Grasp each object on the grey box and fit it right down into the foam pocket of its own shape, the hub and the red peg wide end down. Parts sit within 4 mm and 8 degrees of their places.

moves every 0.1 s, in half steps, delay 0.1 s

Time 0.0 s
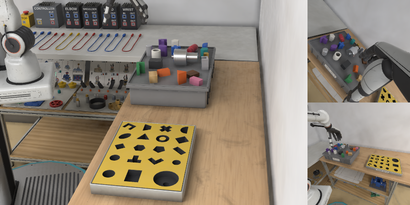C527 R463634702500600500599500515136t521485675i530648677m506649678r482650673l460647646e327566705

hold
B504499495
B516496482
R502500498 B530493465
B543489451
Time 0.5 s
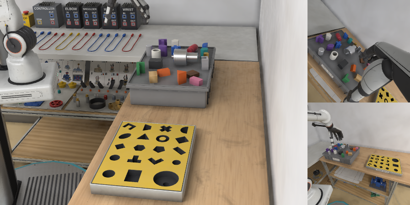C527 R468633694501600500600499510136t521484675i530648677m506649678r482650673l460647646e334566705

B551486441
B554485437
B552486438
B546487446
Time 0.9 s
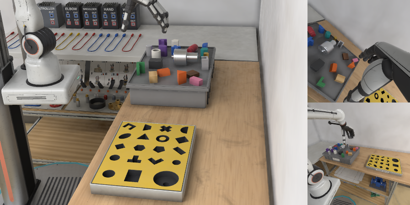C527 R489634664500600500600500491136t521484675i530648677m506649678r482650673l460647646e359566700

B537490456
B524494471
hold
hold
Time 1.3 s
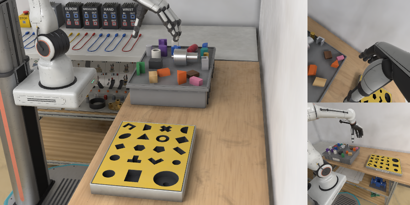C527 R497634648500600501598500482136t521484675i530649677m506649678r482650673l460647646e370566696

hold
hold
hold
hold
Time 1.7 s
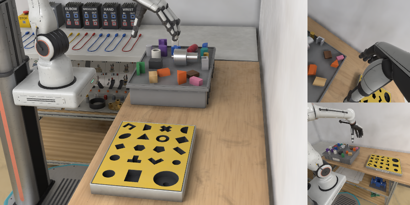C527 R496634648500600500598500482136t521484675i530648677m506649678r482650673l460647646e370566696

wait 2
Ri501500500r500497501
Ri502500500m501500500r500465500l501486506
Ri503500500m502500500r501423476l505444506
Rm503500500r503420439l510414475
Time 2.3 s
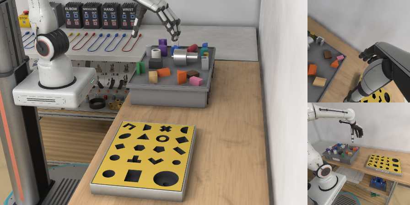C527 R496634649500600500598500482136t521485675i531648677m506649678r482624674l461636651e370566696

Rr503452432l509431438
Rr502486455l505471442
Rr501498484l500498467
Ri501500500l501501493
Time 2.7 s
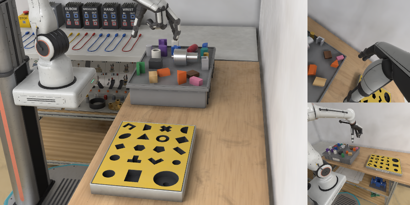C527 R496634649500600500598500482136t521484675i533648677m509649678r485556601l470554592e369566696

R501502504502496500500t500503501i501494501m500497500r500501494l500501495
R512510523506484499500t500509501i500488501m500491500
R522522543508468500500t500511501i500486500m500488500
R530530557512458500500t500511500i500489500m500488500
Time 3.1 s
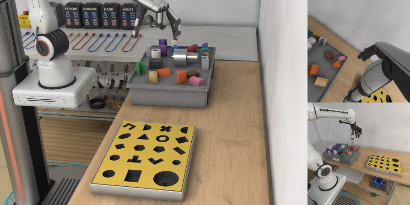C527 R498635652500600503600500491128t521491677i533638678m509643678r486557594l470555585e372566694

R532532565516452501500t500511500i500489500m500488500
R535534570518450501500t500512500i500494500m500488500
R537534570518450501500t500511500i500495500m500489500
R538534568518450503500t500505500i500496500m500495500
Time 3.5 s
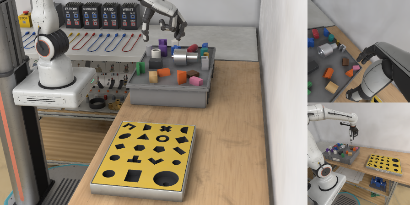C527 R505643667495599512596501527099t522506677i534626678m509626678r486557594l470555585e386565688

R537536570517450505500t499500500i500499500m500499500
R537536570517450507500t500507500i500496500m500497500r500500498l501500498
R539534573517450509500t500502500i500499500m500499500r501500500l501500500
R539534573516450511500t500506500i500496500m500497500r500500499l500500499
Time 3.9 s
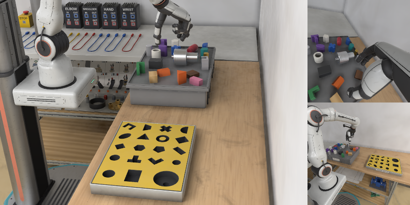C527 R513651683484597518578501562088t521512677i534622678m509622678r486557593l470556584e408569681

R537536572514450511500t500498500i500501500m500501500r500500501l500500501
R538536575512450512500i500501500
R538536575509452514500m500501500
R535534570508454514500
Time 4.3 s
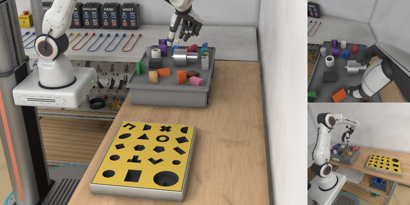C527 R521659700468593517548501587089t521512677i534622678m509622678r486557594l470555585e433581679

R532530567508456512500
R527526558506464511500
R522520545504472509500
R512510525503484505500
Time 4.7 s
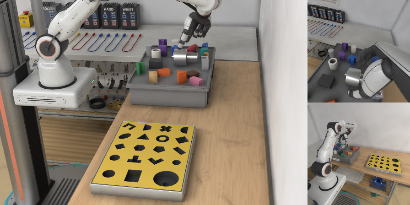C527 R527665713455589508519501598090t521511677i534622678m509622678r486557594l470555585e452599684

R501502506502496502500
hold
hold
hold
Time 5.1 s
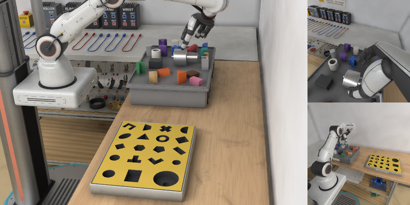C527 R528666715453588507515500599090t521511677i534622678m509622678r486557594l470555585e454601684

hold
hold
R496498497
hold
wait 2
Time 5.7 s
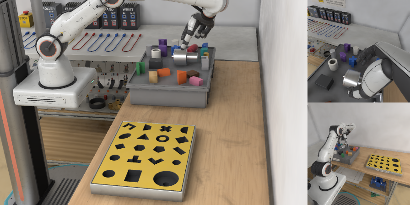C527 R528666715453588507515500599090t521511677i534622678m509622678r486557594l470555585e454601684

R498522502
R500548502
R498562502
R498558502t500502500i500497500m500497500
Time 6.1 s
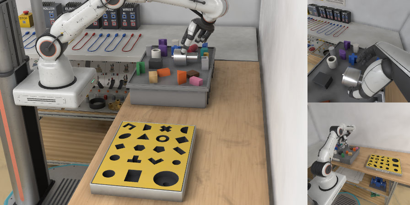C527 R528675715453588507515500599090t521511677i534622678m509622678r486557594l470555585e455603684

R498546500t500505500r500500499l500500499
R498532500500502498500t500502500i500498500m500498500r499500500l501500500
R498516498t500506500i500497500m500497500r500500499l500500499
Rt500499500i500499500m501500500r500500501l501500500
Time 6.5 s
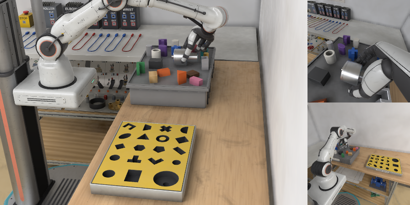C527 R528683715453588507516500599083t521515677i533619678m509619678r486557593l470556584e456604684

Ri500501500m500501500
Rt500502500i500497500m500497500l500500501
Rt500509500i500491500m500491500
Rt500512500i500488500m500488500
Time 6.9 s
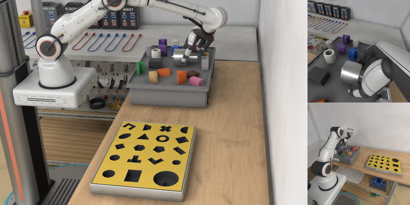C527 R528683715454588507516500599076t521518677i534615678m509615678r486557594l470556585e456604684

Rt500501500i500500499m500500499r500500499l501500500
Rt501509499i499498500m500498499r500501497l501500497
Rt502521497i499492499m500492498r500500496l501500496
R496496499t502528495i499487499m499487497r500500496
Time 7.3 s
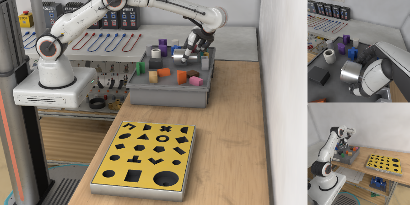C527 R528683715454588507516500599070t522522676i533613678m509614678r486557591l470556582e456604684

R496486499t501525496r500500496l501501496
R496472499t502529495i499482498m500482497r500500496
R498454500r500500496l501501497
R498442500m500483496r500501496l500501497
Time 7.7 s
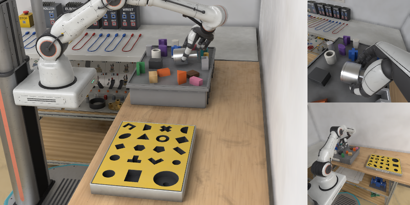C527 R528679715454588507516500599068t520522677i534611678m509612678r486557587l470557578e455602684

R498446500t504531494i498486498r500501496l500501497
R500456498r499501496l500501497
R500472498
Rt505531494r499501497l500501498
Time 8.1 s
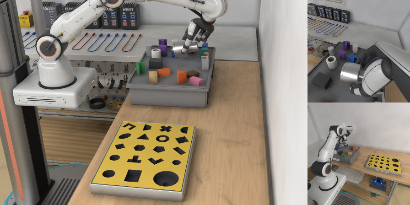C527 R528670715454589507516500599068t520522677i533611678m508612678r486558582l470558574e454601684

R496494499
Rr500502498l500501498
hold
hold
R509490473499508494500r500502499
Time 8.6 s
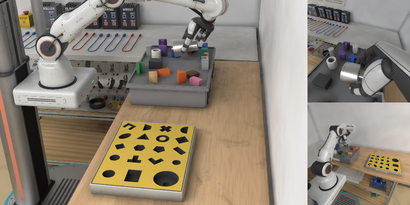C527 R528670715454588507516500599068t521522677i533611678m508612678r486560580l469559572e454601684

R520484447496518487500
R526480428495526483500
R527480422494528478500
R526482417494530478500
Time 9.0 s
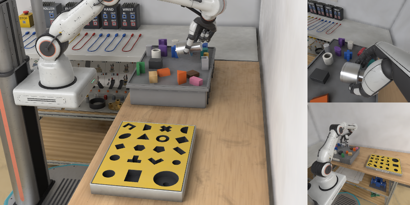C527 R534669704464593511530501595068t521522677i533611678m508612678r486561579l469559572e448595679

R525484415492530478500
R523488411490530478500
R521488412488530479500
R519490412486530479500
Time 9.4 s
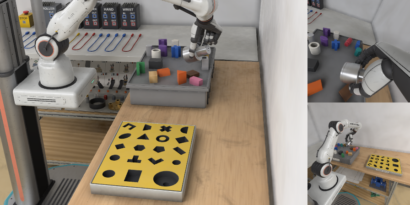C527 R540667685481598511551500586068t521522677i533611678m508612678r486561579l469559572e440588673

R515490411484530479500
R511492411483528480500
R512492409483528482500
R510496406483530482500
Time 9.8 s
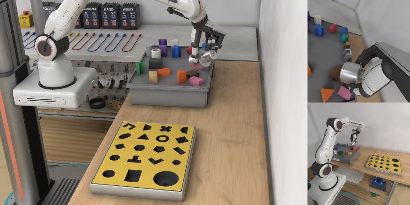C527 R545667665496600503569501573068t522522677i533611678m508612678r486561579l469559572e432582671

R506498407481530482500t501531494i499485498
R502502407479530484500
R500504406478530486500
R496508405478530488500
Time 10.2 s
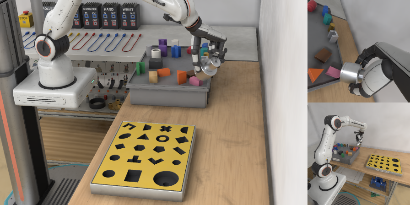C527 R547669644506599490584500555068t522522677i534611678m508612678r486561579l469559572e426579670

R494508403478530488500
R492506403476528489500
R488506402475530491500
R486508404475530491500
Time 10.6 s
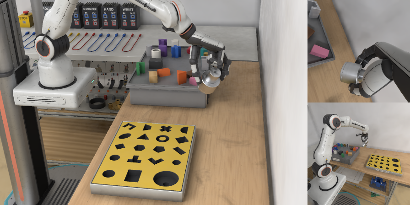C527 R547673622509596473594501534068t522522677i534611678m509612678r486561579l469559572e423577668

R484508405475528493500
R482508405474528495500
R479508406474528495500
R479504420476524497500
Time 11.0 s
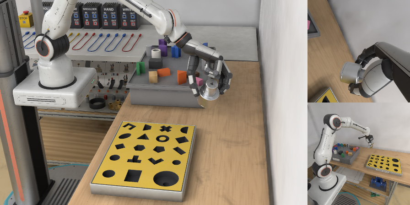C527 R543676600505590457599501513068t522522677i534611678m509612678r486561579l469559572e423578666

R482500435480520498500
R484498444482518499500
R484500446484516499500
R482500446484516501500
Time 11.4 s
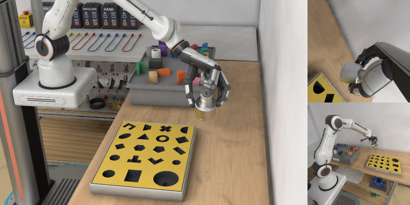C527 R539679585498585447600500497068t522522677i534611678m509612678r486561579l469559572e424579665

R480498443484516501500
R480498443482516500500
R478500437481518502500
R473502428479520504500t499531494
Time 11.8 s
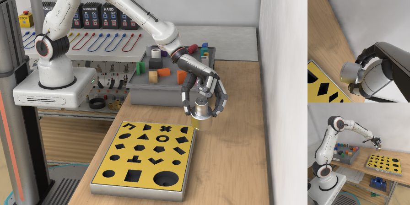C527 R534681572490579439599500484068t523522677i534611678m509612678r486561579l469559572e427582662

R467504420479524504500
R462506413476526506500
R458506410476526508500
R452508409476528508500
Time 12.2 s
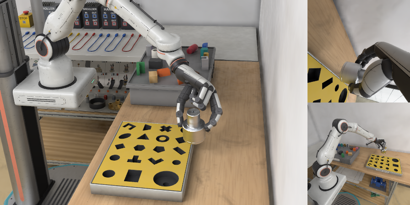C527 R525684553474569432594501465068t522522677i534611678m509612678r486561579l469559572e433589656

R450508413478526508500
R448508412478526510500
R449510419477526512500
R448514423479524512500
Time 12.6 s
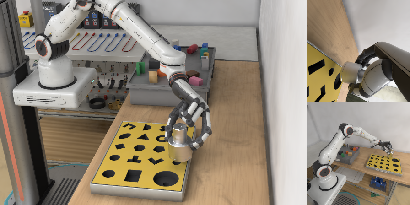C527 R513687534456557431584500446068t522522677i534611678m509612678r486561579l469559572e439599647

R457516439484518511500
R473516462488510508500
R489510486493504505500
hold
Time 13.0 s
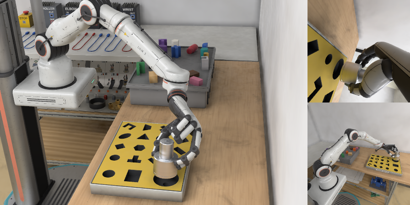C527 R504692522443548433577501436068t522522677i534611678m509612678r486561579l469559572e442608642

hold
R500492502
R500494502498500500500t498531494m501485497
hold
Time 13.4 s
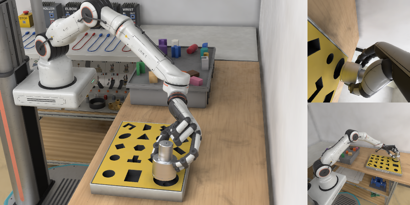C527 R504692521443547433577500436068t522522677i534611678m509612678r486561579l469559572e442608642

hold
hold
hold
R499492506
hold
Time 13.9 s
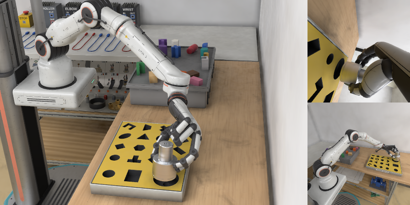C527 R504692522443547433577500436068t522522677i535610678m510612678r486561579l469559572e442608642

hold
R499492504
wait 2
R497492504505500493500
R498492502511498484500
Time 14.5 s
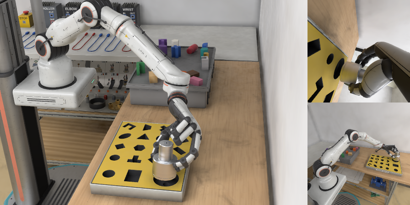C527 R505692522444549433577500436068t522522677i535610678m510612678r486561579l469559572e441607642

R498498502
R497508504503500494500
R499518504
R500518502
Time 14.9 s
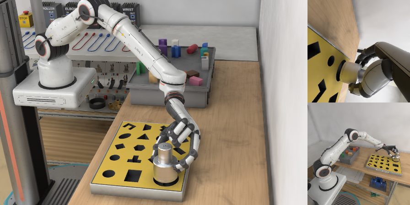C527 R505695522448555435577498436068t522522677i535610678m510612678r486561579l469559572e440606642

R499518504
R499514504
R498510502
R498498502
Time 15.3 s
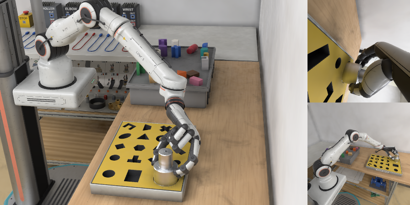C527 R505700522448555435577498436068t521522677i535610678m510612679r486561579l469559572e441608641

hold
hold
R499498504t501531494m499484496
R497504504498500498500
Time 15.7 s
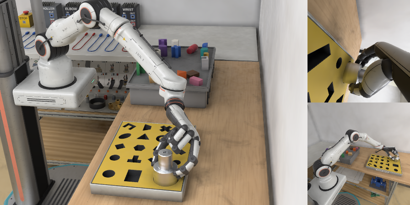C527 R505700522448555435577498436068t521522677i535610678m510612679r486561579l469559572e441608641

R497504504
R498504502t500524496i498489498m499488497
R500500502500500500500t499508499i499496500m500496499
Rt499500500i500501500m500501500
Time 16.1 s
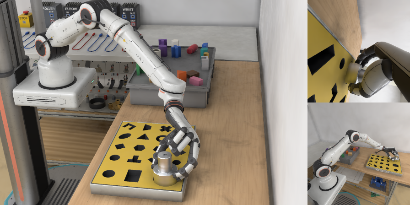C527 R504702522448556435577497436069t522521677i535611678m510612679r486561579l469559572e441609640

Rt500499500i500501500m500501500
Rt499498500i500502500m500501500
Rt500498500i500502500m500502500
Rt500495500i500505500m500506500r500499502l500499502
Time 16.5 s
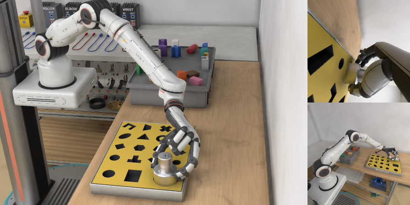C527 R504701522448556435577497436074t522519677i535613678m510614679r486561579l469559572e441609640

Rt500494500i499506500m500507500
R498498502m499503500r500497509l500499506
Rm499500499r500498506l501497509
R498494502r500496506
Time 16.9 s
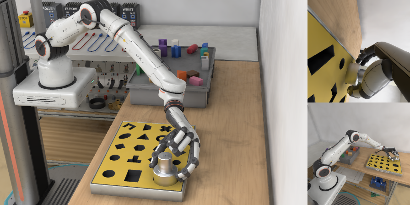C527 R504702522448556435577497436085t522513677i534619678m509620678r486558587l469557579e441609640

R498476502r500498505l500500504
R498452502t499500500l501500503
R497430504
R499416504r500501502
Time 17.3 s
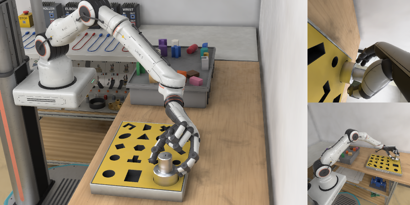C527 R504693522448556435577497436085t521513677i534619678m509619678r486556591l470556584e439604642

R500408502r500501502
R498404502
R498422502
R498444502
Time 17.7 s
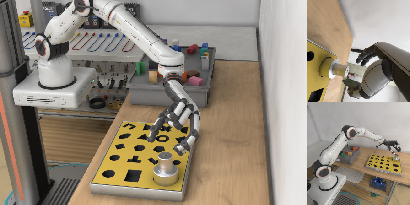C527 R504674522449556435577496436085t521513677i534619678m509619678r486557593l470556584e435597645

R498470502
hold
hold
hold
hold
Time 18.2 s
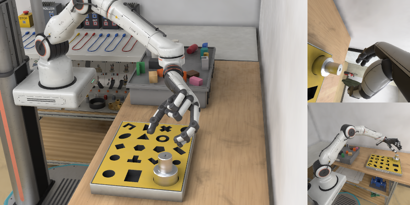C527 R504670522448556435577497436085t521513677i534619678m509619678r486557593l470556584e435596646

hold
Rt500497501i498504501m499493498
Rt500489501i495514501m498470485
Rt500480500i492521500m499453460
Rt501480499i492518499m501455442
Rt500483497i493512497m504476454
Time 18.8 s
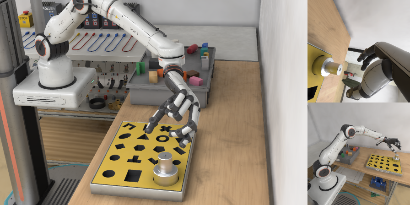C527 R504670522448556435577497436090t521496678i527639679m505576646r486557593l470556584e435596646

Rt500491498i496506498
Rt500496499i498505498m500498490
Rm500500493
R500498508t500503501i500497501
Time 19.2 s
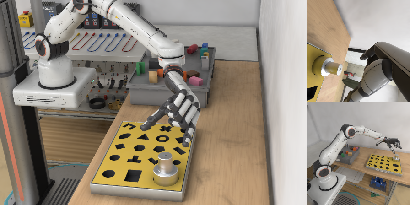C527 R504670522448556435577497436098t521484675i521645677m509561609r486557593l470556584e435596646

R505498538502502498500t500508502i500492501
R513496572t500511501i500489500
R519496600502504498500t500512500i500490499
R523500614505506497500t500510499i500491499
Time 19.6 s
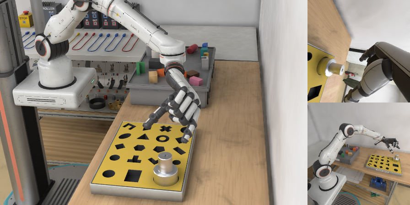C527 R506670532448557436576496435082t521495677i522634678m509561606r486557593l470556584e434592652

R523502621507506497500t500511500i500488500
R523502623506506499500t500513500i500486500
R525502625506508499500t500513500i500487500
R525502623507508497500t500511500i500487500
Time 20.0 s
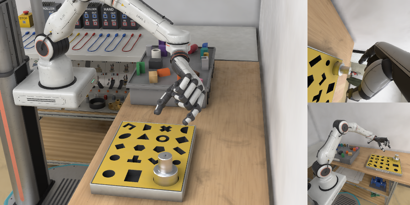C527 R512671559448560439574497433059t521510677i522618678m509561606r486557593l470556584e434586663

R525502625507508497500t500511500i500495500
R525502625506506499500t500510500i500495500
R523504621506506499500t500501500i500496500m500500499
R523502621507508497500t501509499i501486498m500500496r500501497l500500498
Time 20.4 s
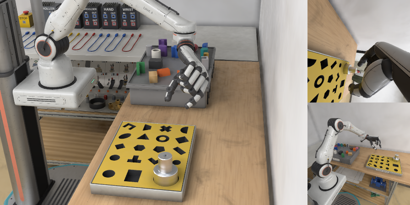C527 R517672586447563444571497430041t521523677i522608678m509561606r486557593l470556584e435584674

R525500621507508497500t500503500i500499500m500501500r500500501l500499500
R525502623507506497500t500508499i500495499m500501500r499500500l501500500
R525504623506506499500t499499500i499506501m500500502r499500502l500500501
R523502621506506499500r500500501l500500501
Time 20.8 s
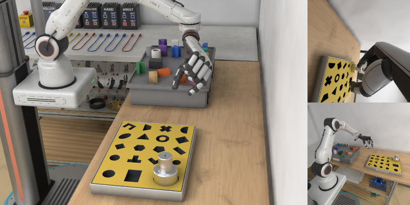C527 R523673612447567448568498427032t522529676i522602677m509562604r486557593l470555584e438585683

R525502623507506497500t500497501
R523502623505508497500
R523504623505508497500
R525506621507506497500
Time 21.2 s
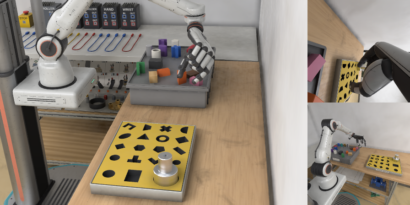C527 R528673639446569452565498424037t521526677i521606678m509562605r486557594l470555585e442588692

R525510621506506499500
R523514621506506499500
R522520616505506497500
R521520610505504497500
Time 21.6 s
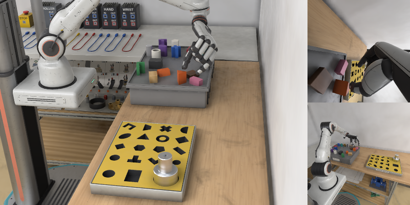C527 R534676666446572457562499421037t521526677i521606678m509562605r486557594l470555585e448595702

R517520593505504497500
R512514565504504499500
R506506534
R500500508
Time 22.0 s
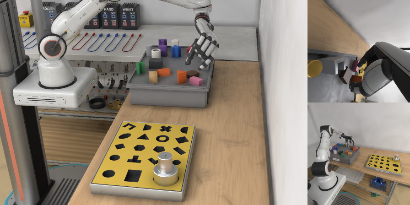C527 R538680684446574459560499420037t522526677i521606678m509562605r486557594l470555585e452602708

hold
hold
R498498500
hold
R496500497
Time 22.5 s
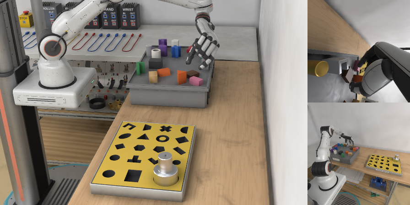C527 R538680685446574460560500420037t522526677i521606678m509562605r486557594l470555585e452602708

R497500495
hold
hold
hold
R498510500
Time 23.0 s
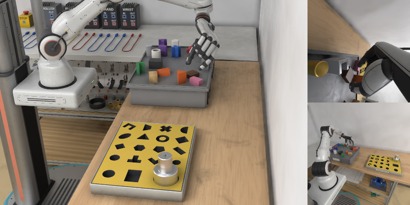C527 R538680684446574460560500420037t522526677i521606678m509562605r486557594l470555585e452602708

R496522501
R496530501
R498528500t500503500i500498500
R498522498t500506500i500496500r500500499l501500499
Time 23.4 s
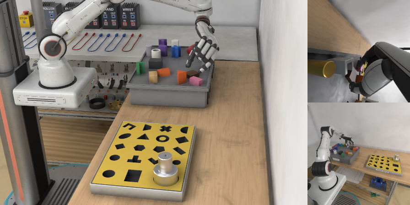C527 R538686685446574460560500420037t522526677i521606678m509562605r486557594l470555585e453604709

R496514497t500502500i500498500r499500500l501500500
R496506497
hold
hold
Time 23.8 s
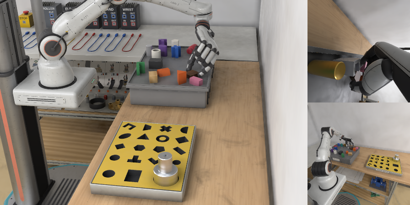C527 R538689684446574460560500420033t521529677i521604678m509562605r485557594l470555585e454604709

Rt500503500i500498500r501500500
Rt500509500i500492500
Rt500511500i500488500
Rt500503499i500497499l500500499
Rt501507498i501493498m500500497r499501497l500501497
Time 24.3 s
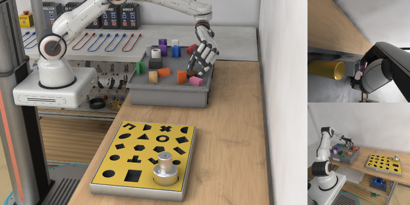C527 R538689684446574460560500420023t521536677i521598678m509562605r486557594l470555585e454604709

Rt501514496i502487496m500499495r500500496l501500496
Rt501517496i502484496m500500495r500500496l501501496
R498486500m500500495r500500496l501501496
R498474500m500500495r500500496l501501496
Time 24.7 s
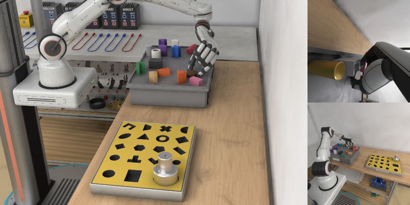C527 R538688684446574460560500420021t522537676i522597677m509562599r486557589l470557580e453604709

R498458500m500500496r500501496l500501497
R496450497m500500496r500501496l500501497
R496452497m500500496r499501496l500501497
R498464498m500500496r499501496l500501497
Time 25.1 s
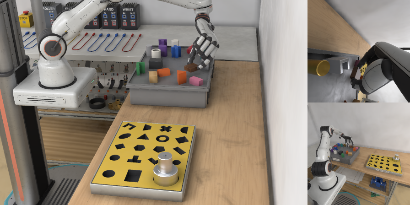C527 R538678684446574460560500420021t521537676i522597677m509561593r486558583l470558575e451601708

R498482498
Rm500502498r500502498l500501498
R496498499
hold
R497496493502500498500m500501499r499502499
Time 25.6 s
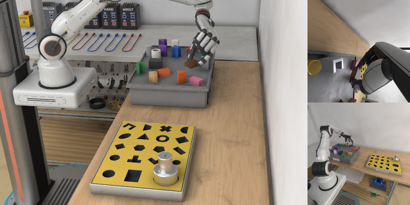C527 R538676685446574460560500420022t521537676i522597677m509563590r486560580l469559572e451600708

R501484462508500489500
R505472423514500478500
R505470393522500470500
R503478378527500465500
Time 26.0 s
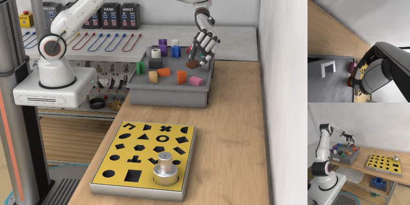C527 R539673674454582466560500420022t521537676i522597677m509564589r485561580l469559572e444590700

R499490371528502461500
R493506370526502460500
R489514369526500460500
R482518370526500460500
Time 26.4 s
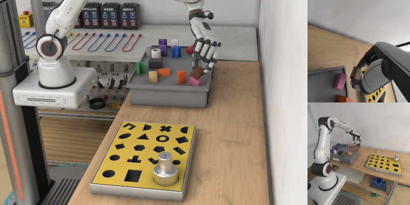C527 R541674648477596485559501420022t521537676i522597677m509564589r485561580l469559572e430579685

R477518367524502460500
R473520375524502462500
R473518389521502467500
R472514403518502471500
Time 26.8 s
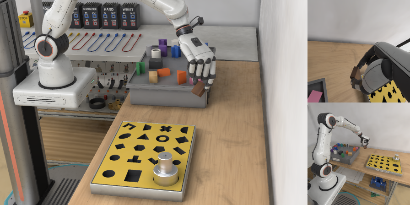C527 R538679621503600504559502419022t521537676i522597677m509564589r485561580l469559572e421575674

R473512417515502474500
R475512428512502478500
R479508443510502482500
R479508451507502485500
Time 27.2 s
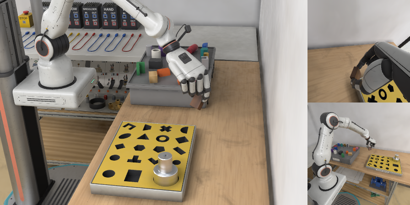C527 R534682605520597516559501419022t521537676i522597677m509564589r485561580l469559572e418575667

R479508453507502485500
R479508451509500485500
R479508451509500485500
R479508453509502485500
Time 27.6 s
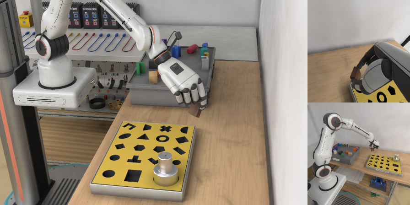C527 R530684594529593522559500419022t521537676i522597677m509564589r485561580l469559572e417577661

R478508455509502485500
R478508455509500485500
R475510448509500485500t503515497
R465512430514502480500
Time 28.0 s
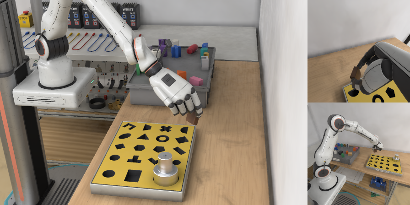C527 R526686583539588528558500419022t521537676i522597677m509564589r485561580l469559572e416580654

R452518413518502473500
R444524401518502469500
R443526405520500471500
R453530428517500477500
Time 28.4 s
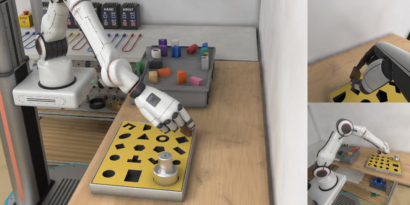C527 R517691565554575538558500418022t523537676i522597677m509564589r485561580l469559572e414590636

R470528457509502485500
R487520483503502493500
Rt500515496
hold
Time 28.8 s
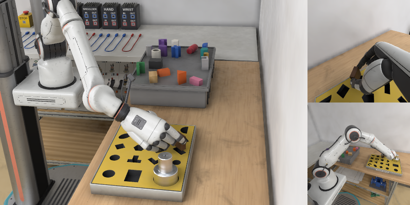C527 R512696556560567543558500418022t523537676i522597677m509564589r485561580l469559572e413595630

hold
hold
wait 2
R499498506
hold
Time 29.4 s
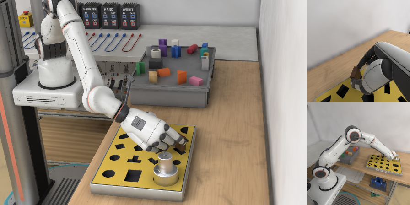C527 R512696556561567543557500418022t522538676i522597677m509564589r485561580l469559572e413595630

hold
hold
R498502502
R496508499500500502500
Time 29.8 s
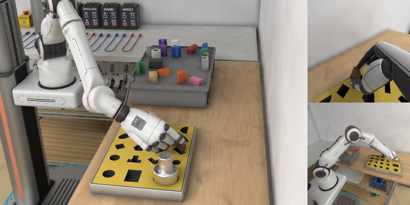C527 R512696557561567543557500418022t522538676i522597677m509564589r485561580l469559572e413595630

R496512499
R498514502
R499516504
R500516502
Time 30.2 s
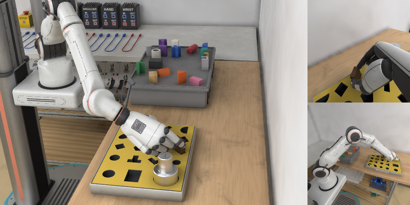C527 R512700556560568543558501418022t522538676i522597677m509564589r485561580l469559572e413597628

R500510502
hold
hold
hold
hold
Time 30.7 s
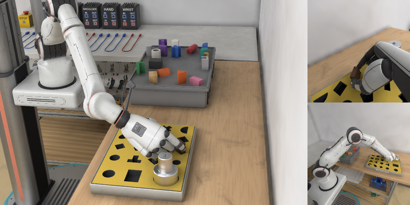C527 R512701556560568543557501418022t522538676i522597677m509564589r485561580l469559572e414598628

R498502502500500498500
R498508502
R498510502502500498500
R500506502t501511498i501489498
Rt500504499i500496499
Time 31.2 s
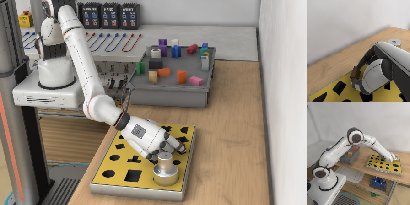C527 R512703556561567544558501418022t522538676i522597677m509564589r485561580l469559572e414599627

Rt500499500i500501500
Rt500499500i500501500
Rt500498500i500502500
Rt500498500i500502500
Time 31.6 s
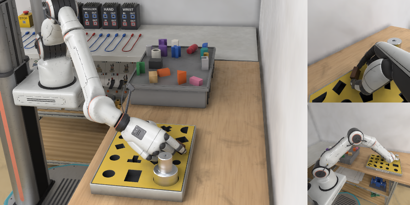C527 R512704556561567544557501418025t522535676i521599677m509564589r485561580l469559572e414599627

Rt500497500i500503500
Rt500495500m500499503r500499502l500499502
Rm500499508r501496505l501498505
Ri500501500m500499508r500499504l502496506
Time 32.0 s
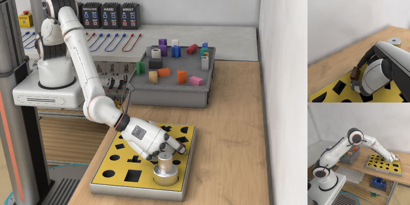C527 R512704556561567544557501418031t522531676i521602677m509563593r486559582l469558575e414599627

R497494504t500498500i500501500m500500509r500498509l501498507
R499474504m500499508
R500452510i500501501r500499507l500500505
R504442531497498504500r500500503
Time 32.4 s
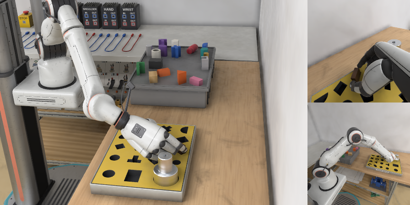C527 R512699557561566543557501418033t521529676i521604678m509562604r486557592l469556582e413596629

R512446555495494507500t500502500i500498500m500500502r500500502l501500502
R520454585492490509500t500504501i500494500r500500501l501500501
R525466611492488511500i500494500
R529472622491486513500t500504500i500495500
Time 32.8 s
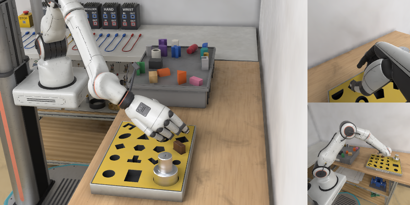C527 R515689574554572543562500421027t521532677i522600678m509562605r486557594l470555584e412585642

R529472624489484512500t500501500i500498500
R529472626489484512500t500506499i500494499m500500499r500500499l500500499
R528472628489484512500t500502500i500498500m499500500r500499500l500500501
R528472628489484512500t500503499i500496499r500500499l501500500
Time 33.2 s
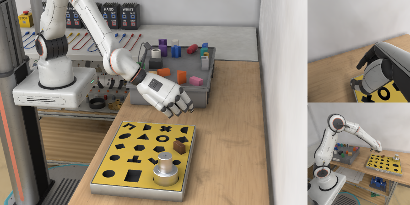C527 R521684601543580541569500428020t522537676i522595678m509561605r486557593l470555584e410575659

R529474626489486512500t499500500i500501500r500500501l501500500
R529474626490486510500i499501500
R529474626490484510500
R527474623490484510500
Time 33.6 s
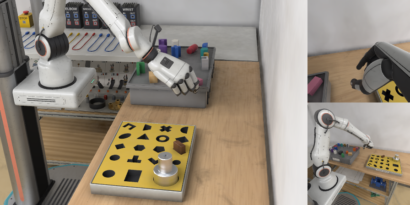C527 R527679628532587538576500435021t521537676i522596678m508562605r486557594l470555584e406570673

R529474624490486510500
R527476621490486510500
R527478615488486508500
R525482611488488508500i501500500
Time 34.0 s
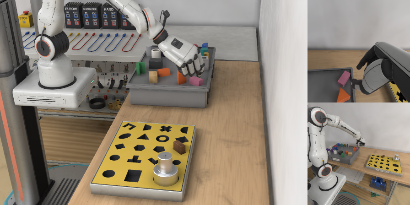C527 R533674655523592532582499443021t521537676i521596678m508562605r486557594l470555584e403568682

R525488615490488508500
R526492617490486508500
R526494617488486508500
R526496619489488506500
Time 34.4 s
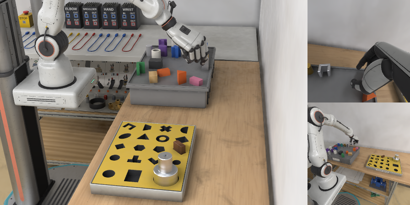C527 R539672680514596525588500452021t521537676i523596678m508562605r486557594l470555584e405568687

R527496625489488506500
R527496625487486506500i499500500
R528496628487486506500
R526496627487486506500
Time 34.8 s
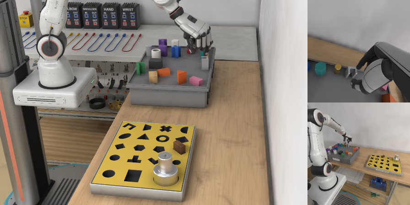C527 R545672708507599516592500460021t521537676i522596678m508562605r486557594l470555584e412570694

R527496625487486506500
R527496625487486506500
R525496621487486504500
R521496610489488502500
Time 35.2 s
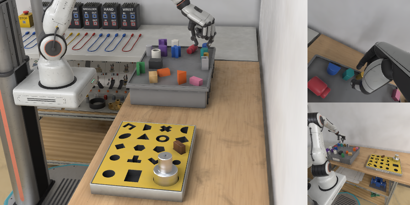C527 R550672736501600504595500470021t521537676i522596678m508562605r486557594l470555584e423576704

R516496587491490502500
R510498553496492501500
R504498521
hold
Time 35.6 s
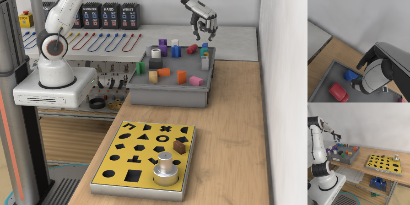C527 R553672749500600499597500475021t521537676i522596678m508562605r486557594l470555584e428580710

hold
hold
hold
hold
R497496493
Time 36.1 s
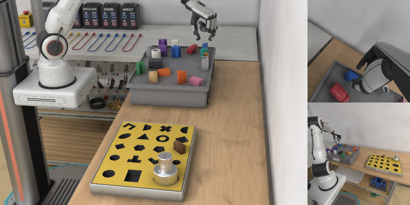C527 R553672749500600500597500475021t521537676i522596678m508562605r486557594l470555584e428580710

hold
R497498495
hold
Rm499500500
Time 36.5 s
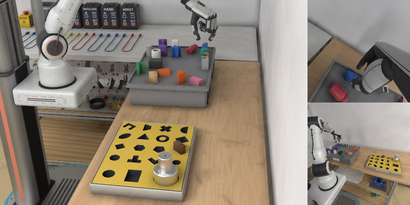C527 R553672748500600500597500475021t521537676i522596678m508562605r486557594l470555584e428580710

hold
R498508500
R498522500i500501500
R498534500i501501500
R498536498i501500500
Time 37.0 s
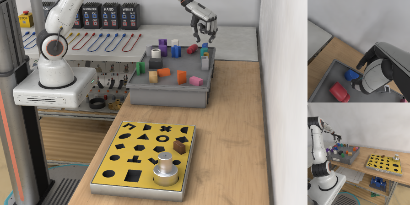C527 R553676748500600500597500475021t521537676i523596678m508562605r486557594l470555584e429581710

R498530498t501501500i501499500
R498520498t501506499i501494499m499500498r500500498l500500499
R496510499t500503500i499498500m499500500r500500499l500500501
Rt500503499i499498499l500500499
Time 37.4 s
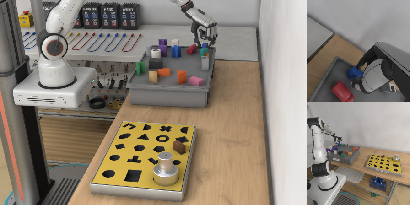C527 R553682748500600500597500475015t522540676i524592678m507562604r486557593l470555584e430582711

R498498498t500498501i499503501r500500501l500500501
Rt500501500i500499500l501500500
Rt500498501i500503501
Rt500504500i500496500
Rt500510500i501491500
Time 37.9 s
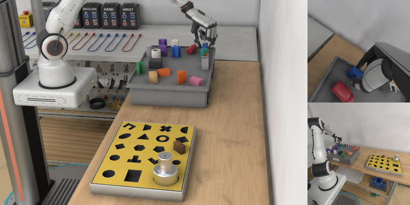C527 R553682748500600500597500475017t521540676i524595678m507561605r486557594l470555585e430582711

Rt500503499i500497499
Rt501509498i502491497m499500497r500501497l500500498
Rt501515496i502486495m500500495r500500496l500500496
Rt501517496i501484496r500500496l501500496
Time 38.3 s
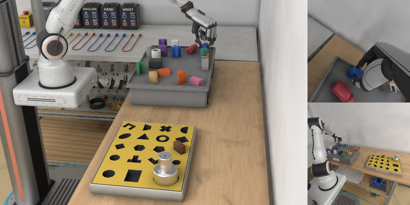C527 R553682748500600500597500475006t522547676i526587677m506562603r486557592l470555583e430582711

Rm501500495r500500496l501501496
R496488499t503514496m501500496r500500496l501501496
R496478499i500485495m501500496r500501496
R498462500m501500496r500501496l500501497
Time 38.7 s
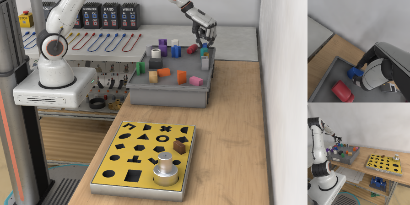C527 R553681748500600500597500475005t520548676i525586678m508562597r486557587l470556578e429581711

R498450498m501500496r499501496l500501497
R498450498i500486495m501500496r499501496l500501497
R498458498t503515495m501501496l500501497
R496476499
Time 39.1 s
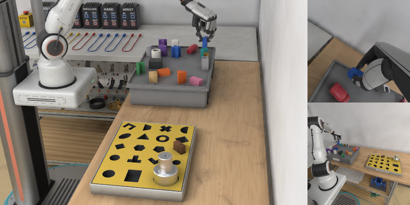C527 R553671748500600500597500475005t521548676i522586677m509562592r486558582l470558574e427580710

Rm500502498r500502498l500501499
R498496500
hold
R498496498t502515496r499502499
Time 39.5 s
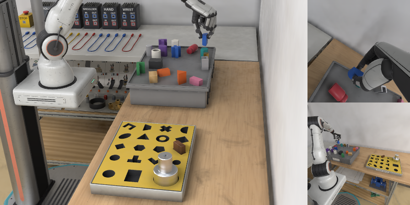C527 R553669748500600500597500475006t521548676i522586677m509564589r486560580l469559572e427580710

R493486474
R484472444
R478470414502498500500
R474480391502498500500
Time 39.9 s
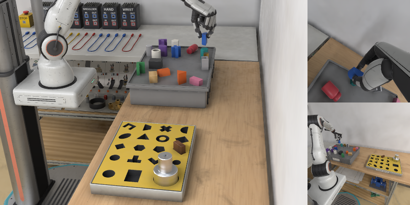C527 R551665738500600500597500476006t521548676i522586677m509564589r485561579l469559572e422576704

R472492381
R471498378500498500500
R471500376
R471500376500500500500
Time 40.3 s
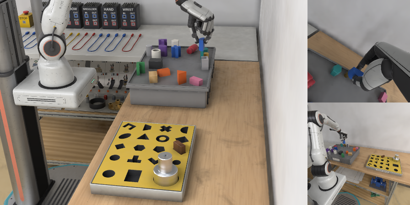C527 R545665711501600501597500477006t521548676i522586677m509564589r485561579l469559572e413570695

R469502376500500500500
R469506376500498500500
R471510376t501515495
R471514376
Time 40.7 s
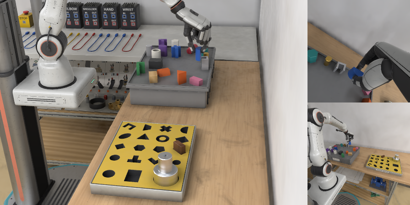C527 R540666683501600502598499478006t520548676i522586677m509564589r485561579l469559572e407568688

R470516380500498500500
R471516376
R471518376
R473524379
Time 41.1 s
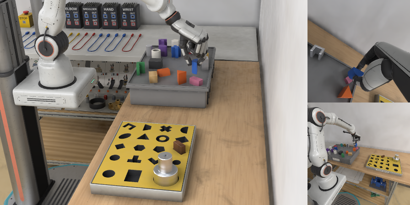C527 R534670656501600503598499479006t520548676i522586677m509564589r485561579l469559572e406568683

R472530382498498500500
R472534382
R472536382
R472538382498498500500
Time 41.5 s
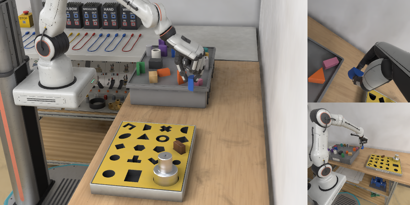C527 R528678630501600503598500480006t520548676i522586677m509564589r485561579l469559572e410571674

R473538385
R472538384
R475538389500500500500
R475538397500498500500
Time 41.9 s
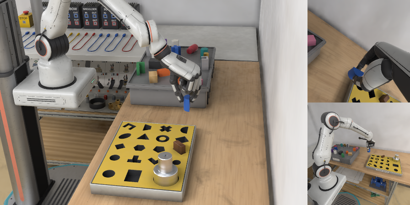C527 R523687604501600503598500482006t520548676i522586677m509564589r485561579l469559572e416576662

R482536425
R488532455
R493520482
hold
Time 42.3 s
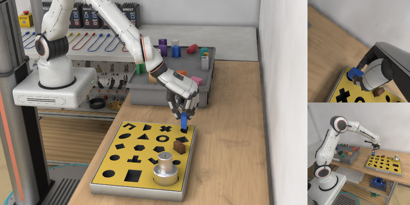C527 R520695592500600503598500483006t520548676i522586677m509564589r485561579l469559572e419581654

R498496502
hold
R500498502
hold
hold
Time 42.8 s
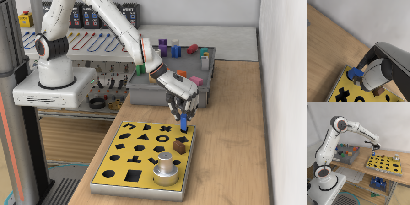C527 R520695592501600503598500482006t520548676i522586677m509564589r485561579l469559572e419581654

R499498506
Rt501515495i503485495
hold
hold
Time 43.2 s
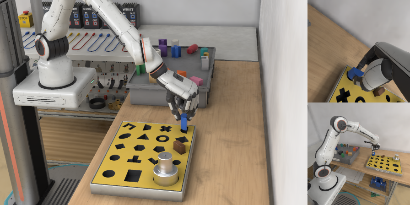C527 R520695593501600502598500482006t519548676i523586677m509564589r485561579l469559572e419581655

R498502502500504498500
R500508500502508498500
R500514502502506500500
R498516502
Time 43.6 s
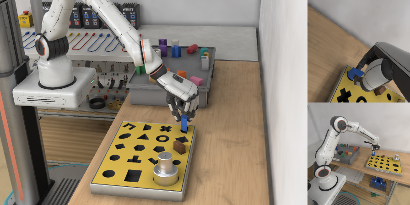C527 R520697593501600504598500478006t518548675i523586677m509564589r485561579l469559572e420581654

R498520502
R498522502
R498520502
R498514502
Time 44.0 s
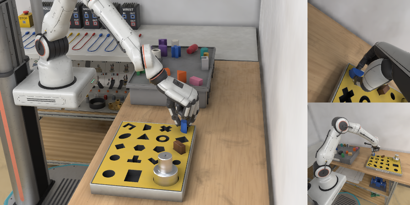C527 R520702593501600504598500478006t518548675i523586677m509564589r485561579l469559572e421583653

hold
R500500502
hold
Rt504515496
Rt503511497i501489497
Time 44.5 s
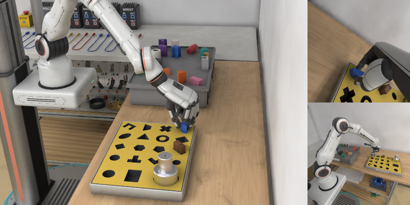C527 R520703593501600503598500478006t518548675i523586677m509564589r485561579l469559572e422583653

Rt500504499i500496499
Rt499500500i500501500
Rt500499500i500501500
Rt500498500i500502500
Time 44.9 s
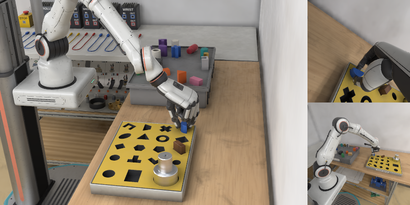C527 R520703593501600503598500478009t518546676i523588678m509564589r485561579l469559572e422583653

Rt500498500i500502500
Rt500497500i500503500
Ri500501500
Rt502497500i500501500m500498504r500498505l501498503
Rt502497500i499502500m500499505l501496505
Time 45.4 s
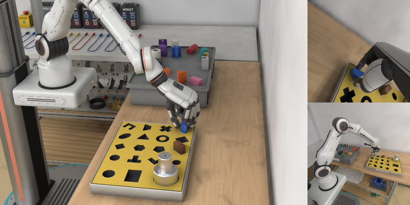C527 R520703593501600503598500478013t518543676i523590677m509564589r485561580l469559573e422583653

R498494502t503497501m500499510r501497509l500498507
R499474506i499502501m500500507r501499506l500499504
R501454516500502500500r500500505l501500503
R508444544500506500500m499500503r500500503l501500502
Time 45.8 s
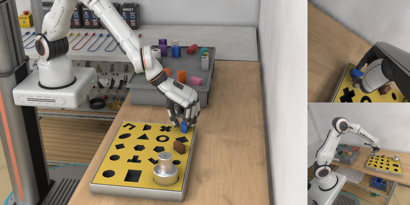C527 R520699594501600504598500478017t521539677i522594678m509562599r486558589l469556580e420581655

R516450574500508500500t500498500i499501500m499500503r499500503l501500502
R524456598498510502500t500497500i499503500m500500503r500500503l500500503
R527460613498512502500m500500503r500499502
R528460616500512502500m500500503l501500502
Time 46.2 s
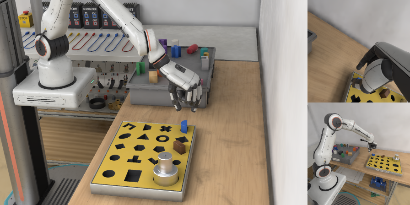C527 R525689611502600503596499471021t521537677i521596679m509562602r486558593l469556583e415574668

R527462613500512500500l501500501
R526466609500512500500
R526466607500512502500i500499499m500500501
R528464609500512502500
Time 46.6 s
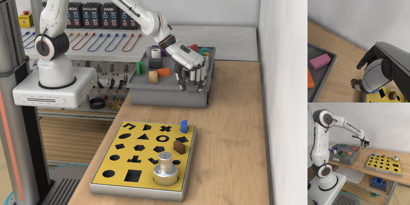C527 R531681635502600502593499463022t521537677i521597679m509562605r486557594l470556584e411570679

R528464616500512500500
R528470619502512500500
R530476620502514502500
R531482622500514502500
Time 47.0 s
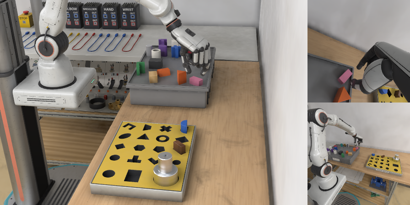C527 R538674662502600502589499454021t521537677i521596678m509562605r486557594l470556584e410569686

R532490620500512500500
R531494622500512500500
R531496624500514502500
R529494622500514502500
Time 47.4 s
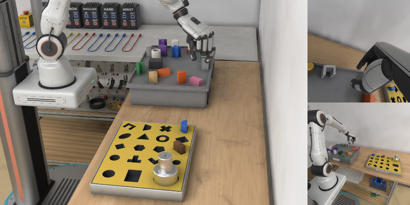C527 R545672689501600500583499445021t521537677i521596678m509562605r486557594l470556584e418572694

R530494620500512500500
R524496605502510500500
R519496581502508500500
R511496547
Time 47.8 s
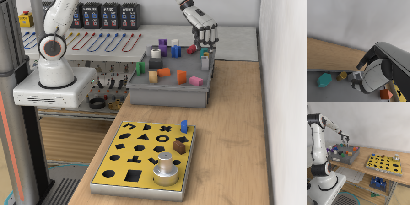C527 R551672714500600500577500437021t521537677i521596678m509562605r486557593l470556584e427578703

R503498517
R498498500
hold
hold
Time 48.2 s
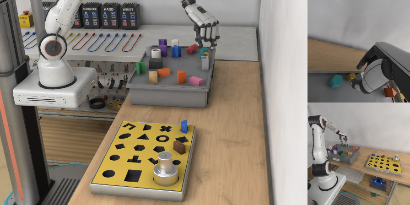C527 R552672718500600500577500436021t521537677i521596678m509562605r486557593l470556584e427578704

hold
hold
R497498493
hold
hold
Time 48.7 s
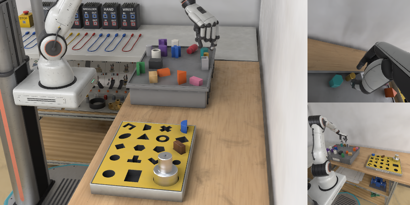C527 R552672717500600500577500436021t521537677i521596678m509562605r486557594l470556584e427578704

hold
R496512497
R496528499
R498536500
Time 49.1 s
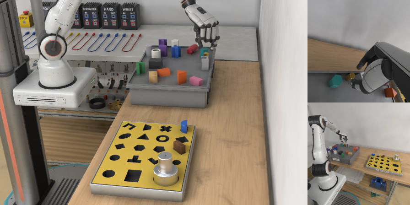C527 R552674717500600500577500436021t521537677i521596678m509562605r486557593l470556584e428579704

R498534500t500502500i500498500
R496526497t501504499
R496516497t501509498i501493498m500500497r500501497l500500498
R498508498t500502500i500499500m499500500r500500501l500500501
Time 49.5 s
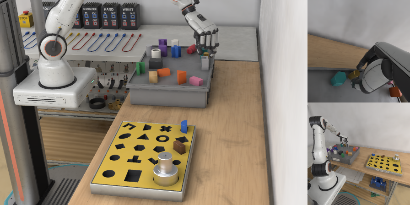C527 R552681717500600500577500436018t521539676i522595678m509562605r486557593l470556584e430580705

Rt500505499i500495499m500500499r500500499l500500499
Rt501509498i501491498m500500496r500500496l501501496
Rt500499501i500499501m500500501r500500501l500500501
Rt499495502i499504502
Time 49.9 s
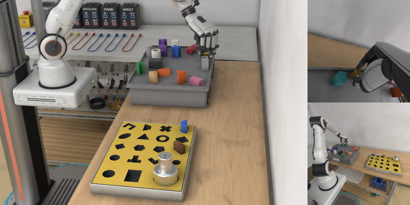C527 R552682717500600500577500436007t522546675i522588676m509562601r486557590l470556581e430580705

Rt500501500i500499500m500500502r500500502l500500502
Rt501514497i501488497m500500496r500500496l501501496
Rt501519495i502483495l501501496
Rt500499501i499502501m500501503r500500502l500499502
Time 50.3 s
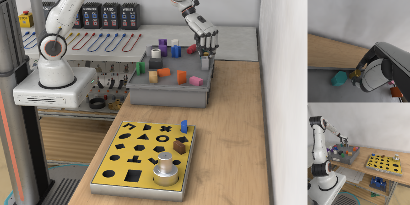C527 R552682717500600500577500436006t522547676i522587677m509561601r486557591l470556582e430580705

Rt500504499i500496499m500500502r500500502l500499502
Rt501511497i501490497m500501497r499501497l500501498
R496496497t502515495i502486495m500500495r500500496l501501496
R496486497t502515496i503485496m500500495r500500496l501501496
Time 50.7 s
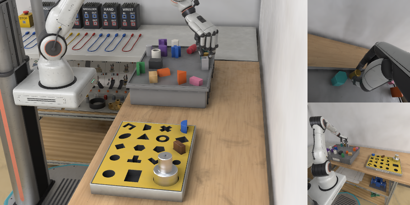C527 R552682717500600500577500436006t521547676i522587677m509562601r486557590l470557581e430580705

R498472498i502486496m500500496r500501496l501501497
R498456500m500500496r500501496l501501497
R498446500m500500496r500501496l500501497
R498448500m500500496r500501496l500501497
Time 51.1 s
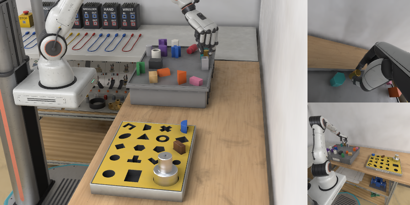C527 R552676717500600500577500436006t521547676i522587677m509562595r486558585l470558577e428579704

R496462497m500500496r499501496l500501497
R498480498m500501496r499501497l500501497
hold
Rm500501498r500502499
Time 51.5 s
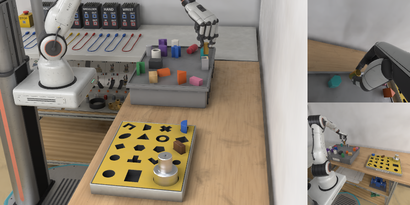C527 R552669717500600500577500436006t521547676i522587677m510563590r486559580l469559573e427578704

R496496499
hold
hold
hold
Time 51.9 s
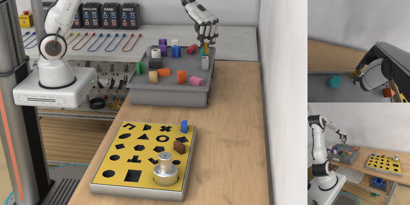C527 R552669718500600500577500436007t521547676i522587677m510564589r486560580l469559572e427578704

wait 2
R490482467500504500500
R482470433500508500500
R475474408502512498500
R472490393500514500500
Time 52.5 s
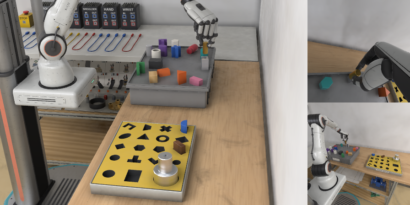C527 R549665705501600501573500432007t521547676i522587677m510564589r486560580l469559572e422575699

R472502384500514500500
R470508382500516500500
R468510382498516500500
R470510382498516500500
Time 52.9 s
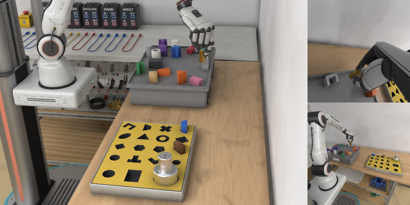C527 R543667680501600501565500424007t521547676i522587677m510564589r486560580l469559572e417572692

R470510382498516500500
R470510382498514500500
R470510384498516500500
R470512382498516500500
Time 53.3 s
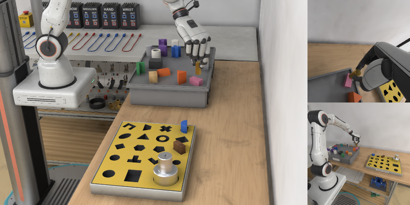C527 R537670653501600502556501417007t521547676i522587677m510564589r486560580l469559572e415571686

R472514382498516500500
R470516382498516500500
R472514384498516500500
R470514384496516499500
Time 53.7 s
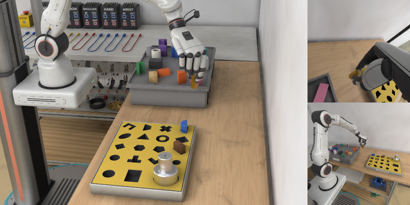C527 R531674627501600502546501411007t521547676i522587677m510564589r486560580l469559572e417572680

R472514384496516499500
R472514382498516500500
R472514384498514500500
R472514384496514499500
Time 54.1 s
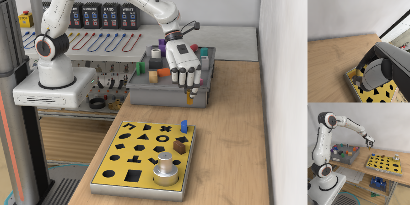C527 R525678602501600502536501407007t521547676i522587677m510564589r486560580l469559572e420575672

R472514382496516499500
R472516382496516499500
R472516384498516500500
R473514385498516500500
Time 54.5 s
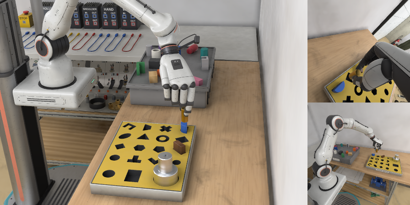C527 R519682575501600502524501403007t521547676i522587677m510564589r486560580l469559572e425581661

R473514385496516499500
R473518387496516499500
R474526395496514499500
R477534408496512499500
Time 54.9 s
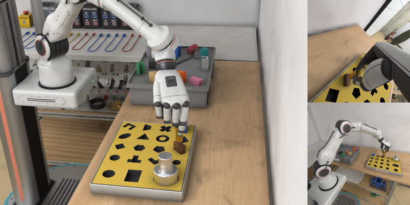C527 R513687550501600501513501401007t521547676i522587677m510564589r486560580l469559572e429590648

R486536438496508499500
R494532468496504499500
R498516489496502499500
hold
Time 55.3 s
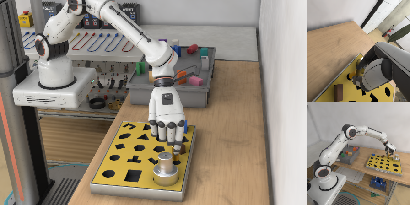C527 R511695541502600501509501400007t521547676i522587677m510564589r486560580l469559572e431596642

hold
hold
hold
hold
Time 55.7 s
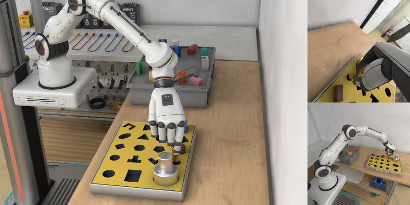C527 R511694541502600500509500400007t521547676i522587677m510564589r486560580l469559572e431596642

R501496506
hold
hold
hold
R499502504
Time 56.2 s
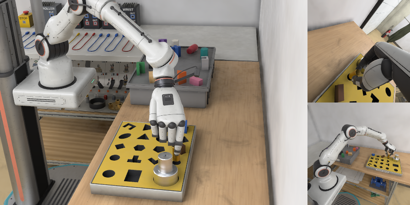C527 R512694541502600500509500400007t521547676i522587677m510564589r486560580l469559572e431596643

R499508504498500500500
R500512502
R498514500
R498518502
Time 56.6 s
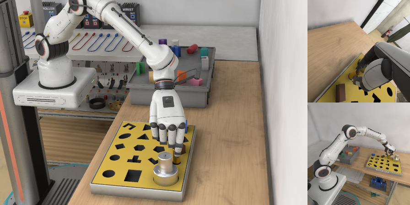C527 R512698541502600499509499400007t521547676i522587677m510564589r486560580l469559572e432597642

R497522504
R500518502
R498512502
R498504502
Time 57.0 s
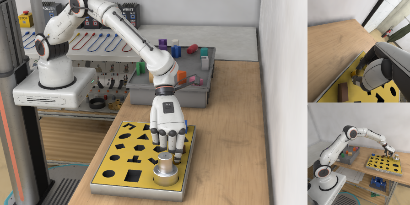C527 R512702541502600499509499400007t521547676i522587677m510564589r486560580l469559572e433598641

hold
hold
Rt501511497i502489497
Rt500504499i500496499
Rt500499500i500501500
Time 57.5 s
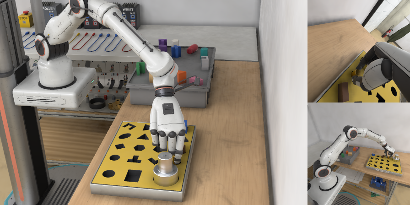C527 R512703541502600499509499400007t521547676i522587677m510564589r486560580l469559572e433598641

Rt500499500i500501500
Rt500498500i500502500
Rt500498500i500502500
Rt500496500i500503500
Rt500495500m500500503r500499502l500499502
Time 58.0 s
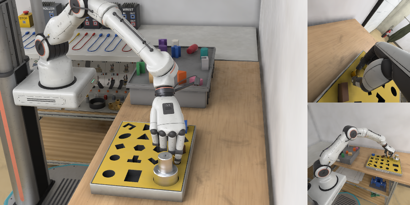C527 R512702541502600499509499400012t521544676i522590678m510564589r486560580l469559572e433598641

Rm500496506r500498506l501496504
Ri499501500m499498510r500499505l500499506
R500494502t500499500i499501500m499500506r500498509l500499504
R499476504m500500504
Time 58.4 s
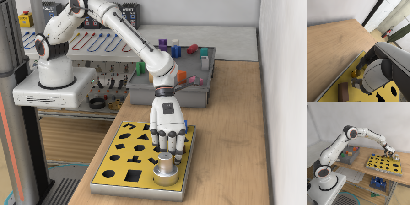C527 R512702541502600499509499400016t521540676i522593678m509561597r486559585l469557578e433598641

R498454508m500500503r500499506l501500502
R499442524m500500503l501500502
R499446545t500496500i500503500m500500503r500500502l501500502
R502456576t500490500i500509500m500500503l500500502
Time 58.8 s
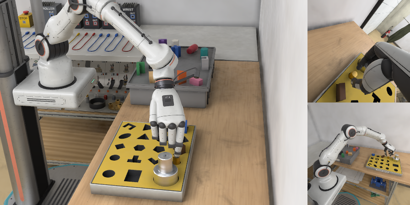C527 R512693545502600499509499400017t521539676i521594678m509561600r486557593l469557580e430592646

R502468604502498500500t500488500i500512500m500500503l500500502
R503476619m499501503l500500502
R503480623i500504500l500500502
R504480627502498502500m500501502l501499502
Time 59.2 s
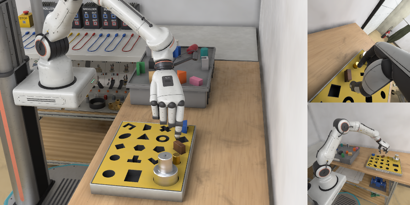C527 R513686567503600499510498401035t521527676i521606678m509561604r486557594l469557583e424581660

R503480623
R502480625
R504482625504498503500
R505482623
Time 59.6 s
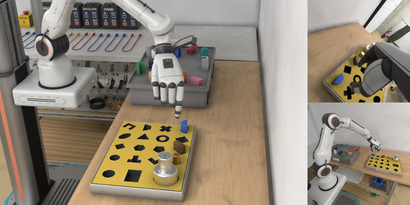C527 R514682594502600498511498401037t521527676i521607678m509562606r486557594l470556584e418574672

R502480625
R502480625504498501500
R502480625
R503480623504498503500
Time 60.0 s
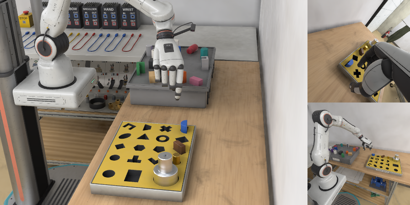C527 R515678621502600498512498401037t521526676i521607678m509562606r486557594l470556584e412570682

R505482623
R505484623504498503500
R503486623
R502490625
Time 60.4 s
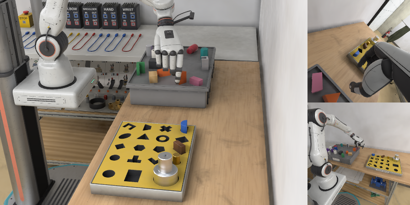C527 R515674648502600498513498401037t521526676i521607678m509562606r486557594l470556584e409569689

R505494623504496503500
R506496625
R504498625
R503498623504498501500
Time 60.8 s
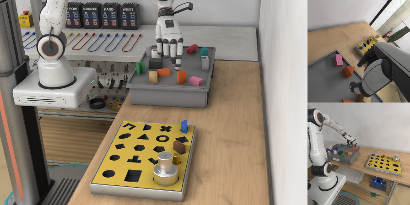C527 R516673676501600498514498401037t521526676i521607678m509562606r486557594l470556584e411570695

R505498623
R505498623
R505498623504498503500
R503498623
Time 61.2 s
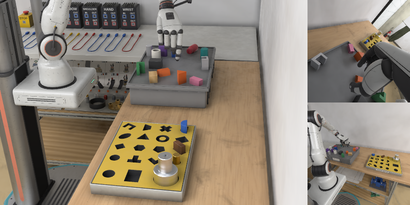C527 R517672703501600498515498401037t521526676i521607678m509562606r486557594l470556584e416572703

R504498625504496501500
R503498621
R504496615
R502498596
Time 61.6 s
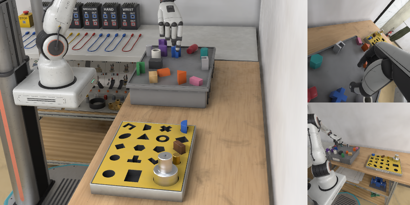C527 R518672730500600499516498401037t521526676i521607678m509562606r486557594l470556584e422578714

R501498569
R501500535
hold
R498498500
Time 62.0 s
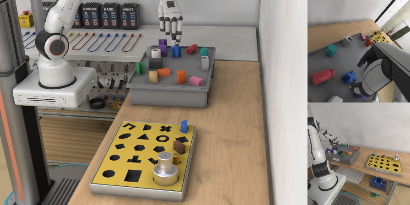C527 R518672743500600499516499401037t521526676i521607678m509562606r486557594l470556584e424581718

R498496498502498500500
R498498500
R498502500
R498512500
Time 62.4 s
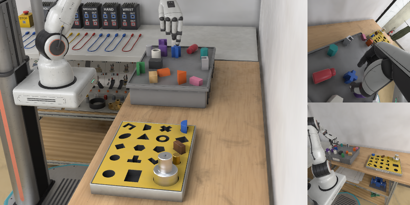C527 R518672743500600500517500401037t521526676i521607678m509562606r486557594l470556584e424581718

R498526498
R498534498
R498534498t500502500i500498500
R496526497t500503500i500497500m500500499
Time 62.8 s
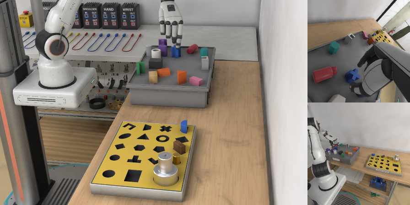C527 R518678743500600500517500401037t521527676i521607678m509562606r486557594l470556584e426582719

R496520497t501509499i501492499m500500497r500501497l500500498
Rt500501500i500499500m499500500r499500500l500499500
R498500500m500500501l500500501
Rm500500502r500500502
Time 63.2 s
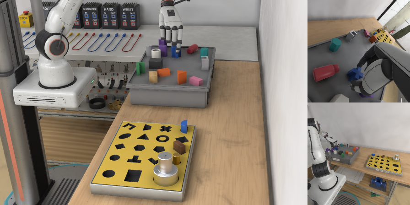C527 R518682743500600500517500401029t521531676i522603678m509562604r486557593l470555584e426582719

Rt500504500i499495500
Rt500511500i499489500
Ri500489500
Rt501503500i501497500m500500499r500500499l501500499
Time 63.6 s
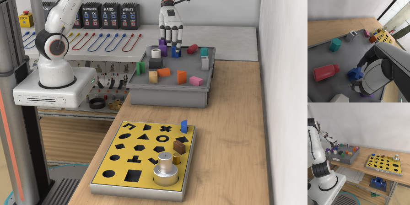C527 R518682743500600500517500401023t521536676i521598678m509561605r486557594l470556585e426582719

Rt501508498i502492498m500500496r500500496l501500496
Rt501515496i502485496m500499495
R498492498t501515496m500500495r500500496l501501496
R498480498t501517496i501483496m500500495r500500496l501501496
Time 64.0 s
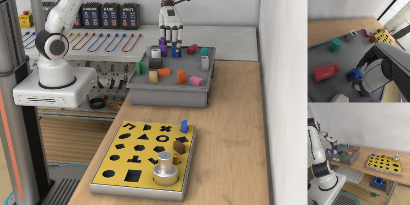C527 R518682743500600500517500401021t521537676i522597678m509561601r486557590l470556581e426582719

R498466498i502483496m500500496r500500496
R496454499m500500496r500501496l500501497
R496450499m500500496r500501496l500501497
R498458498m500500496r499501496l500501497
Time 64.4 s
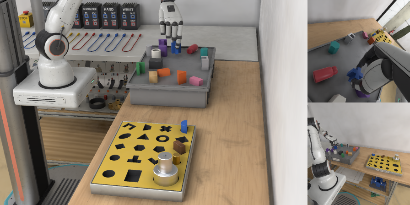C527 R518674743500600500517500401021t521537676i522597678m509561595r486557585l470557577e424581718

R498472498m500501496r499501496l500501497
R498488498
Rt502517496m500502498r500502498l500501498
hold
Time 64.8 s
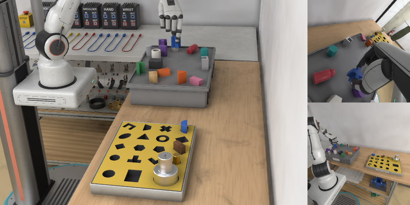C527 R518669743500600500517500402021t521537676i522597678m509563590r486559580l469559573e424580718

hold
Rm500501499r499502499
hold
R497498495
hold
R497498495
hold
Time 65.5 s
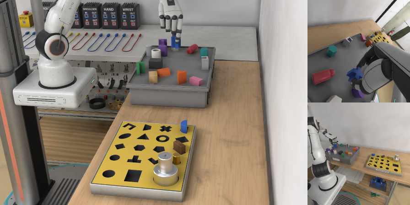C527 R518669743500600500517500402022t521537676i522597678m509564589r485561579l469559572e424580717

hold
R494496460500508500500
R489492418500518500500
R489490390500524500500
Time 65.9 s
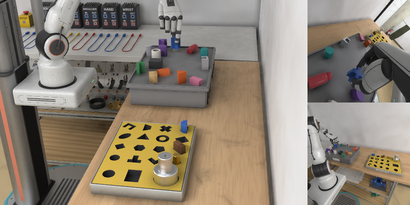C527 R518669734500600500511500401022t521537676i522597678m509564589r485561579l469559572e422578714

R485488379500526500500
R484490375500528500500
R484488373498528500500
R486490373498528502500
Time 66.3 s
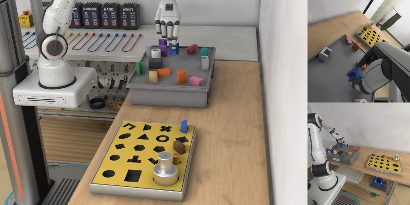C527 R515667707501600501491501400022t521537676i522597678m509564589r485561579l469559572e419574704

R484490371498530502500
R484490371498530502500
R482490370498528502500
R484494371498528500500
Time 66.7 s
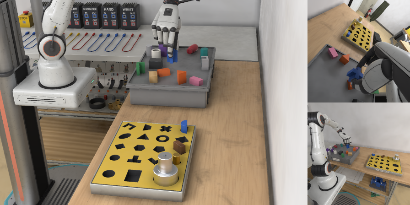C527 R512665679500600501469501405022t521537676i522597678m509564589r485561579l469559572e418573695

R484502371496530499500
R486518375496528501500
R487532379498526502500
R487542379498526500500
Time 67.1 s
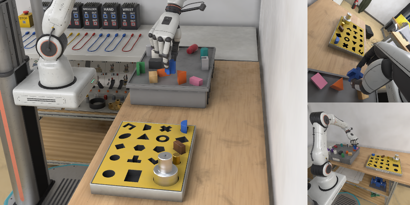C527 R509669652500600501450501414022t521537676i522597678m509564589r485561579l469559572e422574687

R486542381496526499500
R486544383496526499500
R485546379498528500500
R486544381498526500500
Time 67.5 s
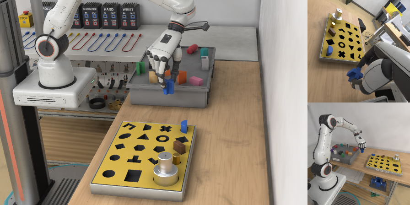C527 R507679625500600501433501426022t521537676i522597678m509564589r485561579l469559572e430580677

R486544381498526500500
R487544389498524500500
R487544402496520499500
R489540429496516499500
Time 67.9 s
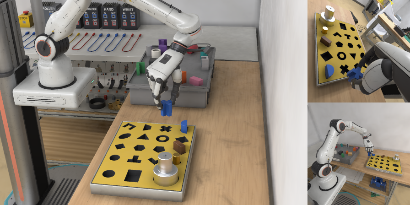C527 R504690601499600501421500439022t521537676i522597678m509564589r485561579l469559572e439589665

R495532460
R499516485498502500500
hold
hold
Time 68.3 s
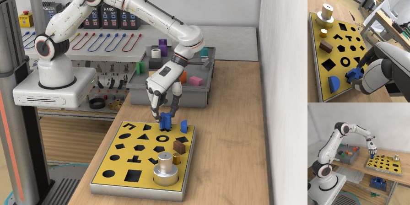C527 R504695595499600501418500442022t521537676i522597678m509564589r485561579l469559572e441593661

R500498502498500498500
hold
R498498502
hold
hold
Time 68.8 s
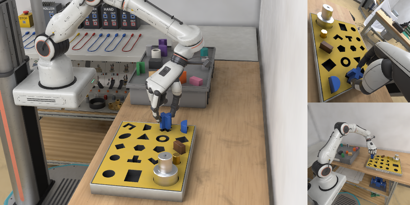C527 R504695595500600500418500442022t521537676i522597678m509564589r485561579l469559572e441593661

R497498504
hold
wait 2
R500502502
R500508502
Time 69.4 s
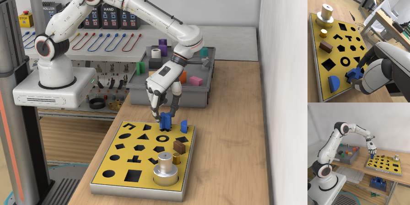C527 R504695596500600500418500442022t521537676i522597678m509564589r485561579l469559572e441593662

R500512502
R498516502
R498520500
R498522500
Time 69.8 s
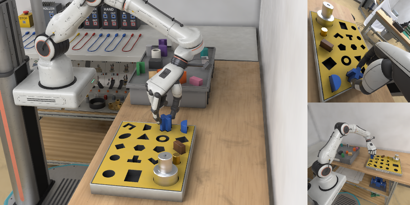C527 R504698596500600500418500442022t521537676i522597678m509564589r485561579l469559572e442594661

R498518502498500500500
R498512502
R498506502
hold
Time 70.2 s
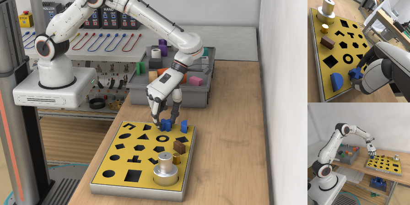C527 R504702596500600499418499442022t521537676i522597678m509564589r485561579l469559572e443595661

hold
hold
R498498500t501509498i501492498
Rt501500500i500499500
Rt500499500i500501500
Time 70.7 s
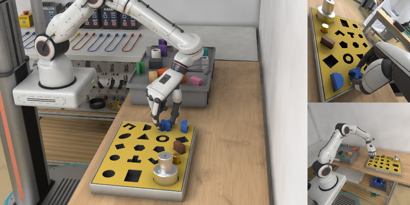C527 R504703596500600499418499442023t522537676i522597678m509564589r485561579l469559572e443595661

Rt500498500i500501500
Rt500498500i500502500
Rt500498500i500502500
Rt500495500i500505500m500498506r500498505l501498504
Rm500497510l500498504
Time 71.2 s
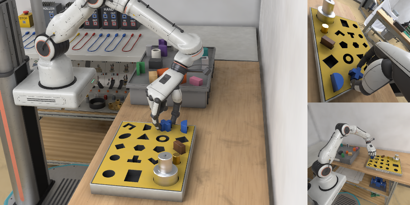C527 R504702596500600499418499442029t522533676i521601678m509564591r485560581l469559573e443595661

Rm500498511r500498509l501497508
Rt500498500m500500508r500499507l500499505
R500486502m500500506r500500505l500500504
R499462506r500500503l501500502
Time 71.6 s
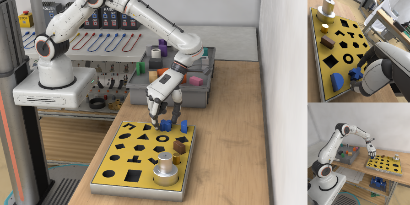C527 R504702596500600499418499442033t521529676i521604678m509562603r486558590l469556581e442595661

R496446522r500500503l501500502
R493446548500498500500l501500502
R489456577500496500500i500499500m500501501r500499502l501499502
R488464606500494500500t500504500i500494499m500501500r500499500
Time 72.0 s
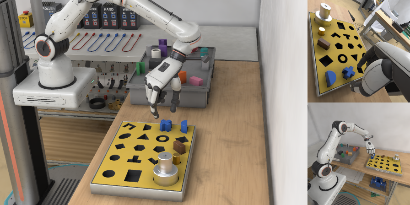C527 R503691606501600499419500441033t521529676i521604678m509562605r486558593l470556584e437587667

R485470621500494500500t500501501i500497500m500500501r500499501
R483472627502494502500t500502500i500498500
R484474625502494502500t500508499i500492499m500500498r500500498l500501498
R484476625502494502500t500503500i500498500m499500500r500500499l500501500
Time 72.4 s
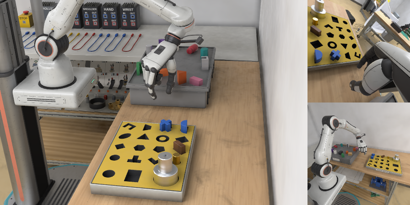C527 R500684633501600498422499437026t522533676i522599678m509562605r486557593l470555584e428578680

R484474625504494503500t500507499i500493499m500500498r500500498l500501499
R486472626504494501500t500497501i500503501m500500501r500500501l500500502
R484474625504494501500m500500501
R484476625
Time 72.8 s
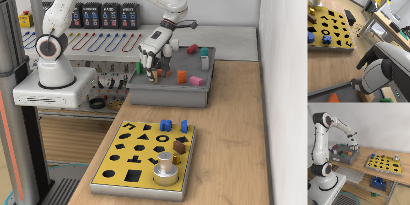C527 R496679661501600498425499433025t522534677i522599678m509561605r486557593l469556585e421574689

R484478625504496501500
R484482623504494501500
R484484625504492503500
R486486626502494502500
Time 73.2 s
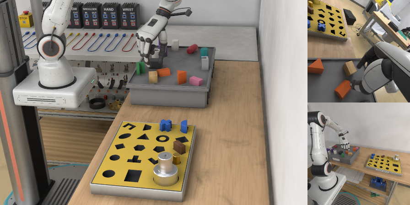C527 R493674689500600499428499430026t522533677i522599678m509561605r486557593l469556585e418572697

R486490626502494500500
R485492628504494501500
R483494627504494501500
R485494628504494501500
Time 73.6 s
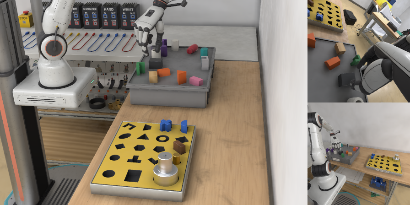C527 R489673717500600498432499427026t522533677i522599678m509561605r486557593l469556585e419574706

R486494626504494501500
R486496624504494501500
R487496610504494499500
R489498588504496499500
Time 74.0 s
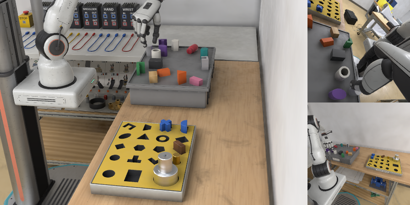C527 R486672743500600498435498424026t522533677i522599678m509561605r486557593l469556585e422579716

R493498556
R498498522504498501500
hold
hold
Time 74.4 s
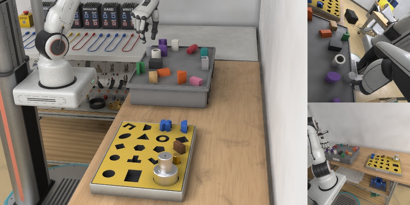C527 R485672751500600499436499423026t522533677i522599678m509561605r486557593l469556585e422580720

hold
hold
hold
R501500496
hold
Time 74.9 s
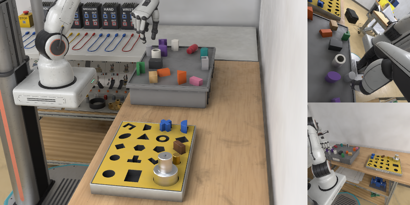C527 R486672751500600500436500423026t522533677i522599678m509561605r486557593l469556585e422580719

hold
hold
R498512500
R498528498
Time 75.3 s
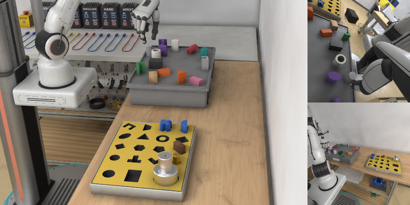C527 R486673751500600500436500423026t522533677i522599678m509561605r486557593l469556585e423581720

R498536498
R498534498t500502500i500498500
R496526499
R496516499
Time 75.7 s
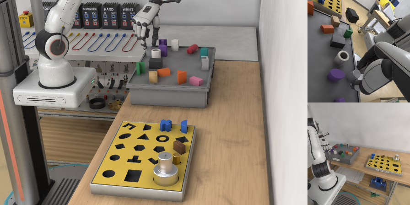C527 R486681751500600500436499423024t522534677i522598679m509561605r486557593l469556585e424582721

R498506498
hold
hold
Rt499504500i499496500
Rt500510500i500490500
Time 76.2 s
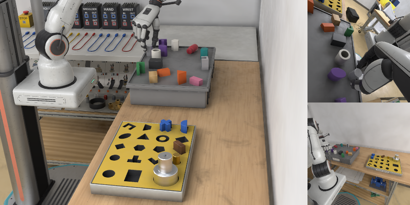C527 R486682751500600500436500423023t522535677i522598679m509561605r486557593l469556585e425582721

Rt500503499i500497499l501500500
Rt501509498i501491498m500500498r500500499l501500498
Rt501513496i502487496m500500495r500500496l501500496
Rt501518495i502482495
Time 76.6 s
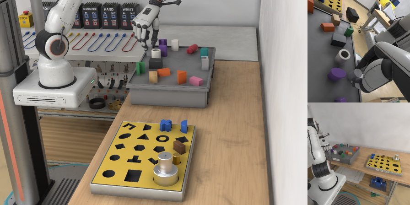C527 R486682751500600500436500423013t522542676i522590678m509562604r486557593l470556584e425582721

Rm500500495r500500496l501501496
R498488498t501516496m500500496r500500496l501501496
R498474498m500500496r500501496
R498458498m500500496r500501496l500501497
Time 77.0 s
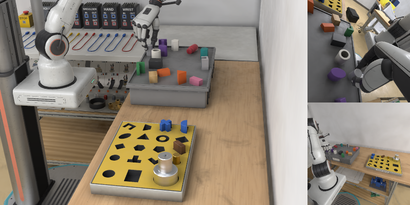C527 R486680751500600500436500423011t522543676i522589678m509562598r486557587l470557578e424582720

R496448499m500500496r500501496l500501497
R498452500m500500496r500501496l500501497
R498466500m500500496r500501497l500501497
R498482498
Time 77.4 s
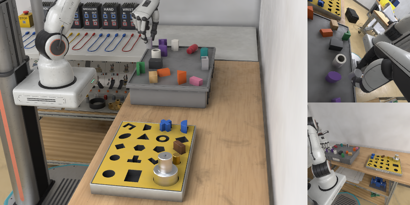C527 R486670751500600500436500423011t522543676i522589678m509562592r486558582l470558575e422580719

Rm500502498r499502498l500501498
hold
hold
Rm500500499r500502499
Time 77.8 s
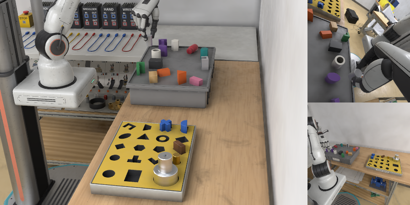C527 R486669751500600500436500423012t522543676i522590678m510564590r486560580l469560572e422580719

hold
R496494479
R493484444500502500500
R487478410500504498500
R483478389500504498500
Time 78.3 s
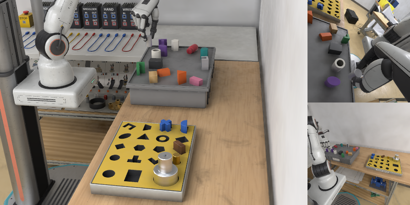C527 R485667743500600500435500424012t522543676i522589678m510564589r486561579l469560572e418576713

R481484378500504500500
R482492374498506502500
R482498374
R483498377498504502500
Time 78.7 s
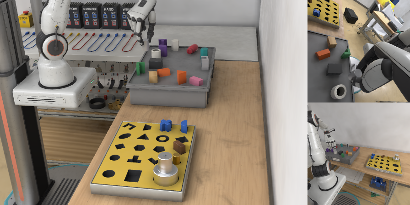C527 R482665716501600501433501426012t522543676i522589678m510564589r486561579l469560572e408569701

R482498374496506499500
R482500372496506499500
R482504374496504501500
R482510374496504501500
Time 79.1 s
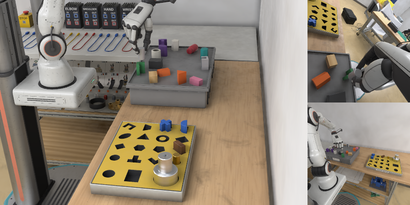C527 R478665689501600502430502429012t522543676i522589678m510564589r486561579l469560572e400567693

R481516376496506501500
R482518374
R484520375496504499500
R482522374496506499500
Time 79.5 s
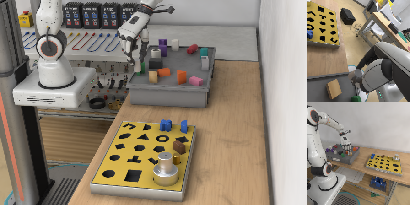C527 R475669662500600502428501431012t522543676i522589678m510564589r486561579l469560572e398566689

R483522378
R483522377496504499500
R482522374496506499500
R482522374
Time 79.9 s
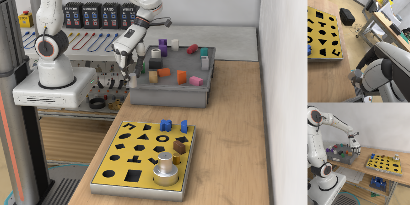C527 R471675635501600502425502434012t522543676i522589678m510564589r486561579l469560572e401567684

R483522377496504501500
R483520377494506499500
R483522378
R481522376496504499500
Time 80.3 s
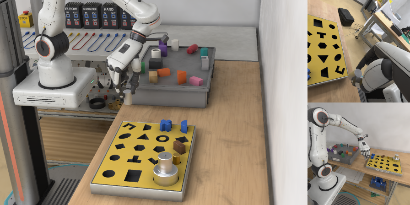C527 R468680608501600502423502437012t522543676i522589678m510564589r486561579l469560572e408570675

R483522377496504499500t500516496
R483522377496504499500
R483522377496506499500
R484522375
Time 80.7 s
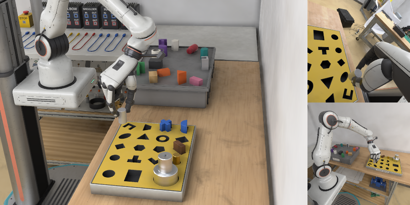C527 R464685581501600502421502439012t521543676i522589678m510564589r486561579l469560572e415576662

R482522380496504499500
R483524391496504499500
R487526410
R493526444494502499500
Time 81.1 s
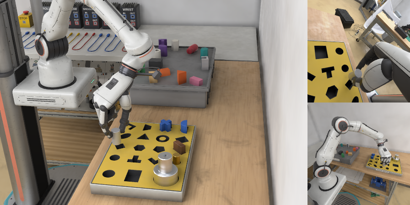C527 R461691555501600502419502442012t521543676i522590678m510564589r486561579l469560572e420585647

R495520473
hold
hold
R500496502
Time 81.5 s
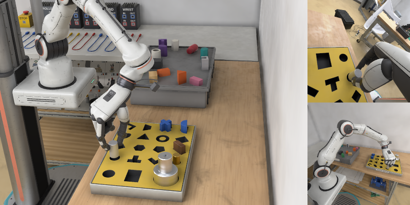C527 R460695550502600500418501442012t521543676i522589678m510564589r486561579l469560572e421587645

hold
hold
hold
R497498504
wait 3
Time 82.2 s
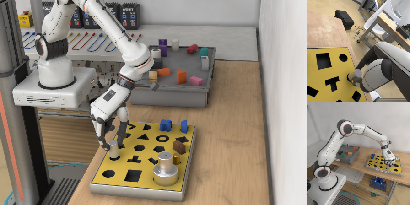C527 R460695550502600500418501442012t521543676i522589678m510564589r486561579l469560572e421587645

R500502502
R500508502
R500512502500500502500
R500514502
R500518502500500500500
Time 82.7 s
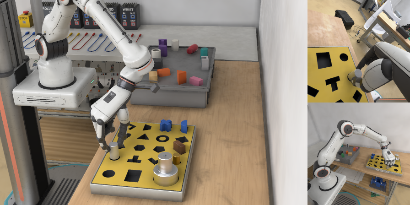C527 R460697550501600500418500442012t521543676i522589678m510564589r486561579l469560572e422588644

R498520502
R497518504
R499514504
R500506502
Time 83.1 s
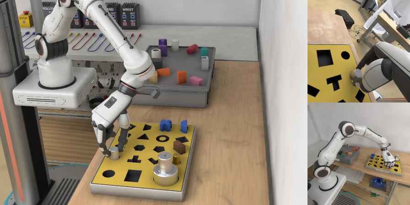C527 R460702550501600500418501442012t521543676i522589678m510564589r486561579l469560572e423589643

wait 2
Rt501512497i502488497
Rt500504499i501496499
Rt500499500i500501500
Rt500499500i500501500
Rt500498500i500502500
Rt500498500i500502500
Rt500494500i500505500m500499502r500499502l500499502
Rm500499508
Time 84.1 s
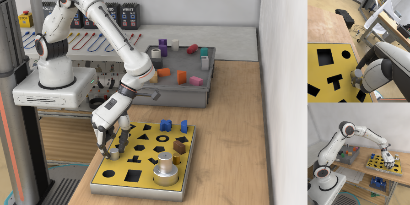C527 R460703550501600500418501442017t521540676i522593678m510564589r486561579l469559572e423590643

Rm499498512r500497508l501497507
Rm499499510r500498505l501498504
R500494502t501500500m500500507r500496506l501498507
R499476506m500500503r500497505l501499506
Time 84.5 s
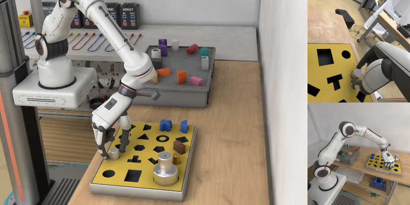C527 R460703550501600500418501442023t521535676i522597678m509561601r486558586l469556578e423589643

R501458515500502500500i499500500m500501503
R506452540500506500500r500500503
R513460568500508500500t500497500i500503500m500501502r500501502l500500501
R520468596500512500500t500491500i500509500
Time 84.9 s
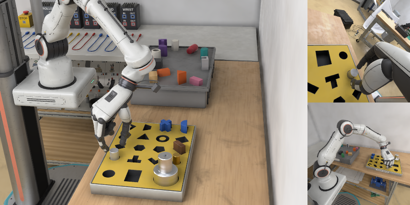C527 R462694556501600499417501445023t521535676i521598678m509562604r486555592l470555584e421584649

R523476612502516500500t500486500i500513500r500501502
R524480619502518500500t500487500i500512500
R523482621502518500500i500507500
R523482621504516503500t500497500
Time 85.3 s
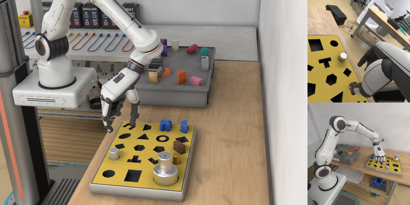C527 R467689580502600498411501455045t521521676i522612678m509562605r486557594l470555584e420578661

R525482623504516503500
R525482621504518501500
R525484623504518501500
R525482621504518501500
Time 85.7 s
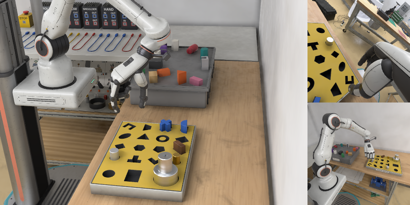C527 R472685606501600498406500467048t521519676i522613678m509562605r486557594l470555584e419575670

R523482621504518501500
R522482618504516501500
R524484619504516499500
R526482619504518499500
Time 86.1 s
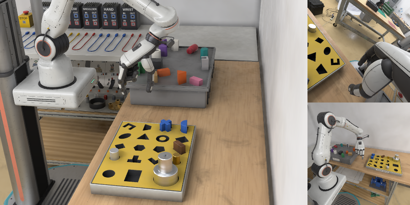C527 R478681632500600498402500479048t521519676i522613678m509562605r486557594l470555584e419574678

R525482621504518501500
R524482619504516501500
R524482619504516499500
R524482619504518499500
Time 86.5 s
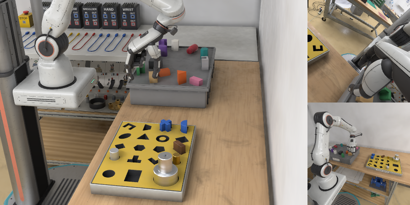C527 R483677659500600498400500492048t521519676i522613678m509562605r486557594l470555584e421574684

R524484619504518501500
R525486621504518501500
R524490619504516499500
R522496618504516499500
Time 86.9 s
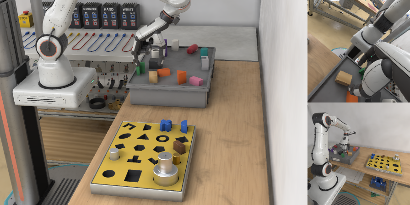C527 R489674685499600498400500506048t521519676i522613678m509562605r486557594l470555584e425576690

R521502610504516499500
R517506589504514499500
R513504568504510499500
R505502536
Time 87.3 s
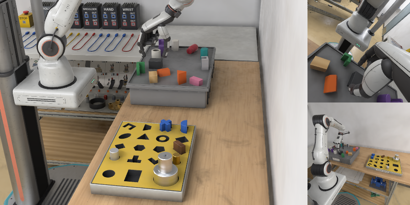C527 R493675707499600498401499516048t521519676i522613678m509562605r486557594l470555584e430579696

R500500510
hold
R498498498502502498500
hold
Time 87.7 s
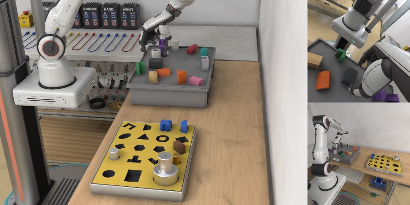C527 R494675711500600500402500518048t521519676i522613678m509562605r486557594l470555584e430579696

hold
hold
hold
R497500495
hold
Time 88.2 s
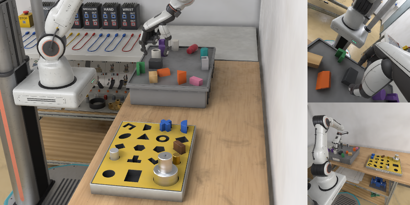C527 R494675710500600500402500518048t521519676i522613678m509562605r486557594l470555584e430579696

hold
hold
R498510498
R498522498
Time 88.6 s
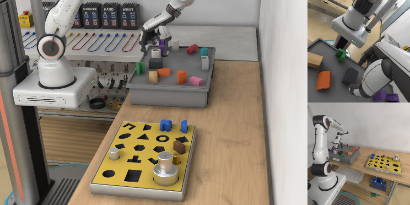C527 R494676710500600500402500518048t521519676i522613678m509562605r486557594l470555584e430579696

R498528500
R498524500t500503500i500498500
R496520497t500506500i500496500r500501499
R496514497t500502500i500498500r500501500
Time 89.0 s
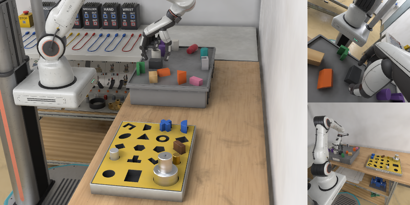C527 R494682710500600500402500518044t521522676i522612678m509562605r486557594l470555584e432580696

hold
R498500500
Rt500502500i500497500
Rt500508500i500491500
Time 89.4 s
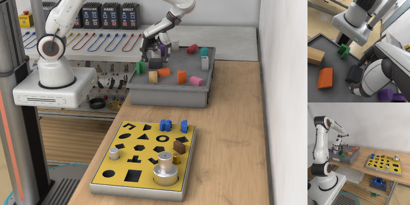C527 R494683710500600500402500518043t521523676i522610678m509562605r486558594l470555584e432580696

Rt500501500i500499500
Rt500506499i500495499m500500499r500500499l501500499
Rt501512498i501488498m500499495r499500496l501501496
Rt502519497i502482497
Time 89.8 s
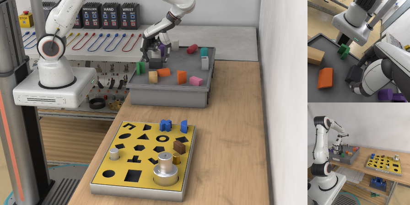C527 R494683710500600500402500518033t521529676i522604678m509562603r486557592l470556583e432580696

R496496497m500500495r500500496l501501496
R496486497t501517497i501484497m500500495r500500496l501501497
R498474500r500501496l501501497
R498460500m500500496r500501496l500501497
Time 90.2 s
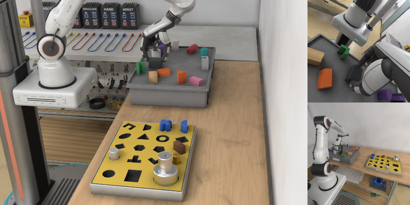C527 R494680710500600500402500518032t521530676i521603677m509562597r486558587l470557578e431580696

R496450497m500500496r500501496l500501497
R498452498
R498466500m500501496r500501496l500501497
R498482500
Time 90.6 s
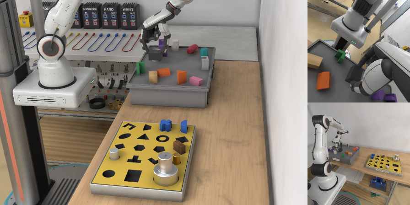C527 R494671710500600500402500518032t521530676i521603677m509562592r486559582l470559574e428578696

hold
Rm500501498r499502498l500500499
hold
R498496491500498500500
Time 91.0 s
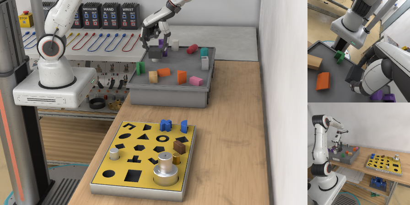C527 R494671710500600500402500518033t521530676i521603677m509564589r486560580l469559572e429578696

R493488462500490500500
R490482427500482500500
R487484400500478500500
R486492385498474500500
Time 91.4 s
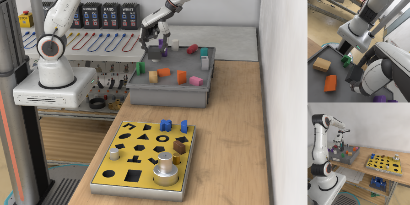C527 R493668696500600501400500506033t521530676i521603677m509564589r486561579l469559572e426576692

R487500379498470502500
R486508375498468502500
R485512377496470501500
R485514377496470501500
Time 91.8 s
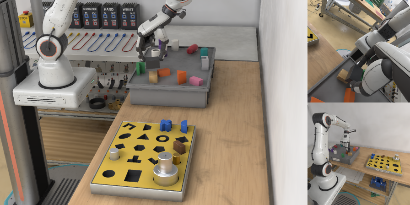C527 R490669669500600501401501483033t521530676i521603677m509564589r486561579l469559572e423574687

R487516377496470501500
R486518375496470499500
R485518377496470499500
R483518377496470499500
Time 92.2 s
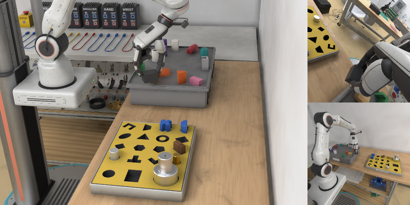C527 R488673642500600501408501461033t521530676i521603677m509564589r486561579l469559572e421574681

R485518377496470499500
R485518377494470499500t500517497i503483497
R485518377494470499500
R485518377496470499500
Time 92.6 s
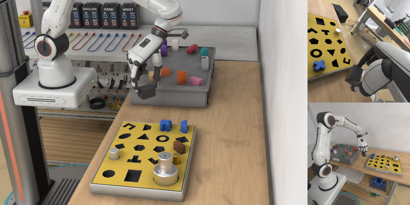C527 R485678615500600501419500441033t520530676i522603678m509564589r486561579l469559572e420574675

R487518379496470499500
R487518379496470497500
R485516379496470497500
R485516379494470497500
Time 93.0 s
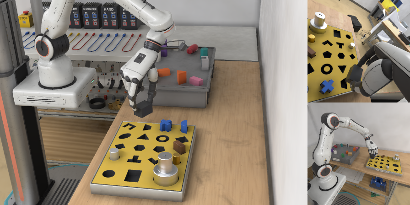C527 R483682589500600501435501424033t520530676i522603678m509564589r486561579l469559572e419576667

R485518377494470497500
R487518379494470497500
R487518377494470497500
R485518377496470497500
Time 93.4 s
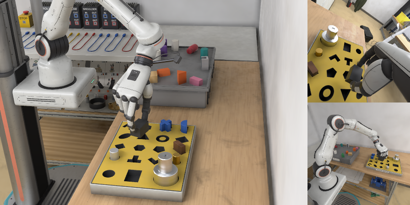C527 R481687562501600501454501411033t520530676i522603678m509564589r486561579l469559572e420580657

R485518377496470497500
R487516379494470497500
R487518387494472497500
R487522398494476497500t502517497i501484497
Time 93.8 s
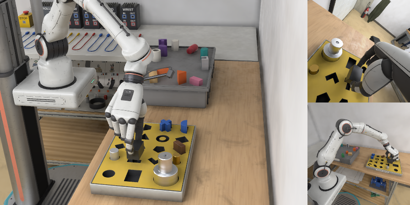C527 R478691535501600501475502403033t520530676i522603678m509564589r486561579l469559572e420588643

R489524429494484497500
R494522460494490497500
R497512485
hold
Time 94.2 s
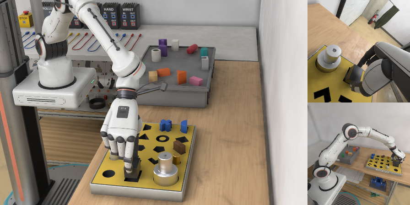C527 R477696524502600500484501401033t520530676i521603678m509564589r486561579l469559572e420593637

hold
hold
R500498502
hold
R499496504
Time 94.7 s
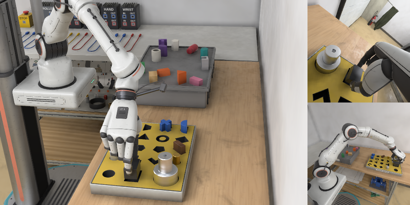C527 R477696524502600499484500401033t520530676i521603678m509564589r486561579l469559572e420592637

R501496506
hold
hold
hold
R498502502500502500500
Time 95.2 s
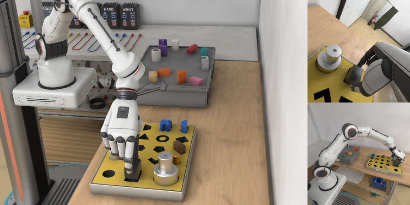C527 R477696525502600499484499401033t520530676i521603678m509564589r486561579l469559572e420592637

R500508502t503517497
R499512504500502502500
R499514504
R500518502
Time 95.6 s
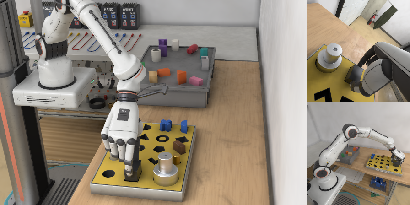C527 R477699525501600499482499402033t522530676i521603678m509564589r486561579l469559572e421594636

R498522502
R498518502
R497512504
R497506504
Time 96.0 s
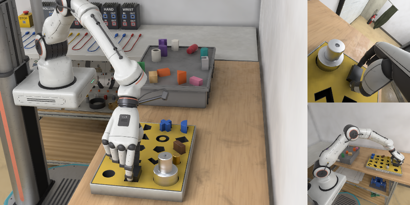C527 R477704525501600499482499402033t522530676i521603678m509564589r486561579l469559572e422595635

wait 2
Rt501508499i501492499
Rt499500500i500499500
Rt500499500i500501500
Rt500499500i500501500
Rt500498500i500502500
R500498502t500497500i500502500
Rt500494500i500505500m500499506r500500504l501498504
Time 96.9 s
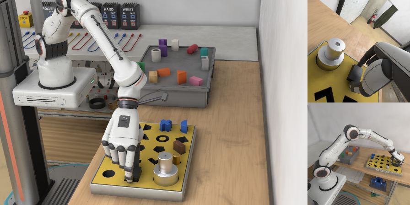C527 R477704525501600499482499402037t522527676i521606678m509564589r486561579l469559572e422595635

Rt500493500m500499508r500498505
Rt500494500m500501510r500497510l501498508
Rt500496500m500500509
R497484504m500499507r500500505l500500504
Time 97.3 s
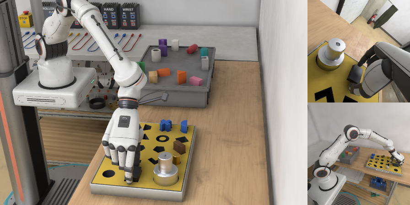C527 R477704525501600499482499402045t522520676i521611678m509563599r486558588l469556579e422595635

R499462504m500499505r500500503l500500502
R503444515t500502500r500500503l500500502
R510442533500498498500l501500502
R523450559t500506500i500495500r500500502l501499502
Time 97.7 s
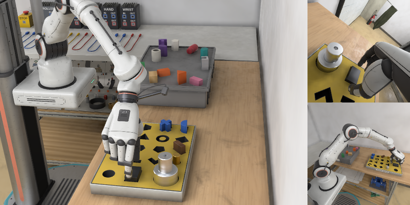C527 R478696527502600499483499402045t522520676i521611678m509562605r486558593l469556583e420590639

R535464590501498496500t500506500
R542476610501498496500i500495500
R543480614501496496500t500504500i500497500
R545482617501496496500t500500501i500499500
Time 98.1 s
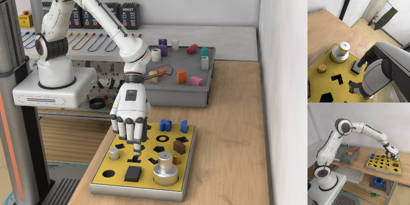C527 R486689546505600498484499401037t522526676i521605678m509562605r486557594l470555584e418581653

R546484619501496496500t500505500i500495500m500500499r500500498l500500499
R546484619503496496500t500502500i500499500m499500500r500499500l501500500
R546482619503496496500t500506499i500496499r500500499
R547482617503496494500t499500500i500501500m500500501r500500501l500500501
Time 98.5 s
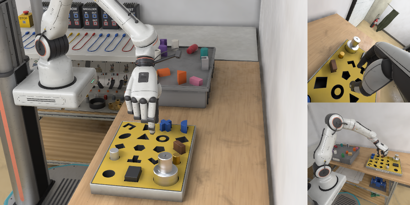C527 R496685572508600497487499401032t521530677i522602678m509562605r486557593l470555584e416575665

R547482617t500499500
R546484619503496496500
R546484619503496494500
R547482617503496494500
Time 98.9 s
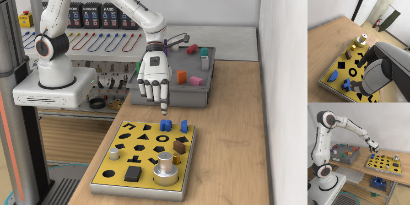C527 R507682598512599497489498401032t521529676i522603678m509562605r486557594l469555585e414572675

R546482619503496496500
R547484617503496496500
R547484615503496494500
R547482615503496494500
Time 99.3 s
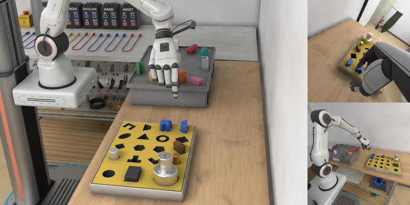C527 R517678624515599497492499400032t521529676i522603678m509562605r486557594l469555585e414571683

R547482617503496496500
R546486619503496496500
R547488617503494494500
R547490617
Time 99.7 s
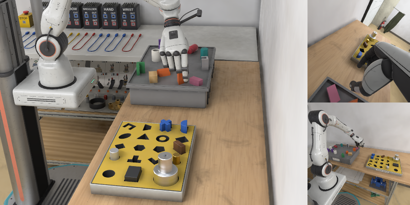C527 R528674649518598497494499400032t521529676i522603678m509562605r486557594l469555585e417572689

R547492617503496494500
R547494615503496494500
R547494615503494494500
R547494615
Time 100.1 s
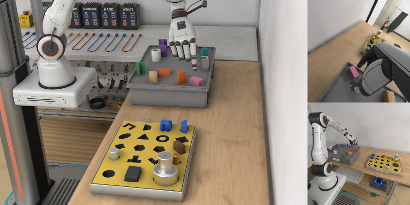C527 R538673675522598498496499400032t521529676i522603678m509562605r486557594l469555585e424576697

R547494615503496494500
R541496602503496494500
R531496579503496496500
R519496550
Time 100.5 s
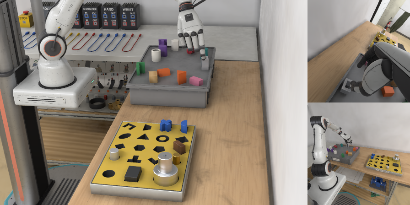C527 R548672699525597499499499400032t521529676i522603678m509562605r486557594l469555585e432582705

R508498520
hold
hold
R496496497500498498500
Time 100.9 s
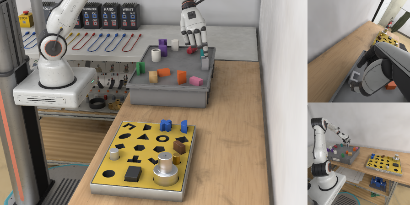C527 R550672704525597500500500400032t521529676i522603678m509562605r486557594l469555585e433583706

hold
hold
R498514498
R498528498
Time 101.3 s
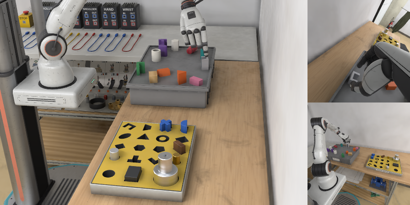C527 R550672704526597500500500400032t521529676i522603678m509562605r486557594l469555585e433582706

R496536497
R496532499t500503500i500498500
R496526499t500504500i500497500m500500499r500500499l501500499
R496518499t500502500i500499500m499500500l501500500
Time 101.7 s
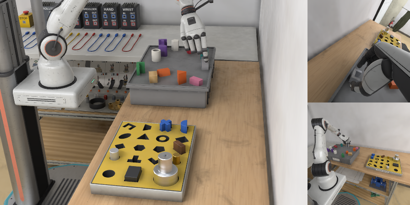C527 R550680704526597500500500400030t521531676i522602678m509562605r486557594l469555585e435584707

R498508498t500504499i500496499m500500499l501500499
R498500498t500499500i499500500m500500501l500500501
hold
Rt500500501i500500501
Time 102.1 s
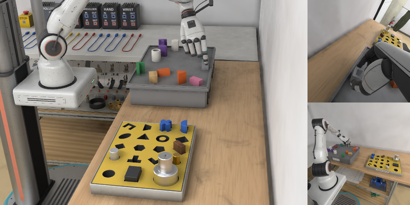C527 R550682704526597500500500400028t521533676i521601678m509562605r486557593l470555585e435584707

Rt500507500i500493500
Rt500511500i500488500
Rt500504499i500495499m500500499l500500499
Rt500507498i501492498m500500496r500501497l501500496
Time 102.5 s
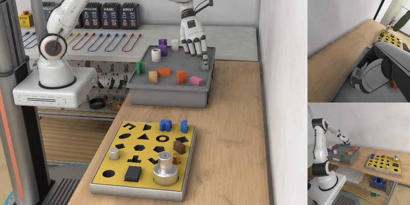C527 R550682704526597500500500400018t521539677i521595678m509562605r486557593l470555585e435584707

Rt501514496i502486496m500499495r500500496
R498496500t501516496i502486496m500500495r500500496l501501496
R498486500t502516496i502484496m500500495r500500496l501501496
R496474497m500500496r500500496
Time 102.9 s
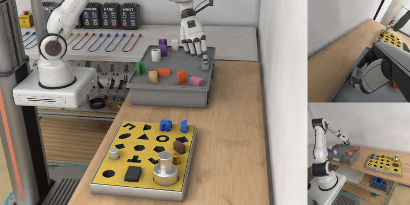C527 R550681704526597500500500400017t521540676i522594678m509562599r486557588l470556580e435584707

R496458497m500500496r500501496l501501497
R498448498m500500496r500501496l500501497
R498452500m500500496r500501496l500501497
R498464498m500500496r499501496l500501497
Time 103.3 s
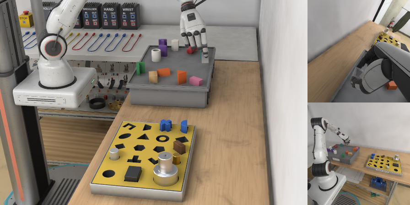C527 R550671704526597500500500400017t522540676i522593678m509562593r486558583l470558575e432582706

R498480498
Rm500501497r499502498l500501498
hold
Rm500502498r500502498l500501499
hold
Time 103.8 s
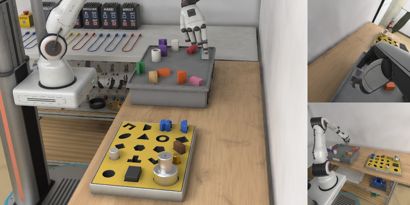C527 R550669704526597500500500400018t522540676i522593678m509564589r486561579l469560572e432582706

hold
R496498497
R495498495
hold
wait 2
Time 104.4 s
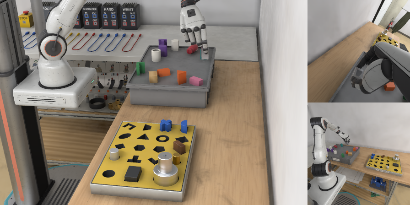C527 R549669703526597500500500400018t522540676i522593678m509564588r486561579l469560572e432581705

R489492473506494511500
R480488447514486523500
R474486426523480531500
R469486419526476532500
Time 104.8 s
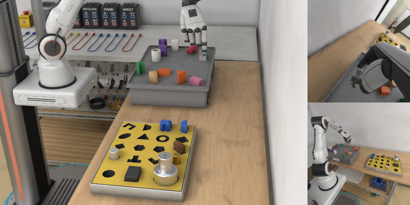C527 R545668694510599511509510401018t522540676i522593678m509564588r486561579l469560572e431580699

R462486411529472530500
R458486410532472525500
R453488405533470519500
R448490400534468513500
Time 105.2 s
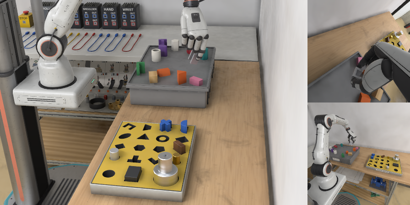C527 R536666675486593533525536410018t522540676i522593678m509564588r486561579l469560572e428577687

R439492396536468505500
R434498398535468497500
R428508398531470486500
R424522400527472479500
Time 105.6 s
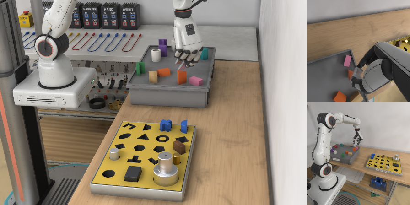C527 R521665654477582552546557432018t522540676i522593678m509564588r486561579l469560572e420574676

R421530405518476473500
R418538407510480467500
R417540415505486466500
R412540416497490465500
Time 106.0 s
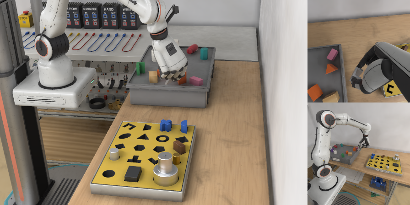C527 R505673633487580558569550447018t522540676i522593678m509564588r486561579l469560572e409571670

R411538422486494465500
R407540425478496467500
R405540431471502472500
R407540435466506477500
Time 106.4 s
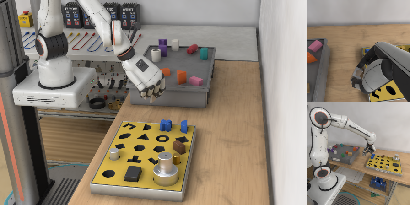C527 R486682615506589546580523444018t522540676i522593678m509564588r486561579l469560572e397568671

R409542442464508485500
R422544450465510491500
R447540467474508497500
R469534484485506501500
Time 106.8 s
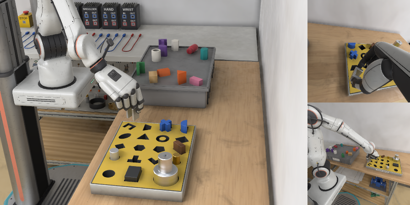C527 R470692602517596524577502436018t522540676i522593678m509564588r486561579l469560572e390566675

R487520495493502503500
hold
hold
hold
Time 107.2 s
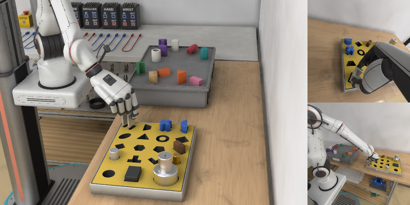C527 R468694601517596521576501435018t522540676i522593678m509564588r486561579l469560572e390566675

hold
hold
R502500502
R503500505
hold
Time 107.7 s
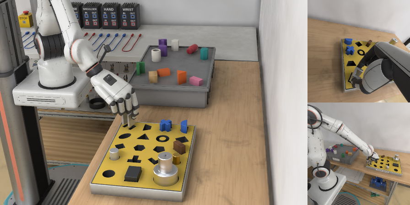C527 R468695601516596521576501435018t522540676i522593678m509564588r486561579l469560572e391566675

hold
R500498500
hold
R500500500498500500500
R500506500
R500512502
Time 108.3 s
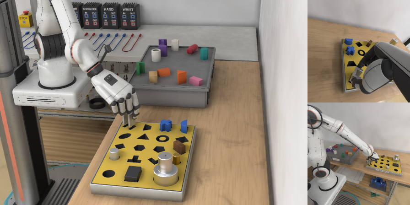C527 R469695601516597520576500435018t522540676i522593678m509564588r486561579l469560572e391566675

R500516502
R500516502
R498520500
R498520500
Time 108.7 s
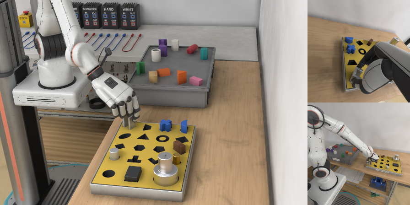C527 R469699602516597520576501436018t522540676i522593678m509564588r486561579l469560572e392567672

R500518500
R500512502498500498500
hold
hold
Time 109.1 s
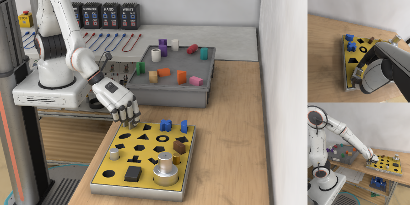C527 R469702602517596520576500436018t522540676i522593678m509564588r486561579l469560572e393568670

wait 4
R498500500
hold
hold
Rt501513497i502488497
Rt500505499i500495499
Rt500499500i500501500
Rt500499500i500501500
Rt500498500i500501500
Rt500498500i500502500
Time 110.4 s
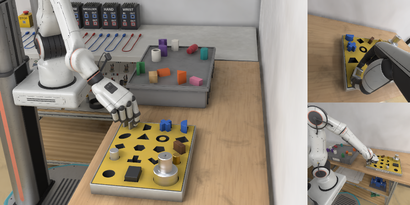C527 R468703602517597520577500436021t522538676i521596678m509564588r486561579l469560572e393568670

Rt500496500i500504500
hold
Rt500497500i500503500m500498507r500499502l500499502
Rt500498500m500499508r500497509l501497507
R500496502m500499508r500498507l501498505
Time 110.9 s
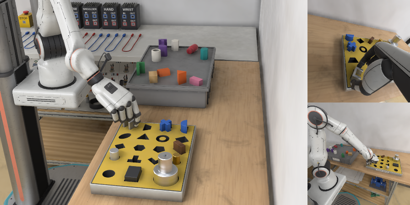C527 R468703602517597520576500436026t522534676i521600678m509562593r486560581l469559573e393568670

R499480504t500498501m499500509l501498507
R499460506502498498500m500500503r500500503l501499506
R504448519507492495500m500500503
R513450537512486492500i500501500m500500503r500500503
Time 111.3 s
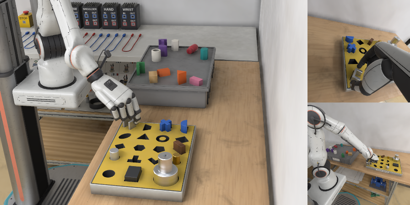C527 R469697603518596521577499436029t522532677i522601678m509562601r486558589l470556583e391567674

R521460559521478488500r500500503l500500501
R527472579528470483500m500500503r500500503l500500501
R532478586532466482500
R535480590536464485500r500499502
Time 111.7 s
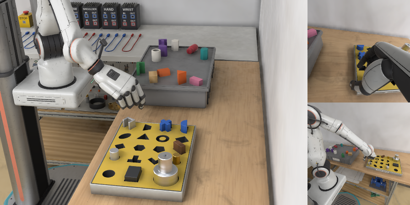C527 R474689618522590539588500452029t522531677i522602678m509562604r486558592l469556584e391567674

R537480591537464487500
R537480593537464487500
R537482593539466489500
R539482593540466492500
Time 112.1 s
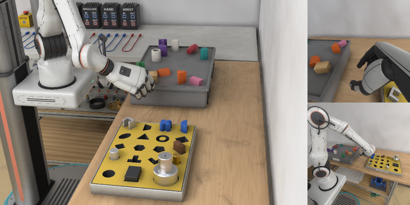C527 R482684639515575565597501477029t522531677i522602678m509562605r486557594l469556584e398570666

R541482594540466495500
R539484591537468497500
R532490576531474498500
R522494555525480499500
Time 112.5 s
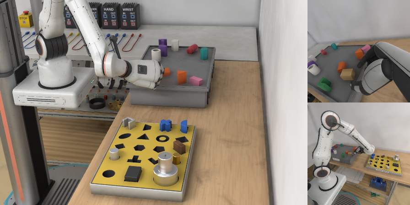C527 R489679660498555584600501502029t522531677i522602678m509562605r486557594l469556584e410575658

R512496531516490499500
hold
hold
hold
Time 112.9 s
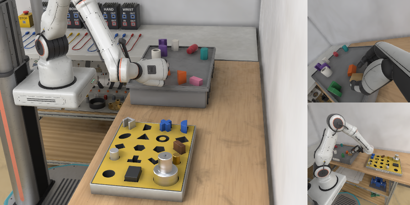C527 R492678666492547588600501509029t522531677i522602678m509562605r486557594l469556584e414577657

R500514502
R500530502
R500538502
R498536502t500502500i500497500
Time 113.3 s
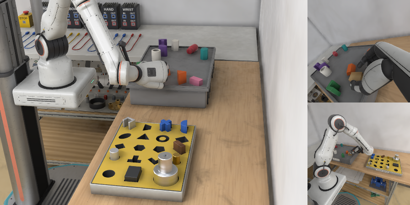C527 R492683666492547588600501509029t522531677i522602678m509562605r486557594l469556584e416580654

R498530502t500504499
R498520502t500509498i500492498m500500497r500501497l501500498
R500508500t500501500i500499500m500500501r499500500l501500500
R498502500t500504499i500495499m500500499r500500499l501500499
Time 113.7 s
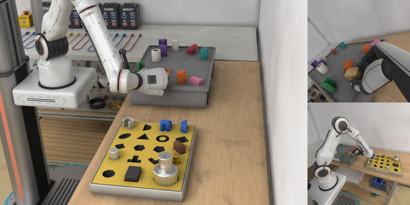C527 R491689666492547588600501508020t522538676i522597677m509562603r486557592l470556583e419582652

Rt499496501i499502501m500500502r500500502l500500501
Rt499500501i499500501r500500501
Rt500505501i500495501
R500498502500498500500i500492500
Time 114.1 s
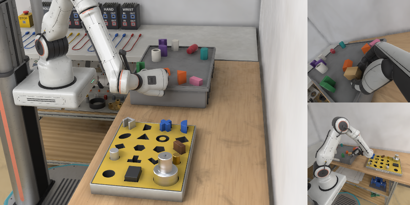C527 R491689666492547588600501508022t521536677i521598678m509561605r486557594l470556584e419582652

Rt501506499i501493499m499500499r500500499
Rt500511497i501489497m500500496r500500496l501500497
Rt501517495i502483495m500500495
R498496500t501517495m500500495r500500496l501501496
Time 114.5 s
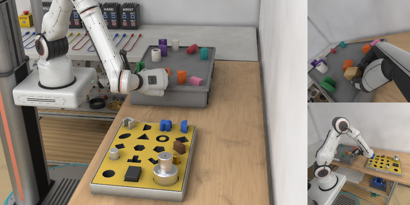C527 R492689666492547588600501509014t521542676i522592678m509562603r486557591l470556583e419582652

R498488500t502517496i503483495m500500495r500500496l501501496
R498476502m500500496r500500496
R498460502m500500496r500501496l500501497
R498450502i502483495m500500496r500501496l500501497
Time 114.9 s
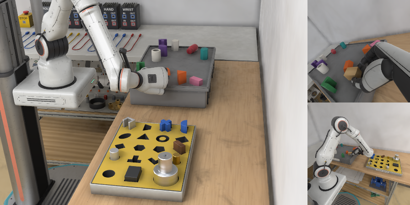C527 R491685666492547588600501509013t521542676i522592678m509562597r486557586l470557578e417580654

R498454500m500500496r500501496l500501497
R500464500m500500496r500501496l500501497
R500480502
Rm500502498r499502498l500501498
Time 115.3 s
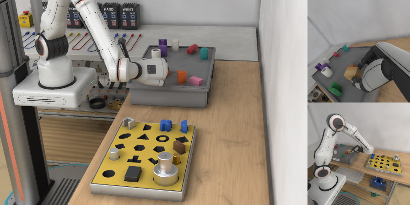C527 R492676666492547588600501509013t522542676i522592678m509562591r486558581l469559574e413577657

hold
R498498500
Rm500501499r500502499
hold
hold
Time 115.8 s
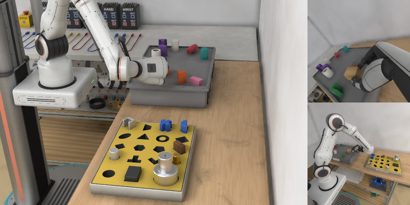C527 R491676666492547588600501509015t521542676i522592678m510564589r486561579l469559572e413577657

R498498500
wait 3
R507498475486498497500
R515498446472496497500
R521498425462494497500
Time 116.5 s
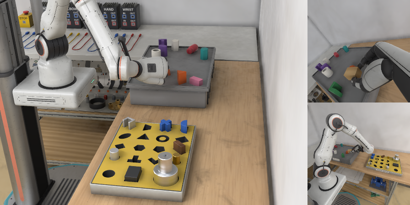C527 R493676662491553584599500510015t522542676i522592678m510564589r486561579l469559572e413576657

R522500417454492495500
R525500415452492493500
R525502413451492490500
R525504413451492490500
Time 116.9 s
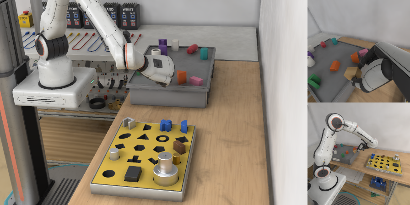C527 R498678642490578562599500516015t522542676i522592678m510564589r486561579l469559572e412576657

R525504415451494490500
R524504417451494490500
R523504415449492488500
R523506415449492488500
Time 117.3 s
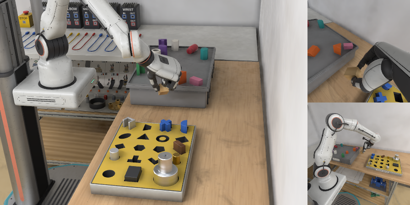C527 R504681621493595531598500522015t522542676i522592678m510564589r486561579l469559572e413576658

R522508417451494488500
R522510419452492487500
R522512417450492484500
R522514419452492485500
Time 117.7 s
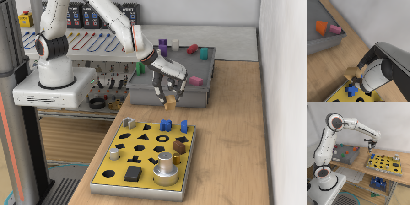C527 R510683600501600496596500527015t522542676i522592678m510564589r486561579l469559572e413577658

R520518418452492485500
R518530426456494485500
R514540438462496486500
R508540457473496491500
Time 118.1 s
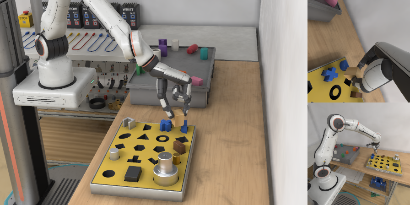C527 R516689581512593465595500532015t522542676i522592678m510564589r486561579l469559572e415579655

R502534478485498495500
R500520492493500497500
hold
hold
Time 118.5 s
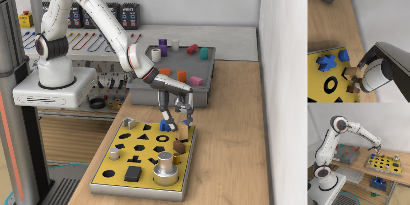C527 R517695576515589456594500533015t522542676i522592678m510564589r486561579l469559572e417580653

hold
hold
hold
R497498504
hold
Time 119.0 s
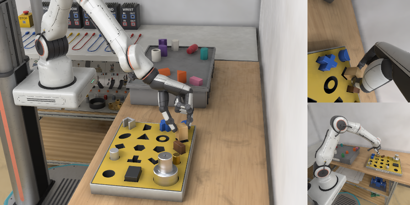C527 R517695576515589456594500533015t522542676i522592678m510564589r486561579l469559572e416580653

hold
hold
R500502502
R500508502498500502500
R500514502
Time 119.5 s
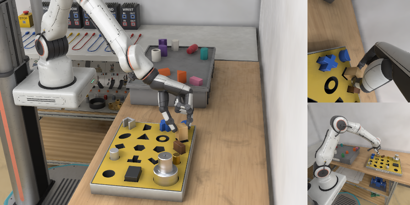C527 R517696576515588455594501533015t522542676i522592678m510564589r486561579l469559572e417580653

R500516502
R500518502
R498520502
R498518502
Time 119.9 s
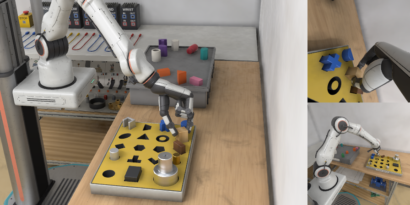C527 R517700576514588455594501533015t522542676i522592678m510564589r486561579l469559572e418582652

R498514502
hold
hold
hold
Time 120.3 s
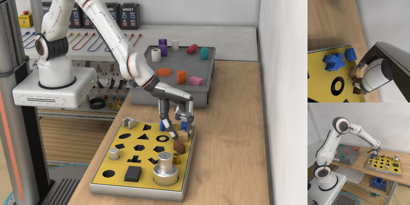C527 R517702576515588455594501533016t521541677i521593678m510564589r486561579l469559572e419582651

Rt501513497i502488497
Rt500504499i500496499
Rt500499500i500501500
Rt500499500i500501500
Rt500498500i500501500
Rt500498500i500502500
Rt500494500i500505500m500499502r500499502l500499502
R500498500i500505500m500501505l500500504
Ri500503500m500497511r500497508l501497507
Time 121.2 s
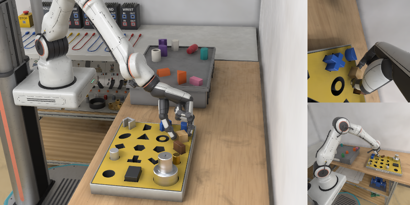C527 R517703576515588455594501533025t521535677i521598678m510564591r486560581l468559574e419582651

R498498502m499497511r500498505l501499504
R497494504m499497507r500496506l501498506
R497474506502498500500m500500503r500498505l501498504
R495456513504494501500m500501503l501498504
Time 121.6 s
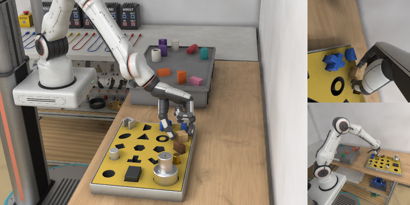C527 R517701577515589456594501534025t521534677i522600678m509560602r486556589l469556582e418582652

R493450537509484504500r500500503l501500502
R491452566515474507500t500498500i500501500m500501503r500501502l500500502
R489460586520464512500r500501502
R489468598524458515500
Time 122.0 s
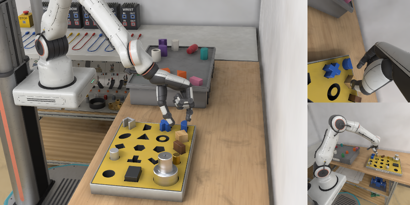C527 R516691590518593467586501551027t521533677i522601678m509562605r486557593l469555585e415578656

R490472602523456519500
R492470606524456521500
R492470606524456523500
R494472607522456523500
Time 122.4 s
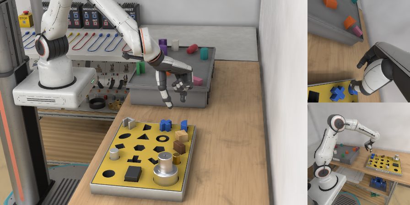C527 R514685614513598487564502577028t521532677i522601678m509562605r486557593l469555585e418579658

R495472609519456526500
R495472609517456528500
R495476609515456527500
R494480613513456529500
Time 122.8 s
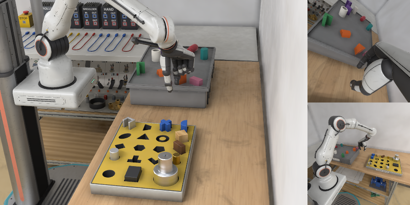C527 R512679638496600499534502594028t521532677i522601678m509562605r486557593l469555585e426581661

R496488613510456531500
R496498615508456530500
R496504617504456531500
R495506619502456531500
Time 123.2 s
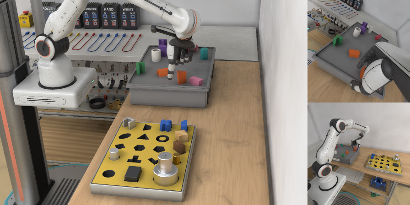C527 R510678663475597498500502600028t521532677i522601678m509562605r486557593l469555585e437587668

R496508615500458531500
R494510613499460528500
R494508595497466524500
R495504570497474518500
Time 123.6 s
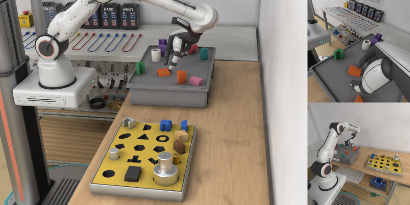C527 R508679686459590486470501595028t521532677i522601678m509562605r486557593l469555585e449596679

R495502536
R496502509501498504500
R496500497
hold
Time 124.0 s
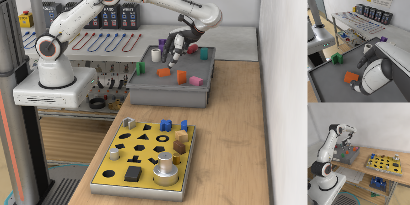C527 R507680691456588483464500593028t521532677i522601678m509562605r486557593l469555585e452598682

R498500500
R498512500
R498524500
R498530500
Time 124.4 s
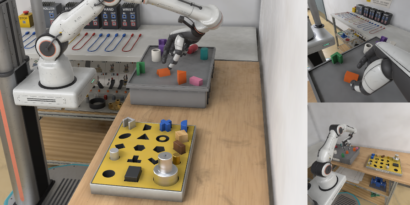C527 R507682691456588483464500593028t521532677i522601678m509562605r486557593l469555585e452599682

R496530499t500503500i499497500
R496524499500500498500t500505499i500495499m500500499l501500499
R498516500t500502500i500498500m499500500l501500500
hold
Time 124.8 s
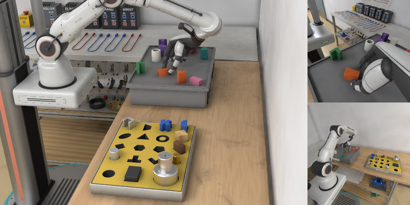C527 R507688691456588483465500593023t521536676i522598678m509562605r486557593l470555584e453601682

Rm500500501
R498498498
Rt500502500i499496500
Rt500508500i500491500
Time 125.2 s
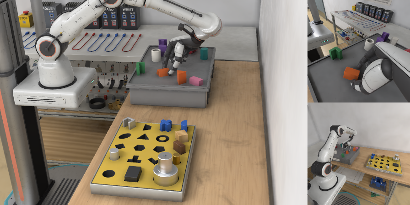C527 R507688691456588483465500594024t521535677i521598678m509562605r486557593l470555585e453601682

Rt500512500i500487500
Rt500511500i500493500
Rt500500499i500497499
Rt501505498i502492497m500500498r500500499l500501498
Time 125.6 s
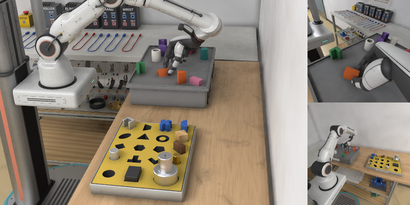C527 R508688690456588483465500594014t521542677i521591679m509562606r486557593l470555585e453601682

Rt501511497i502486496m500499495r500500496l501500496
Rt501516496i502485496l501500496
R498496500m500500495r500500496l501501496
R498488500t501517496i502485496m500500495r500500496l501501496
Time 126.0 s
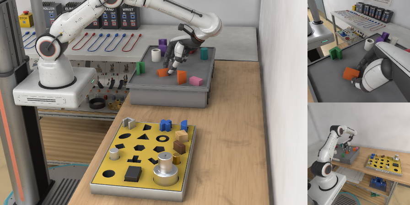C527 R507688691456588483465500594012t521542677i522588678m509561600r486557589l470556580e453601682

R498474500r500500496
R496458499t502516496m500500496r499501496l500501497
R496450499m500500496r499501496l500501497
R498454500
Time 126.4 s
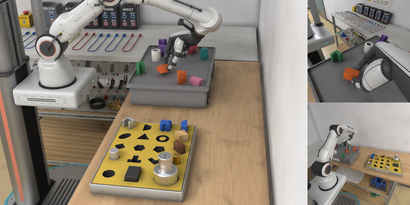C527 R507680691457589483464500593012t521542677i522588678m509562595r486557584l470557576e451598682

R498466500m500500496r500501497l500501497
R498482500
R498494500m500501497r500502498l500501498
hold
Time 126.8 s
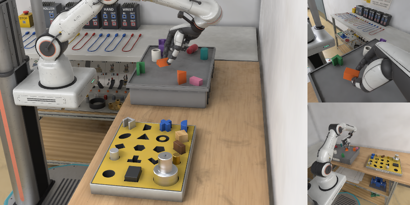C527 R508676691457589483465500594012t521542677i522588678m510562591r486558581l469559573e451597682

Rm500502498r499502499l500501499
hold
Rr499502499
R496498497
R497498495
hold
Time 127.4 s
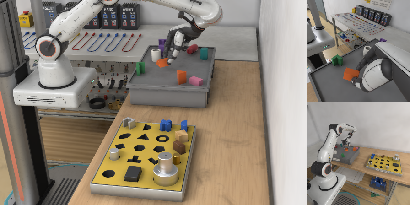C527 R507676690456588483464500593012t521542677i522588678m510564589r485561579l469560572e451597682

hold
hold
R493494484489508506500
R488492467475516512500
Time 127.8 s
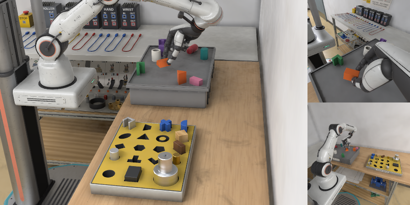C527 R507675689454587481467503594012t521543677i522588678m510564589r485561579l469560572e451597682

R486490457468522516500
R487488453464524517500
R487488451462526517500
R485488452462526517500
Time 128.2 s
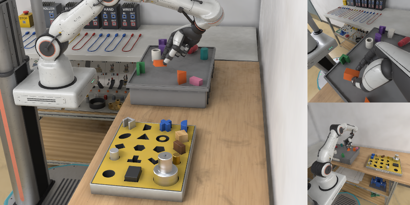C527 R504673678440574470483525595012t521543677i522587678m510564589r485561579l469560572e451598680

R484488454460526517500
R486488457460526515500
R488488457460526515500
R488488457460526515500
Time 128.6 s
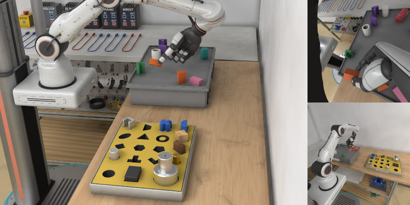C527 R500669667424555464498552585011t521543676i522587678m510564589r485561579l469560572e452600677

R488490459459526512500
R488490459457526510500
R488494459459526510500
R488498459459526510500
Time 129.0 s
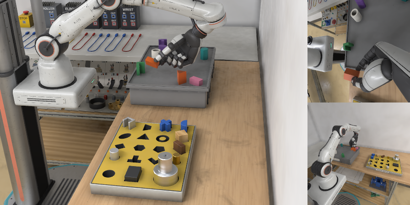C527 R497666658413537467508576565011t521543676i522587678m510564589r485561579l469560572e453601675

R489504461457524510500
R489506461458524508500
R491508462458524506500t503515496
R492508460458524506500
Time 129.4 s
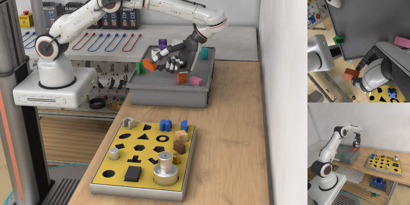C527 R495667650405521477513593535011t521544676i522587678m510564589r485561579l469560572e454604672

R491514462458524506500
R491518462456524504500
R491518462456522504500
R492520460457522502500
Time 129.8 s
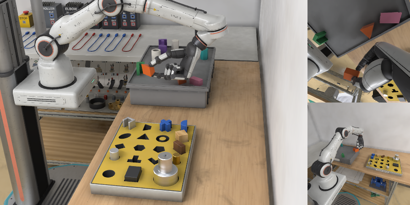C527 R493670642401512491512599499011t522544676i522587678m510564589r485561579l469560572e455606670

R492522460457522502500
R492520460455522501500
R494520460455520499500
R494520460456518497500
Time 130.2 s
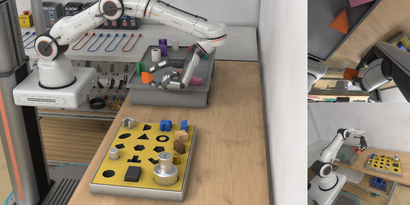C527 R492675634401511505508593464011t522544676i522587678m510564589r485561579l469560572e456609667

R492520458456518497500
R492518456456520497500
R493518454454520497500
R493518454454518497500t500514496
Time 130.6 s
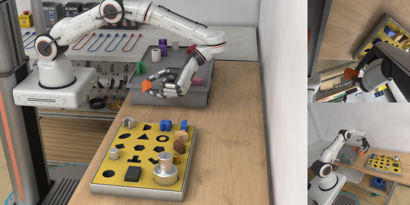C527 R491680625403516517501575434011t522544676i522587678m510564589r485561579l469560572e457612664

R495518454454516495500
R495518452452516493500
R493518450452514493500
R491518449452514493500
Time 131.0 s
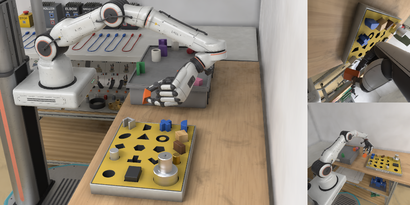C527 R490685614406528521494547412011t522544676i522587678m510564589r485561579l469560572e458615662

R494516448452514493500
R494516448454512493500
R493520452457510492500
R494524458461510492500
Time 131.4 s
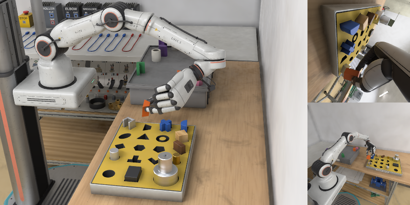C527 R490690602411542519486514402011t522544676i522587678m510564589r485561579l469560572e458618659

R496526471473506495500
R497524483484502497500
R497514493
hold
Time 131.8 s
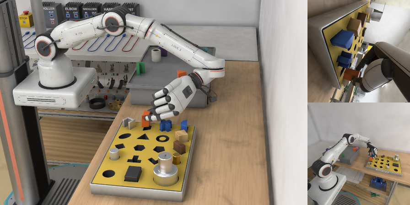C527 R489696598413547516482500402011t522544676i522587678m510564589r485561579l469560572e459622658

hold
hold
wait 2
R499498504
hold
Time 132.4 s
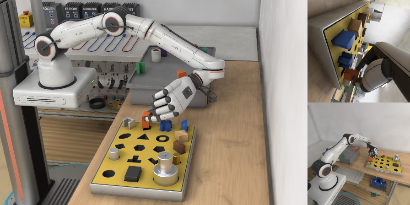C527 R489696598413547516483501402011t522544676i522587678m510564589r485561579l469560572e459622658

hold
hold
R498498500497498493500
R498498502496498489500
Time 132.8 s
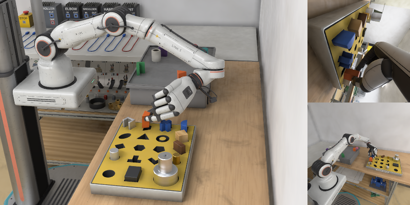C527 R490696598414548515483500401011t522544676i522587678m510564589r485561579l469560572e459620658

R497500504498500491500
R500504502499500496500
R500510500
R498512502
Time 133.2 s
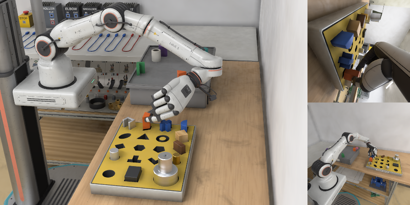C527 R490697598416552514484500401011t522544676i522587678m510564589r485561579l469560572e458618659

R496516501
R498516502
R498510500
hold
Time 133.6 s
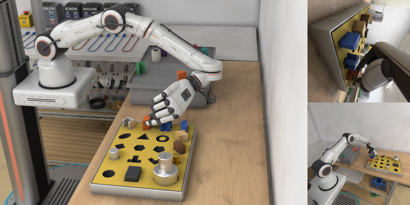C527 R490701598416552514484500401011t522544676i522587678m510564589r485561579l469560572e459620658

hold
hold
R498504502
R498510502
R498510502
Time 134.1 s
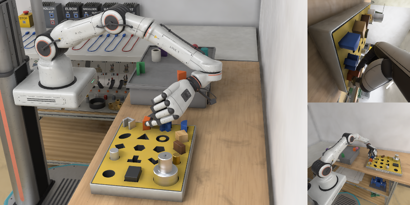C527 R490701598416552514484500401011t522544676i522587678m510564589r485561579l469560572e459620658

R498506500t501510497i502489497
Rt500504499i500496499
R498500502t500499500i500501500
Rt500499500
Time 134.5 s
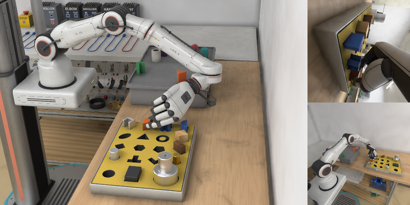C527 R489703598416552514484500401012t521543676i522588678m510564589r485561579l469560572e459621658

Rt500498500i500502500
Rt500498500i499502500
Rt500495500i499507500m500499502r500499502l500499502
R498498500t500494500i500508499m500500503
Rm499498510r500497508l501497507
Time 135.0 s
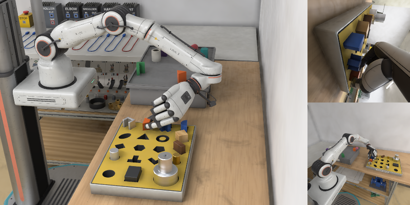C527 R489703598416552514484500401019t521538676i521594678m510563590r485560581l468559573e459621658

Rm499499506r500498506l502496506
R498496502m500499506l501498507
R499478504m500500503r500500503l501500505
R502458509499502496500m500500503r500500503
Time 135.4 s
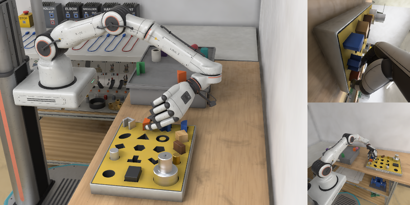C527 R489702598416552514484500401024t521535676i522599678m509562598r486558587l469555581e459620659

R510446524498504487500m500500503r500500503l501500503
R516442546496504479500t500495500i500504500m500500503r500500503
R525444568494506470500m500500503r500500503
R534448586491510464500m500500503
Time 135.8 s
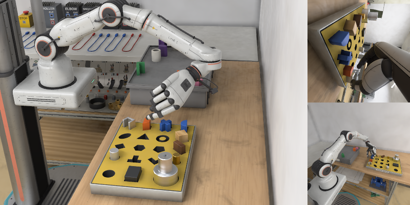C527 R493692605423562515481499402028t521532676i522601678m509562602r486558592l470555585e454607664

R537452595490512459500m500500503r500499502
R538454599490512457500
R536454599490510457500
R536456599490510459500
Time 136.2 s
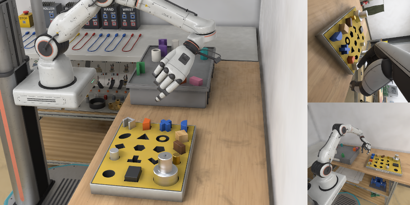C527 R503683626447584514473499404031t521530676i522603678m509561605r486557594l470556585e444591676

R536456599488512459500
R536460599488512459500
R534466596488510459500
R535472594487510461500
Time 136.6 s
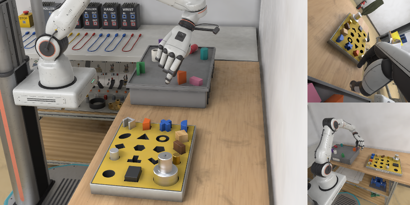C527 R513675648478597507465499406031t521530676i522603678m509561605r486557594l470556585e433581686

R528482577490508467500
R520492555492506476500
R507498526
R500498508501502496500
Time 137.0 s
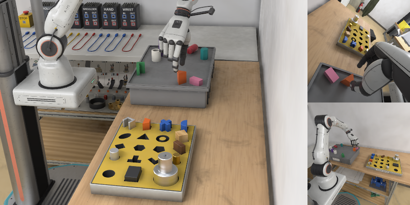C527 R520672663499600499460499408031t521530676i522603678m509561605r486557594l470556585e429578692

hold
hold
hold
R498498498
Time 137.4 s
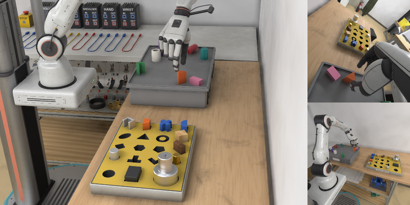C527 R520672664500600500459500409031t521530676i522603678m509561605r486557594l470556585e429578692

R498506498
R498520500
R498532500
R498536500
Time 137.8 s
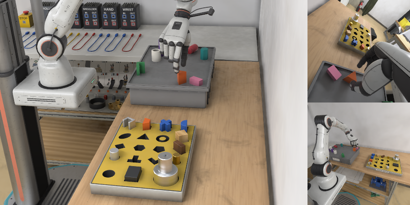C527 R521676664500600500459500409031t521530676i522603678m509561605r486557594l470556585e430579692

R496530499t500503500i499497500
R496522499t500504500i500497500m500500499r500500499l500500499
R496512499t500501500i500500501m499500500r500501500l501500500
Rt500502500i500498500l501500500
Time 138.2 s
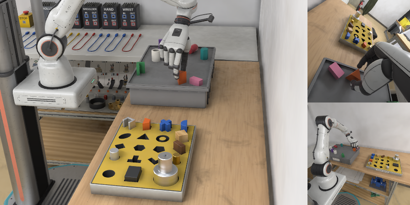C527 R520682664500600500459500409027t521533676i522601678m509561605r486557594l470556584e432580692

Rt501508499i501491499m500500497r500501497l500500498
Rt500501500i500497500m500501500r500500499l500500499
Rt500505499i500494499m500501499r500500498l500500499
Rt499501501i499498501m500500503r500500502l500500501
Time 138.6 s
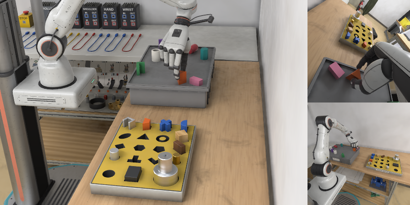C527 R520682664500600500459500409021t522537676i522597678m509562604r486557592l470556583e432580692

Rt500507500i500492500m500500502r500500502
Rt500500501i500499500
Rt501508498i501492497m500500497r500500498l501500498
Rt501514496i502486496m500499495r500500496l501501496
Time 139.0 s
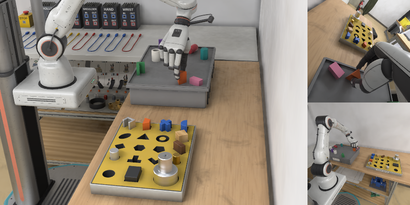C527 R520682664500600500459500409017t521540677i522593678m509562605r486557593l470556584e432580692

Rt502517496i502484496m500500495r500500496
R498496498t501516496m500500495r500500496l501501496
R498486498m500500495r500500496l501501497
R498474500m500500496r500501496l501501497
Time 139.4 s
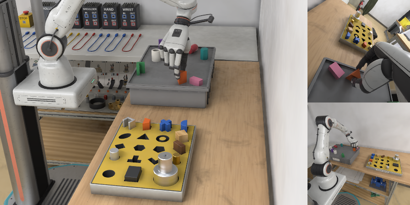C527 R520681664500600500459500409015t521541676i522592678m509561597r486557588l470557578e431580692

R498460500t502516496m500500496r500501496l500501497
R498450500m500500496r500501496l500501497
R498454500m500500496r499501496l500501497
R498464500
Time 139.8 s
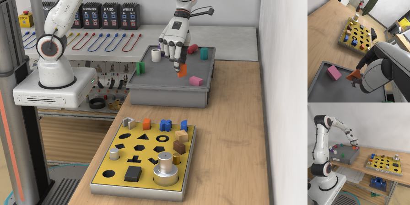C527 R520671664500600500459500409015t521541676i522592678m509562592r486559583l470559575e429578692

R498480500m500502498r499501497l500501498
hold
Rm500502498r500502498
hold
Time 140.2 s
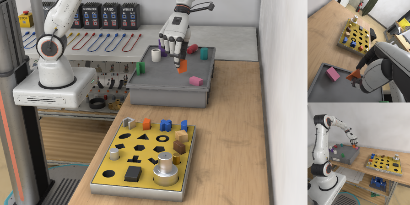C527 R520669664500600500459500409016t521541676i522592678m509564589r486560580l469560572e428578692

hold
hold
R496498497
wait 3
R482506466500510500500
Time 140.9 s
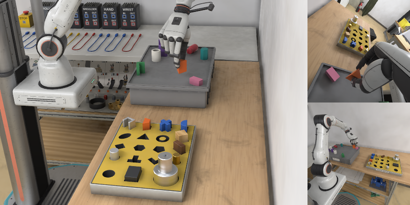C527 R520669663500600500459500409016t521541676i522592678m509564589r486560580l469560572e428578692

R465514430500520500500
R454520403502528498500
R449520394500530498500
R446522388500532500500
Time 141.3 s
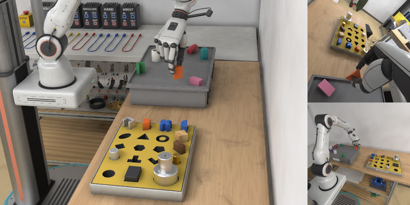C527 R513673648501600501445501416016t521541676i522592678m509564589r486560579l469560572e427577685

R444524389500532502500
R444524387498534502500
R444522387498534500500
R446522388498532500500
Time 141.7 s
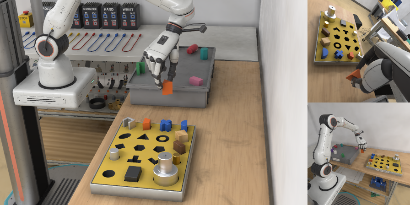C527 R501678623501600501426501433016t521541676i522592678m509564589r486560579l469560572e428579675

R446524390498532500500
R446524390498534502500
R446524392498532502500
R450534399498530500500
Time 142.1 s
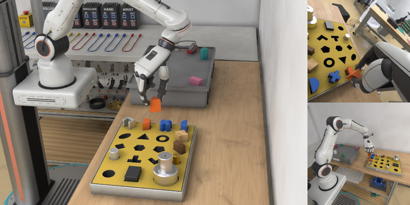C527 R490684598501600501412501453016t521541676i522592678m509564589r486560579l469560572e430584662

R458542414498526500500
R470542443498516500500
R483536470496508499500
R493520493
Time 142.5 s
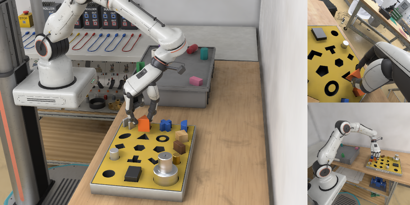C527 R482693582502600501405502469016t521541676i522592678m509564589r486560579l469560572e433590653

Rt503516496
hold
R500496502
hold
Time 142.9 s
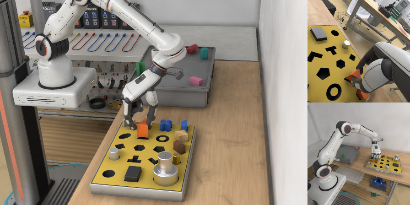C527 R482695581502600500405502469016t522541676i522592678m509564589r486560579l469560572e433590653

R500502502
R500508502502500502500
R500512502
R498516502500500500500
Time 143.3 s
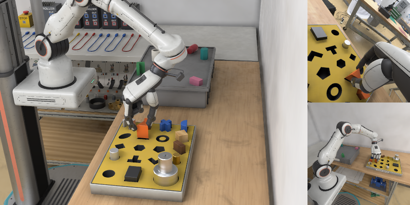C527 R482697581500600501405501469016t522541676i522592678m509564589r486560579l469560572e434591652

R498518502
R498520502
R498520502
R498514502
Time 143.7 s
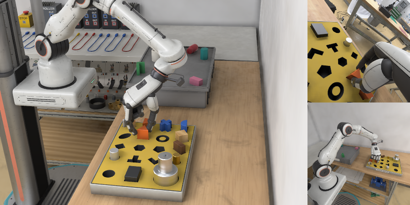C527 R482702581501600500405501469016t522541676i522592678m509564589r486560579l469560572e435593652

R498506502
hold
hold
R500498500
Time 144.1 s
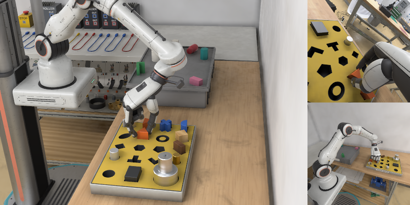C527 R482703581501600500405501469016t522541676i522592678m509564589r486560579l469560572e435593652

hold
Rt501508498i500493498
Rt501500500i500499500
Rt500499500i500501500
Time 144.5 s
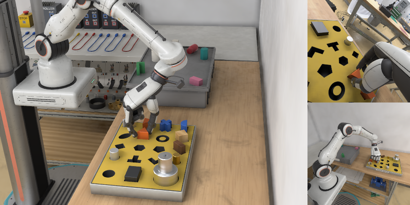C527 R482703581501600500405501469017t522540676i522593678m509564589r486560579l469560572e435593651

Rt500499500i500501500
Rt500498500i500502500
Rt500497500i500502500
Rt500494500i500505500m500498506r500500504l501497503
Ri500504500m500497510r500498505l500498504
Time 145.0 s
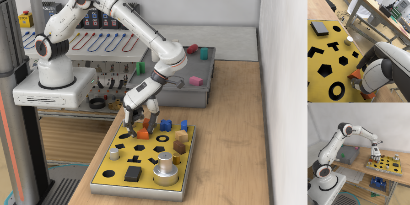C527 R482703581501600500405501469023t521536676i522597678m509563590r486560581l469559573e435593651

R498498502t500497500m500497511r500496506l501498508
Rm500500509r500498508l500499505
R498486502m500502505
R498466502m500501503r500501505l500500502
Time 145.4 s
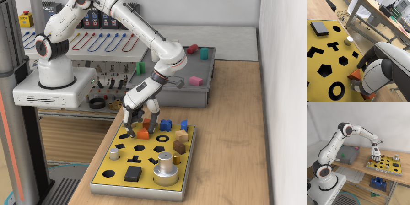C527 R482702581501600500405501469027t521533676i522600678m509562603r486557590l469556580e435593652

R501450506498498500500m500500502r500500503l501500502
R509444518496498499500r500500503l501500502
R522452543493494497500t500501500l501499503
R537464570487490495500t500505499i500495499m499500499r500500499l501499501
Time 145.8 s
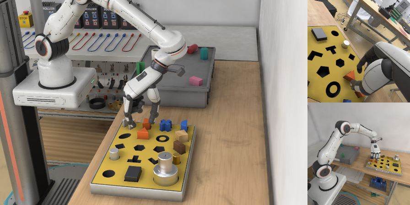C527 R485691585503600497406502466027t521533676i522600678m509561605r486557594l470556583e432587657

R548476589483486495500t500502500i500499500m499500501r500499500l500500501
R554482598483484495500t500503500i500497500m500501500r500500499
R557484603483484493500t501508499i501492499m500501497r500501497l500501498
R556484600482484490500t500501500i500499500m500500501r500500501l501500500
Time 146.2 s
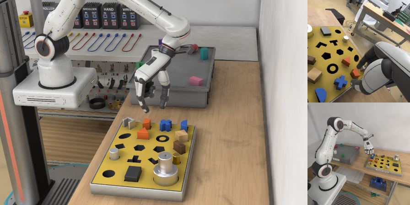C527 R497686606508598484410500456019t522538676i522595678m509562603r486557592l469556583e431582670

R556484600482484490500t500497501i499502501m500500502l501499501
R554484600484484489500t499495501
R556486600486482489500i499501500l500500501
R554484598486484489500
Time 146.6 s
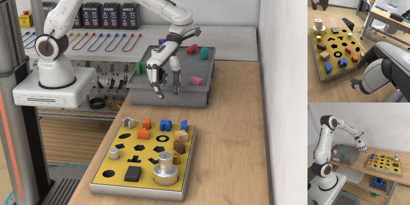C527 R510683628519594472417500444023t521536677i522598678m509562605r486557594l470555585e430579682

R554486598484484487500
R556486600484482487500
R555488596486482487500
R553490594487484485500
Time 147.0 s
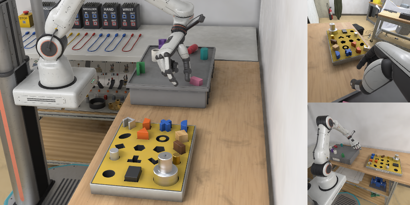C527 R524680650531588463425499434023t521536677i521598678m509562605r486557594l470555585e432580693

R545496582488486488500
R534498564492488490500
R521498537495492493500
R508498514
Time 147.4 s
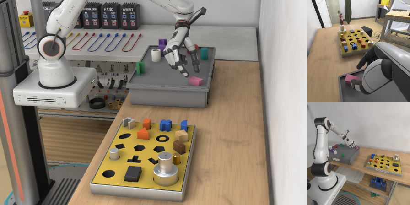C527 R532679664540582459430499428023t521535677i521597678m509562605r486557594l470555585e435583700

hold
hold
hold
R498498498
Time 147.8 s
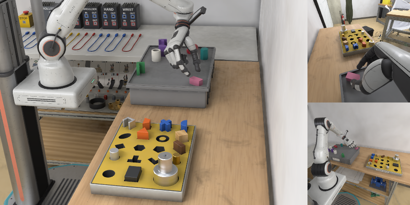C527 R533679665541582460431500428023t521535677i521597678m509562605r486557594l470555585e435583700

hold
R499498496
hold
R498498498
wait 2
R498512500
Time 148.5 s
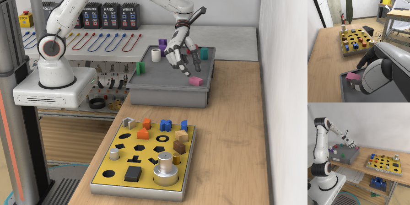C527 R533679664541582460431500428023t521535677i521597678m509562605r486557594l470555585e435583699

R498526500
R498532500
R496532499t500502500i500498500
R496526499t500505499i500496499r500500499l500500499
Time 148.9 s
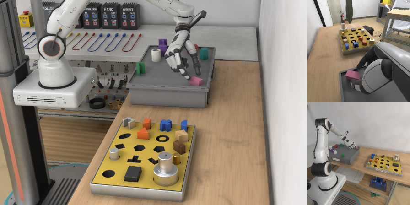C527 R533685664541582460430500428023t521535677i521597678m509562605r486557594l470555585e438585700

R496518499t500502500i500498500l501500500
Rt500504499i500496499m500500499l500500499
Rt501509498i501491498m500500496r500501496l500501497
R498498498t500501500i500499500m499500500r499500500l501500500
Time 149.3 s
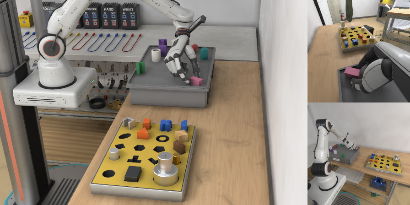C527 R533689664541582460430500428016t521540676i522594677m509562604r486557593l470555584e438586700

Rt500503500i500497500m500500499r500500499l501500499
Rt499498501i499502501m500500503r500500502l500500502
Rt500506499i500494499m500500499r500501498l500500499
Rt500499501i499501501m500500502r500500502l500500501
Rt500502501i500496501
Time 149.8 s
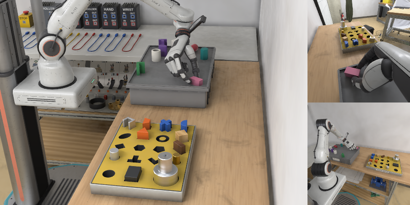C527 R533689664541582460431500428010t521544676i522590678m509561604r486557592l470556583e439586700

Rt500502500i500498500m500500501r500500501
Rt501512497i502488497m500500496r500500496l501500497
Rt501518495i502483495
R498492500i502484495m500500495r500500496l501501496
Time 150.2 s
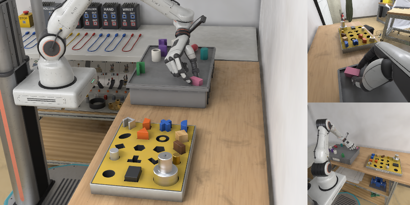C527 R533689664541582460431500428008t521546676i522588678m509562602r486557590l470556582e439586700

R498480500i502484495m500500495r500500496l501501496
R498466500t502517495r500500496
R496454497m500500496r500501496l500501497
R496450497m500500496r500501496l500501497
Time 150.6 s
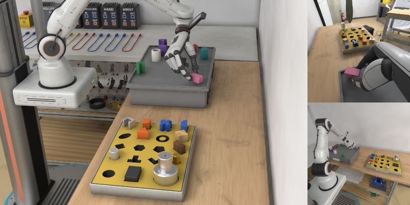C527 R533682664541582460431500428007t521546676i522588678m509562597r486557586l470557577e436583700

R498458498
R500472498m500500496r499501496l500501497
hold
R496498499m500501497r499502498l500501498
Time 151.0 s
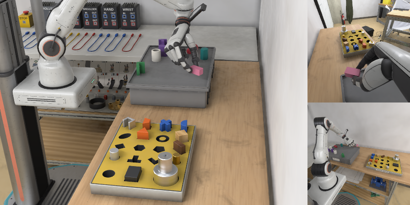C527 R533676664541582460431500428008t521546676i522588678m510562592r486558581l469559573e434582699

hold
Rm500502498r500502499
hold
R495498493502498500500
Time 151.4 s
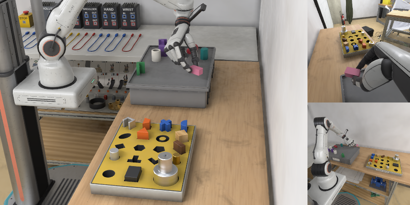C527 R533676664541582460431500428009t521546676i522588678m510564589r486560580l469559573e434582699

R479500470508490510500
R462500442515482519500
R449500419521476527500
R441502407524474531500
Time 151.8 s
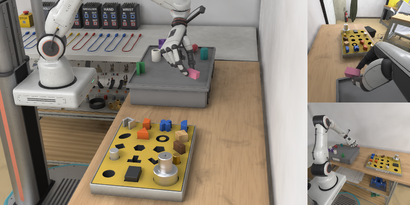C527 R526677654534590473440499420009t521546676i522588678m510564589r486560580l469559573e427577693

R439504405524472533500
R439504405522470535500
R441504407517472538500
R442506409515472540500
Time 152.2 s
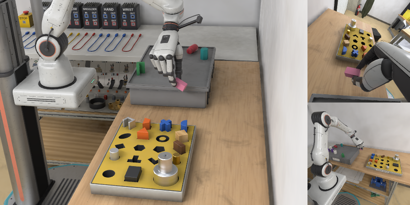C527 R512679634511599495460500409009t521546676i522588678m510564589r486560580l469559573e419573684

R443510407513472539500
R442510409511472539500
R444510412508470540500
R444510412504470542500
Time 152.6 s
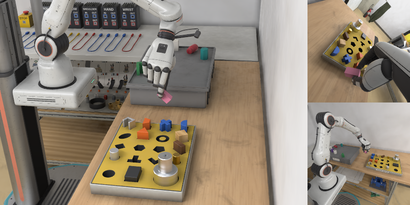C527 R498681614481598505482501402009t521546676i522588678m510564589r486560580l469559573e421575676

R445512414502472541500
R445512416500470541500
R443514416498470542500
R443516418494470542500
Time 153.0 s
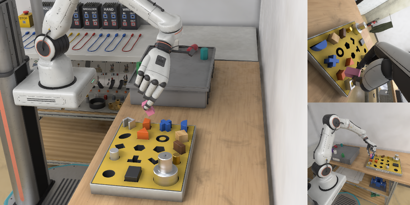C527 R484684595450587499504501400009t521546676i522588678m510564589r486560580l469559573e426579669

R443520418492470541500
R442524420490470541500
R445534426488472539500
R451542436487474534500
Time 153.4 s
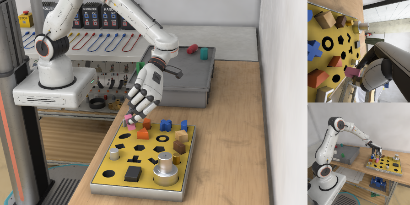C527 R470689576428568483525501403009t521546676i522588678m510564589r486560580l469559573e429583662

R466540455491480523500
R480534476493488513500
R494518491
hold
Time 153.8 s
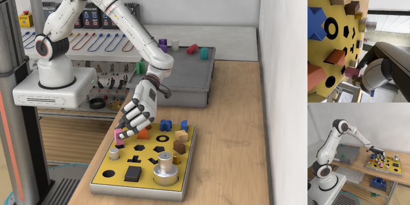C527 R465696568423557473534501406009t521546676i522588678m510564589r486560580l469559573e432587658

R500498502498498500500
hold
hold
R500502502496498497500
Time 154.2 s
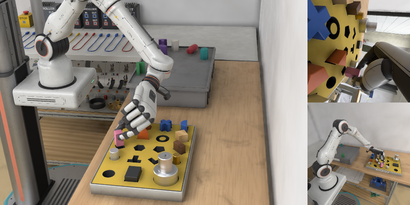C527 R465696568423557472535501406009t521546676i522588678m510564589r486560580l469559573e432587658

R499508504495498495500
R497512504
R498514502
R498516502
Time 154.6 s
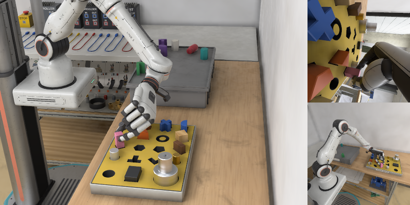C527 R465699568424558470536498407009t521546676i522588678m510564589r486560580l469559573e433588658

R498516502
R498510502
hold
hold
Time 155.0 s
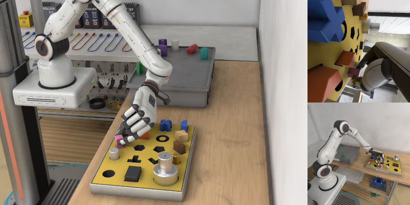C527 R465701568424558470536498407009t521546676i522588678m510564589r486560580l469559573e434589658

hold
hold
hold
R497498504
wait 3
R498504502
R498510502
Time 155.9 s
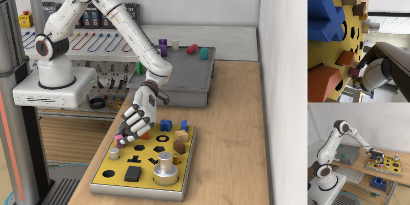C527 R465702569425558470536498407009t521546676i522588678m510564589r486560580l469559573e434589658

R498510500
R498506500t502512497i502488497
Rt501504499i501496499
Rt500499500i500501500
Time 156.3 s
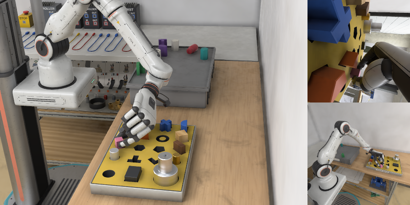C527 R465703569424558470535498407010t521546676i522589678m510564589r486560580l469559573e435590657

R500500502t500499500
Rt500498500i499501500
R498498502t500498500i499502500
Rt500495500i500505500m500499502r500499502l500499502
Rt500495500m499501505r500498506l501498505
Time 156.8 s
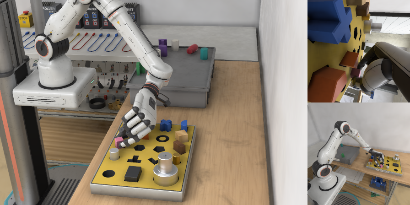C527 R465704569424558470536498407014t521543676i521591678m510564589r486560580l469559573e435590657

Rm499500507r500499505l500498504
Rm500496508r500498509l501498507
R498494502m500498509
R499474504m500500507r500499506l501499506
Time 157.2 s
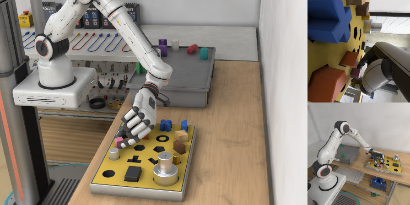C527 R465703569424558470536498407019t521539676i522596678m509561598r486557589l469556580e435589657

R500454510m500502505l500500503
R504446531503498496500m500500503r500500502l500500502
R509448559503494493500t500496501i499502500
R515458591504490489500t500491501i499508500
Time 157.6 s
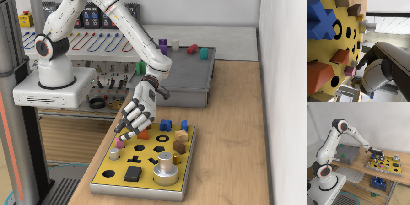C527 R466694573426560469537498407019t521538676i522596678m509562605r486557593l469556584e429582664

R517470611507490485500t501488500i500512500
R519474622509488483500
R521474624511488484500
R520476626511488484500t500498500m500500501
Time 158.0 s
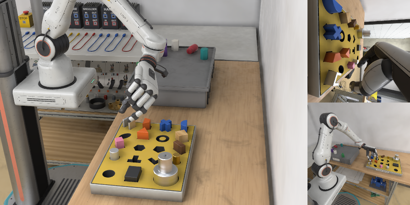C527 R471688598437569465546497411037t522526677i522607678m509562605r486557594l469555584e416572678

R521476624513488484500
R519478622513490484500
R521478624515490485500
R521478624515488485500
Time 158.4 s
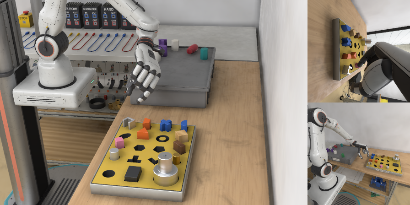C527 R477683625450579464555497416039t522525677i522608678m509562606r486557594l469555584e403567687

R521476620515488487500
R521476624515488487500
R521478624517488487500
R521478622517488485500
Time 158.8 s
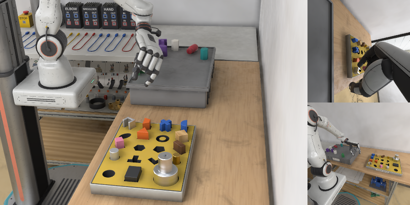C527 R482678653463587467563497423039t522525677i522608678m509562606r486557594l469555584e392565690

R523478621517488487500
R523480621519488487500
R523482621519488487500
R521488620519486487500
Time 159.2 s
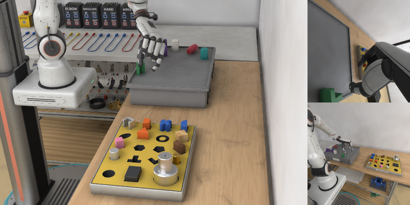C527 R488674680476593473570498429039t522525677i522608678m509562606r486557594l469555584e388565691

R523492621518486489500
R525494623518486489500
R525494623521486488500
R525494623521486488500
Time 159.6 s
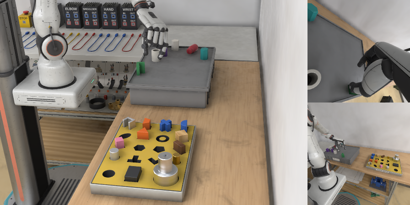C527 R493672708487597481578498437039t522525677i522608678m509562606r486557594l469555584e389565693

R525494623520486490500
R524496619520486490500
R525496615518486489500
R520498596516488491500
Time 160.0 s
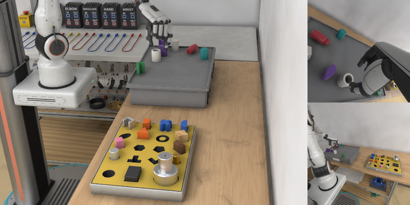C527 R499671735496600493584499445039t522525677i522608678m509562606r486557594l469555584e394566698

R515498570513492494500
R507498536511496498500
hold
hold
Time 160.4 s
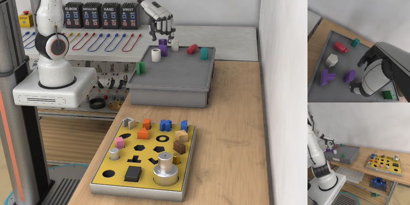C527 R501671748499600499586500450039t522525677i522608678m509562606r486557594l469555584e396567700

R500498498
R500500498
R500514498
R500528498
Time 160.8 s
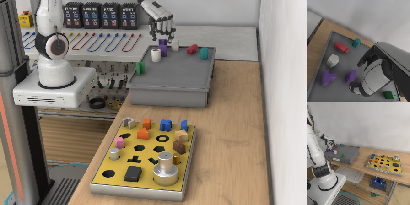C527 R502672748499600500586501450039t522525677i522608678m509562606r486557594l469555584e396567701

R500536498
R500534498t500503500i500497500
R498526498500500498500t500506499i500495499m500500499r500500499
R498518498t500502500i500498500m499500500r499500500
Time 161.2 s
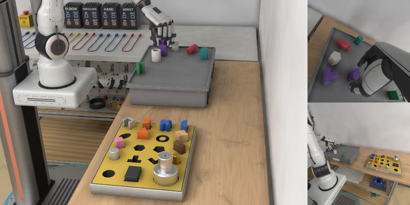C527 R502680748499600500586501450036t522527677i522606678m509562606r486557594l469555584e399567703

R498508498
hold
R498498498
Rt500503500i500496500r501500500
Rt500508500i500491500
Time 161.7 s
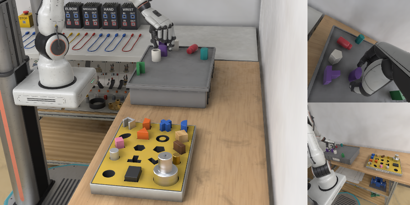C527 R502682748500600500586500450035t521528677i522605678m508562606r485557594l469556584e399567703

Rt500503500i500496500
Rt500505499i500494499m501500499r500500499l501500499
Rt501511498i501488497m501500496r500500496l501501496
Rt501518497i501482496m500500495
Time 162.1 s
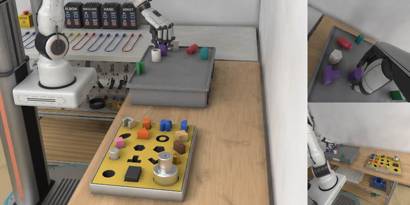C527 R502682748500600500586500450025t521534676i522599678m509562605r486557593l470556584e399567703

R498496498t501517496m500500495r500500496l501501496
R498486498t501517496i502484496m500500495r500500496l501501497
R498474500m500500496r500500496l501501497
R498460500i502483496m500500496r500501496l500501497
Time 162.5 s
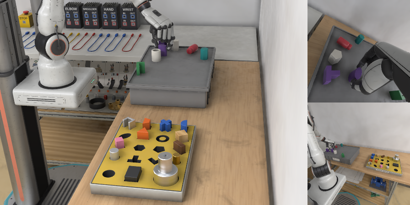C527 R502680748500600500586500450023t522536676i522597678m509562598r486557587l470557579e398567702

R498450498m500500496r499501496l500500497
R498454498m500500496r499501496l500501497
R500464498m500500496r499501496l500501497
R498482498
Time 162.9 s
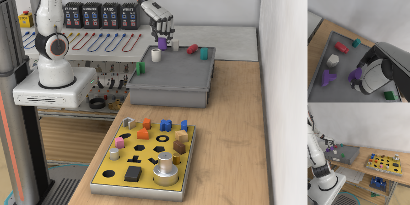C527 R502670748500600500586500450023t522536676i521597678m509562593r486558582l470558574e395566700

Rm500502498r500502498l500501498
hold
hold
Rt500516496m500501499r499502499
hold
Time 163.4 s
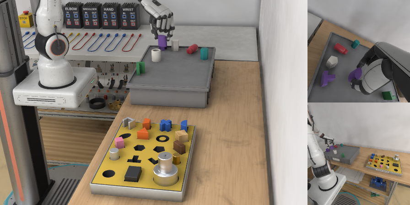C527 R502669748500600500586500450024t522536676i521597678m509564590r486560580l469560572e395566700

R501498496
hold
hold
R498498498
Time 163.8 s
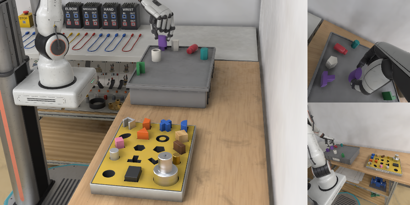C527 R502669748500600500586500450024t521536676i521597678m509564589r485561579l469560572e395566700

hold
R497496493500502500500
R490484467500512500500
R484474436500522500500
R477476408500530500500
R473490389500538500500
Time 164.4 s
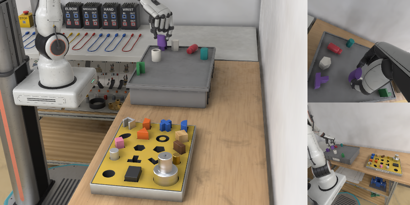C527 R500665738500600500580500440024t521536676i521597678m509564589r485561579l469560572e390565695

R472498382500542500500
R472502381498542500500
R471504378498542502500
R471506378498544502500
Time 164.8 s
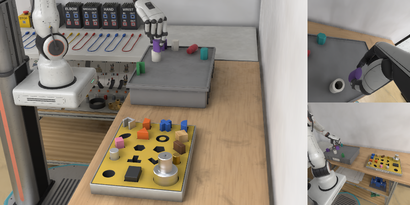C527 R494665713501600502558501419024t521536676i521597678m509564589r485561579l469560572e383565690

R471506376496544501500
R473508379496544501500
R471514378496544501500
R472518381496542501500
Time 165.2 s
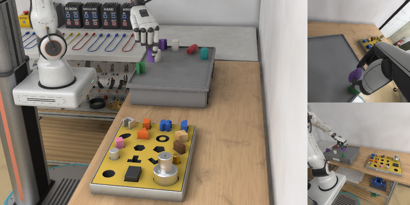C527 R489667686501600502528502404024t521536676i521597678m509564589r485561579l469560572e380565689

R472522381496542501500
R472524381496542501500
R473524379496544501500
R474522381496544501500
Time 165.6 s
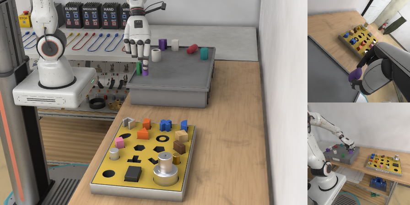C527 R483672660501600502497502400024t521536676i521597678m509564589r485561579l469560572e384565689

R472524381496542501500
R472524381496542501500
R473524379496544501500
R472524381496542501500
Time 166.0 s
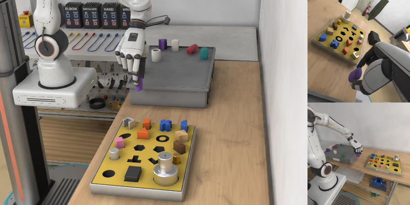C527 R477677633501600502465502406024t521536676i521597678m509564589r485561579l469560572e395566686

R472524382496542501500
R472524381496542501500
R474526381496542501500
R474528383496542501500
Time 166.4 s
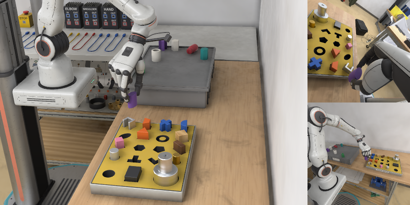C527 R472683607501600501437501422024t521536676i521597678m509564589r485561579l469560572e408570676

R477534396496536501500
R480538415496530501500
R486538444496518501500
R493534474496508499500
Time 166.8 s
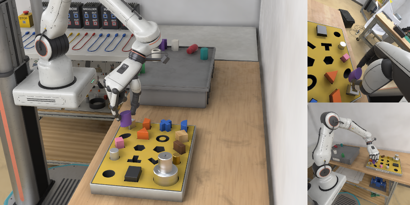C527 R467691586500600500419500441024t521536676i521597678m509564589r485561579l469560572e418577663

R497520493498502500500
hold
R500498500498500500500
Rt500516496i503483496
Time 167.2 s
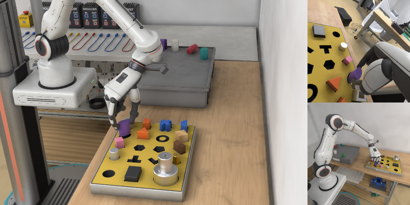C527 R467695584500600500418500443024t521536676i521597678m509564589r485561579l469560572e419578662

R498500502
R498504502498500500500
R498508502
R497512504
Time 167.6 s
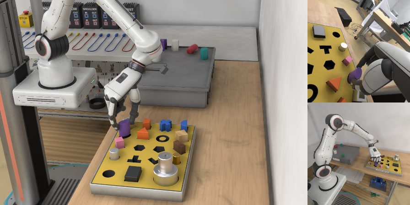C527 R467695584500600499418500443024t520536676i522597678m509564589r485561579l469560572e419578662

R498516502
R500520502
R500522500
R498520502
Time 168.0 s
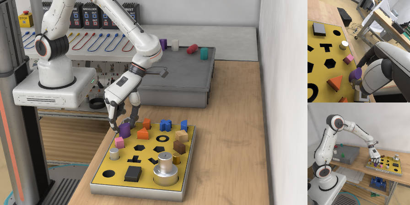C527 R467700584500600499418499443024t520536676i522597678m509564589r485561579l469560572e421579661

R498514502
R498506500
hold
R498498502
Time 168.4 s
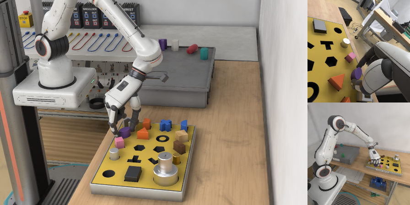C527 R467703584500600499418499443024t520536676i522597678m509564589r485561579l469560572e422580660

hold
Rt503517497i502484496
hold
hold
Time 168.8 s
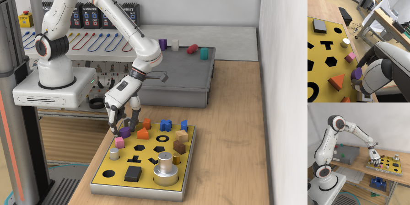C527 R467703584500600499418500443024t520536676i522597678m509564589r485561579l469560572e422580660

R497500504
hold
hold
hold
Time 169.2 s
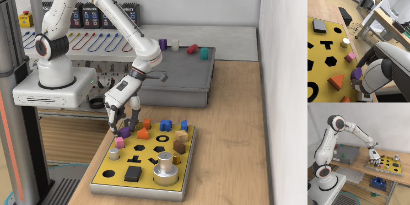C527 R466703585500600499418500443024t521536676i522598678m509564589r485561579l469560572e422579660

Rt501508498i501492498
Rt499500500i500499500
Rt500499500i500501500
Rt500499500i500501500
Rt500498500i500502500
Rt500497500i500502500
Rt501494500i500506500m500498506r500498505l501498504
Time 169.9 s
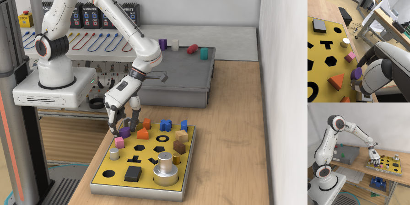C527 R466703585500600499418500443029t521533676i522601678m509564589r485561579l469560572e422580660

Ri500504500m500497510l500498504
Ri499502500m500498511r500498510l501497508
Rt500499500i499500500m500500508r500499507l500499505
R500484502m500500506r500500505l500500504
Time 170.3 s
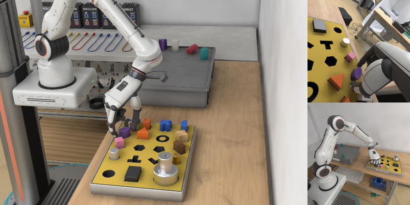C527 R466703585500600499418499443034t521528676i521605678m509562601r486558589l469556580e422580660

R499462504r500500503l501500502
R501446515r500500503l501500502
R504442531500498500500l501500502
R511450559500496500500t500499500i500501500m500501501r500499502l500500502
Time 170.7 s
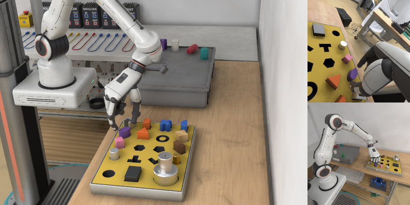C527 R467693588501600498418500442034t521528676i521605678m509561605r486558593l469557583e418576665

R517466593500494500500l501499501
R521476614502494500500i500501500l501499501
R521480620502494500500
R523482623502494500500
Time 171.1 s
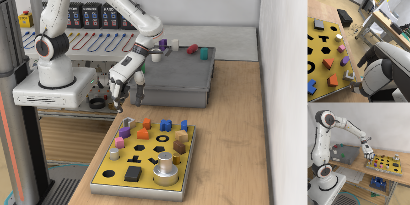C527 R472686611501600498421499439036t521527676i521606678m509562605r486557594l470556584e412571676

R523484625504494501500
R522482627504494501500
R521482622504494501500
R521482622504494501500
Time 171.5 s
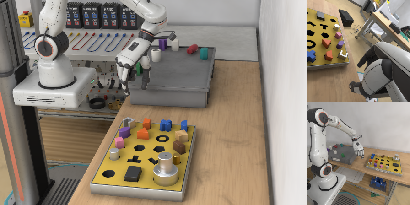C527 R477682638500600498424499435036t521527676i521606678m509562606r486557594l470556584e408569684

R523482623504494501500
R523482623504494501500
R523484623504494499500
R525484625504494499500
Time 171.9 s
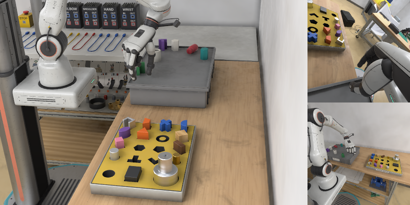C527 R482678665500600497427498431036t521527676i521606678m509562606r486557594l470556584e409569690

R525482625506494501500
R523482623506494501500
R523484623504494501500
R523486623504492499500
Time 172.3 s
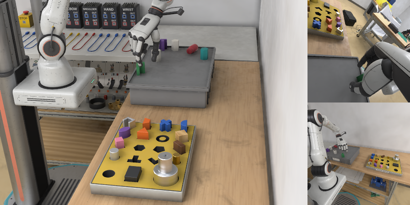C527 R487674693500600498430498428036t521527676i521606678m509562606r486557594l470556584e413571697

R523488623504492499500
R523490623504494501500
R523492621504494501500
R520494606504494499500
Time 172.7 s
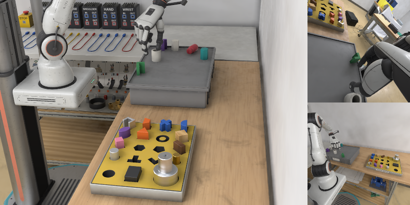C527 R492672720499600498434498425036t521527676i521606678m509562606r486557594l470556584e421576708

R515496582504496499500
R509498551
R504498519504498499500
hold
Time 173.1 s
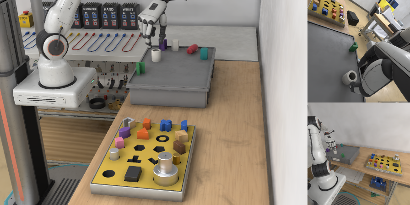C527 R494672733499600499436499423036t521527676i521606678m509562606r486557594l470556584e424579713

hold
R498500500
R498508500
R498520498
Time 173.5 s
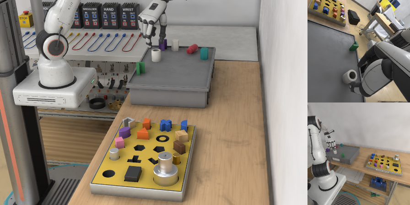C527 R494672733500600500436500423036t521527676i521606678m509562606r486557594l470556584e424579713

R500530498500500498500
R498534498
R498528500t500502500i500498500
R498522498t500507499i500493499m500500498r500500498l500500499
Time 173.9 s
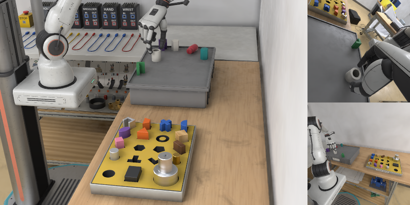C527 R495680733500600500436500423036t521527676i521606678m509562606r486557594l470556584e426580714

R498512498t500502500i500498500m499500500r500500499l500500501
R496504497t501507499i501493499m500500498r500500498l500500499
Rt500498501i500502501m500500501r500500501l500500501
hold
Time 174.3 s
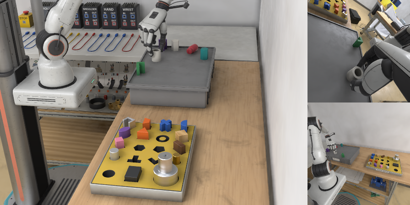C527 R494682733500600500436500423029t522532676i522602678m509562604r486557593l469555584e426580714

Rt499502501i499497501
Rt500510500i500489500l501500500
Rt500504499i500495499
Rt501509498i501491497m500500497r500500497l501500498
Rt501515497i502485496m500499495r500500496l501500496
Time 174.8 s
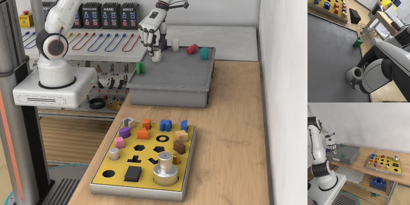C527 R494681733500600500436500423024t521535677i522597678m509562605r486557594l470555585e426580714

Rt501519496i502483496m500500495r500500496
R498492500m500500495r500500496l501501496
R498480500i502483496m500500496r500500496l501501496
R498466498m500500496r500501496
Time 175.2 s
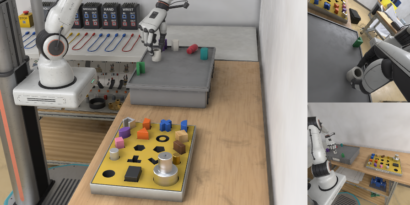C527 R494681733500600500436500423021t521537676i522596678m509562598r486557588l470556579e426580714

R498452498m500500496r500501496l500501497
R498452498m500500496r500501496l500501497
R498460500m500500496r500501496l500501497
R498474500
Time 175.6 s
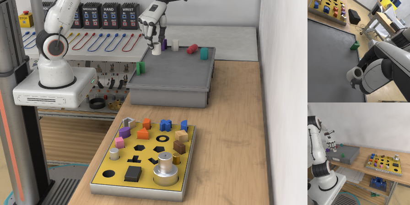C527 R495671733501600501436501423021t521537676i522596678m509562593r486558583l470558575e424578712

R498488498t502517496m500501497r499502498l500501498
hold
hold
Rm500501499r500502498l500501499
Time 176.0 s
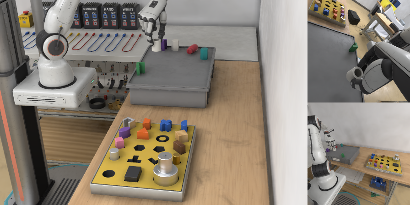C527 R495669733500600500436500423021t521537676i521596678m509563589r486559581l469559573e423578712

hold
hold
R496498497
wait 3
R499500461500502500500
R501504423500504500500
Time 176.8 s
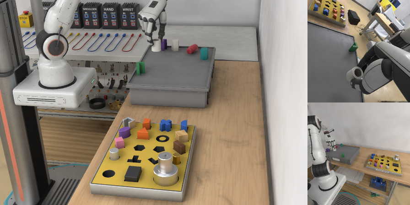C527 R495669732500600500436500423022t521537676i521596678m509564589r486561579l469560572e423578711

R502506396500504500500
R502508386500506500500
R501508380500506500500
R501508378498506500500
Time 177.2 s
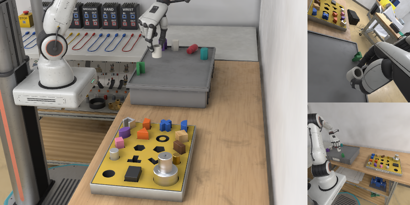C527 R496671709500600501433501426022t522537676i521596678m509564589r486561579l469560572e420574702

R502508376498506500500
R501508378498506500500
R502510376496506499500
R501510378496506499500
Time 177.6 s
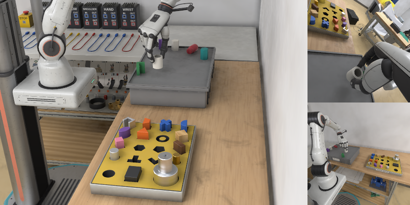C527 R497673682501600502430502429022t522537676i521596678m509564589r486561579l469560572e419573694

R501508378498506500500
R501510378498506500500
R501512378496506501500
R502514376496506501500
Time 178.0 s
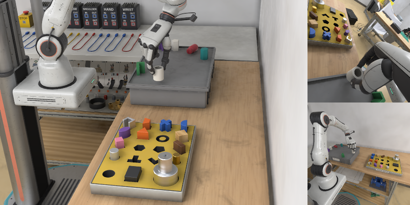C527 R497676655500600502426502432022t522537676i521596678m509564589r486561579l469560572e422574686

R503516378496504499500
R501518378496506499500
R503516380496506497500
R503516378498506498500
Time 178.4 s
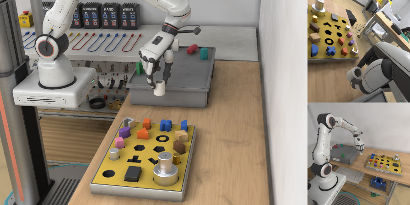C527 R498680628500600501423501436022t522537676i521596678m509564589r486561579l469560572e427578677

R501516380498506500500
R501518378496506499500
R503518378
R502520382496504497500
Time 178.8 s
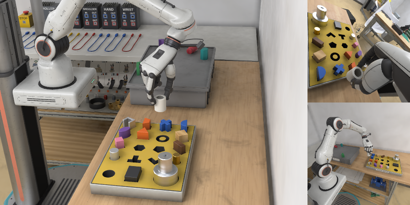C527 R499684602500600501420501439022t522537676i521596678m509564589r486561579l469560572e434586665

R502528394496506497500
R502536415
R502538445498502500500
R501532476
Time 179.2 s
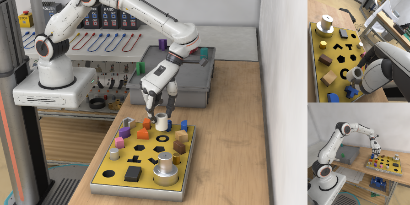C527 R500692580500600501419501442022t522537676i521596678m509564589r486561579l469560572e440596654

R499518494
hold
hold
hold
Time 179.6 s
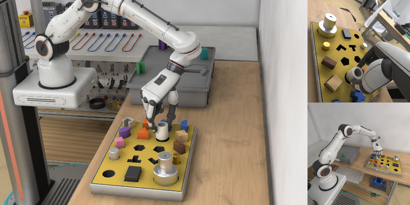C527 R500695579500600501418501442022t522537676i521596678m509564589r486561579l469560572e440596654

R500498502498500500500
R500500502
R500504502
R500510502
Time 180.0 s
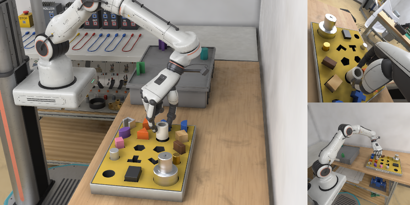C527 R500695579501600500418500442022t522537676i521596678m509564589r486561579l469560572e440597654

R498514502t500517496
R498516502
R498520502
R498520502
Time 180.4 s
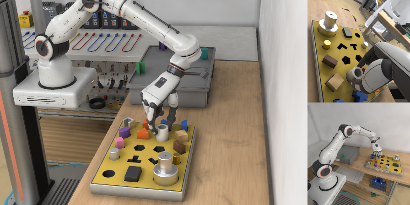C527 R500699579501600500418500442022t521537676i521596678m509564589r486561579l469560572e441598653

R498516502500500498500
R498510500
hold
R500498502
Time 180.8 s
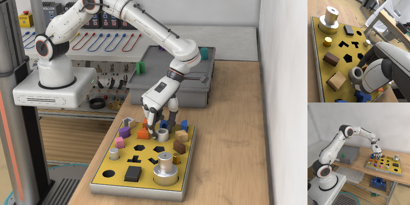C527 R500703579501600500418501442022t520537676i521596678m509564589r486561579l469560572e442598653

hold
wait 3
R497498504
Rt502517496
hold
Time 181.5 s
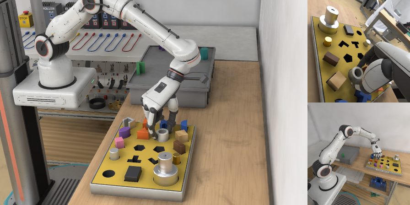C527 R500703579501600500418501442022t521537676i521596678m509564589r486561579l469560572e442598653

hold
Rt501509498i501492498
Rt499500500i500499500
Rt500499500i500501500
Rt500498500i500501500
Rt500498500i500502500
Rt500498500i500502500
Rt500495500i500505500m500499506r500498505l501498504
Rt501495500i500504500m500499508l500498504
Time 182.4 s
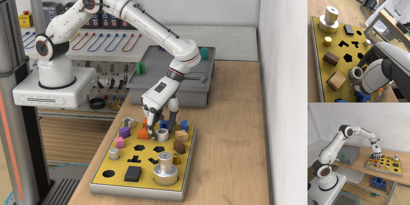C527 R500703579501600500418501442028t520533677i521601678m509563590r486560580l469559573e442598653

Rt501497500m500499508r500496506l501497508
Rm499500509r500498507l500499505
R497486504m499500508r500499506l500500504
R497466504m500499505r500501505l501500502
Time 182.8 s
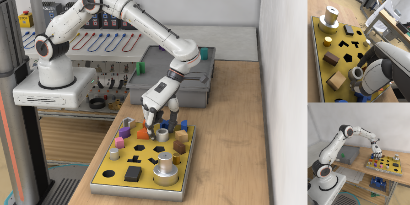C527 R500702579501600500418501442032t521530676i521604678m509562602r486557590l469557581e441598653

R495448515500502500500m500500503r500500503l501500502
R493448537502506500500r500500503l501500502
R487456565504510503500t500502500i500497500l501499502
R480466590505514505500t501507499i501493499m500500498r500500499l501499500
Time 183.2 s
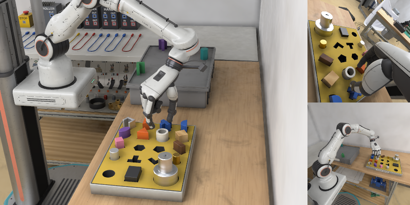C527 R499691587501600501416502446032t521530677i521604678m509562605r486557593l470556583e438592658

R479474608507518505500t500502500i500497500m500500501r499500500l500499501
R478478614509518506500t500499500i500501500m500500501r500500501
R475480617509518506500
R475478617509518506500
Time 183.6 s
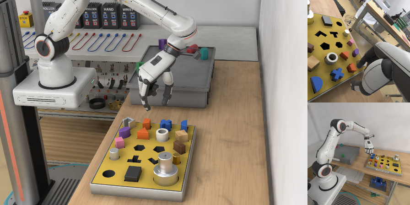C527 R494686611499600505410501457029t521532676i522602678m509562605r486557594l469555584e434585667

R476480615511520504500
R476480613511520504500
R476480615511518506500
R476478615511518504500
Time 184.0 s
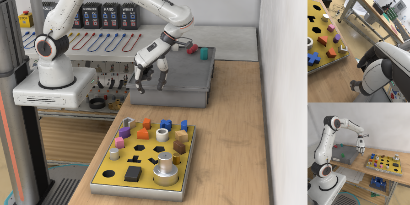C527 R489682637497599511404501470030t521531676i522602678m509562605r486557594l470555584e428579675

R476478613509518504500
R474478613509518504500
R476480615511520504500
R476480615512520502500
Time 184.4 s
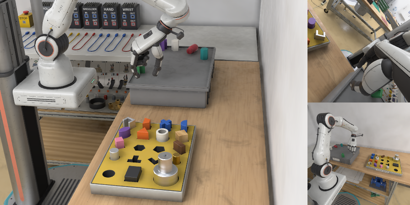C527 R484677662498599517401501484030t521531676i522602678m509562605r486557594l470555584e422575681

R474480615512518502500
R474478611512518502500
R477480597512516502500
R481486578510512502500
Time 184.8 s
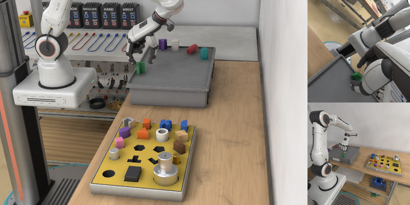C527 R479673687500597523400500497030t521531676i522602678m509562605r486557594l470555584e415571687

R489490547508508502500
R494496519
R497498504
hold
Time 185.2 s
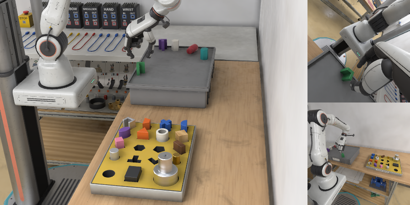C527 R477671693500597526400500501030t521531676i522602678m509562605r486557594l470555584e414571688

hold
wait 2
R500500498
R501500496
hold
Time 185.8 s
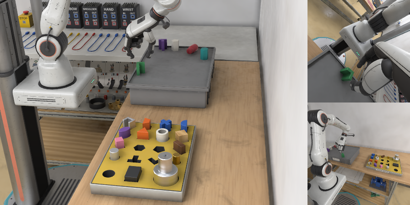C527 R478672693500597526400500501030t521531676i522602678m509562605r486557594l470555584e414571687

hold
hold
R496514499
R496530499
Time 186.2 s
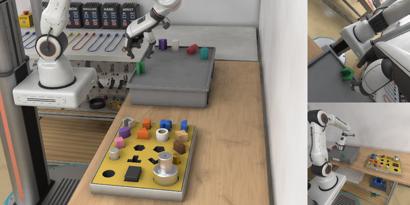C527 R478673693500597526400500501030t521531676i522602678m509562605r486557594l470555584e415571687

R498536500
R498534500t500502500i499498500
R498526500i500498500r500500499
R498518500t501508499i501492499m500500497r500501497l501501498
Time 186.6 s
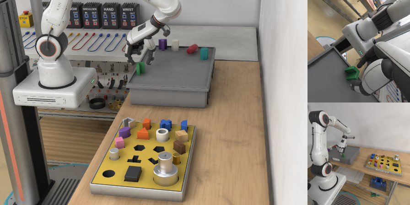C527 R478680693499597526400499501028t521533676i522601678m509562605r486557594l470555584e418572687

R498508498t500501500i500498500m500501500r499500500l501500500
Rt500506499i500494499m500500499r500500499l500500499
Rt499497501i499502501m500500502r500500501l500500501
Rt499502501i499497501r500500501l500500501
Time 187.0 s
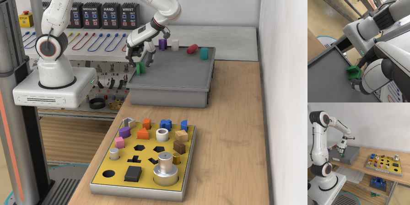C527 R478682693500597526400500501021t522537676i522597678m509562604r486557593l470556583e418572687

Rt500507501i500492501
Rt500503500i500496499
Rt501510498i501490497m500500497r500501497l501500498
Rt501515496i502485496m500499495r500500496l501501496
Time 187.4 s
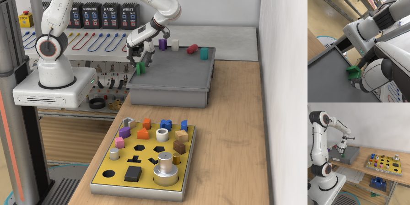C527 R478682693500597526400500501017t521540677i522593678m509562605r486557593l470556584e418572687

Rt501519495i502483495m500500495r500500496
R498492500m500500495r500500496l501501496
R498482500i502483495m500500496r500500496l501501497
R498466500t502518495m500500496r500501496l501501497
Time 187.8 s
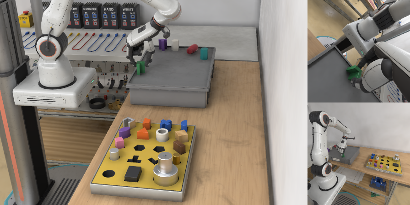C527 R478680693500597526400500501015t521541676i522592678m509562598r486557587l470557579e417572687

R498454500m500500496r500501496l500501497
R498452500m500500496r500501496l500501497
R498460500m500500496r500501496l500501497
R498474500m500501496r499501497l500501497
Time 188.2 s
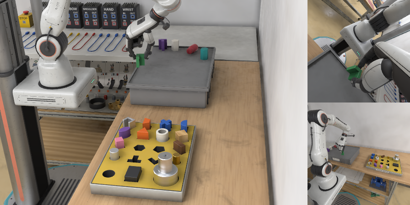C527 R478670693500597526400500501015t521541676i522592678m509562593r486558583l470559575e414570687

hold
R498498500m500502498r499502498
hold
hold
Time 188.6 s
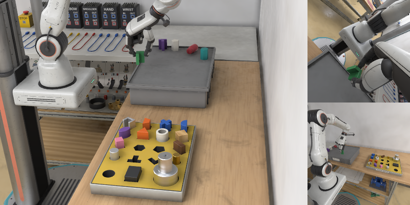C527 R478669693500597526400500501016t521541676i521592678m509564589r485560580l469559573e413570687

R503504462500484500500
R509510422500466500500
R512514394500456500500
R512514384498452498500
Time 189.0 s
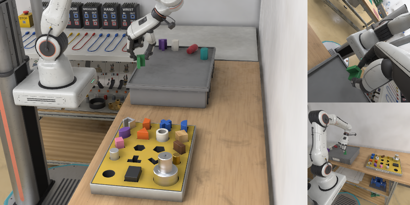C527 R479671679494596526402500479016t521541676i521592678m509564589r485560580l469559573e417572685

R513514378496448497500
R514516376496446499500
R514516376496446499500
R514516376496446497500
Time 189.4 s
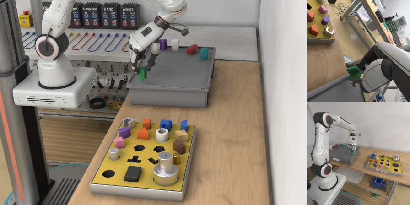C527 R482675652485596523418501443016t521541676i521592678m509564589r485560580l469559573e421574681

R511514378494446497500
R511514378494448497500
R512514376494446497500
R512514376494446497500
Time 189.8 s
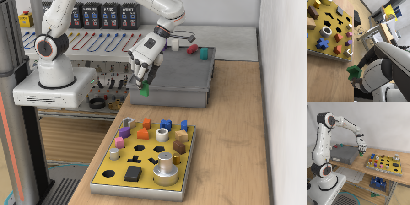C527 R485679624478596515447502415016t521541676i521592678m509564589r485560580l469559573e421575676

R511514378497448495500
R511514378497448495500
R511514378495446495500
R511514378495446495500
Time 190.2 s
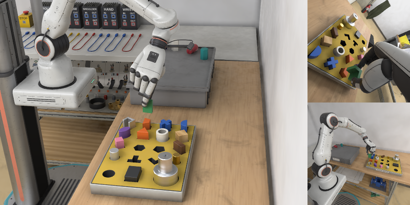C527 R488683597475596507485503401016t521541676i521592678m509564589r485560580l469559573e420576670

R511514378497446493500
R511516378497446493500
R511516378495446493500
R509520380495448493500
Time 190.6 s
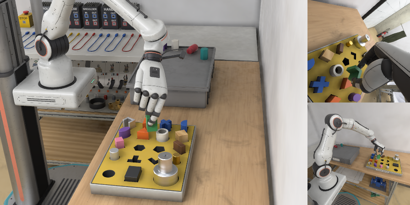C527 R491687569475597498525504403016t521541676i521592678m509564589r485560580l469559573e420578660

R508522383497450493500
R508524396497454495500
R505524423495468495500
R503522456495482493500
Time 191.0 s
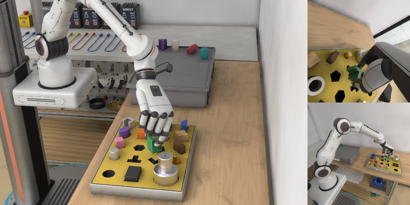C527 R494693547478597490555504417016t521541676i521592678m509564589r485560580l469559573e421585648

R500510482
R499500496
hold
hold
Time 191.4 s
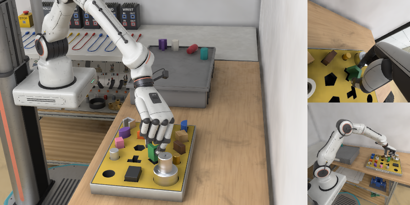C527 R494695544481597488558502418016t521541676i521592678m509564589r485560580l469559573e421586646

hold
hold
R497496504
R497496506
hold
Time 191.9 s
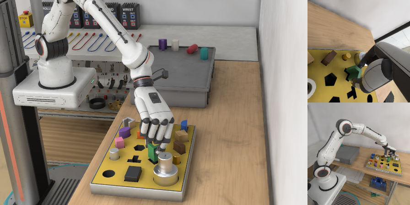C527 R494695544481597488558501418016t521541676i521592678m509564589r485560580l469559573e420585647

hold
hold
R500502502500498500500
R500508502
R500514502
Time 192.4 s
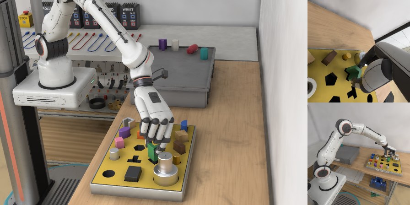C527 R494696545481597488558501419016t521541676i521592678m509564589r485560580l469559573e421586647

R498514502
R498518502
R498520502500500500500
R500520502
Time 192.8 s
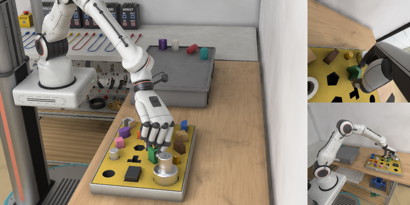C527 R494700545481597488558502419016t521541676i521592678m509564589r485560580l469559573e422587645

R500514502
hold
hold
R498498502t500514497i502488497r500501499
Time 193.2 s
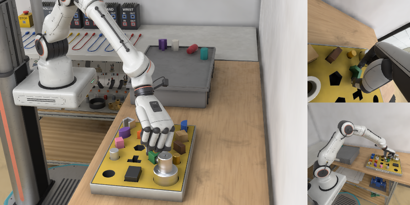C527 R494703545481597488558502419016t521541676i521592678m509564589r485560580l469559573e422588645

Rt500505499i501496499
Rt500499500i500501500r500499500
Ri500501500r500499500
Rt501498500i500501500
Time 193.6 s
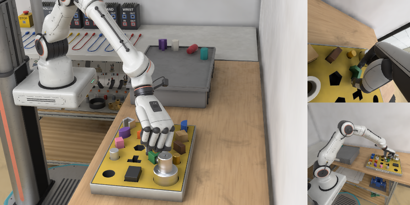C527 R494703545481597488558502419019t521539677i522594678m509564589r486560580l469559573e422588645

Rt500498500i500502500
Rt500494500i500505500m500499502r500500502l500499502
Ri500505500m500499508r500499502l500499504
Rm500497511r500498508l500498504
Rm499499510r500499506l502496505
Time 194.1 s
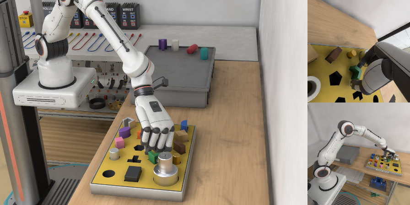C527 R494703545481597488558502419026t521533677i522599678m510562597r486558584l469558576e422588645

R497494504m499500507r500499504l501497505
R499472504m500500503r500500503l501499504
R499450506500498500500m500500503r500500503
R500440522500492500500r500500503l501500503
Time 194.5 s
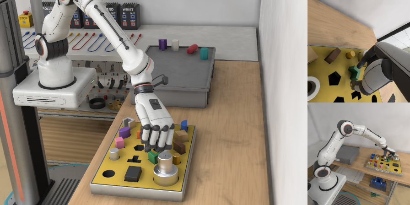C527 R494698545481597488559502419027t521533677i522600678m509561604r486558590l470555581e421586646

R499444545502486498500t500497500i499503500r500500503
R501458580502476498500r500500503l500500502
R501474608502466498500i500502500l500501501
R500486624505460497500
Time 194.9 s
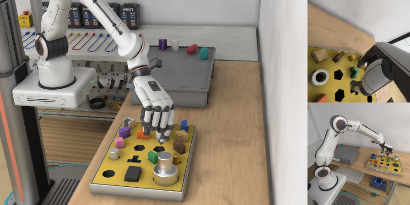C527 R495689561484598485572501431031t521530677i521603678m509562605r486558593l470555584e413577657

R500488628505458497500
R500488628507460497500
R501490629508460500500
R503490631508458500500
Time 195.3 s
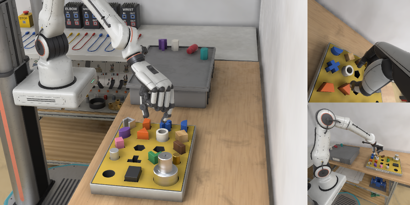C527 R495686588491598482590501456031t521530677i522603678m509562605r486558594l470556584e403569671

R503490631509456498500
R503488631509456498500
R504488627508458500500
R503490631508458500500
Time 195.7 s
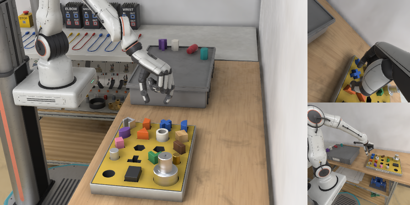C527 R496683616497598482599501488031t521530677i522603678m509562605r486558594l470556584e393566681

R503490629510458500500
R503488629510458500500
R504488627508458500500
R504490627508458502500
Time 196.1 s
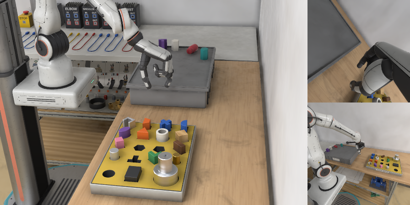C527 R497681644502599485598501519031t521530677i522603678m509562605r486558594l470556584e386565687

R503490629510456502500
R503490629510456502500
R504490625508458502500
R506488627507458503500
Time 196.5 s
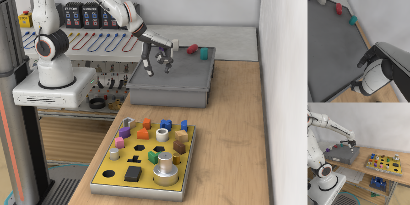C527 R499679673505599489587502550031t521530677i522603678m509562605r486558594l470556584e383565689

R506488627507458503500
R506490627507458503500
R503490629507458503500
R506488627508458502500
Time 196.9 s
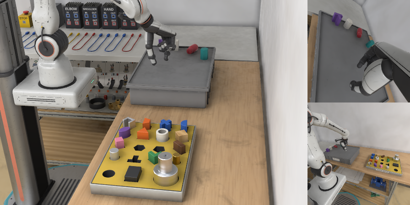C527 R500676701504600493567502575031t521530677i522603678m509562605r486558594l470556584e386565689

R506488627507458503500
R506488627507458503500
R505490629507456503500
R506490627506458503500
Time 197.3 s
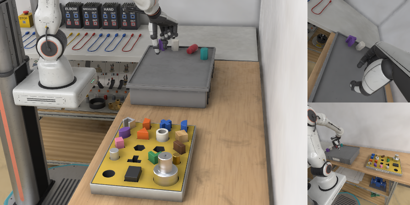C527 R501674730504600496539502592031t521530677i522603678m509562605r486558594l470556584e396566691

R506488627505458505500
R504488627505458505500
R505490623506460503500
R505494601506468503500
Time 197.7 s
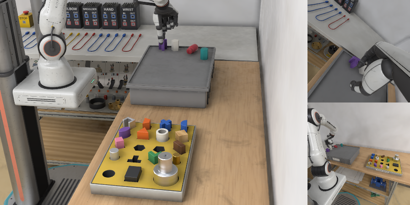C527 R502672758501600498508502600031t521530677i522603678m509562605r486558594l470556584e410570698

R502494574506476503500
R501496539504488501500
hold
hold
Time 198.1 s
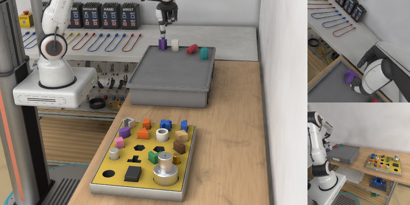C527 R503671768500600499497501600031t521530677i522603678m509562605r486558594l470556584e416572702

R498500498502500500500
hold
R498500500
R498512500
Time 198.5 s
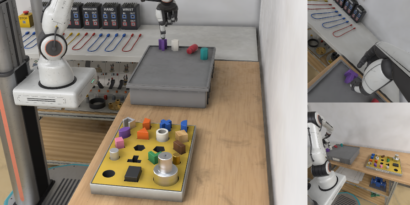C527 R503672768500600500497500600031t521530677i522603678m509562605r486558594l470556584e417573702

R498526498
R498534498
R498534498t500502500i499498500
R498530500t501505499i500496499
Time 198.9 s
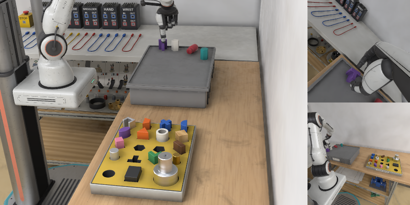C527 R503679768500600500497500600030t521531677i522603678m509562605r486558594l470556584e419574703

R498518498t501502500i500498500
R496508497t500504499i500495499m500500499r500500499
Rt501508499i501491499m500500496r500500496l501501497
Rt500501500i500499500m500500501r500499500l501500500
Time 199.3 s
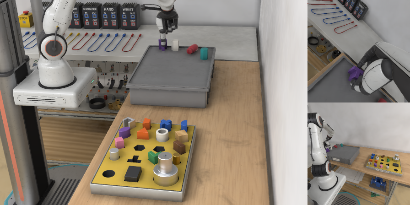C527 R503682768500600500497500600021t522537676i522597677m509561603r486558592l470556583e420574703

Ri499502501
Rt499499500i499500500r500500502l500499502
Rt500507499i501491498m500501497r500501498l500500498
Rt500500501i500498500m500501500r500500501l500500501
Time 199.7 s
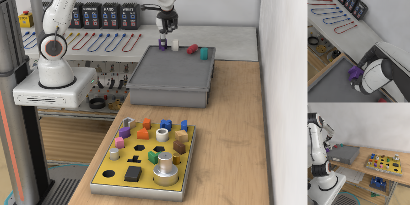C527 R503682768500600500497500600019t521538676i522595677m509561604r486557593l470555584e420574703

Rt500502501i500500501l500500501
Rt500502500i500498500m500500501r500500501l500500501
Rt501512497i501488497m500500496r500500496l500500496
Rt501517496i502483496l501501496
R498496500m500500495r500500496l501501496
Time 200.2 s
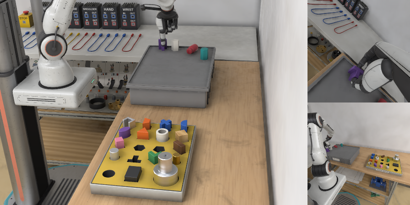C527 R503682768500600500497500600016t522540676i522594677m509562602r486557591l470555582e420574703

R498486498m500500496r500500496l501501496
R498474498m500500496r500500496
R498458498m500500496r500501496l500501497
R498448500m500500496r499501496l500501497
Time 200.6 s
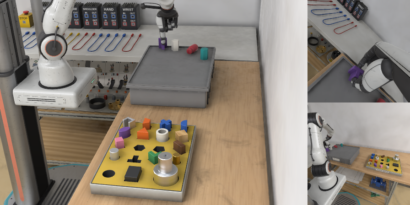C527 R503678768500600500497500600016t521541676i522593678m509562597r486557586l470557578e418573702

R498452500m500500496r499501496l500501497
R498466498m500500496r500501496l500501497
R498480498
Rm500501497r500502498l500501498
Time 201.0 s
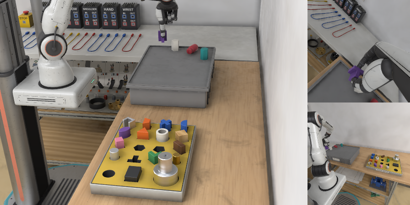C527 R503669768500600500497500600016t521541676i522593678m509562591r486558581l469558574e416572702

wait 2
Rm500501500r499502499
hold
R496498497
R497498495
hold
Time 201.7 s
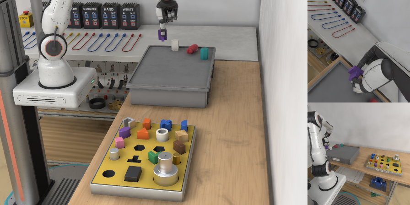C527 R503669768500600500497500600017t521541676i522593678m509564589r486561579l469559572e416572701

hold
hold
R507490465500516500500
R516484428500532500500
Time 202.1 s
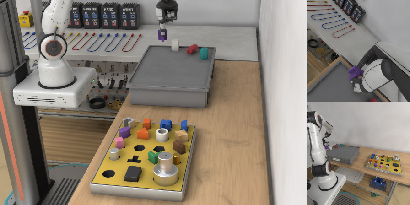C527 R504669765500600499502501600017t521541676i522593678m509564589r486561579l469559572e414572700

R521486402502542500500
R523496394500548500500
R522504386498552500500
R518508385498552500500
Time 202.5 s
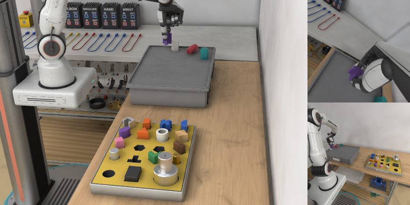C527 R509668743499600501537500593017t521541676i522593678m509564589r486561579l469559572e406568693

R517508381498552498500
R515508381498552498500
R511508380498552500500
R510510378496552499500
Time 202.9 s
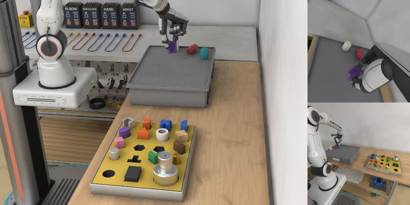C527 R513670717499600502570499571017t521541676i522593678m509564589r486561579l469559572e397566689

R506510375496552499500
R504510376496552499500
R502508376496552499500
R498508375496552499500
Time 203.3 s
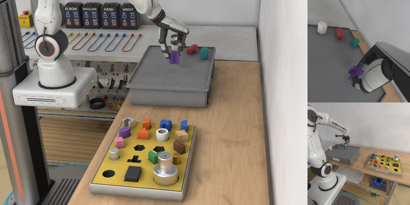C527 R514672689500600502593499538017t521541676i522593678m509564589r486561579l469559572e392565688

R494510375496552499500
R492508372496552501500
R490510374496552501500
R488510373494554501500
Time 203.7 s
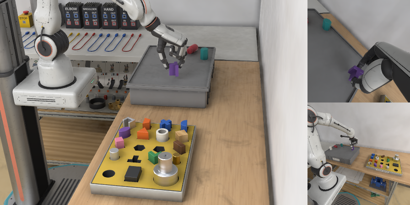C527 R513675662500600503600500499017t521541676i522593678m509564589r486561579l469559572e391565686

R483512377494552501500
R481512376494550499500
R477512375496552499500
R475512377496552501500
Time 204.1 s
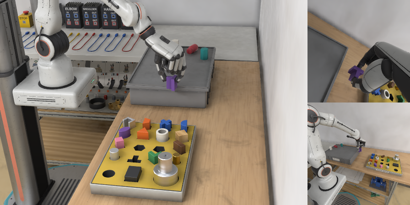C527 R509678634501600503592500460017t521541676i522593678m509564589r486561579l469559572e394566684

R473512377494550501500
R469512376494552501500
R464510379496552501500
R462510379495552503500
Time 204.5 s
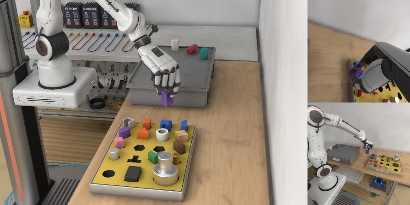C527 R503681608502600503569501428017t521541676i522593678m509564589r486561579l469559572e399567678

R461510378495552503500
R458512382494552501500
R453512383494552501500
R452512383495552503500
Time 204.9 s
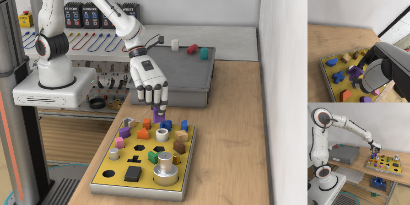C527 R494684581502600502536501407017t521541676i522593678m509564589r486561579l469559572e406570669

R450514388495552503500
R446520390495552503500
R447524396495550503500
R451528407496546501500
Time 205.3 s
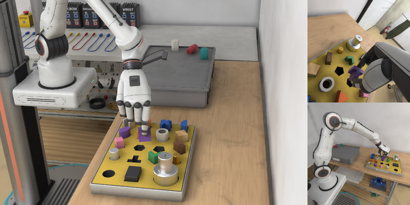C527 R483689557502600502499502400017t521541676i522593678m509564589r486561579l469559572e413577657

R466530436496532501500
R480526466495516503500
R491514486495508503500
hold
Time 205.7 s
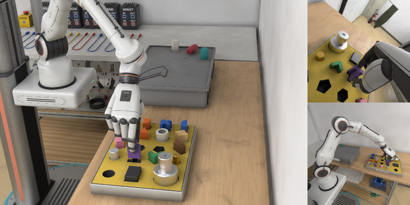C527 R477695547501600500482501402017t521541676i522593678m509564589r486561579l469559572e417581650

hold
hold
hold
hold
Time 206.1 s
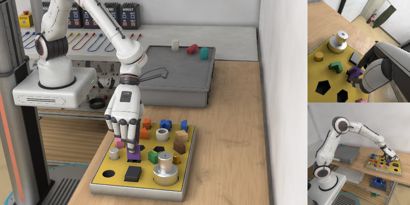C527 R477695547501600499482500402017t521541676i522593678m509564589r486561579l469559572e417581651

R499498504
hold
R499496504
hold
hold
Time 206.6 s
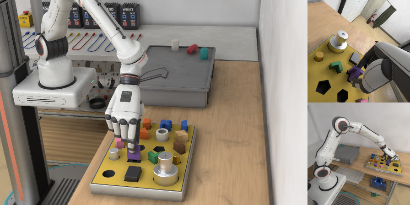C527 R477694548501600499482500402017t521541676i522593678m509564589r486561579l469559572e417581651

hold
R498504502
R498510502
R498514502
R500516502
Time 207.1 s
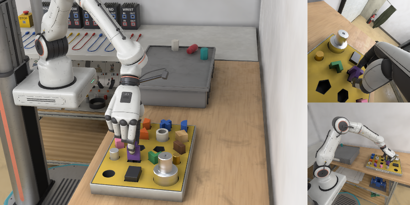C527 R477696548501600500482500402017t521541676i522593678m509564589r486561579l469559572e417582650

R499520504
R499520504
R498518502498500498500t503515496
R498514502
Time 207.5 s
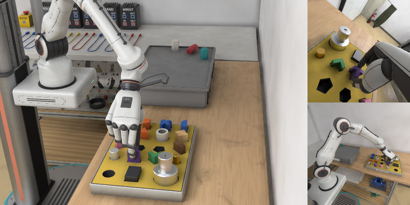C527 R477701548501600499482500402017t521541676i522593678m509564589r486561579l469559572e418583649

R498506502
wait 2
R500498502t501508498i501492498
Rt499500500i500499500
Rt500499500i500501500
Rt500499500i500502500
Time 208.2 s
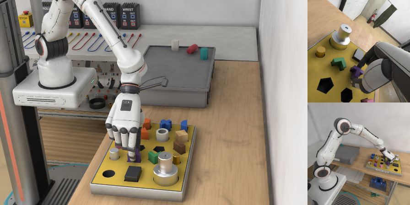C527 R478703548502600499482499402019t522539676i522595678m509564589r486561579l469559572e419583649

Rt500498500i500502500
Rt500497500i500502500
Rt500495500i500504500m500499506r500498505l501498504
Rt500495500m500499508l500498504
Rm499500508r500498509l501497508
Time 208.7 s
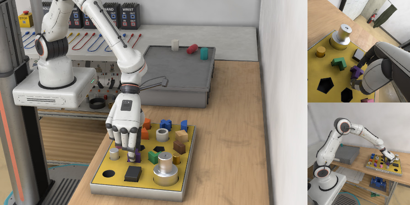C527 R478703548502600499482499402026t522534676i522600678m509563595r486559583l469557575e419584649

Rm499500508r500498507l500499505
R498484502t499499500m500500503r500500505l501500504
R499462504m500500503r500500503l501500502
R501444515i499500500m500500503r500500503l501499503
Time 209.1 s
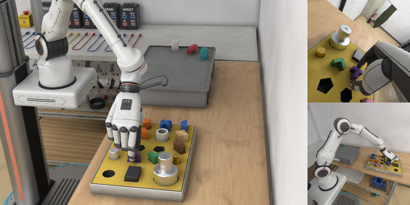C527 R478699548502600499482499402028t521532676i522601678m509563601r486558591l469556581e418582650

R504442533500498500500l500500502
R510454563502496500500t500498500i499502500m500500503r500499502l500500502
R517470593502496500500i500502500m500500502
R520482616500496500500i500501500
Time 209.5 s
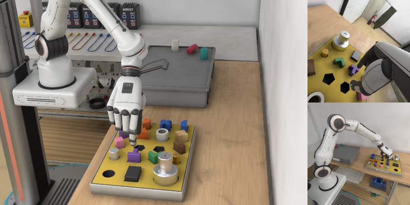C527 R480689561502600499484499401030t521531676i521603678m509562605r486557594l469556584e413576659

R522486627500496500500
R522488627502496502500
R523490625504494503500
R523490625504494501500
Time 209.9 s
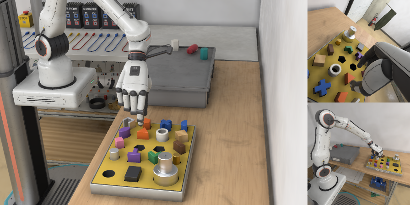C527 R485687588502600498488498401031t521531676i521603678m509562605r486557594l469556584e408570673

R522490627504494501500
R524490629
R523490625504496501500
R523490625506494501500
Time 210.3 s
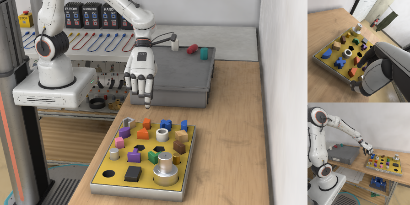C527 R490684616502600497491498400031t521531676i521603678m509562605r486557594l469556584e403568682

R523490625506494501500
R525490625504494501500
R524490627504494501500
R522490627506494501500
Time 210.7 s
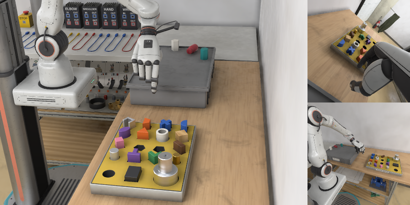C527 R495682643501600498495498400031t521531676i521603678m509562605r486557594l469556584e401567688

R524490627506494501500
R523490623
R525490625504494501500
R524490627
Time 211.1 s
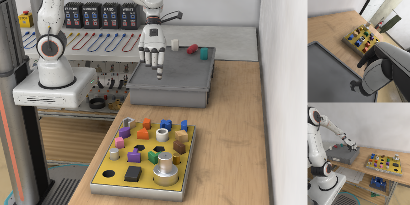C527 R500679671501600498498498400031t521531676i521603678m509562605r486557594l469556584e403567693

R524488627504494501500
R525490625504494503500
R523490623504494501500
R523490625504494501500
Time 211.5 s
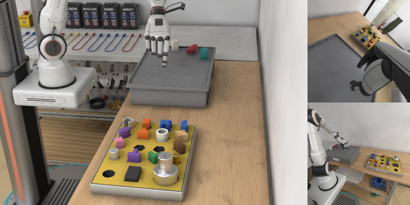C527 R505677699501600498502498400031t521531676i521603678m509562605r486557594l469556584e410570700

R525488625504494501500
R525490625504494501500
R525490625504494501500
R524488627504494501500
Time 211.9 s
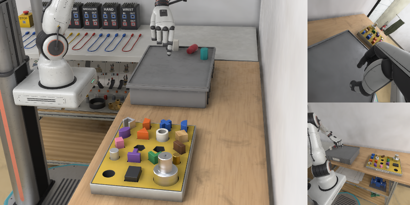C527 R511675727500600498506498400031t521531676i521603678m509562605r486557594l469556584e419576711

R523488623504494501500
R523490623504494499500
R523490621504494499500
R520490606
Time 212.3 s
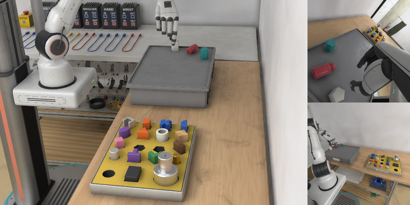C527 R516672754500600499510499400031t521531676i521603678m509562605r486557594l469556584e427585725

R516492587504496499500
R510496555
R504498523
hold
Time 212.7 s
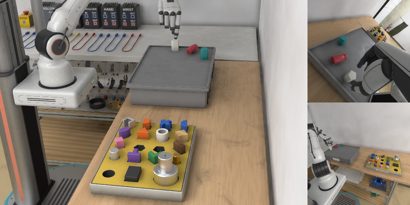C527 R518672767500600499511499401031t521531676i521603678m509562605r486557594l469556584e431593732

hold
hold
R498498500500500500500
R498500498
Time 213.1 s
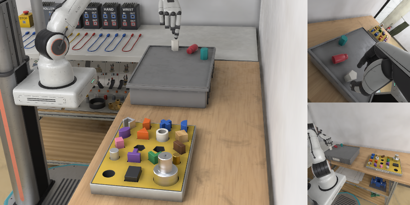C527 R518672767500600500511500401031t521531676i521603678m509562605r486557594l469556584e431593732

R498512498
R498526498
R496536497
R496534497t500502500i500497500
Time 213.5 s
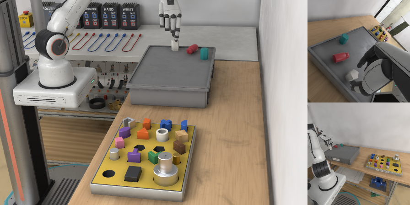C527 R518677767500600500511500401031t521531676i521603678m509562605r486557594l469556584e432593732

R498526498t500504500i500496500l501500500
R498518498t500501500i500498500
R498508498t500504500i500495499r500500499
Rt500499500i499500500r500501500
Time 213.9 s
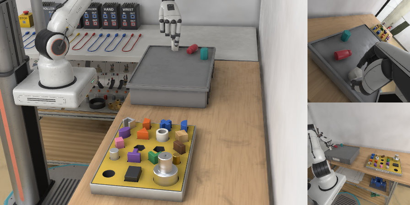C527 R518682767500600500511500401026t521533676i522600678m509562605r486557594l470556584e432594733

Ri500501500r500500501
Rt500501500i500499500r500500501
Rt500508500i500492500
Rt500511500i500489500
Rt500503500i500496500
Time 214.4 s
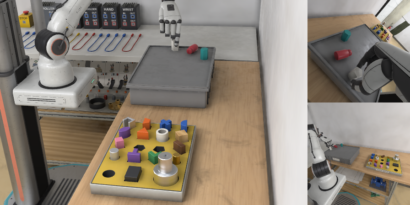C527 R518682767500600500511500401020t521538676i522595678m509562605r486557594l470556584e432594733

Rt500503499i500496499m500500499r500500498l500500499
Rt501510497i501490497m500500495r500500496l500500497
Rt502517495i502484495r500500496l501500496
Rt501515496m500500495r500500496l501501496
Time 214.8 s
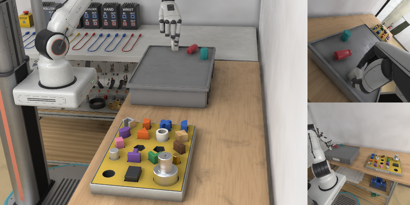C527 R518682767500600500511500401016t521540676i522593678m509563602r486557591l470556582e432594733

R496496499t501516496i502484495m500500496r500500496l501501496
R496486499i502484496m500500496r500500496l501501497
R498472498m500500496r500501496l500501497
R498458498m500500496r500501496l500501497
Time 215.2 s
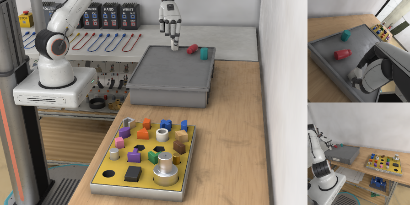C527 R518680767500600500511500401016t521540676i522592678m509563597r486557586l470557577e432594732

R498450498m500500496r500501496l500501497
R496454499m500500496r499501496l500501497
R498464498m500501496r499501497
R498482498
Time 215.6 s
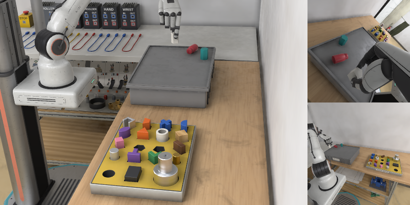C527 R518671767500600500511500401016t521540676i522592678m509563591r486558581l469559573e431592732

R498492498r500502499l500501499
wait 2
Rr499502499
hold
R497498495
hold
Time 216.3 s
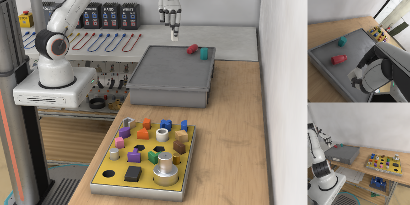C527 R518669767500600500511500401016t521540676i521592678m509564589r485561579l469560572e431592731

hold
hold
R493500462500504500500
R491502423500510500500
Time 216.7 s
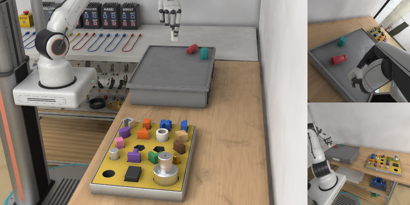C527 R518670764500600500510500401016t521540676i521592678m509564589r485561579l469560572e430590730

R490502394502512500500
R486504383500514500500
R483504377498516500500
R485504379498516500500
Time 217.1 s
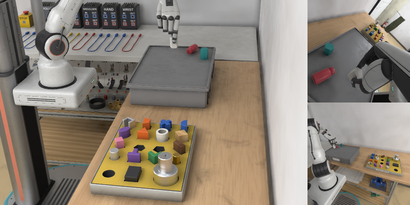C527 R516671740500600501500501400016t521540676i521592678m509564589r485561579l469560572e425581717

R485504377498516502500
R485506377498516502500
R485504379498516502500
R485504377498518502500
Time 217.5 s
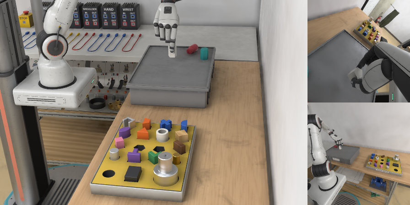C527 R513673713500600501488501401016t521540676i521592678m509564589r485561579l469560572e421575706

R487504379496516501500
R487506377496516499500
R485506377498516500500
R485506377498516502500
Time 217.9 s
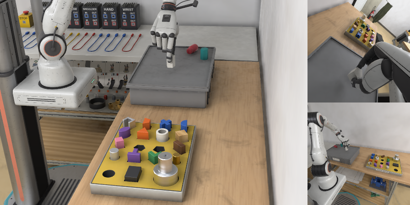C527 R510674686500600502476501403016t521540676i521592678m509564589r485561579l469560572e418573697

R485506377496516501500
R488506375496516499500
R487508379498516500500
R485510377498516502500
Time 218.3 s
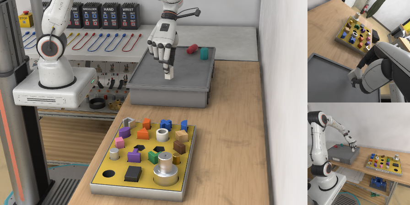C527 R508676659500600502464501407016t521540676i521592678m509564589r485561579l469560572e418572690

R485510377496516501500
R487510379496516499500
R487512379496516499500
R487512379496516499500
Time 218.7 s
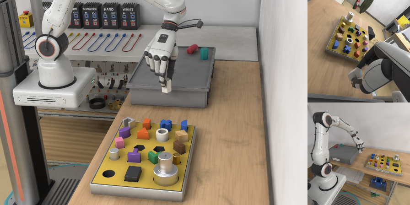C527 R505679632500600501453501412016t521540676i521592678m509564589r485561579l469560572e422574682

R487512377498516500500
R487512377498514500500
R487512379496514501500
R487510379496516501500
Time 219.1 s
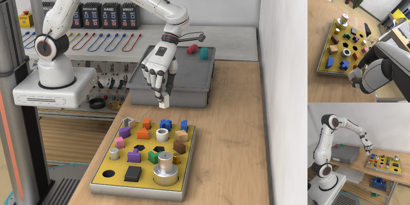C527 R503682605499600501443501418016t521540676i521592678m509564589r485561579l469560572e428579671

R487512377496516499500
R487512379496516499500
R487512379498516500500
R490514386498514500500
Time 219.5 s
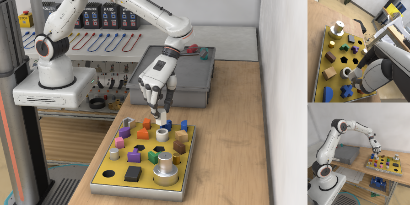C527 R500685578499600501433500426016t521540676i521592678m509564589r485561579l469560572e435589657

R490524404496510499500
R492532427496508499500
R495534460496506499500
R499532484
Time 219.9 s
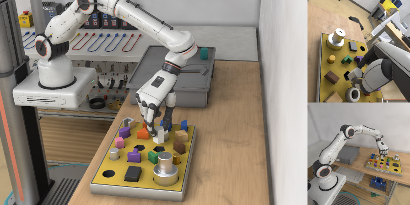C527 R498692561498600501428500431016t521540676i521592678m509564589r485561579l469560572e439599648

R500518498
hold
hold
hold
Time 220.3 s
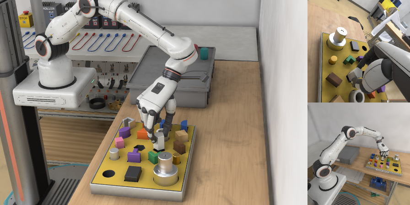C527 R498695561499600500428499431016t521540676i521592678m509564589r485561579l469560572e440600647

hold
hold
R499498504
R499498506
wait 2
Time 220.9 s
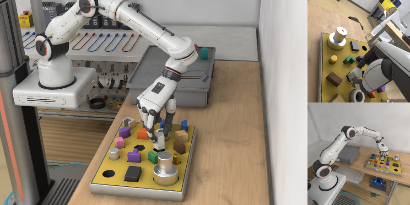C527 R498695562499600500428499431016t521540676i521592678m509564589r485561579l469560572e439600648

hold
R498502502
R498508502
R498512502
R498514502
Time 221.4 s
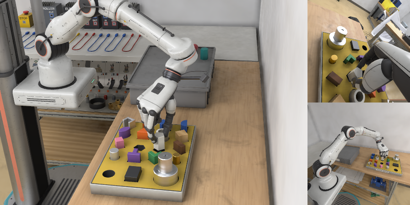C527 R498697562499600500428499431016t521540676i521592678m509564589r485561579l469560572e440600647

R498518502
R498522502
R498520502
R497514504
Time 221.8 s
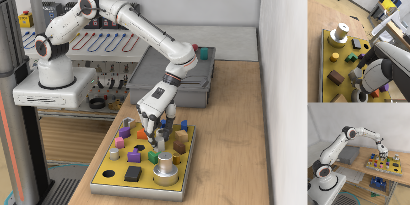C527 R498701561499600500428499431016t521540676i521592678m509564589r485561579l469560572e441602647

R500506502
R500500502
hold
hold
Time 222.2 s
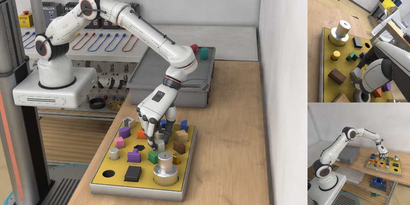C527 R498703562499600500428499431016t521540676i521592678m509564589r485561579l469560572e441602647

Rt501512497i502488497
Rt500504499i500496499
Rt500499500i500501500
Rt500499500i500501500
Rt500498500i500501500
Rt500498500i500502500
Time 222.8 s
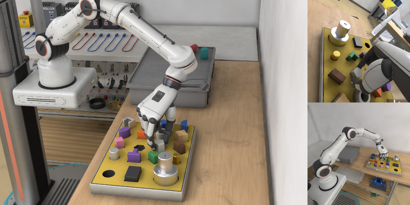C527 R498703562499600500428499431020t521538676i521595678m509564589r485561579l469560572e441602647

Rt500495500i500505500m500499502r500499502l500499502
Ri500505500m500499508l500500504
Rm500499508r500497508l501498505
Rm499500509r500498505l502497508
R498494502t501499501m499499507r501496506l501498505
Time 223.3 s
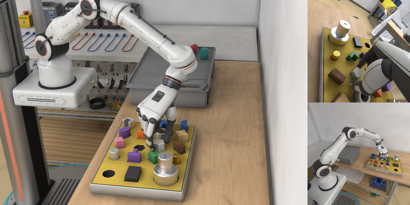C527 R498703562499600500428499431026t521534676i521600678m509562597r485558585l469558577e441602647

R500474502r501498505
R501452504m500500503l500500502
R506442522500496500500m500501503r500500503l500500502
R512446543500492500500t500499500i500501500r499501502
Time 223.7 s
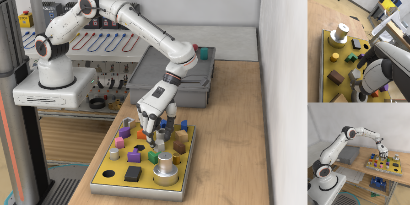C527 R499696562499600500428499430027t521533677i521601678m509561603r486556591l469556582e439599649

R524458578500488500500r499501502l501499502
R531474604500484500500
R534484617500482500500i500499500
R536484619502480500500
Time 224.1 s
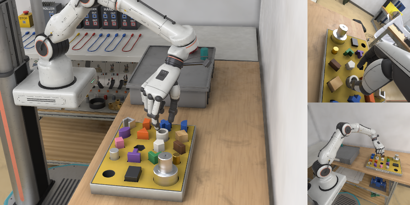C527 R505688580499600499436499423029t521532677i522602678m509562605r486557593l470556584e436589660

R536484621502480500500
R536484621502480500500
R536486621502482500500
R538486621502482500500
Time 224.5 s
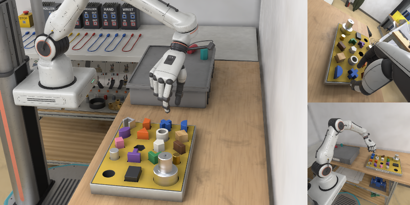C527 R513685607499600499448499414029t521532677i522602678m509562605r486557593l470556584e434583673

R538486621504480501500
R538484621504480501500
R536486621502480500500
R536486621502480498500
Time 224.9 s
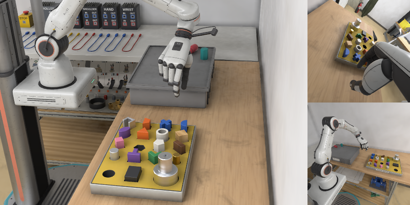C527 R521682634499600499462498408029t521532677i522602678m509562605r486557593l470556584e433581683

R538484621504480499500
R538484617504480499500
R536486617502480500500
R536486619502480498500
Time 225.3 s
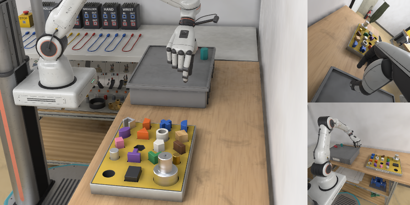C527 R529679661499600499476499403029t521532677i522602678m509562605r486557593l470556584e434582693

R536486619502480498500
R536486617502480500500
R538484617504480501500
R538486619504480499500
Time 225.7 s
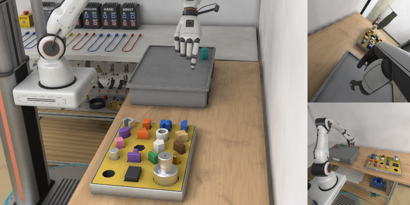C527 R537676687499600499491498400029t521532677i522602678m509562605r486557593l470556584e438586702

R536486619502480498500
R536486619502480498500
R537486615502480498500
R536486611502480498500
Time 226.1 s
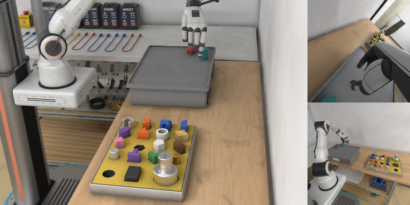C527 R546673714499600499506499400029t521532677i522602678m509562605r486557593l470556584e443594713

R530490589504484499500
R522492565504488499500
R512494533
hold
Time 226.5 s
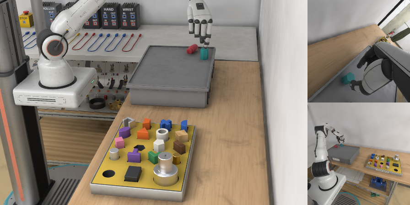C527 R551672733499600499517499401029t521532677i522602678m509562605r486557593l470556584e447602721

hold
hold
hold
hold
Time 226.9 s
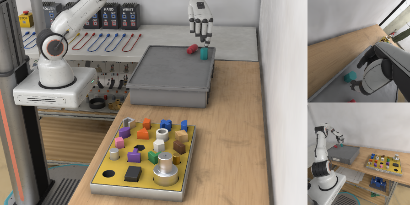C527 R552672733499600500517500401029t521532677i522602678m509562605r486557593l470556584e447601720

R497498495
R497498493
hold
hold
hold
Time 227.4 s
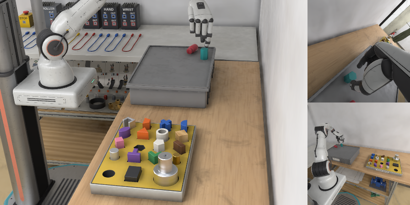C527 R552672732499600500517500401029t521532677i522602678m509562605r486557593l470556584e447601720

R498512498
R496528497
R496536497
R496532499t500502500i500497500
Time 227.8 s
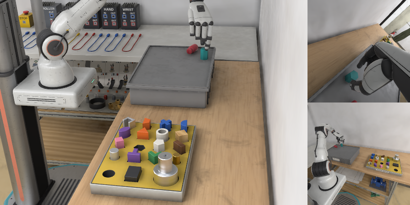C527 R552677732499600500517500401029t521532677i522602678m509562605r486557593l470556584e447601720

R498526500t500505499i500496499
R496520499t500502500i500498500
Rt500504499i500496499
Rt501509498i501491498m500500496r500501496l500501497
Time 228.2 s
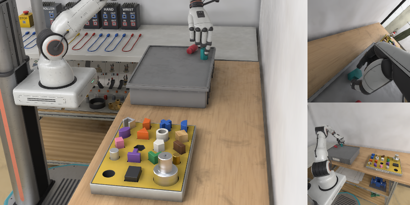C527 R552682732499600500517500401024t521535676i522599678m509562605r486557593l470556584e448602720

R498496498t500499500i499500500m500500501r500500501l501500500
Rt500498501i499502501
Rt499503501i499497501r500500502l500499502
Rt500509500i500490500
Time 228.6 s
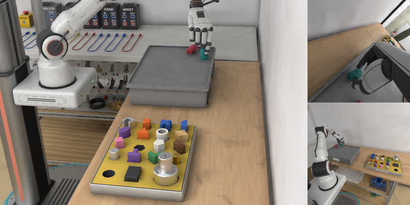C527 R552682732499600500517500401020t522538676i522596678m509562606r486557594l470555584e448602720

Rt500503499i500496499m500500499
Rt501509498i501491498m500500496r500501497l501501497
Rt501516496i502485496m500499495r500500496l501501496
R498496498t501517496i502485496m500500495r500500496
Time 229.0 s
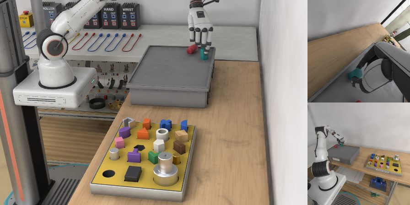C527 R552682732499600500517500401013t522542676i522591678m509562602r486557591l470556582e448602720

R498486498t501517495i502484495m500500495r500500496l501501496
R496472499m500500496r500500496
R496458499m500500496r500501496l501501497
R498450500m500500496r500501496l500501497
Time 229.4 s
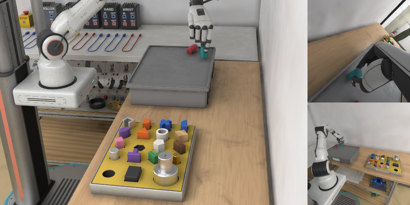C527 R552677732500600500517500401013t521543676i522591678m509562597r486557586l470557578e447601720

R498454498m500500496r500501496l500501497
R496464497m500500496r500501496l500501497
R496480497m500501496l500501497
Rr499502498
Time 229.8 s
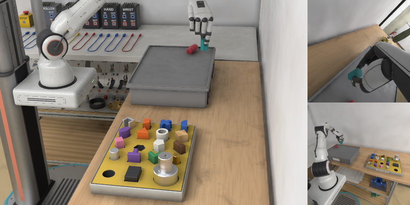C527 R552669732500600500517500401013t521543676i522591678m509562591r486558581l469559574e447600720

Rm500502498r499502498
hold
R495496493
R485500464500508500500
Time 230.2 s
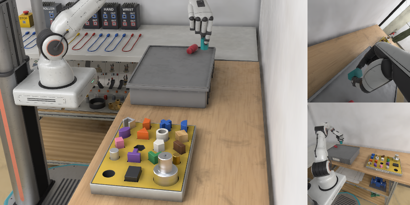C527 R552669732499600500517500401014t521543676i521591678m509564589r486560580l469559573e447600720

R471502431500516500500
R459504406500522500500
R453504397500524500500
R452504391500526500500
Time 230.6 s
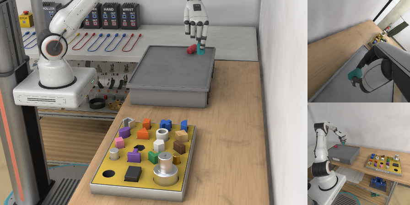C527 R544671713500600500502500400014t521543676i521591678m509564589r486560580l469559573e441591711

R450504388500526502500
R448506388498526502500
R449508386498528502500
R450506388498528502500
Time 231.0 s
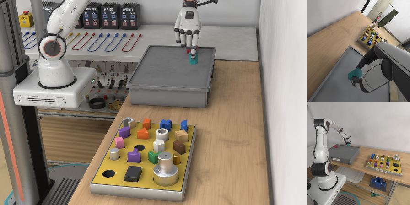C527 R534672689501600501482501402014t521543676i521591678m509564589r486560580l469559573e435583701

R450506388498528502500
R450506388498526502500
R451506387499526504500
R449506386499528504500
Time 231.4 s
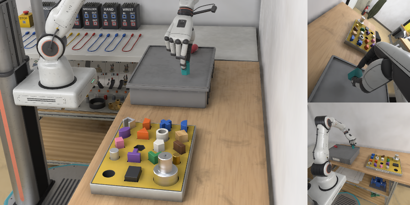C527 R523674664500600501462501407014t521543676i521591678m509564589r486560580l469559573e431579692

R450508388498528502500
R452510391498526502500
R452512389498526502500
R452512389498526502500
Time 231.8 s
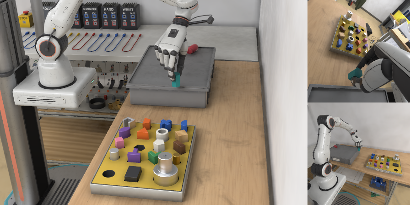C527 R513677640500600501444501417014t521543676i521591678m509564589r486560580l469559573e429579683

R451514387498528502500
R452516389498526502500
R452516389498526502500
R450514388496526501500
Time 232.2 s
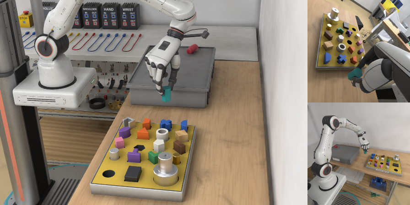C527 R503680615499600501429501430014t521543676i521591678m509564589r486560580l469559573e430581673

R450514388496526501500
R452514391498526502500
R452514393498526502500
R452516393498526500500
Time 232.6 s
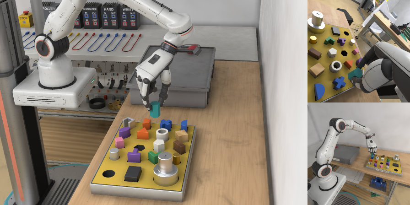C527 R492684590499600501416499446014t521543676i521591678m509564589r486560580l469559573e432586661

R452518391498526500500
R456526400498524502500
R463534415498520502500
R474536444498514500500
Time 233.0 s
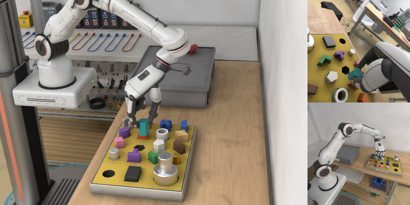C527 R483690568498600501407499462014t521543676i521591678m509564589r486560580l469559573e435596647

R485532471
R494516491496502499500
hold
hold
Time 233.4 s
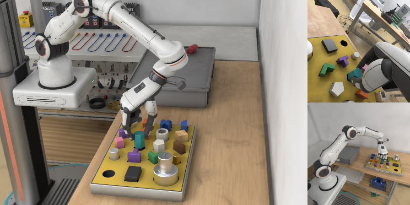C527 R481695564499600501406499466014t521543676i521591678m509564589r486560580l469559573e436599644

hold
hold
hold
R499498504
R499498506
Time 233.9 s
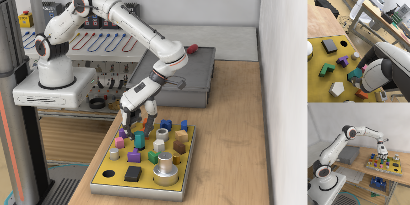C527 R481695564499600500406499465014t521543676i521591678m509564589r486560580l469559573e436599644

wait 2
R498496502
hold
R498500502
R498506502
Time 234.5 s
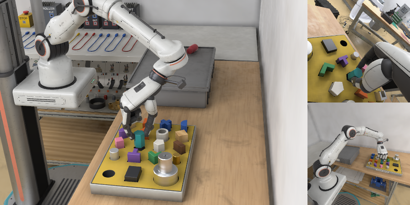C527 R481695564499600500406499465014t521543676i521591678m509564589r486560580l469559573e436598645

R497510504500500498500
R497512504
R498516502
R498520502
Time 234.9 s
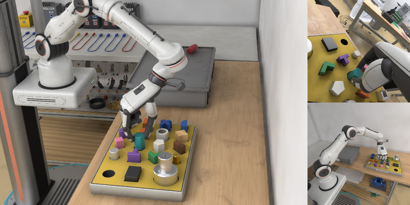C527 R481698564499600500406500465014t521543676i521591678m509564589r486560580l469559573e436599644

R498522502
R498518502
R498512502
hold
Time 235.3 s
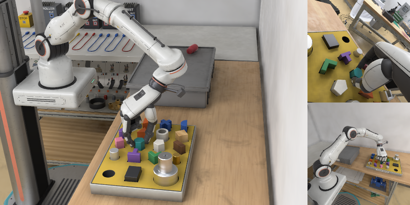C527 R481703564499600501406499465014t521543676i521591678m509564589r486560580l469559573e437600644

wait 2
Rt501510498i502490498
Rt500502500i500498500
Rt500499500i500501500
Rt500499500i500501500
R500500502t500498500i500502500
Rt500498500i500502500
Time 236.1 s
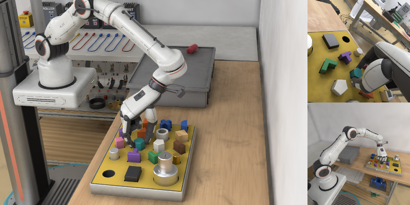C527 R481703564499600500406500465017t521541676i522594678m509564589r486560580l469559573e437600644

Rt500495500i500505500m500498504r500499502l501498503
Rt500495500m500497506r500499505l501497504
Ri500502500m500499508r500499505l501497508
Rm499500509r500498509l500499505
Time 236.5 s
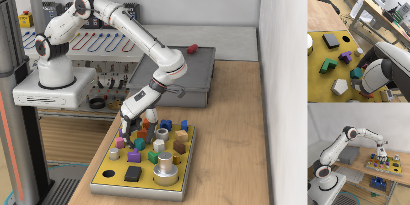C527 R481703564499600500406500465023t521535676i522598678m509562595r486558585l469556577e437600644

R498488502m500500504r500499507
R498466502m500500503r500499506l501500502
R502446511502500500500m500500503l501499503
R509442528506504501500r500500502l501500502
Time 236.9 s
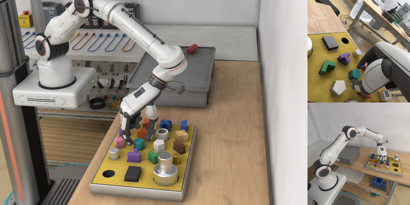C527 R481696565499600501406500465024t521535676i522598678m509561601r486557593l470555582e436598645

R518454554509508504500t501495500i500504500m500500503l500500503
R526470585513512505500m500501503
R534484608517514505500t500496500
R536490619521516506500
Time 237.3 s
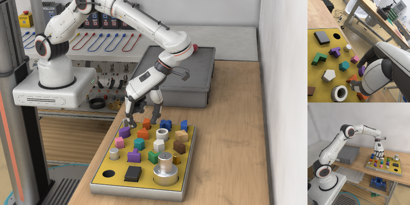C527 R486689582497599510404500473031t522530676i522602678m509562605r486557594l469555585e438597649

R536492619522516504500l501500500
R538492621524516505500
R537492623524516505500
R535494623524516503500
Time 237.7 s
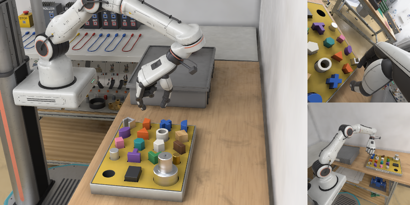C527 R494687609496597524401499485031t521530676i522603678m509562605r486557594l470555585e442598655

R536492621524518501500
R534490621524518501500
R534492621524516501500
R534492621524516501500
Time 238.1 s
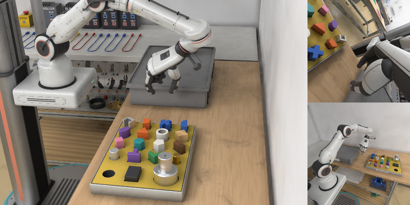C527 R502685636499592539400500498031t521530676i522603678m509562605r486557594l470555585e445598660

R535492623525516499500
R534492621523516498500
R532492618523516498500
R534492621523518496500
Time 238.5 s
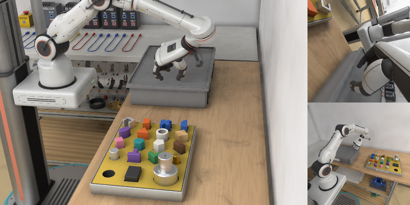C527 R511683663505585553400499510031t521530676i522603678m509562605r486557594l470555585e447598665

R534490621524518494500
R531490622524518494500
R532492620524518494500
R532492620524518492500
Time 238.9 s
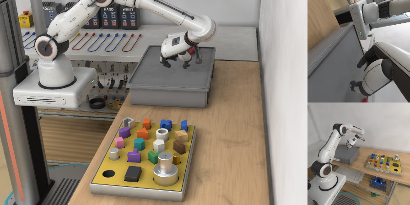C527 R519681690515576564403499523031t521530676i522603678m509562605r486557594l470555585e448596672

R532490620522518492500
R532490620522518492500
R532492620522518490500
R530492620522518490500
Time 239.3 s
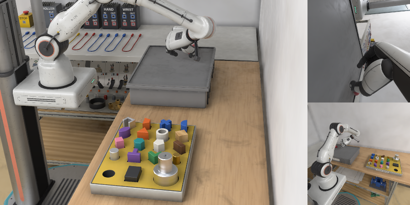C527 R527679718527564572406500535031t521530676i522603678m509562605r486557594l470555585e447594679

R528490618520518490500
R530492618520518490500
R528492609518516489500
R520494585516514491500
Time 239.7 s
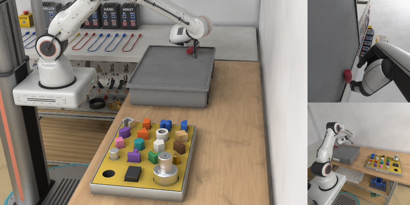C527 R535677744539553576411500546031t521530676i522603678m509562605r486557594l470555585e447593687

R512494555512510492500
R503498525
R499498506
hold
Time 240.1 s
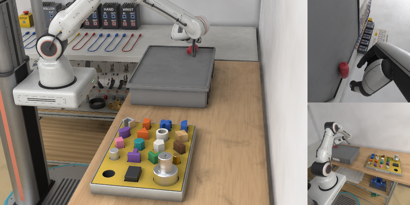C527 R537676751544548576413500550031t521530676i522603678m509562605r486557594l470555585e447592689

hold
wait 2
R497500495
hold
hold
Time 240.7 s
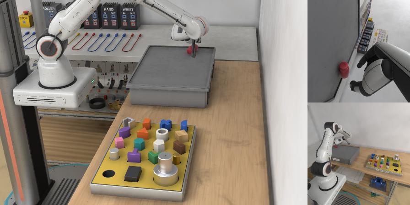C527 R537677751544547576413500550031t521530676i522603678m509562605r486557594l470555585e447592689

hold
R498514500
R498532500
R498544500
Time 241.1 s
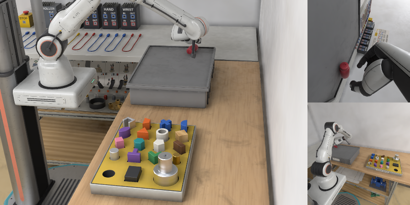C527 R537679751544548576413500550031t521530676i522603678m509562605r486557594l470555585e448594689

R498540498t500502500i500497500
R496532497t500503500
R496522497t501508499i501492498m500500497r500500497l500500497
Rt500500501i500499500m499500500r500500501l501500500
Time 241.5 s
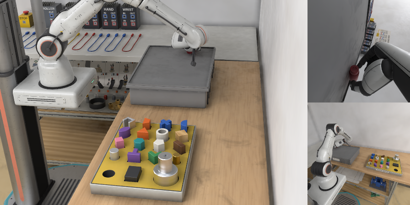C527 R537688751544547576413500550028t521532676i522600678m509562605r486557594l470555585e451597689

Rt500504499i500495499m500500499r500500499l500500499
R498498500t499498501i499503501m500500502r500500501l500500502
Rt500504500i499497500l500500501
Rt500508501i500493501r500500501
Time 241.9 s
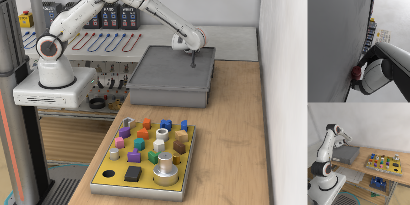C527 R537689751544547576413500550024t521535676i522598678m509562605r486557593l470555584e451597689

Rt500502500i500498500
Rt500507498i500493498m500500498r500501498l500500498
Rt501512496i502488496m500499495r500500496l501500496
Rt501517496i502485496r500500496l501501496
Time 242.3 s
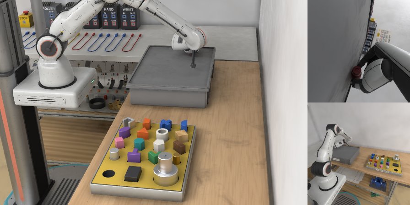C527 R537689751544547576413500550017t522540676i522593678m509562604r486557592l470555583e451597689

R496492497t501515496m500500495r500500496l501501496
R496480497t501515496i501485496m500500495r500500496l501501496
R498464498r500501496
R498452500i502485496m500500496r500501496l500501497
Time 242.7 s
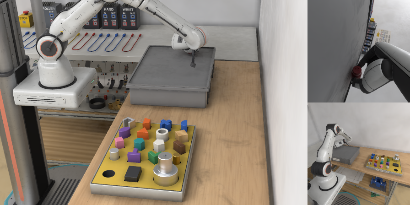C527 R537686751544547576413500550015t522541676i522593677m509562597r486557587l470557578e450595689

R498450500m500500496r499501496l500501497
R498458500
R498472498m500501496r499501497l500501497
R498486498
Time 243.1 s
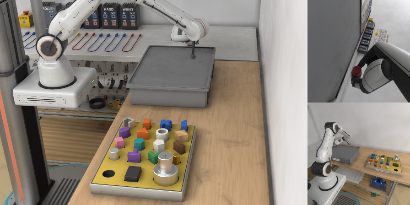C527 R537677751544548576413500550015t522541676i522593677m509562593r486558582l469558575e447592689

Rm500501497r500502498l500501498
hold
hold
R485496462495498503500m500501500r500502499
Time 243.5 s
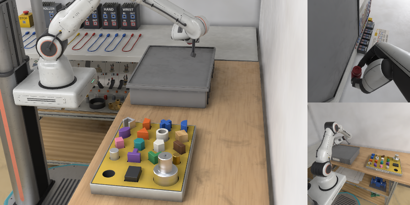C527 R537676751544548576413500550016t522541676i522593677m509563589r486560580l469559572e447592689

R472496425486496508500
R465494397482496509500
R461496388479494512500
R458496380477494512500
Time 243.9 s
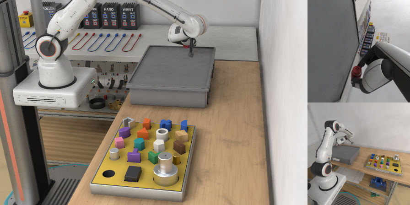C527 R530676731539559571412501547016t522541676i522593677m509564589r486561580l469559572e443589683

R458498380477494512500
R458498382477494514500
R458498380477494514500
R458498382475494513500
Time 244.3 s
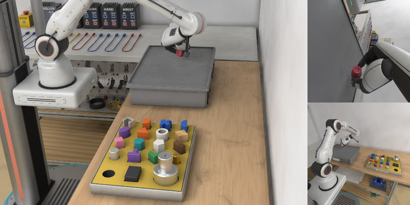C527 R521676704531572562410501544016t522541676i522593677m509564589r486561580l469559572e439586676

R456500381475494513500
R456498381475494513500
R459498384475494512500
R457500384475494512500
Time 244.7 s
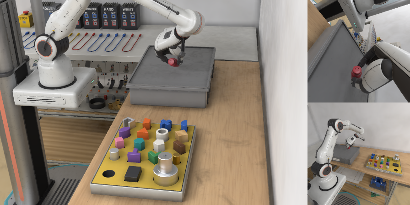C527 R511677677522584550408501540016t522541676i522593677m509564589r486561580l469559572e436586670

R457502384475494512500
R457502384475494512500
R457502384475494512500
R455504383473494511500
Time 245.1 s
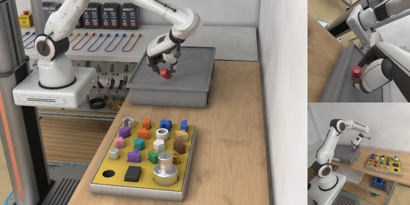C527 R502678651514592536407501536016t522541676i522593677m509564589r486561580l469559572e435587664

R456506381473494511500
R457508384473494511500
R457508386473494511500
R455508383474494509500
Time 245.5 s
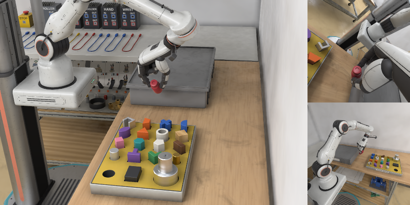C527 R492680624506598519405500531016t522541676i522593677m509564589r486561580l469559572e435589658

R457508384474494509500
R455510383474494509500
R455508385474494507500
R455508385472494507500
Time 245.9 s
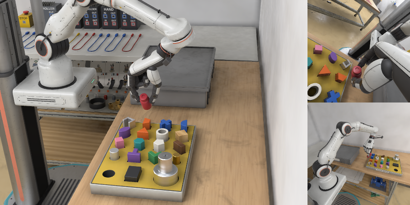C527 R483682598500600502404500527016t522541676i522593677m509564589r486561580l469559572e434592652

R457508386472494507500
R455508385472496507500
R455510383474496507500
R455508383472494507500
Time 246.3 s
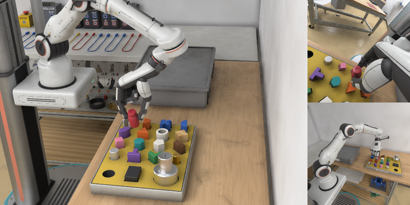C527 R473685571496599484403500524016t522541676i522593677m509564589r486561580l469559572e434596645

R455510385472494507500
R455510385473494505500
R457516388473494505500
R457522394475494505500
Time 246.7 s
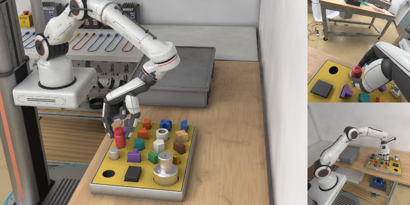C527 R464688545493594466402499520016t522541676i522593677m509564589r486561580l469559572e433602638

R462530403477494504500
R473532432482496500500
R483528462488496500500
R492514486
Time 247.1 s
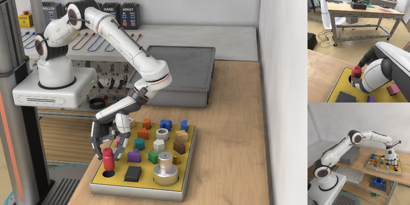C527 R458695529492589456401500517016t522541676i522593677m509564589r486561580l469559572e432608632

hold
hold
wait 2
R497496504
hold
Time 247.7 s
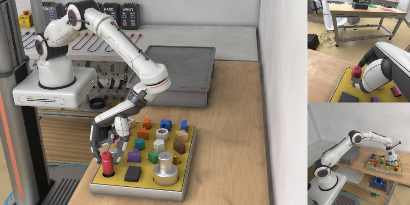C527 R458696529493589454401500517016t522541676i522593677m509564589r486561580l469559572e432607632

hold
hold
R499502504498500502500
R499508504497500504500
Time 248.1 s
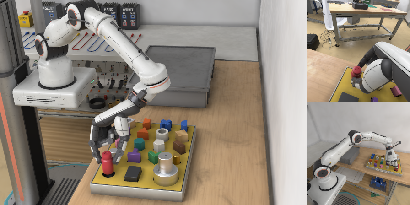C527 R458696529492588454401500516016t522541676i522593677m509564589r486561580l469559572e432607632

R500512502
R498514502
R497518504
R497520504
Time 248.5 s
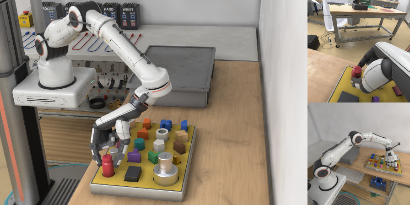C527 R458700529491588453401499516016t522541676i522593677m509564589r486561580l469559572e433609631

R498518502
R498514502
hold
hold
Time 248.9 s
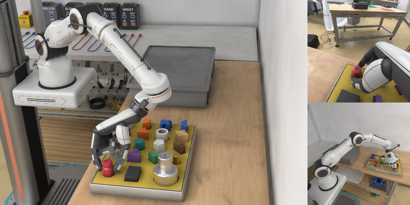C527 R458703529491588453401499517016t522541676i522593677m509564589r486561580l469559572e434611631

hold
Rt501511497i501488497
Rt500504499i500496499
Rt500499500i500501500
Rt500499500
Rt500498500i500502500
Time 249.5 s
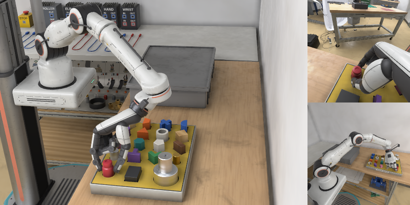C527 R458703529491588454401499516020t522539676i521596678m509564589r486561580l469559572e434610631

Rt500498500i500502500
Rt500497500i500503500
Rt500497500m500499502r500499502l500499502
R500498502t500496500i500502500m500499508r500500505
Ri500502500m500497510r500497508l501497507
R498494502t500498501m499499510r500498505l501499505
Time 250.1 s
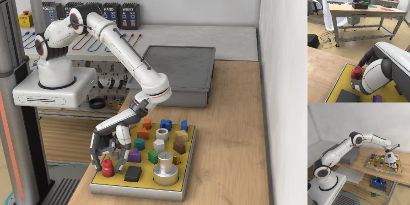C527 R458703529491588454401499516025t521535676i521598678m509562595r486561583l469558574e434611631

R498478502m500500503r500496506l502497505
R496458501m500500503r500498505l501498504
R498438502m500500503l501499504
R498426502r500500503
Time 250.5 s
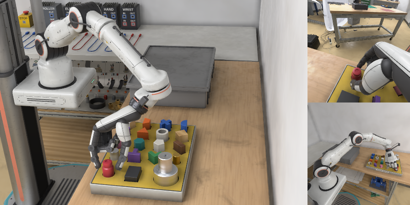C527 R458697529491588453401499516026t521533677i522600678m509561602r486556591l470554582e432607632

R500416502m500501503r500501502l500501502
R498414502
R498410502
R497418504
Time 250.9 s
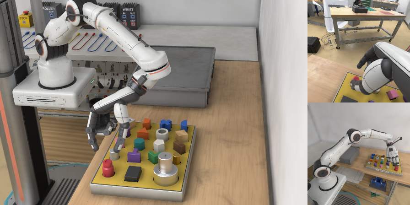C527 R458679528492588454401499516026t521533677i522600678m509562605r486557594l470555584e430602635

R500432502
R500452502
R498476502
hold
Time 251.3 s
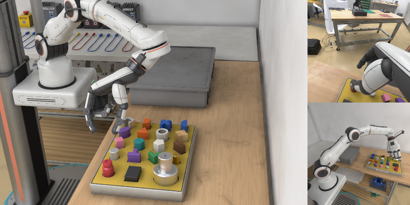C527 R458666528492588454401499516027t521533677i522600678m509562605r486557594l470555584e429600636

hold
hold
hold
hold
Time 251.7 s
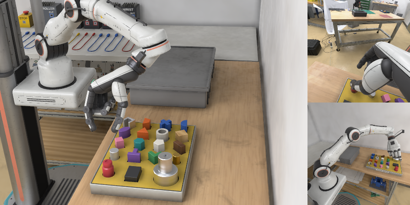C527 R458666528491588453401499516027t521533677i522600678m509562605r486557594l470555584e429601636

hold
hold
hold
hold
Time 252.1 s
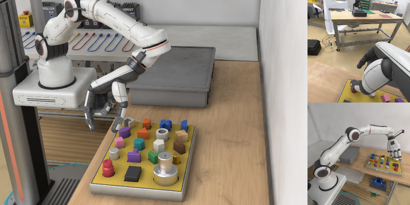C527 R458666528491588453401499516027t521533677i522600678m509562605r486557594l470555584e429601636

hold
hold
hold
hold
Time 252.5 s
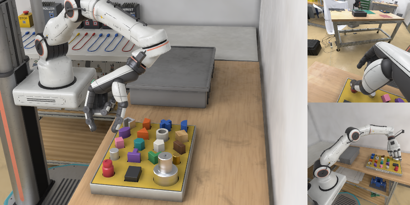C527 R458666528491588453401499516027t521533677i522600678m509562605r486557594l470555584e429601636

done
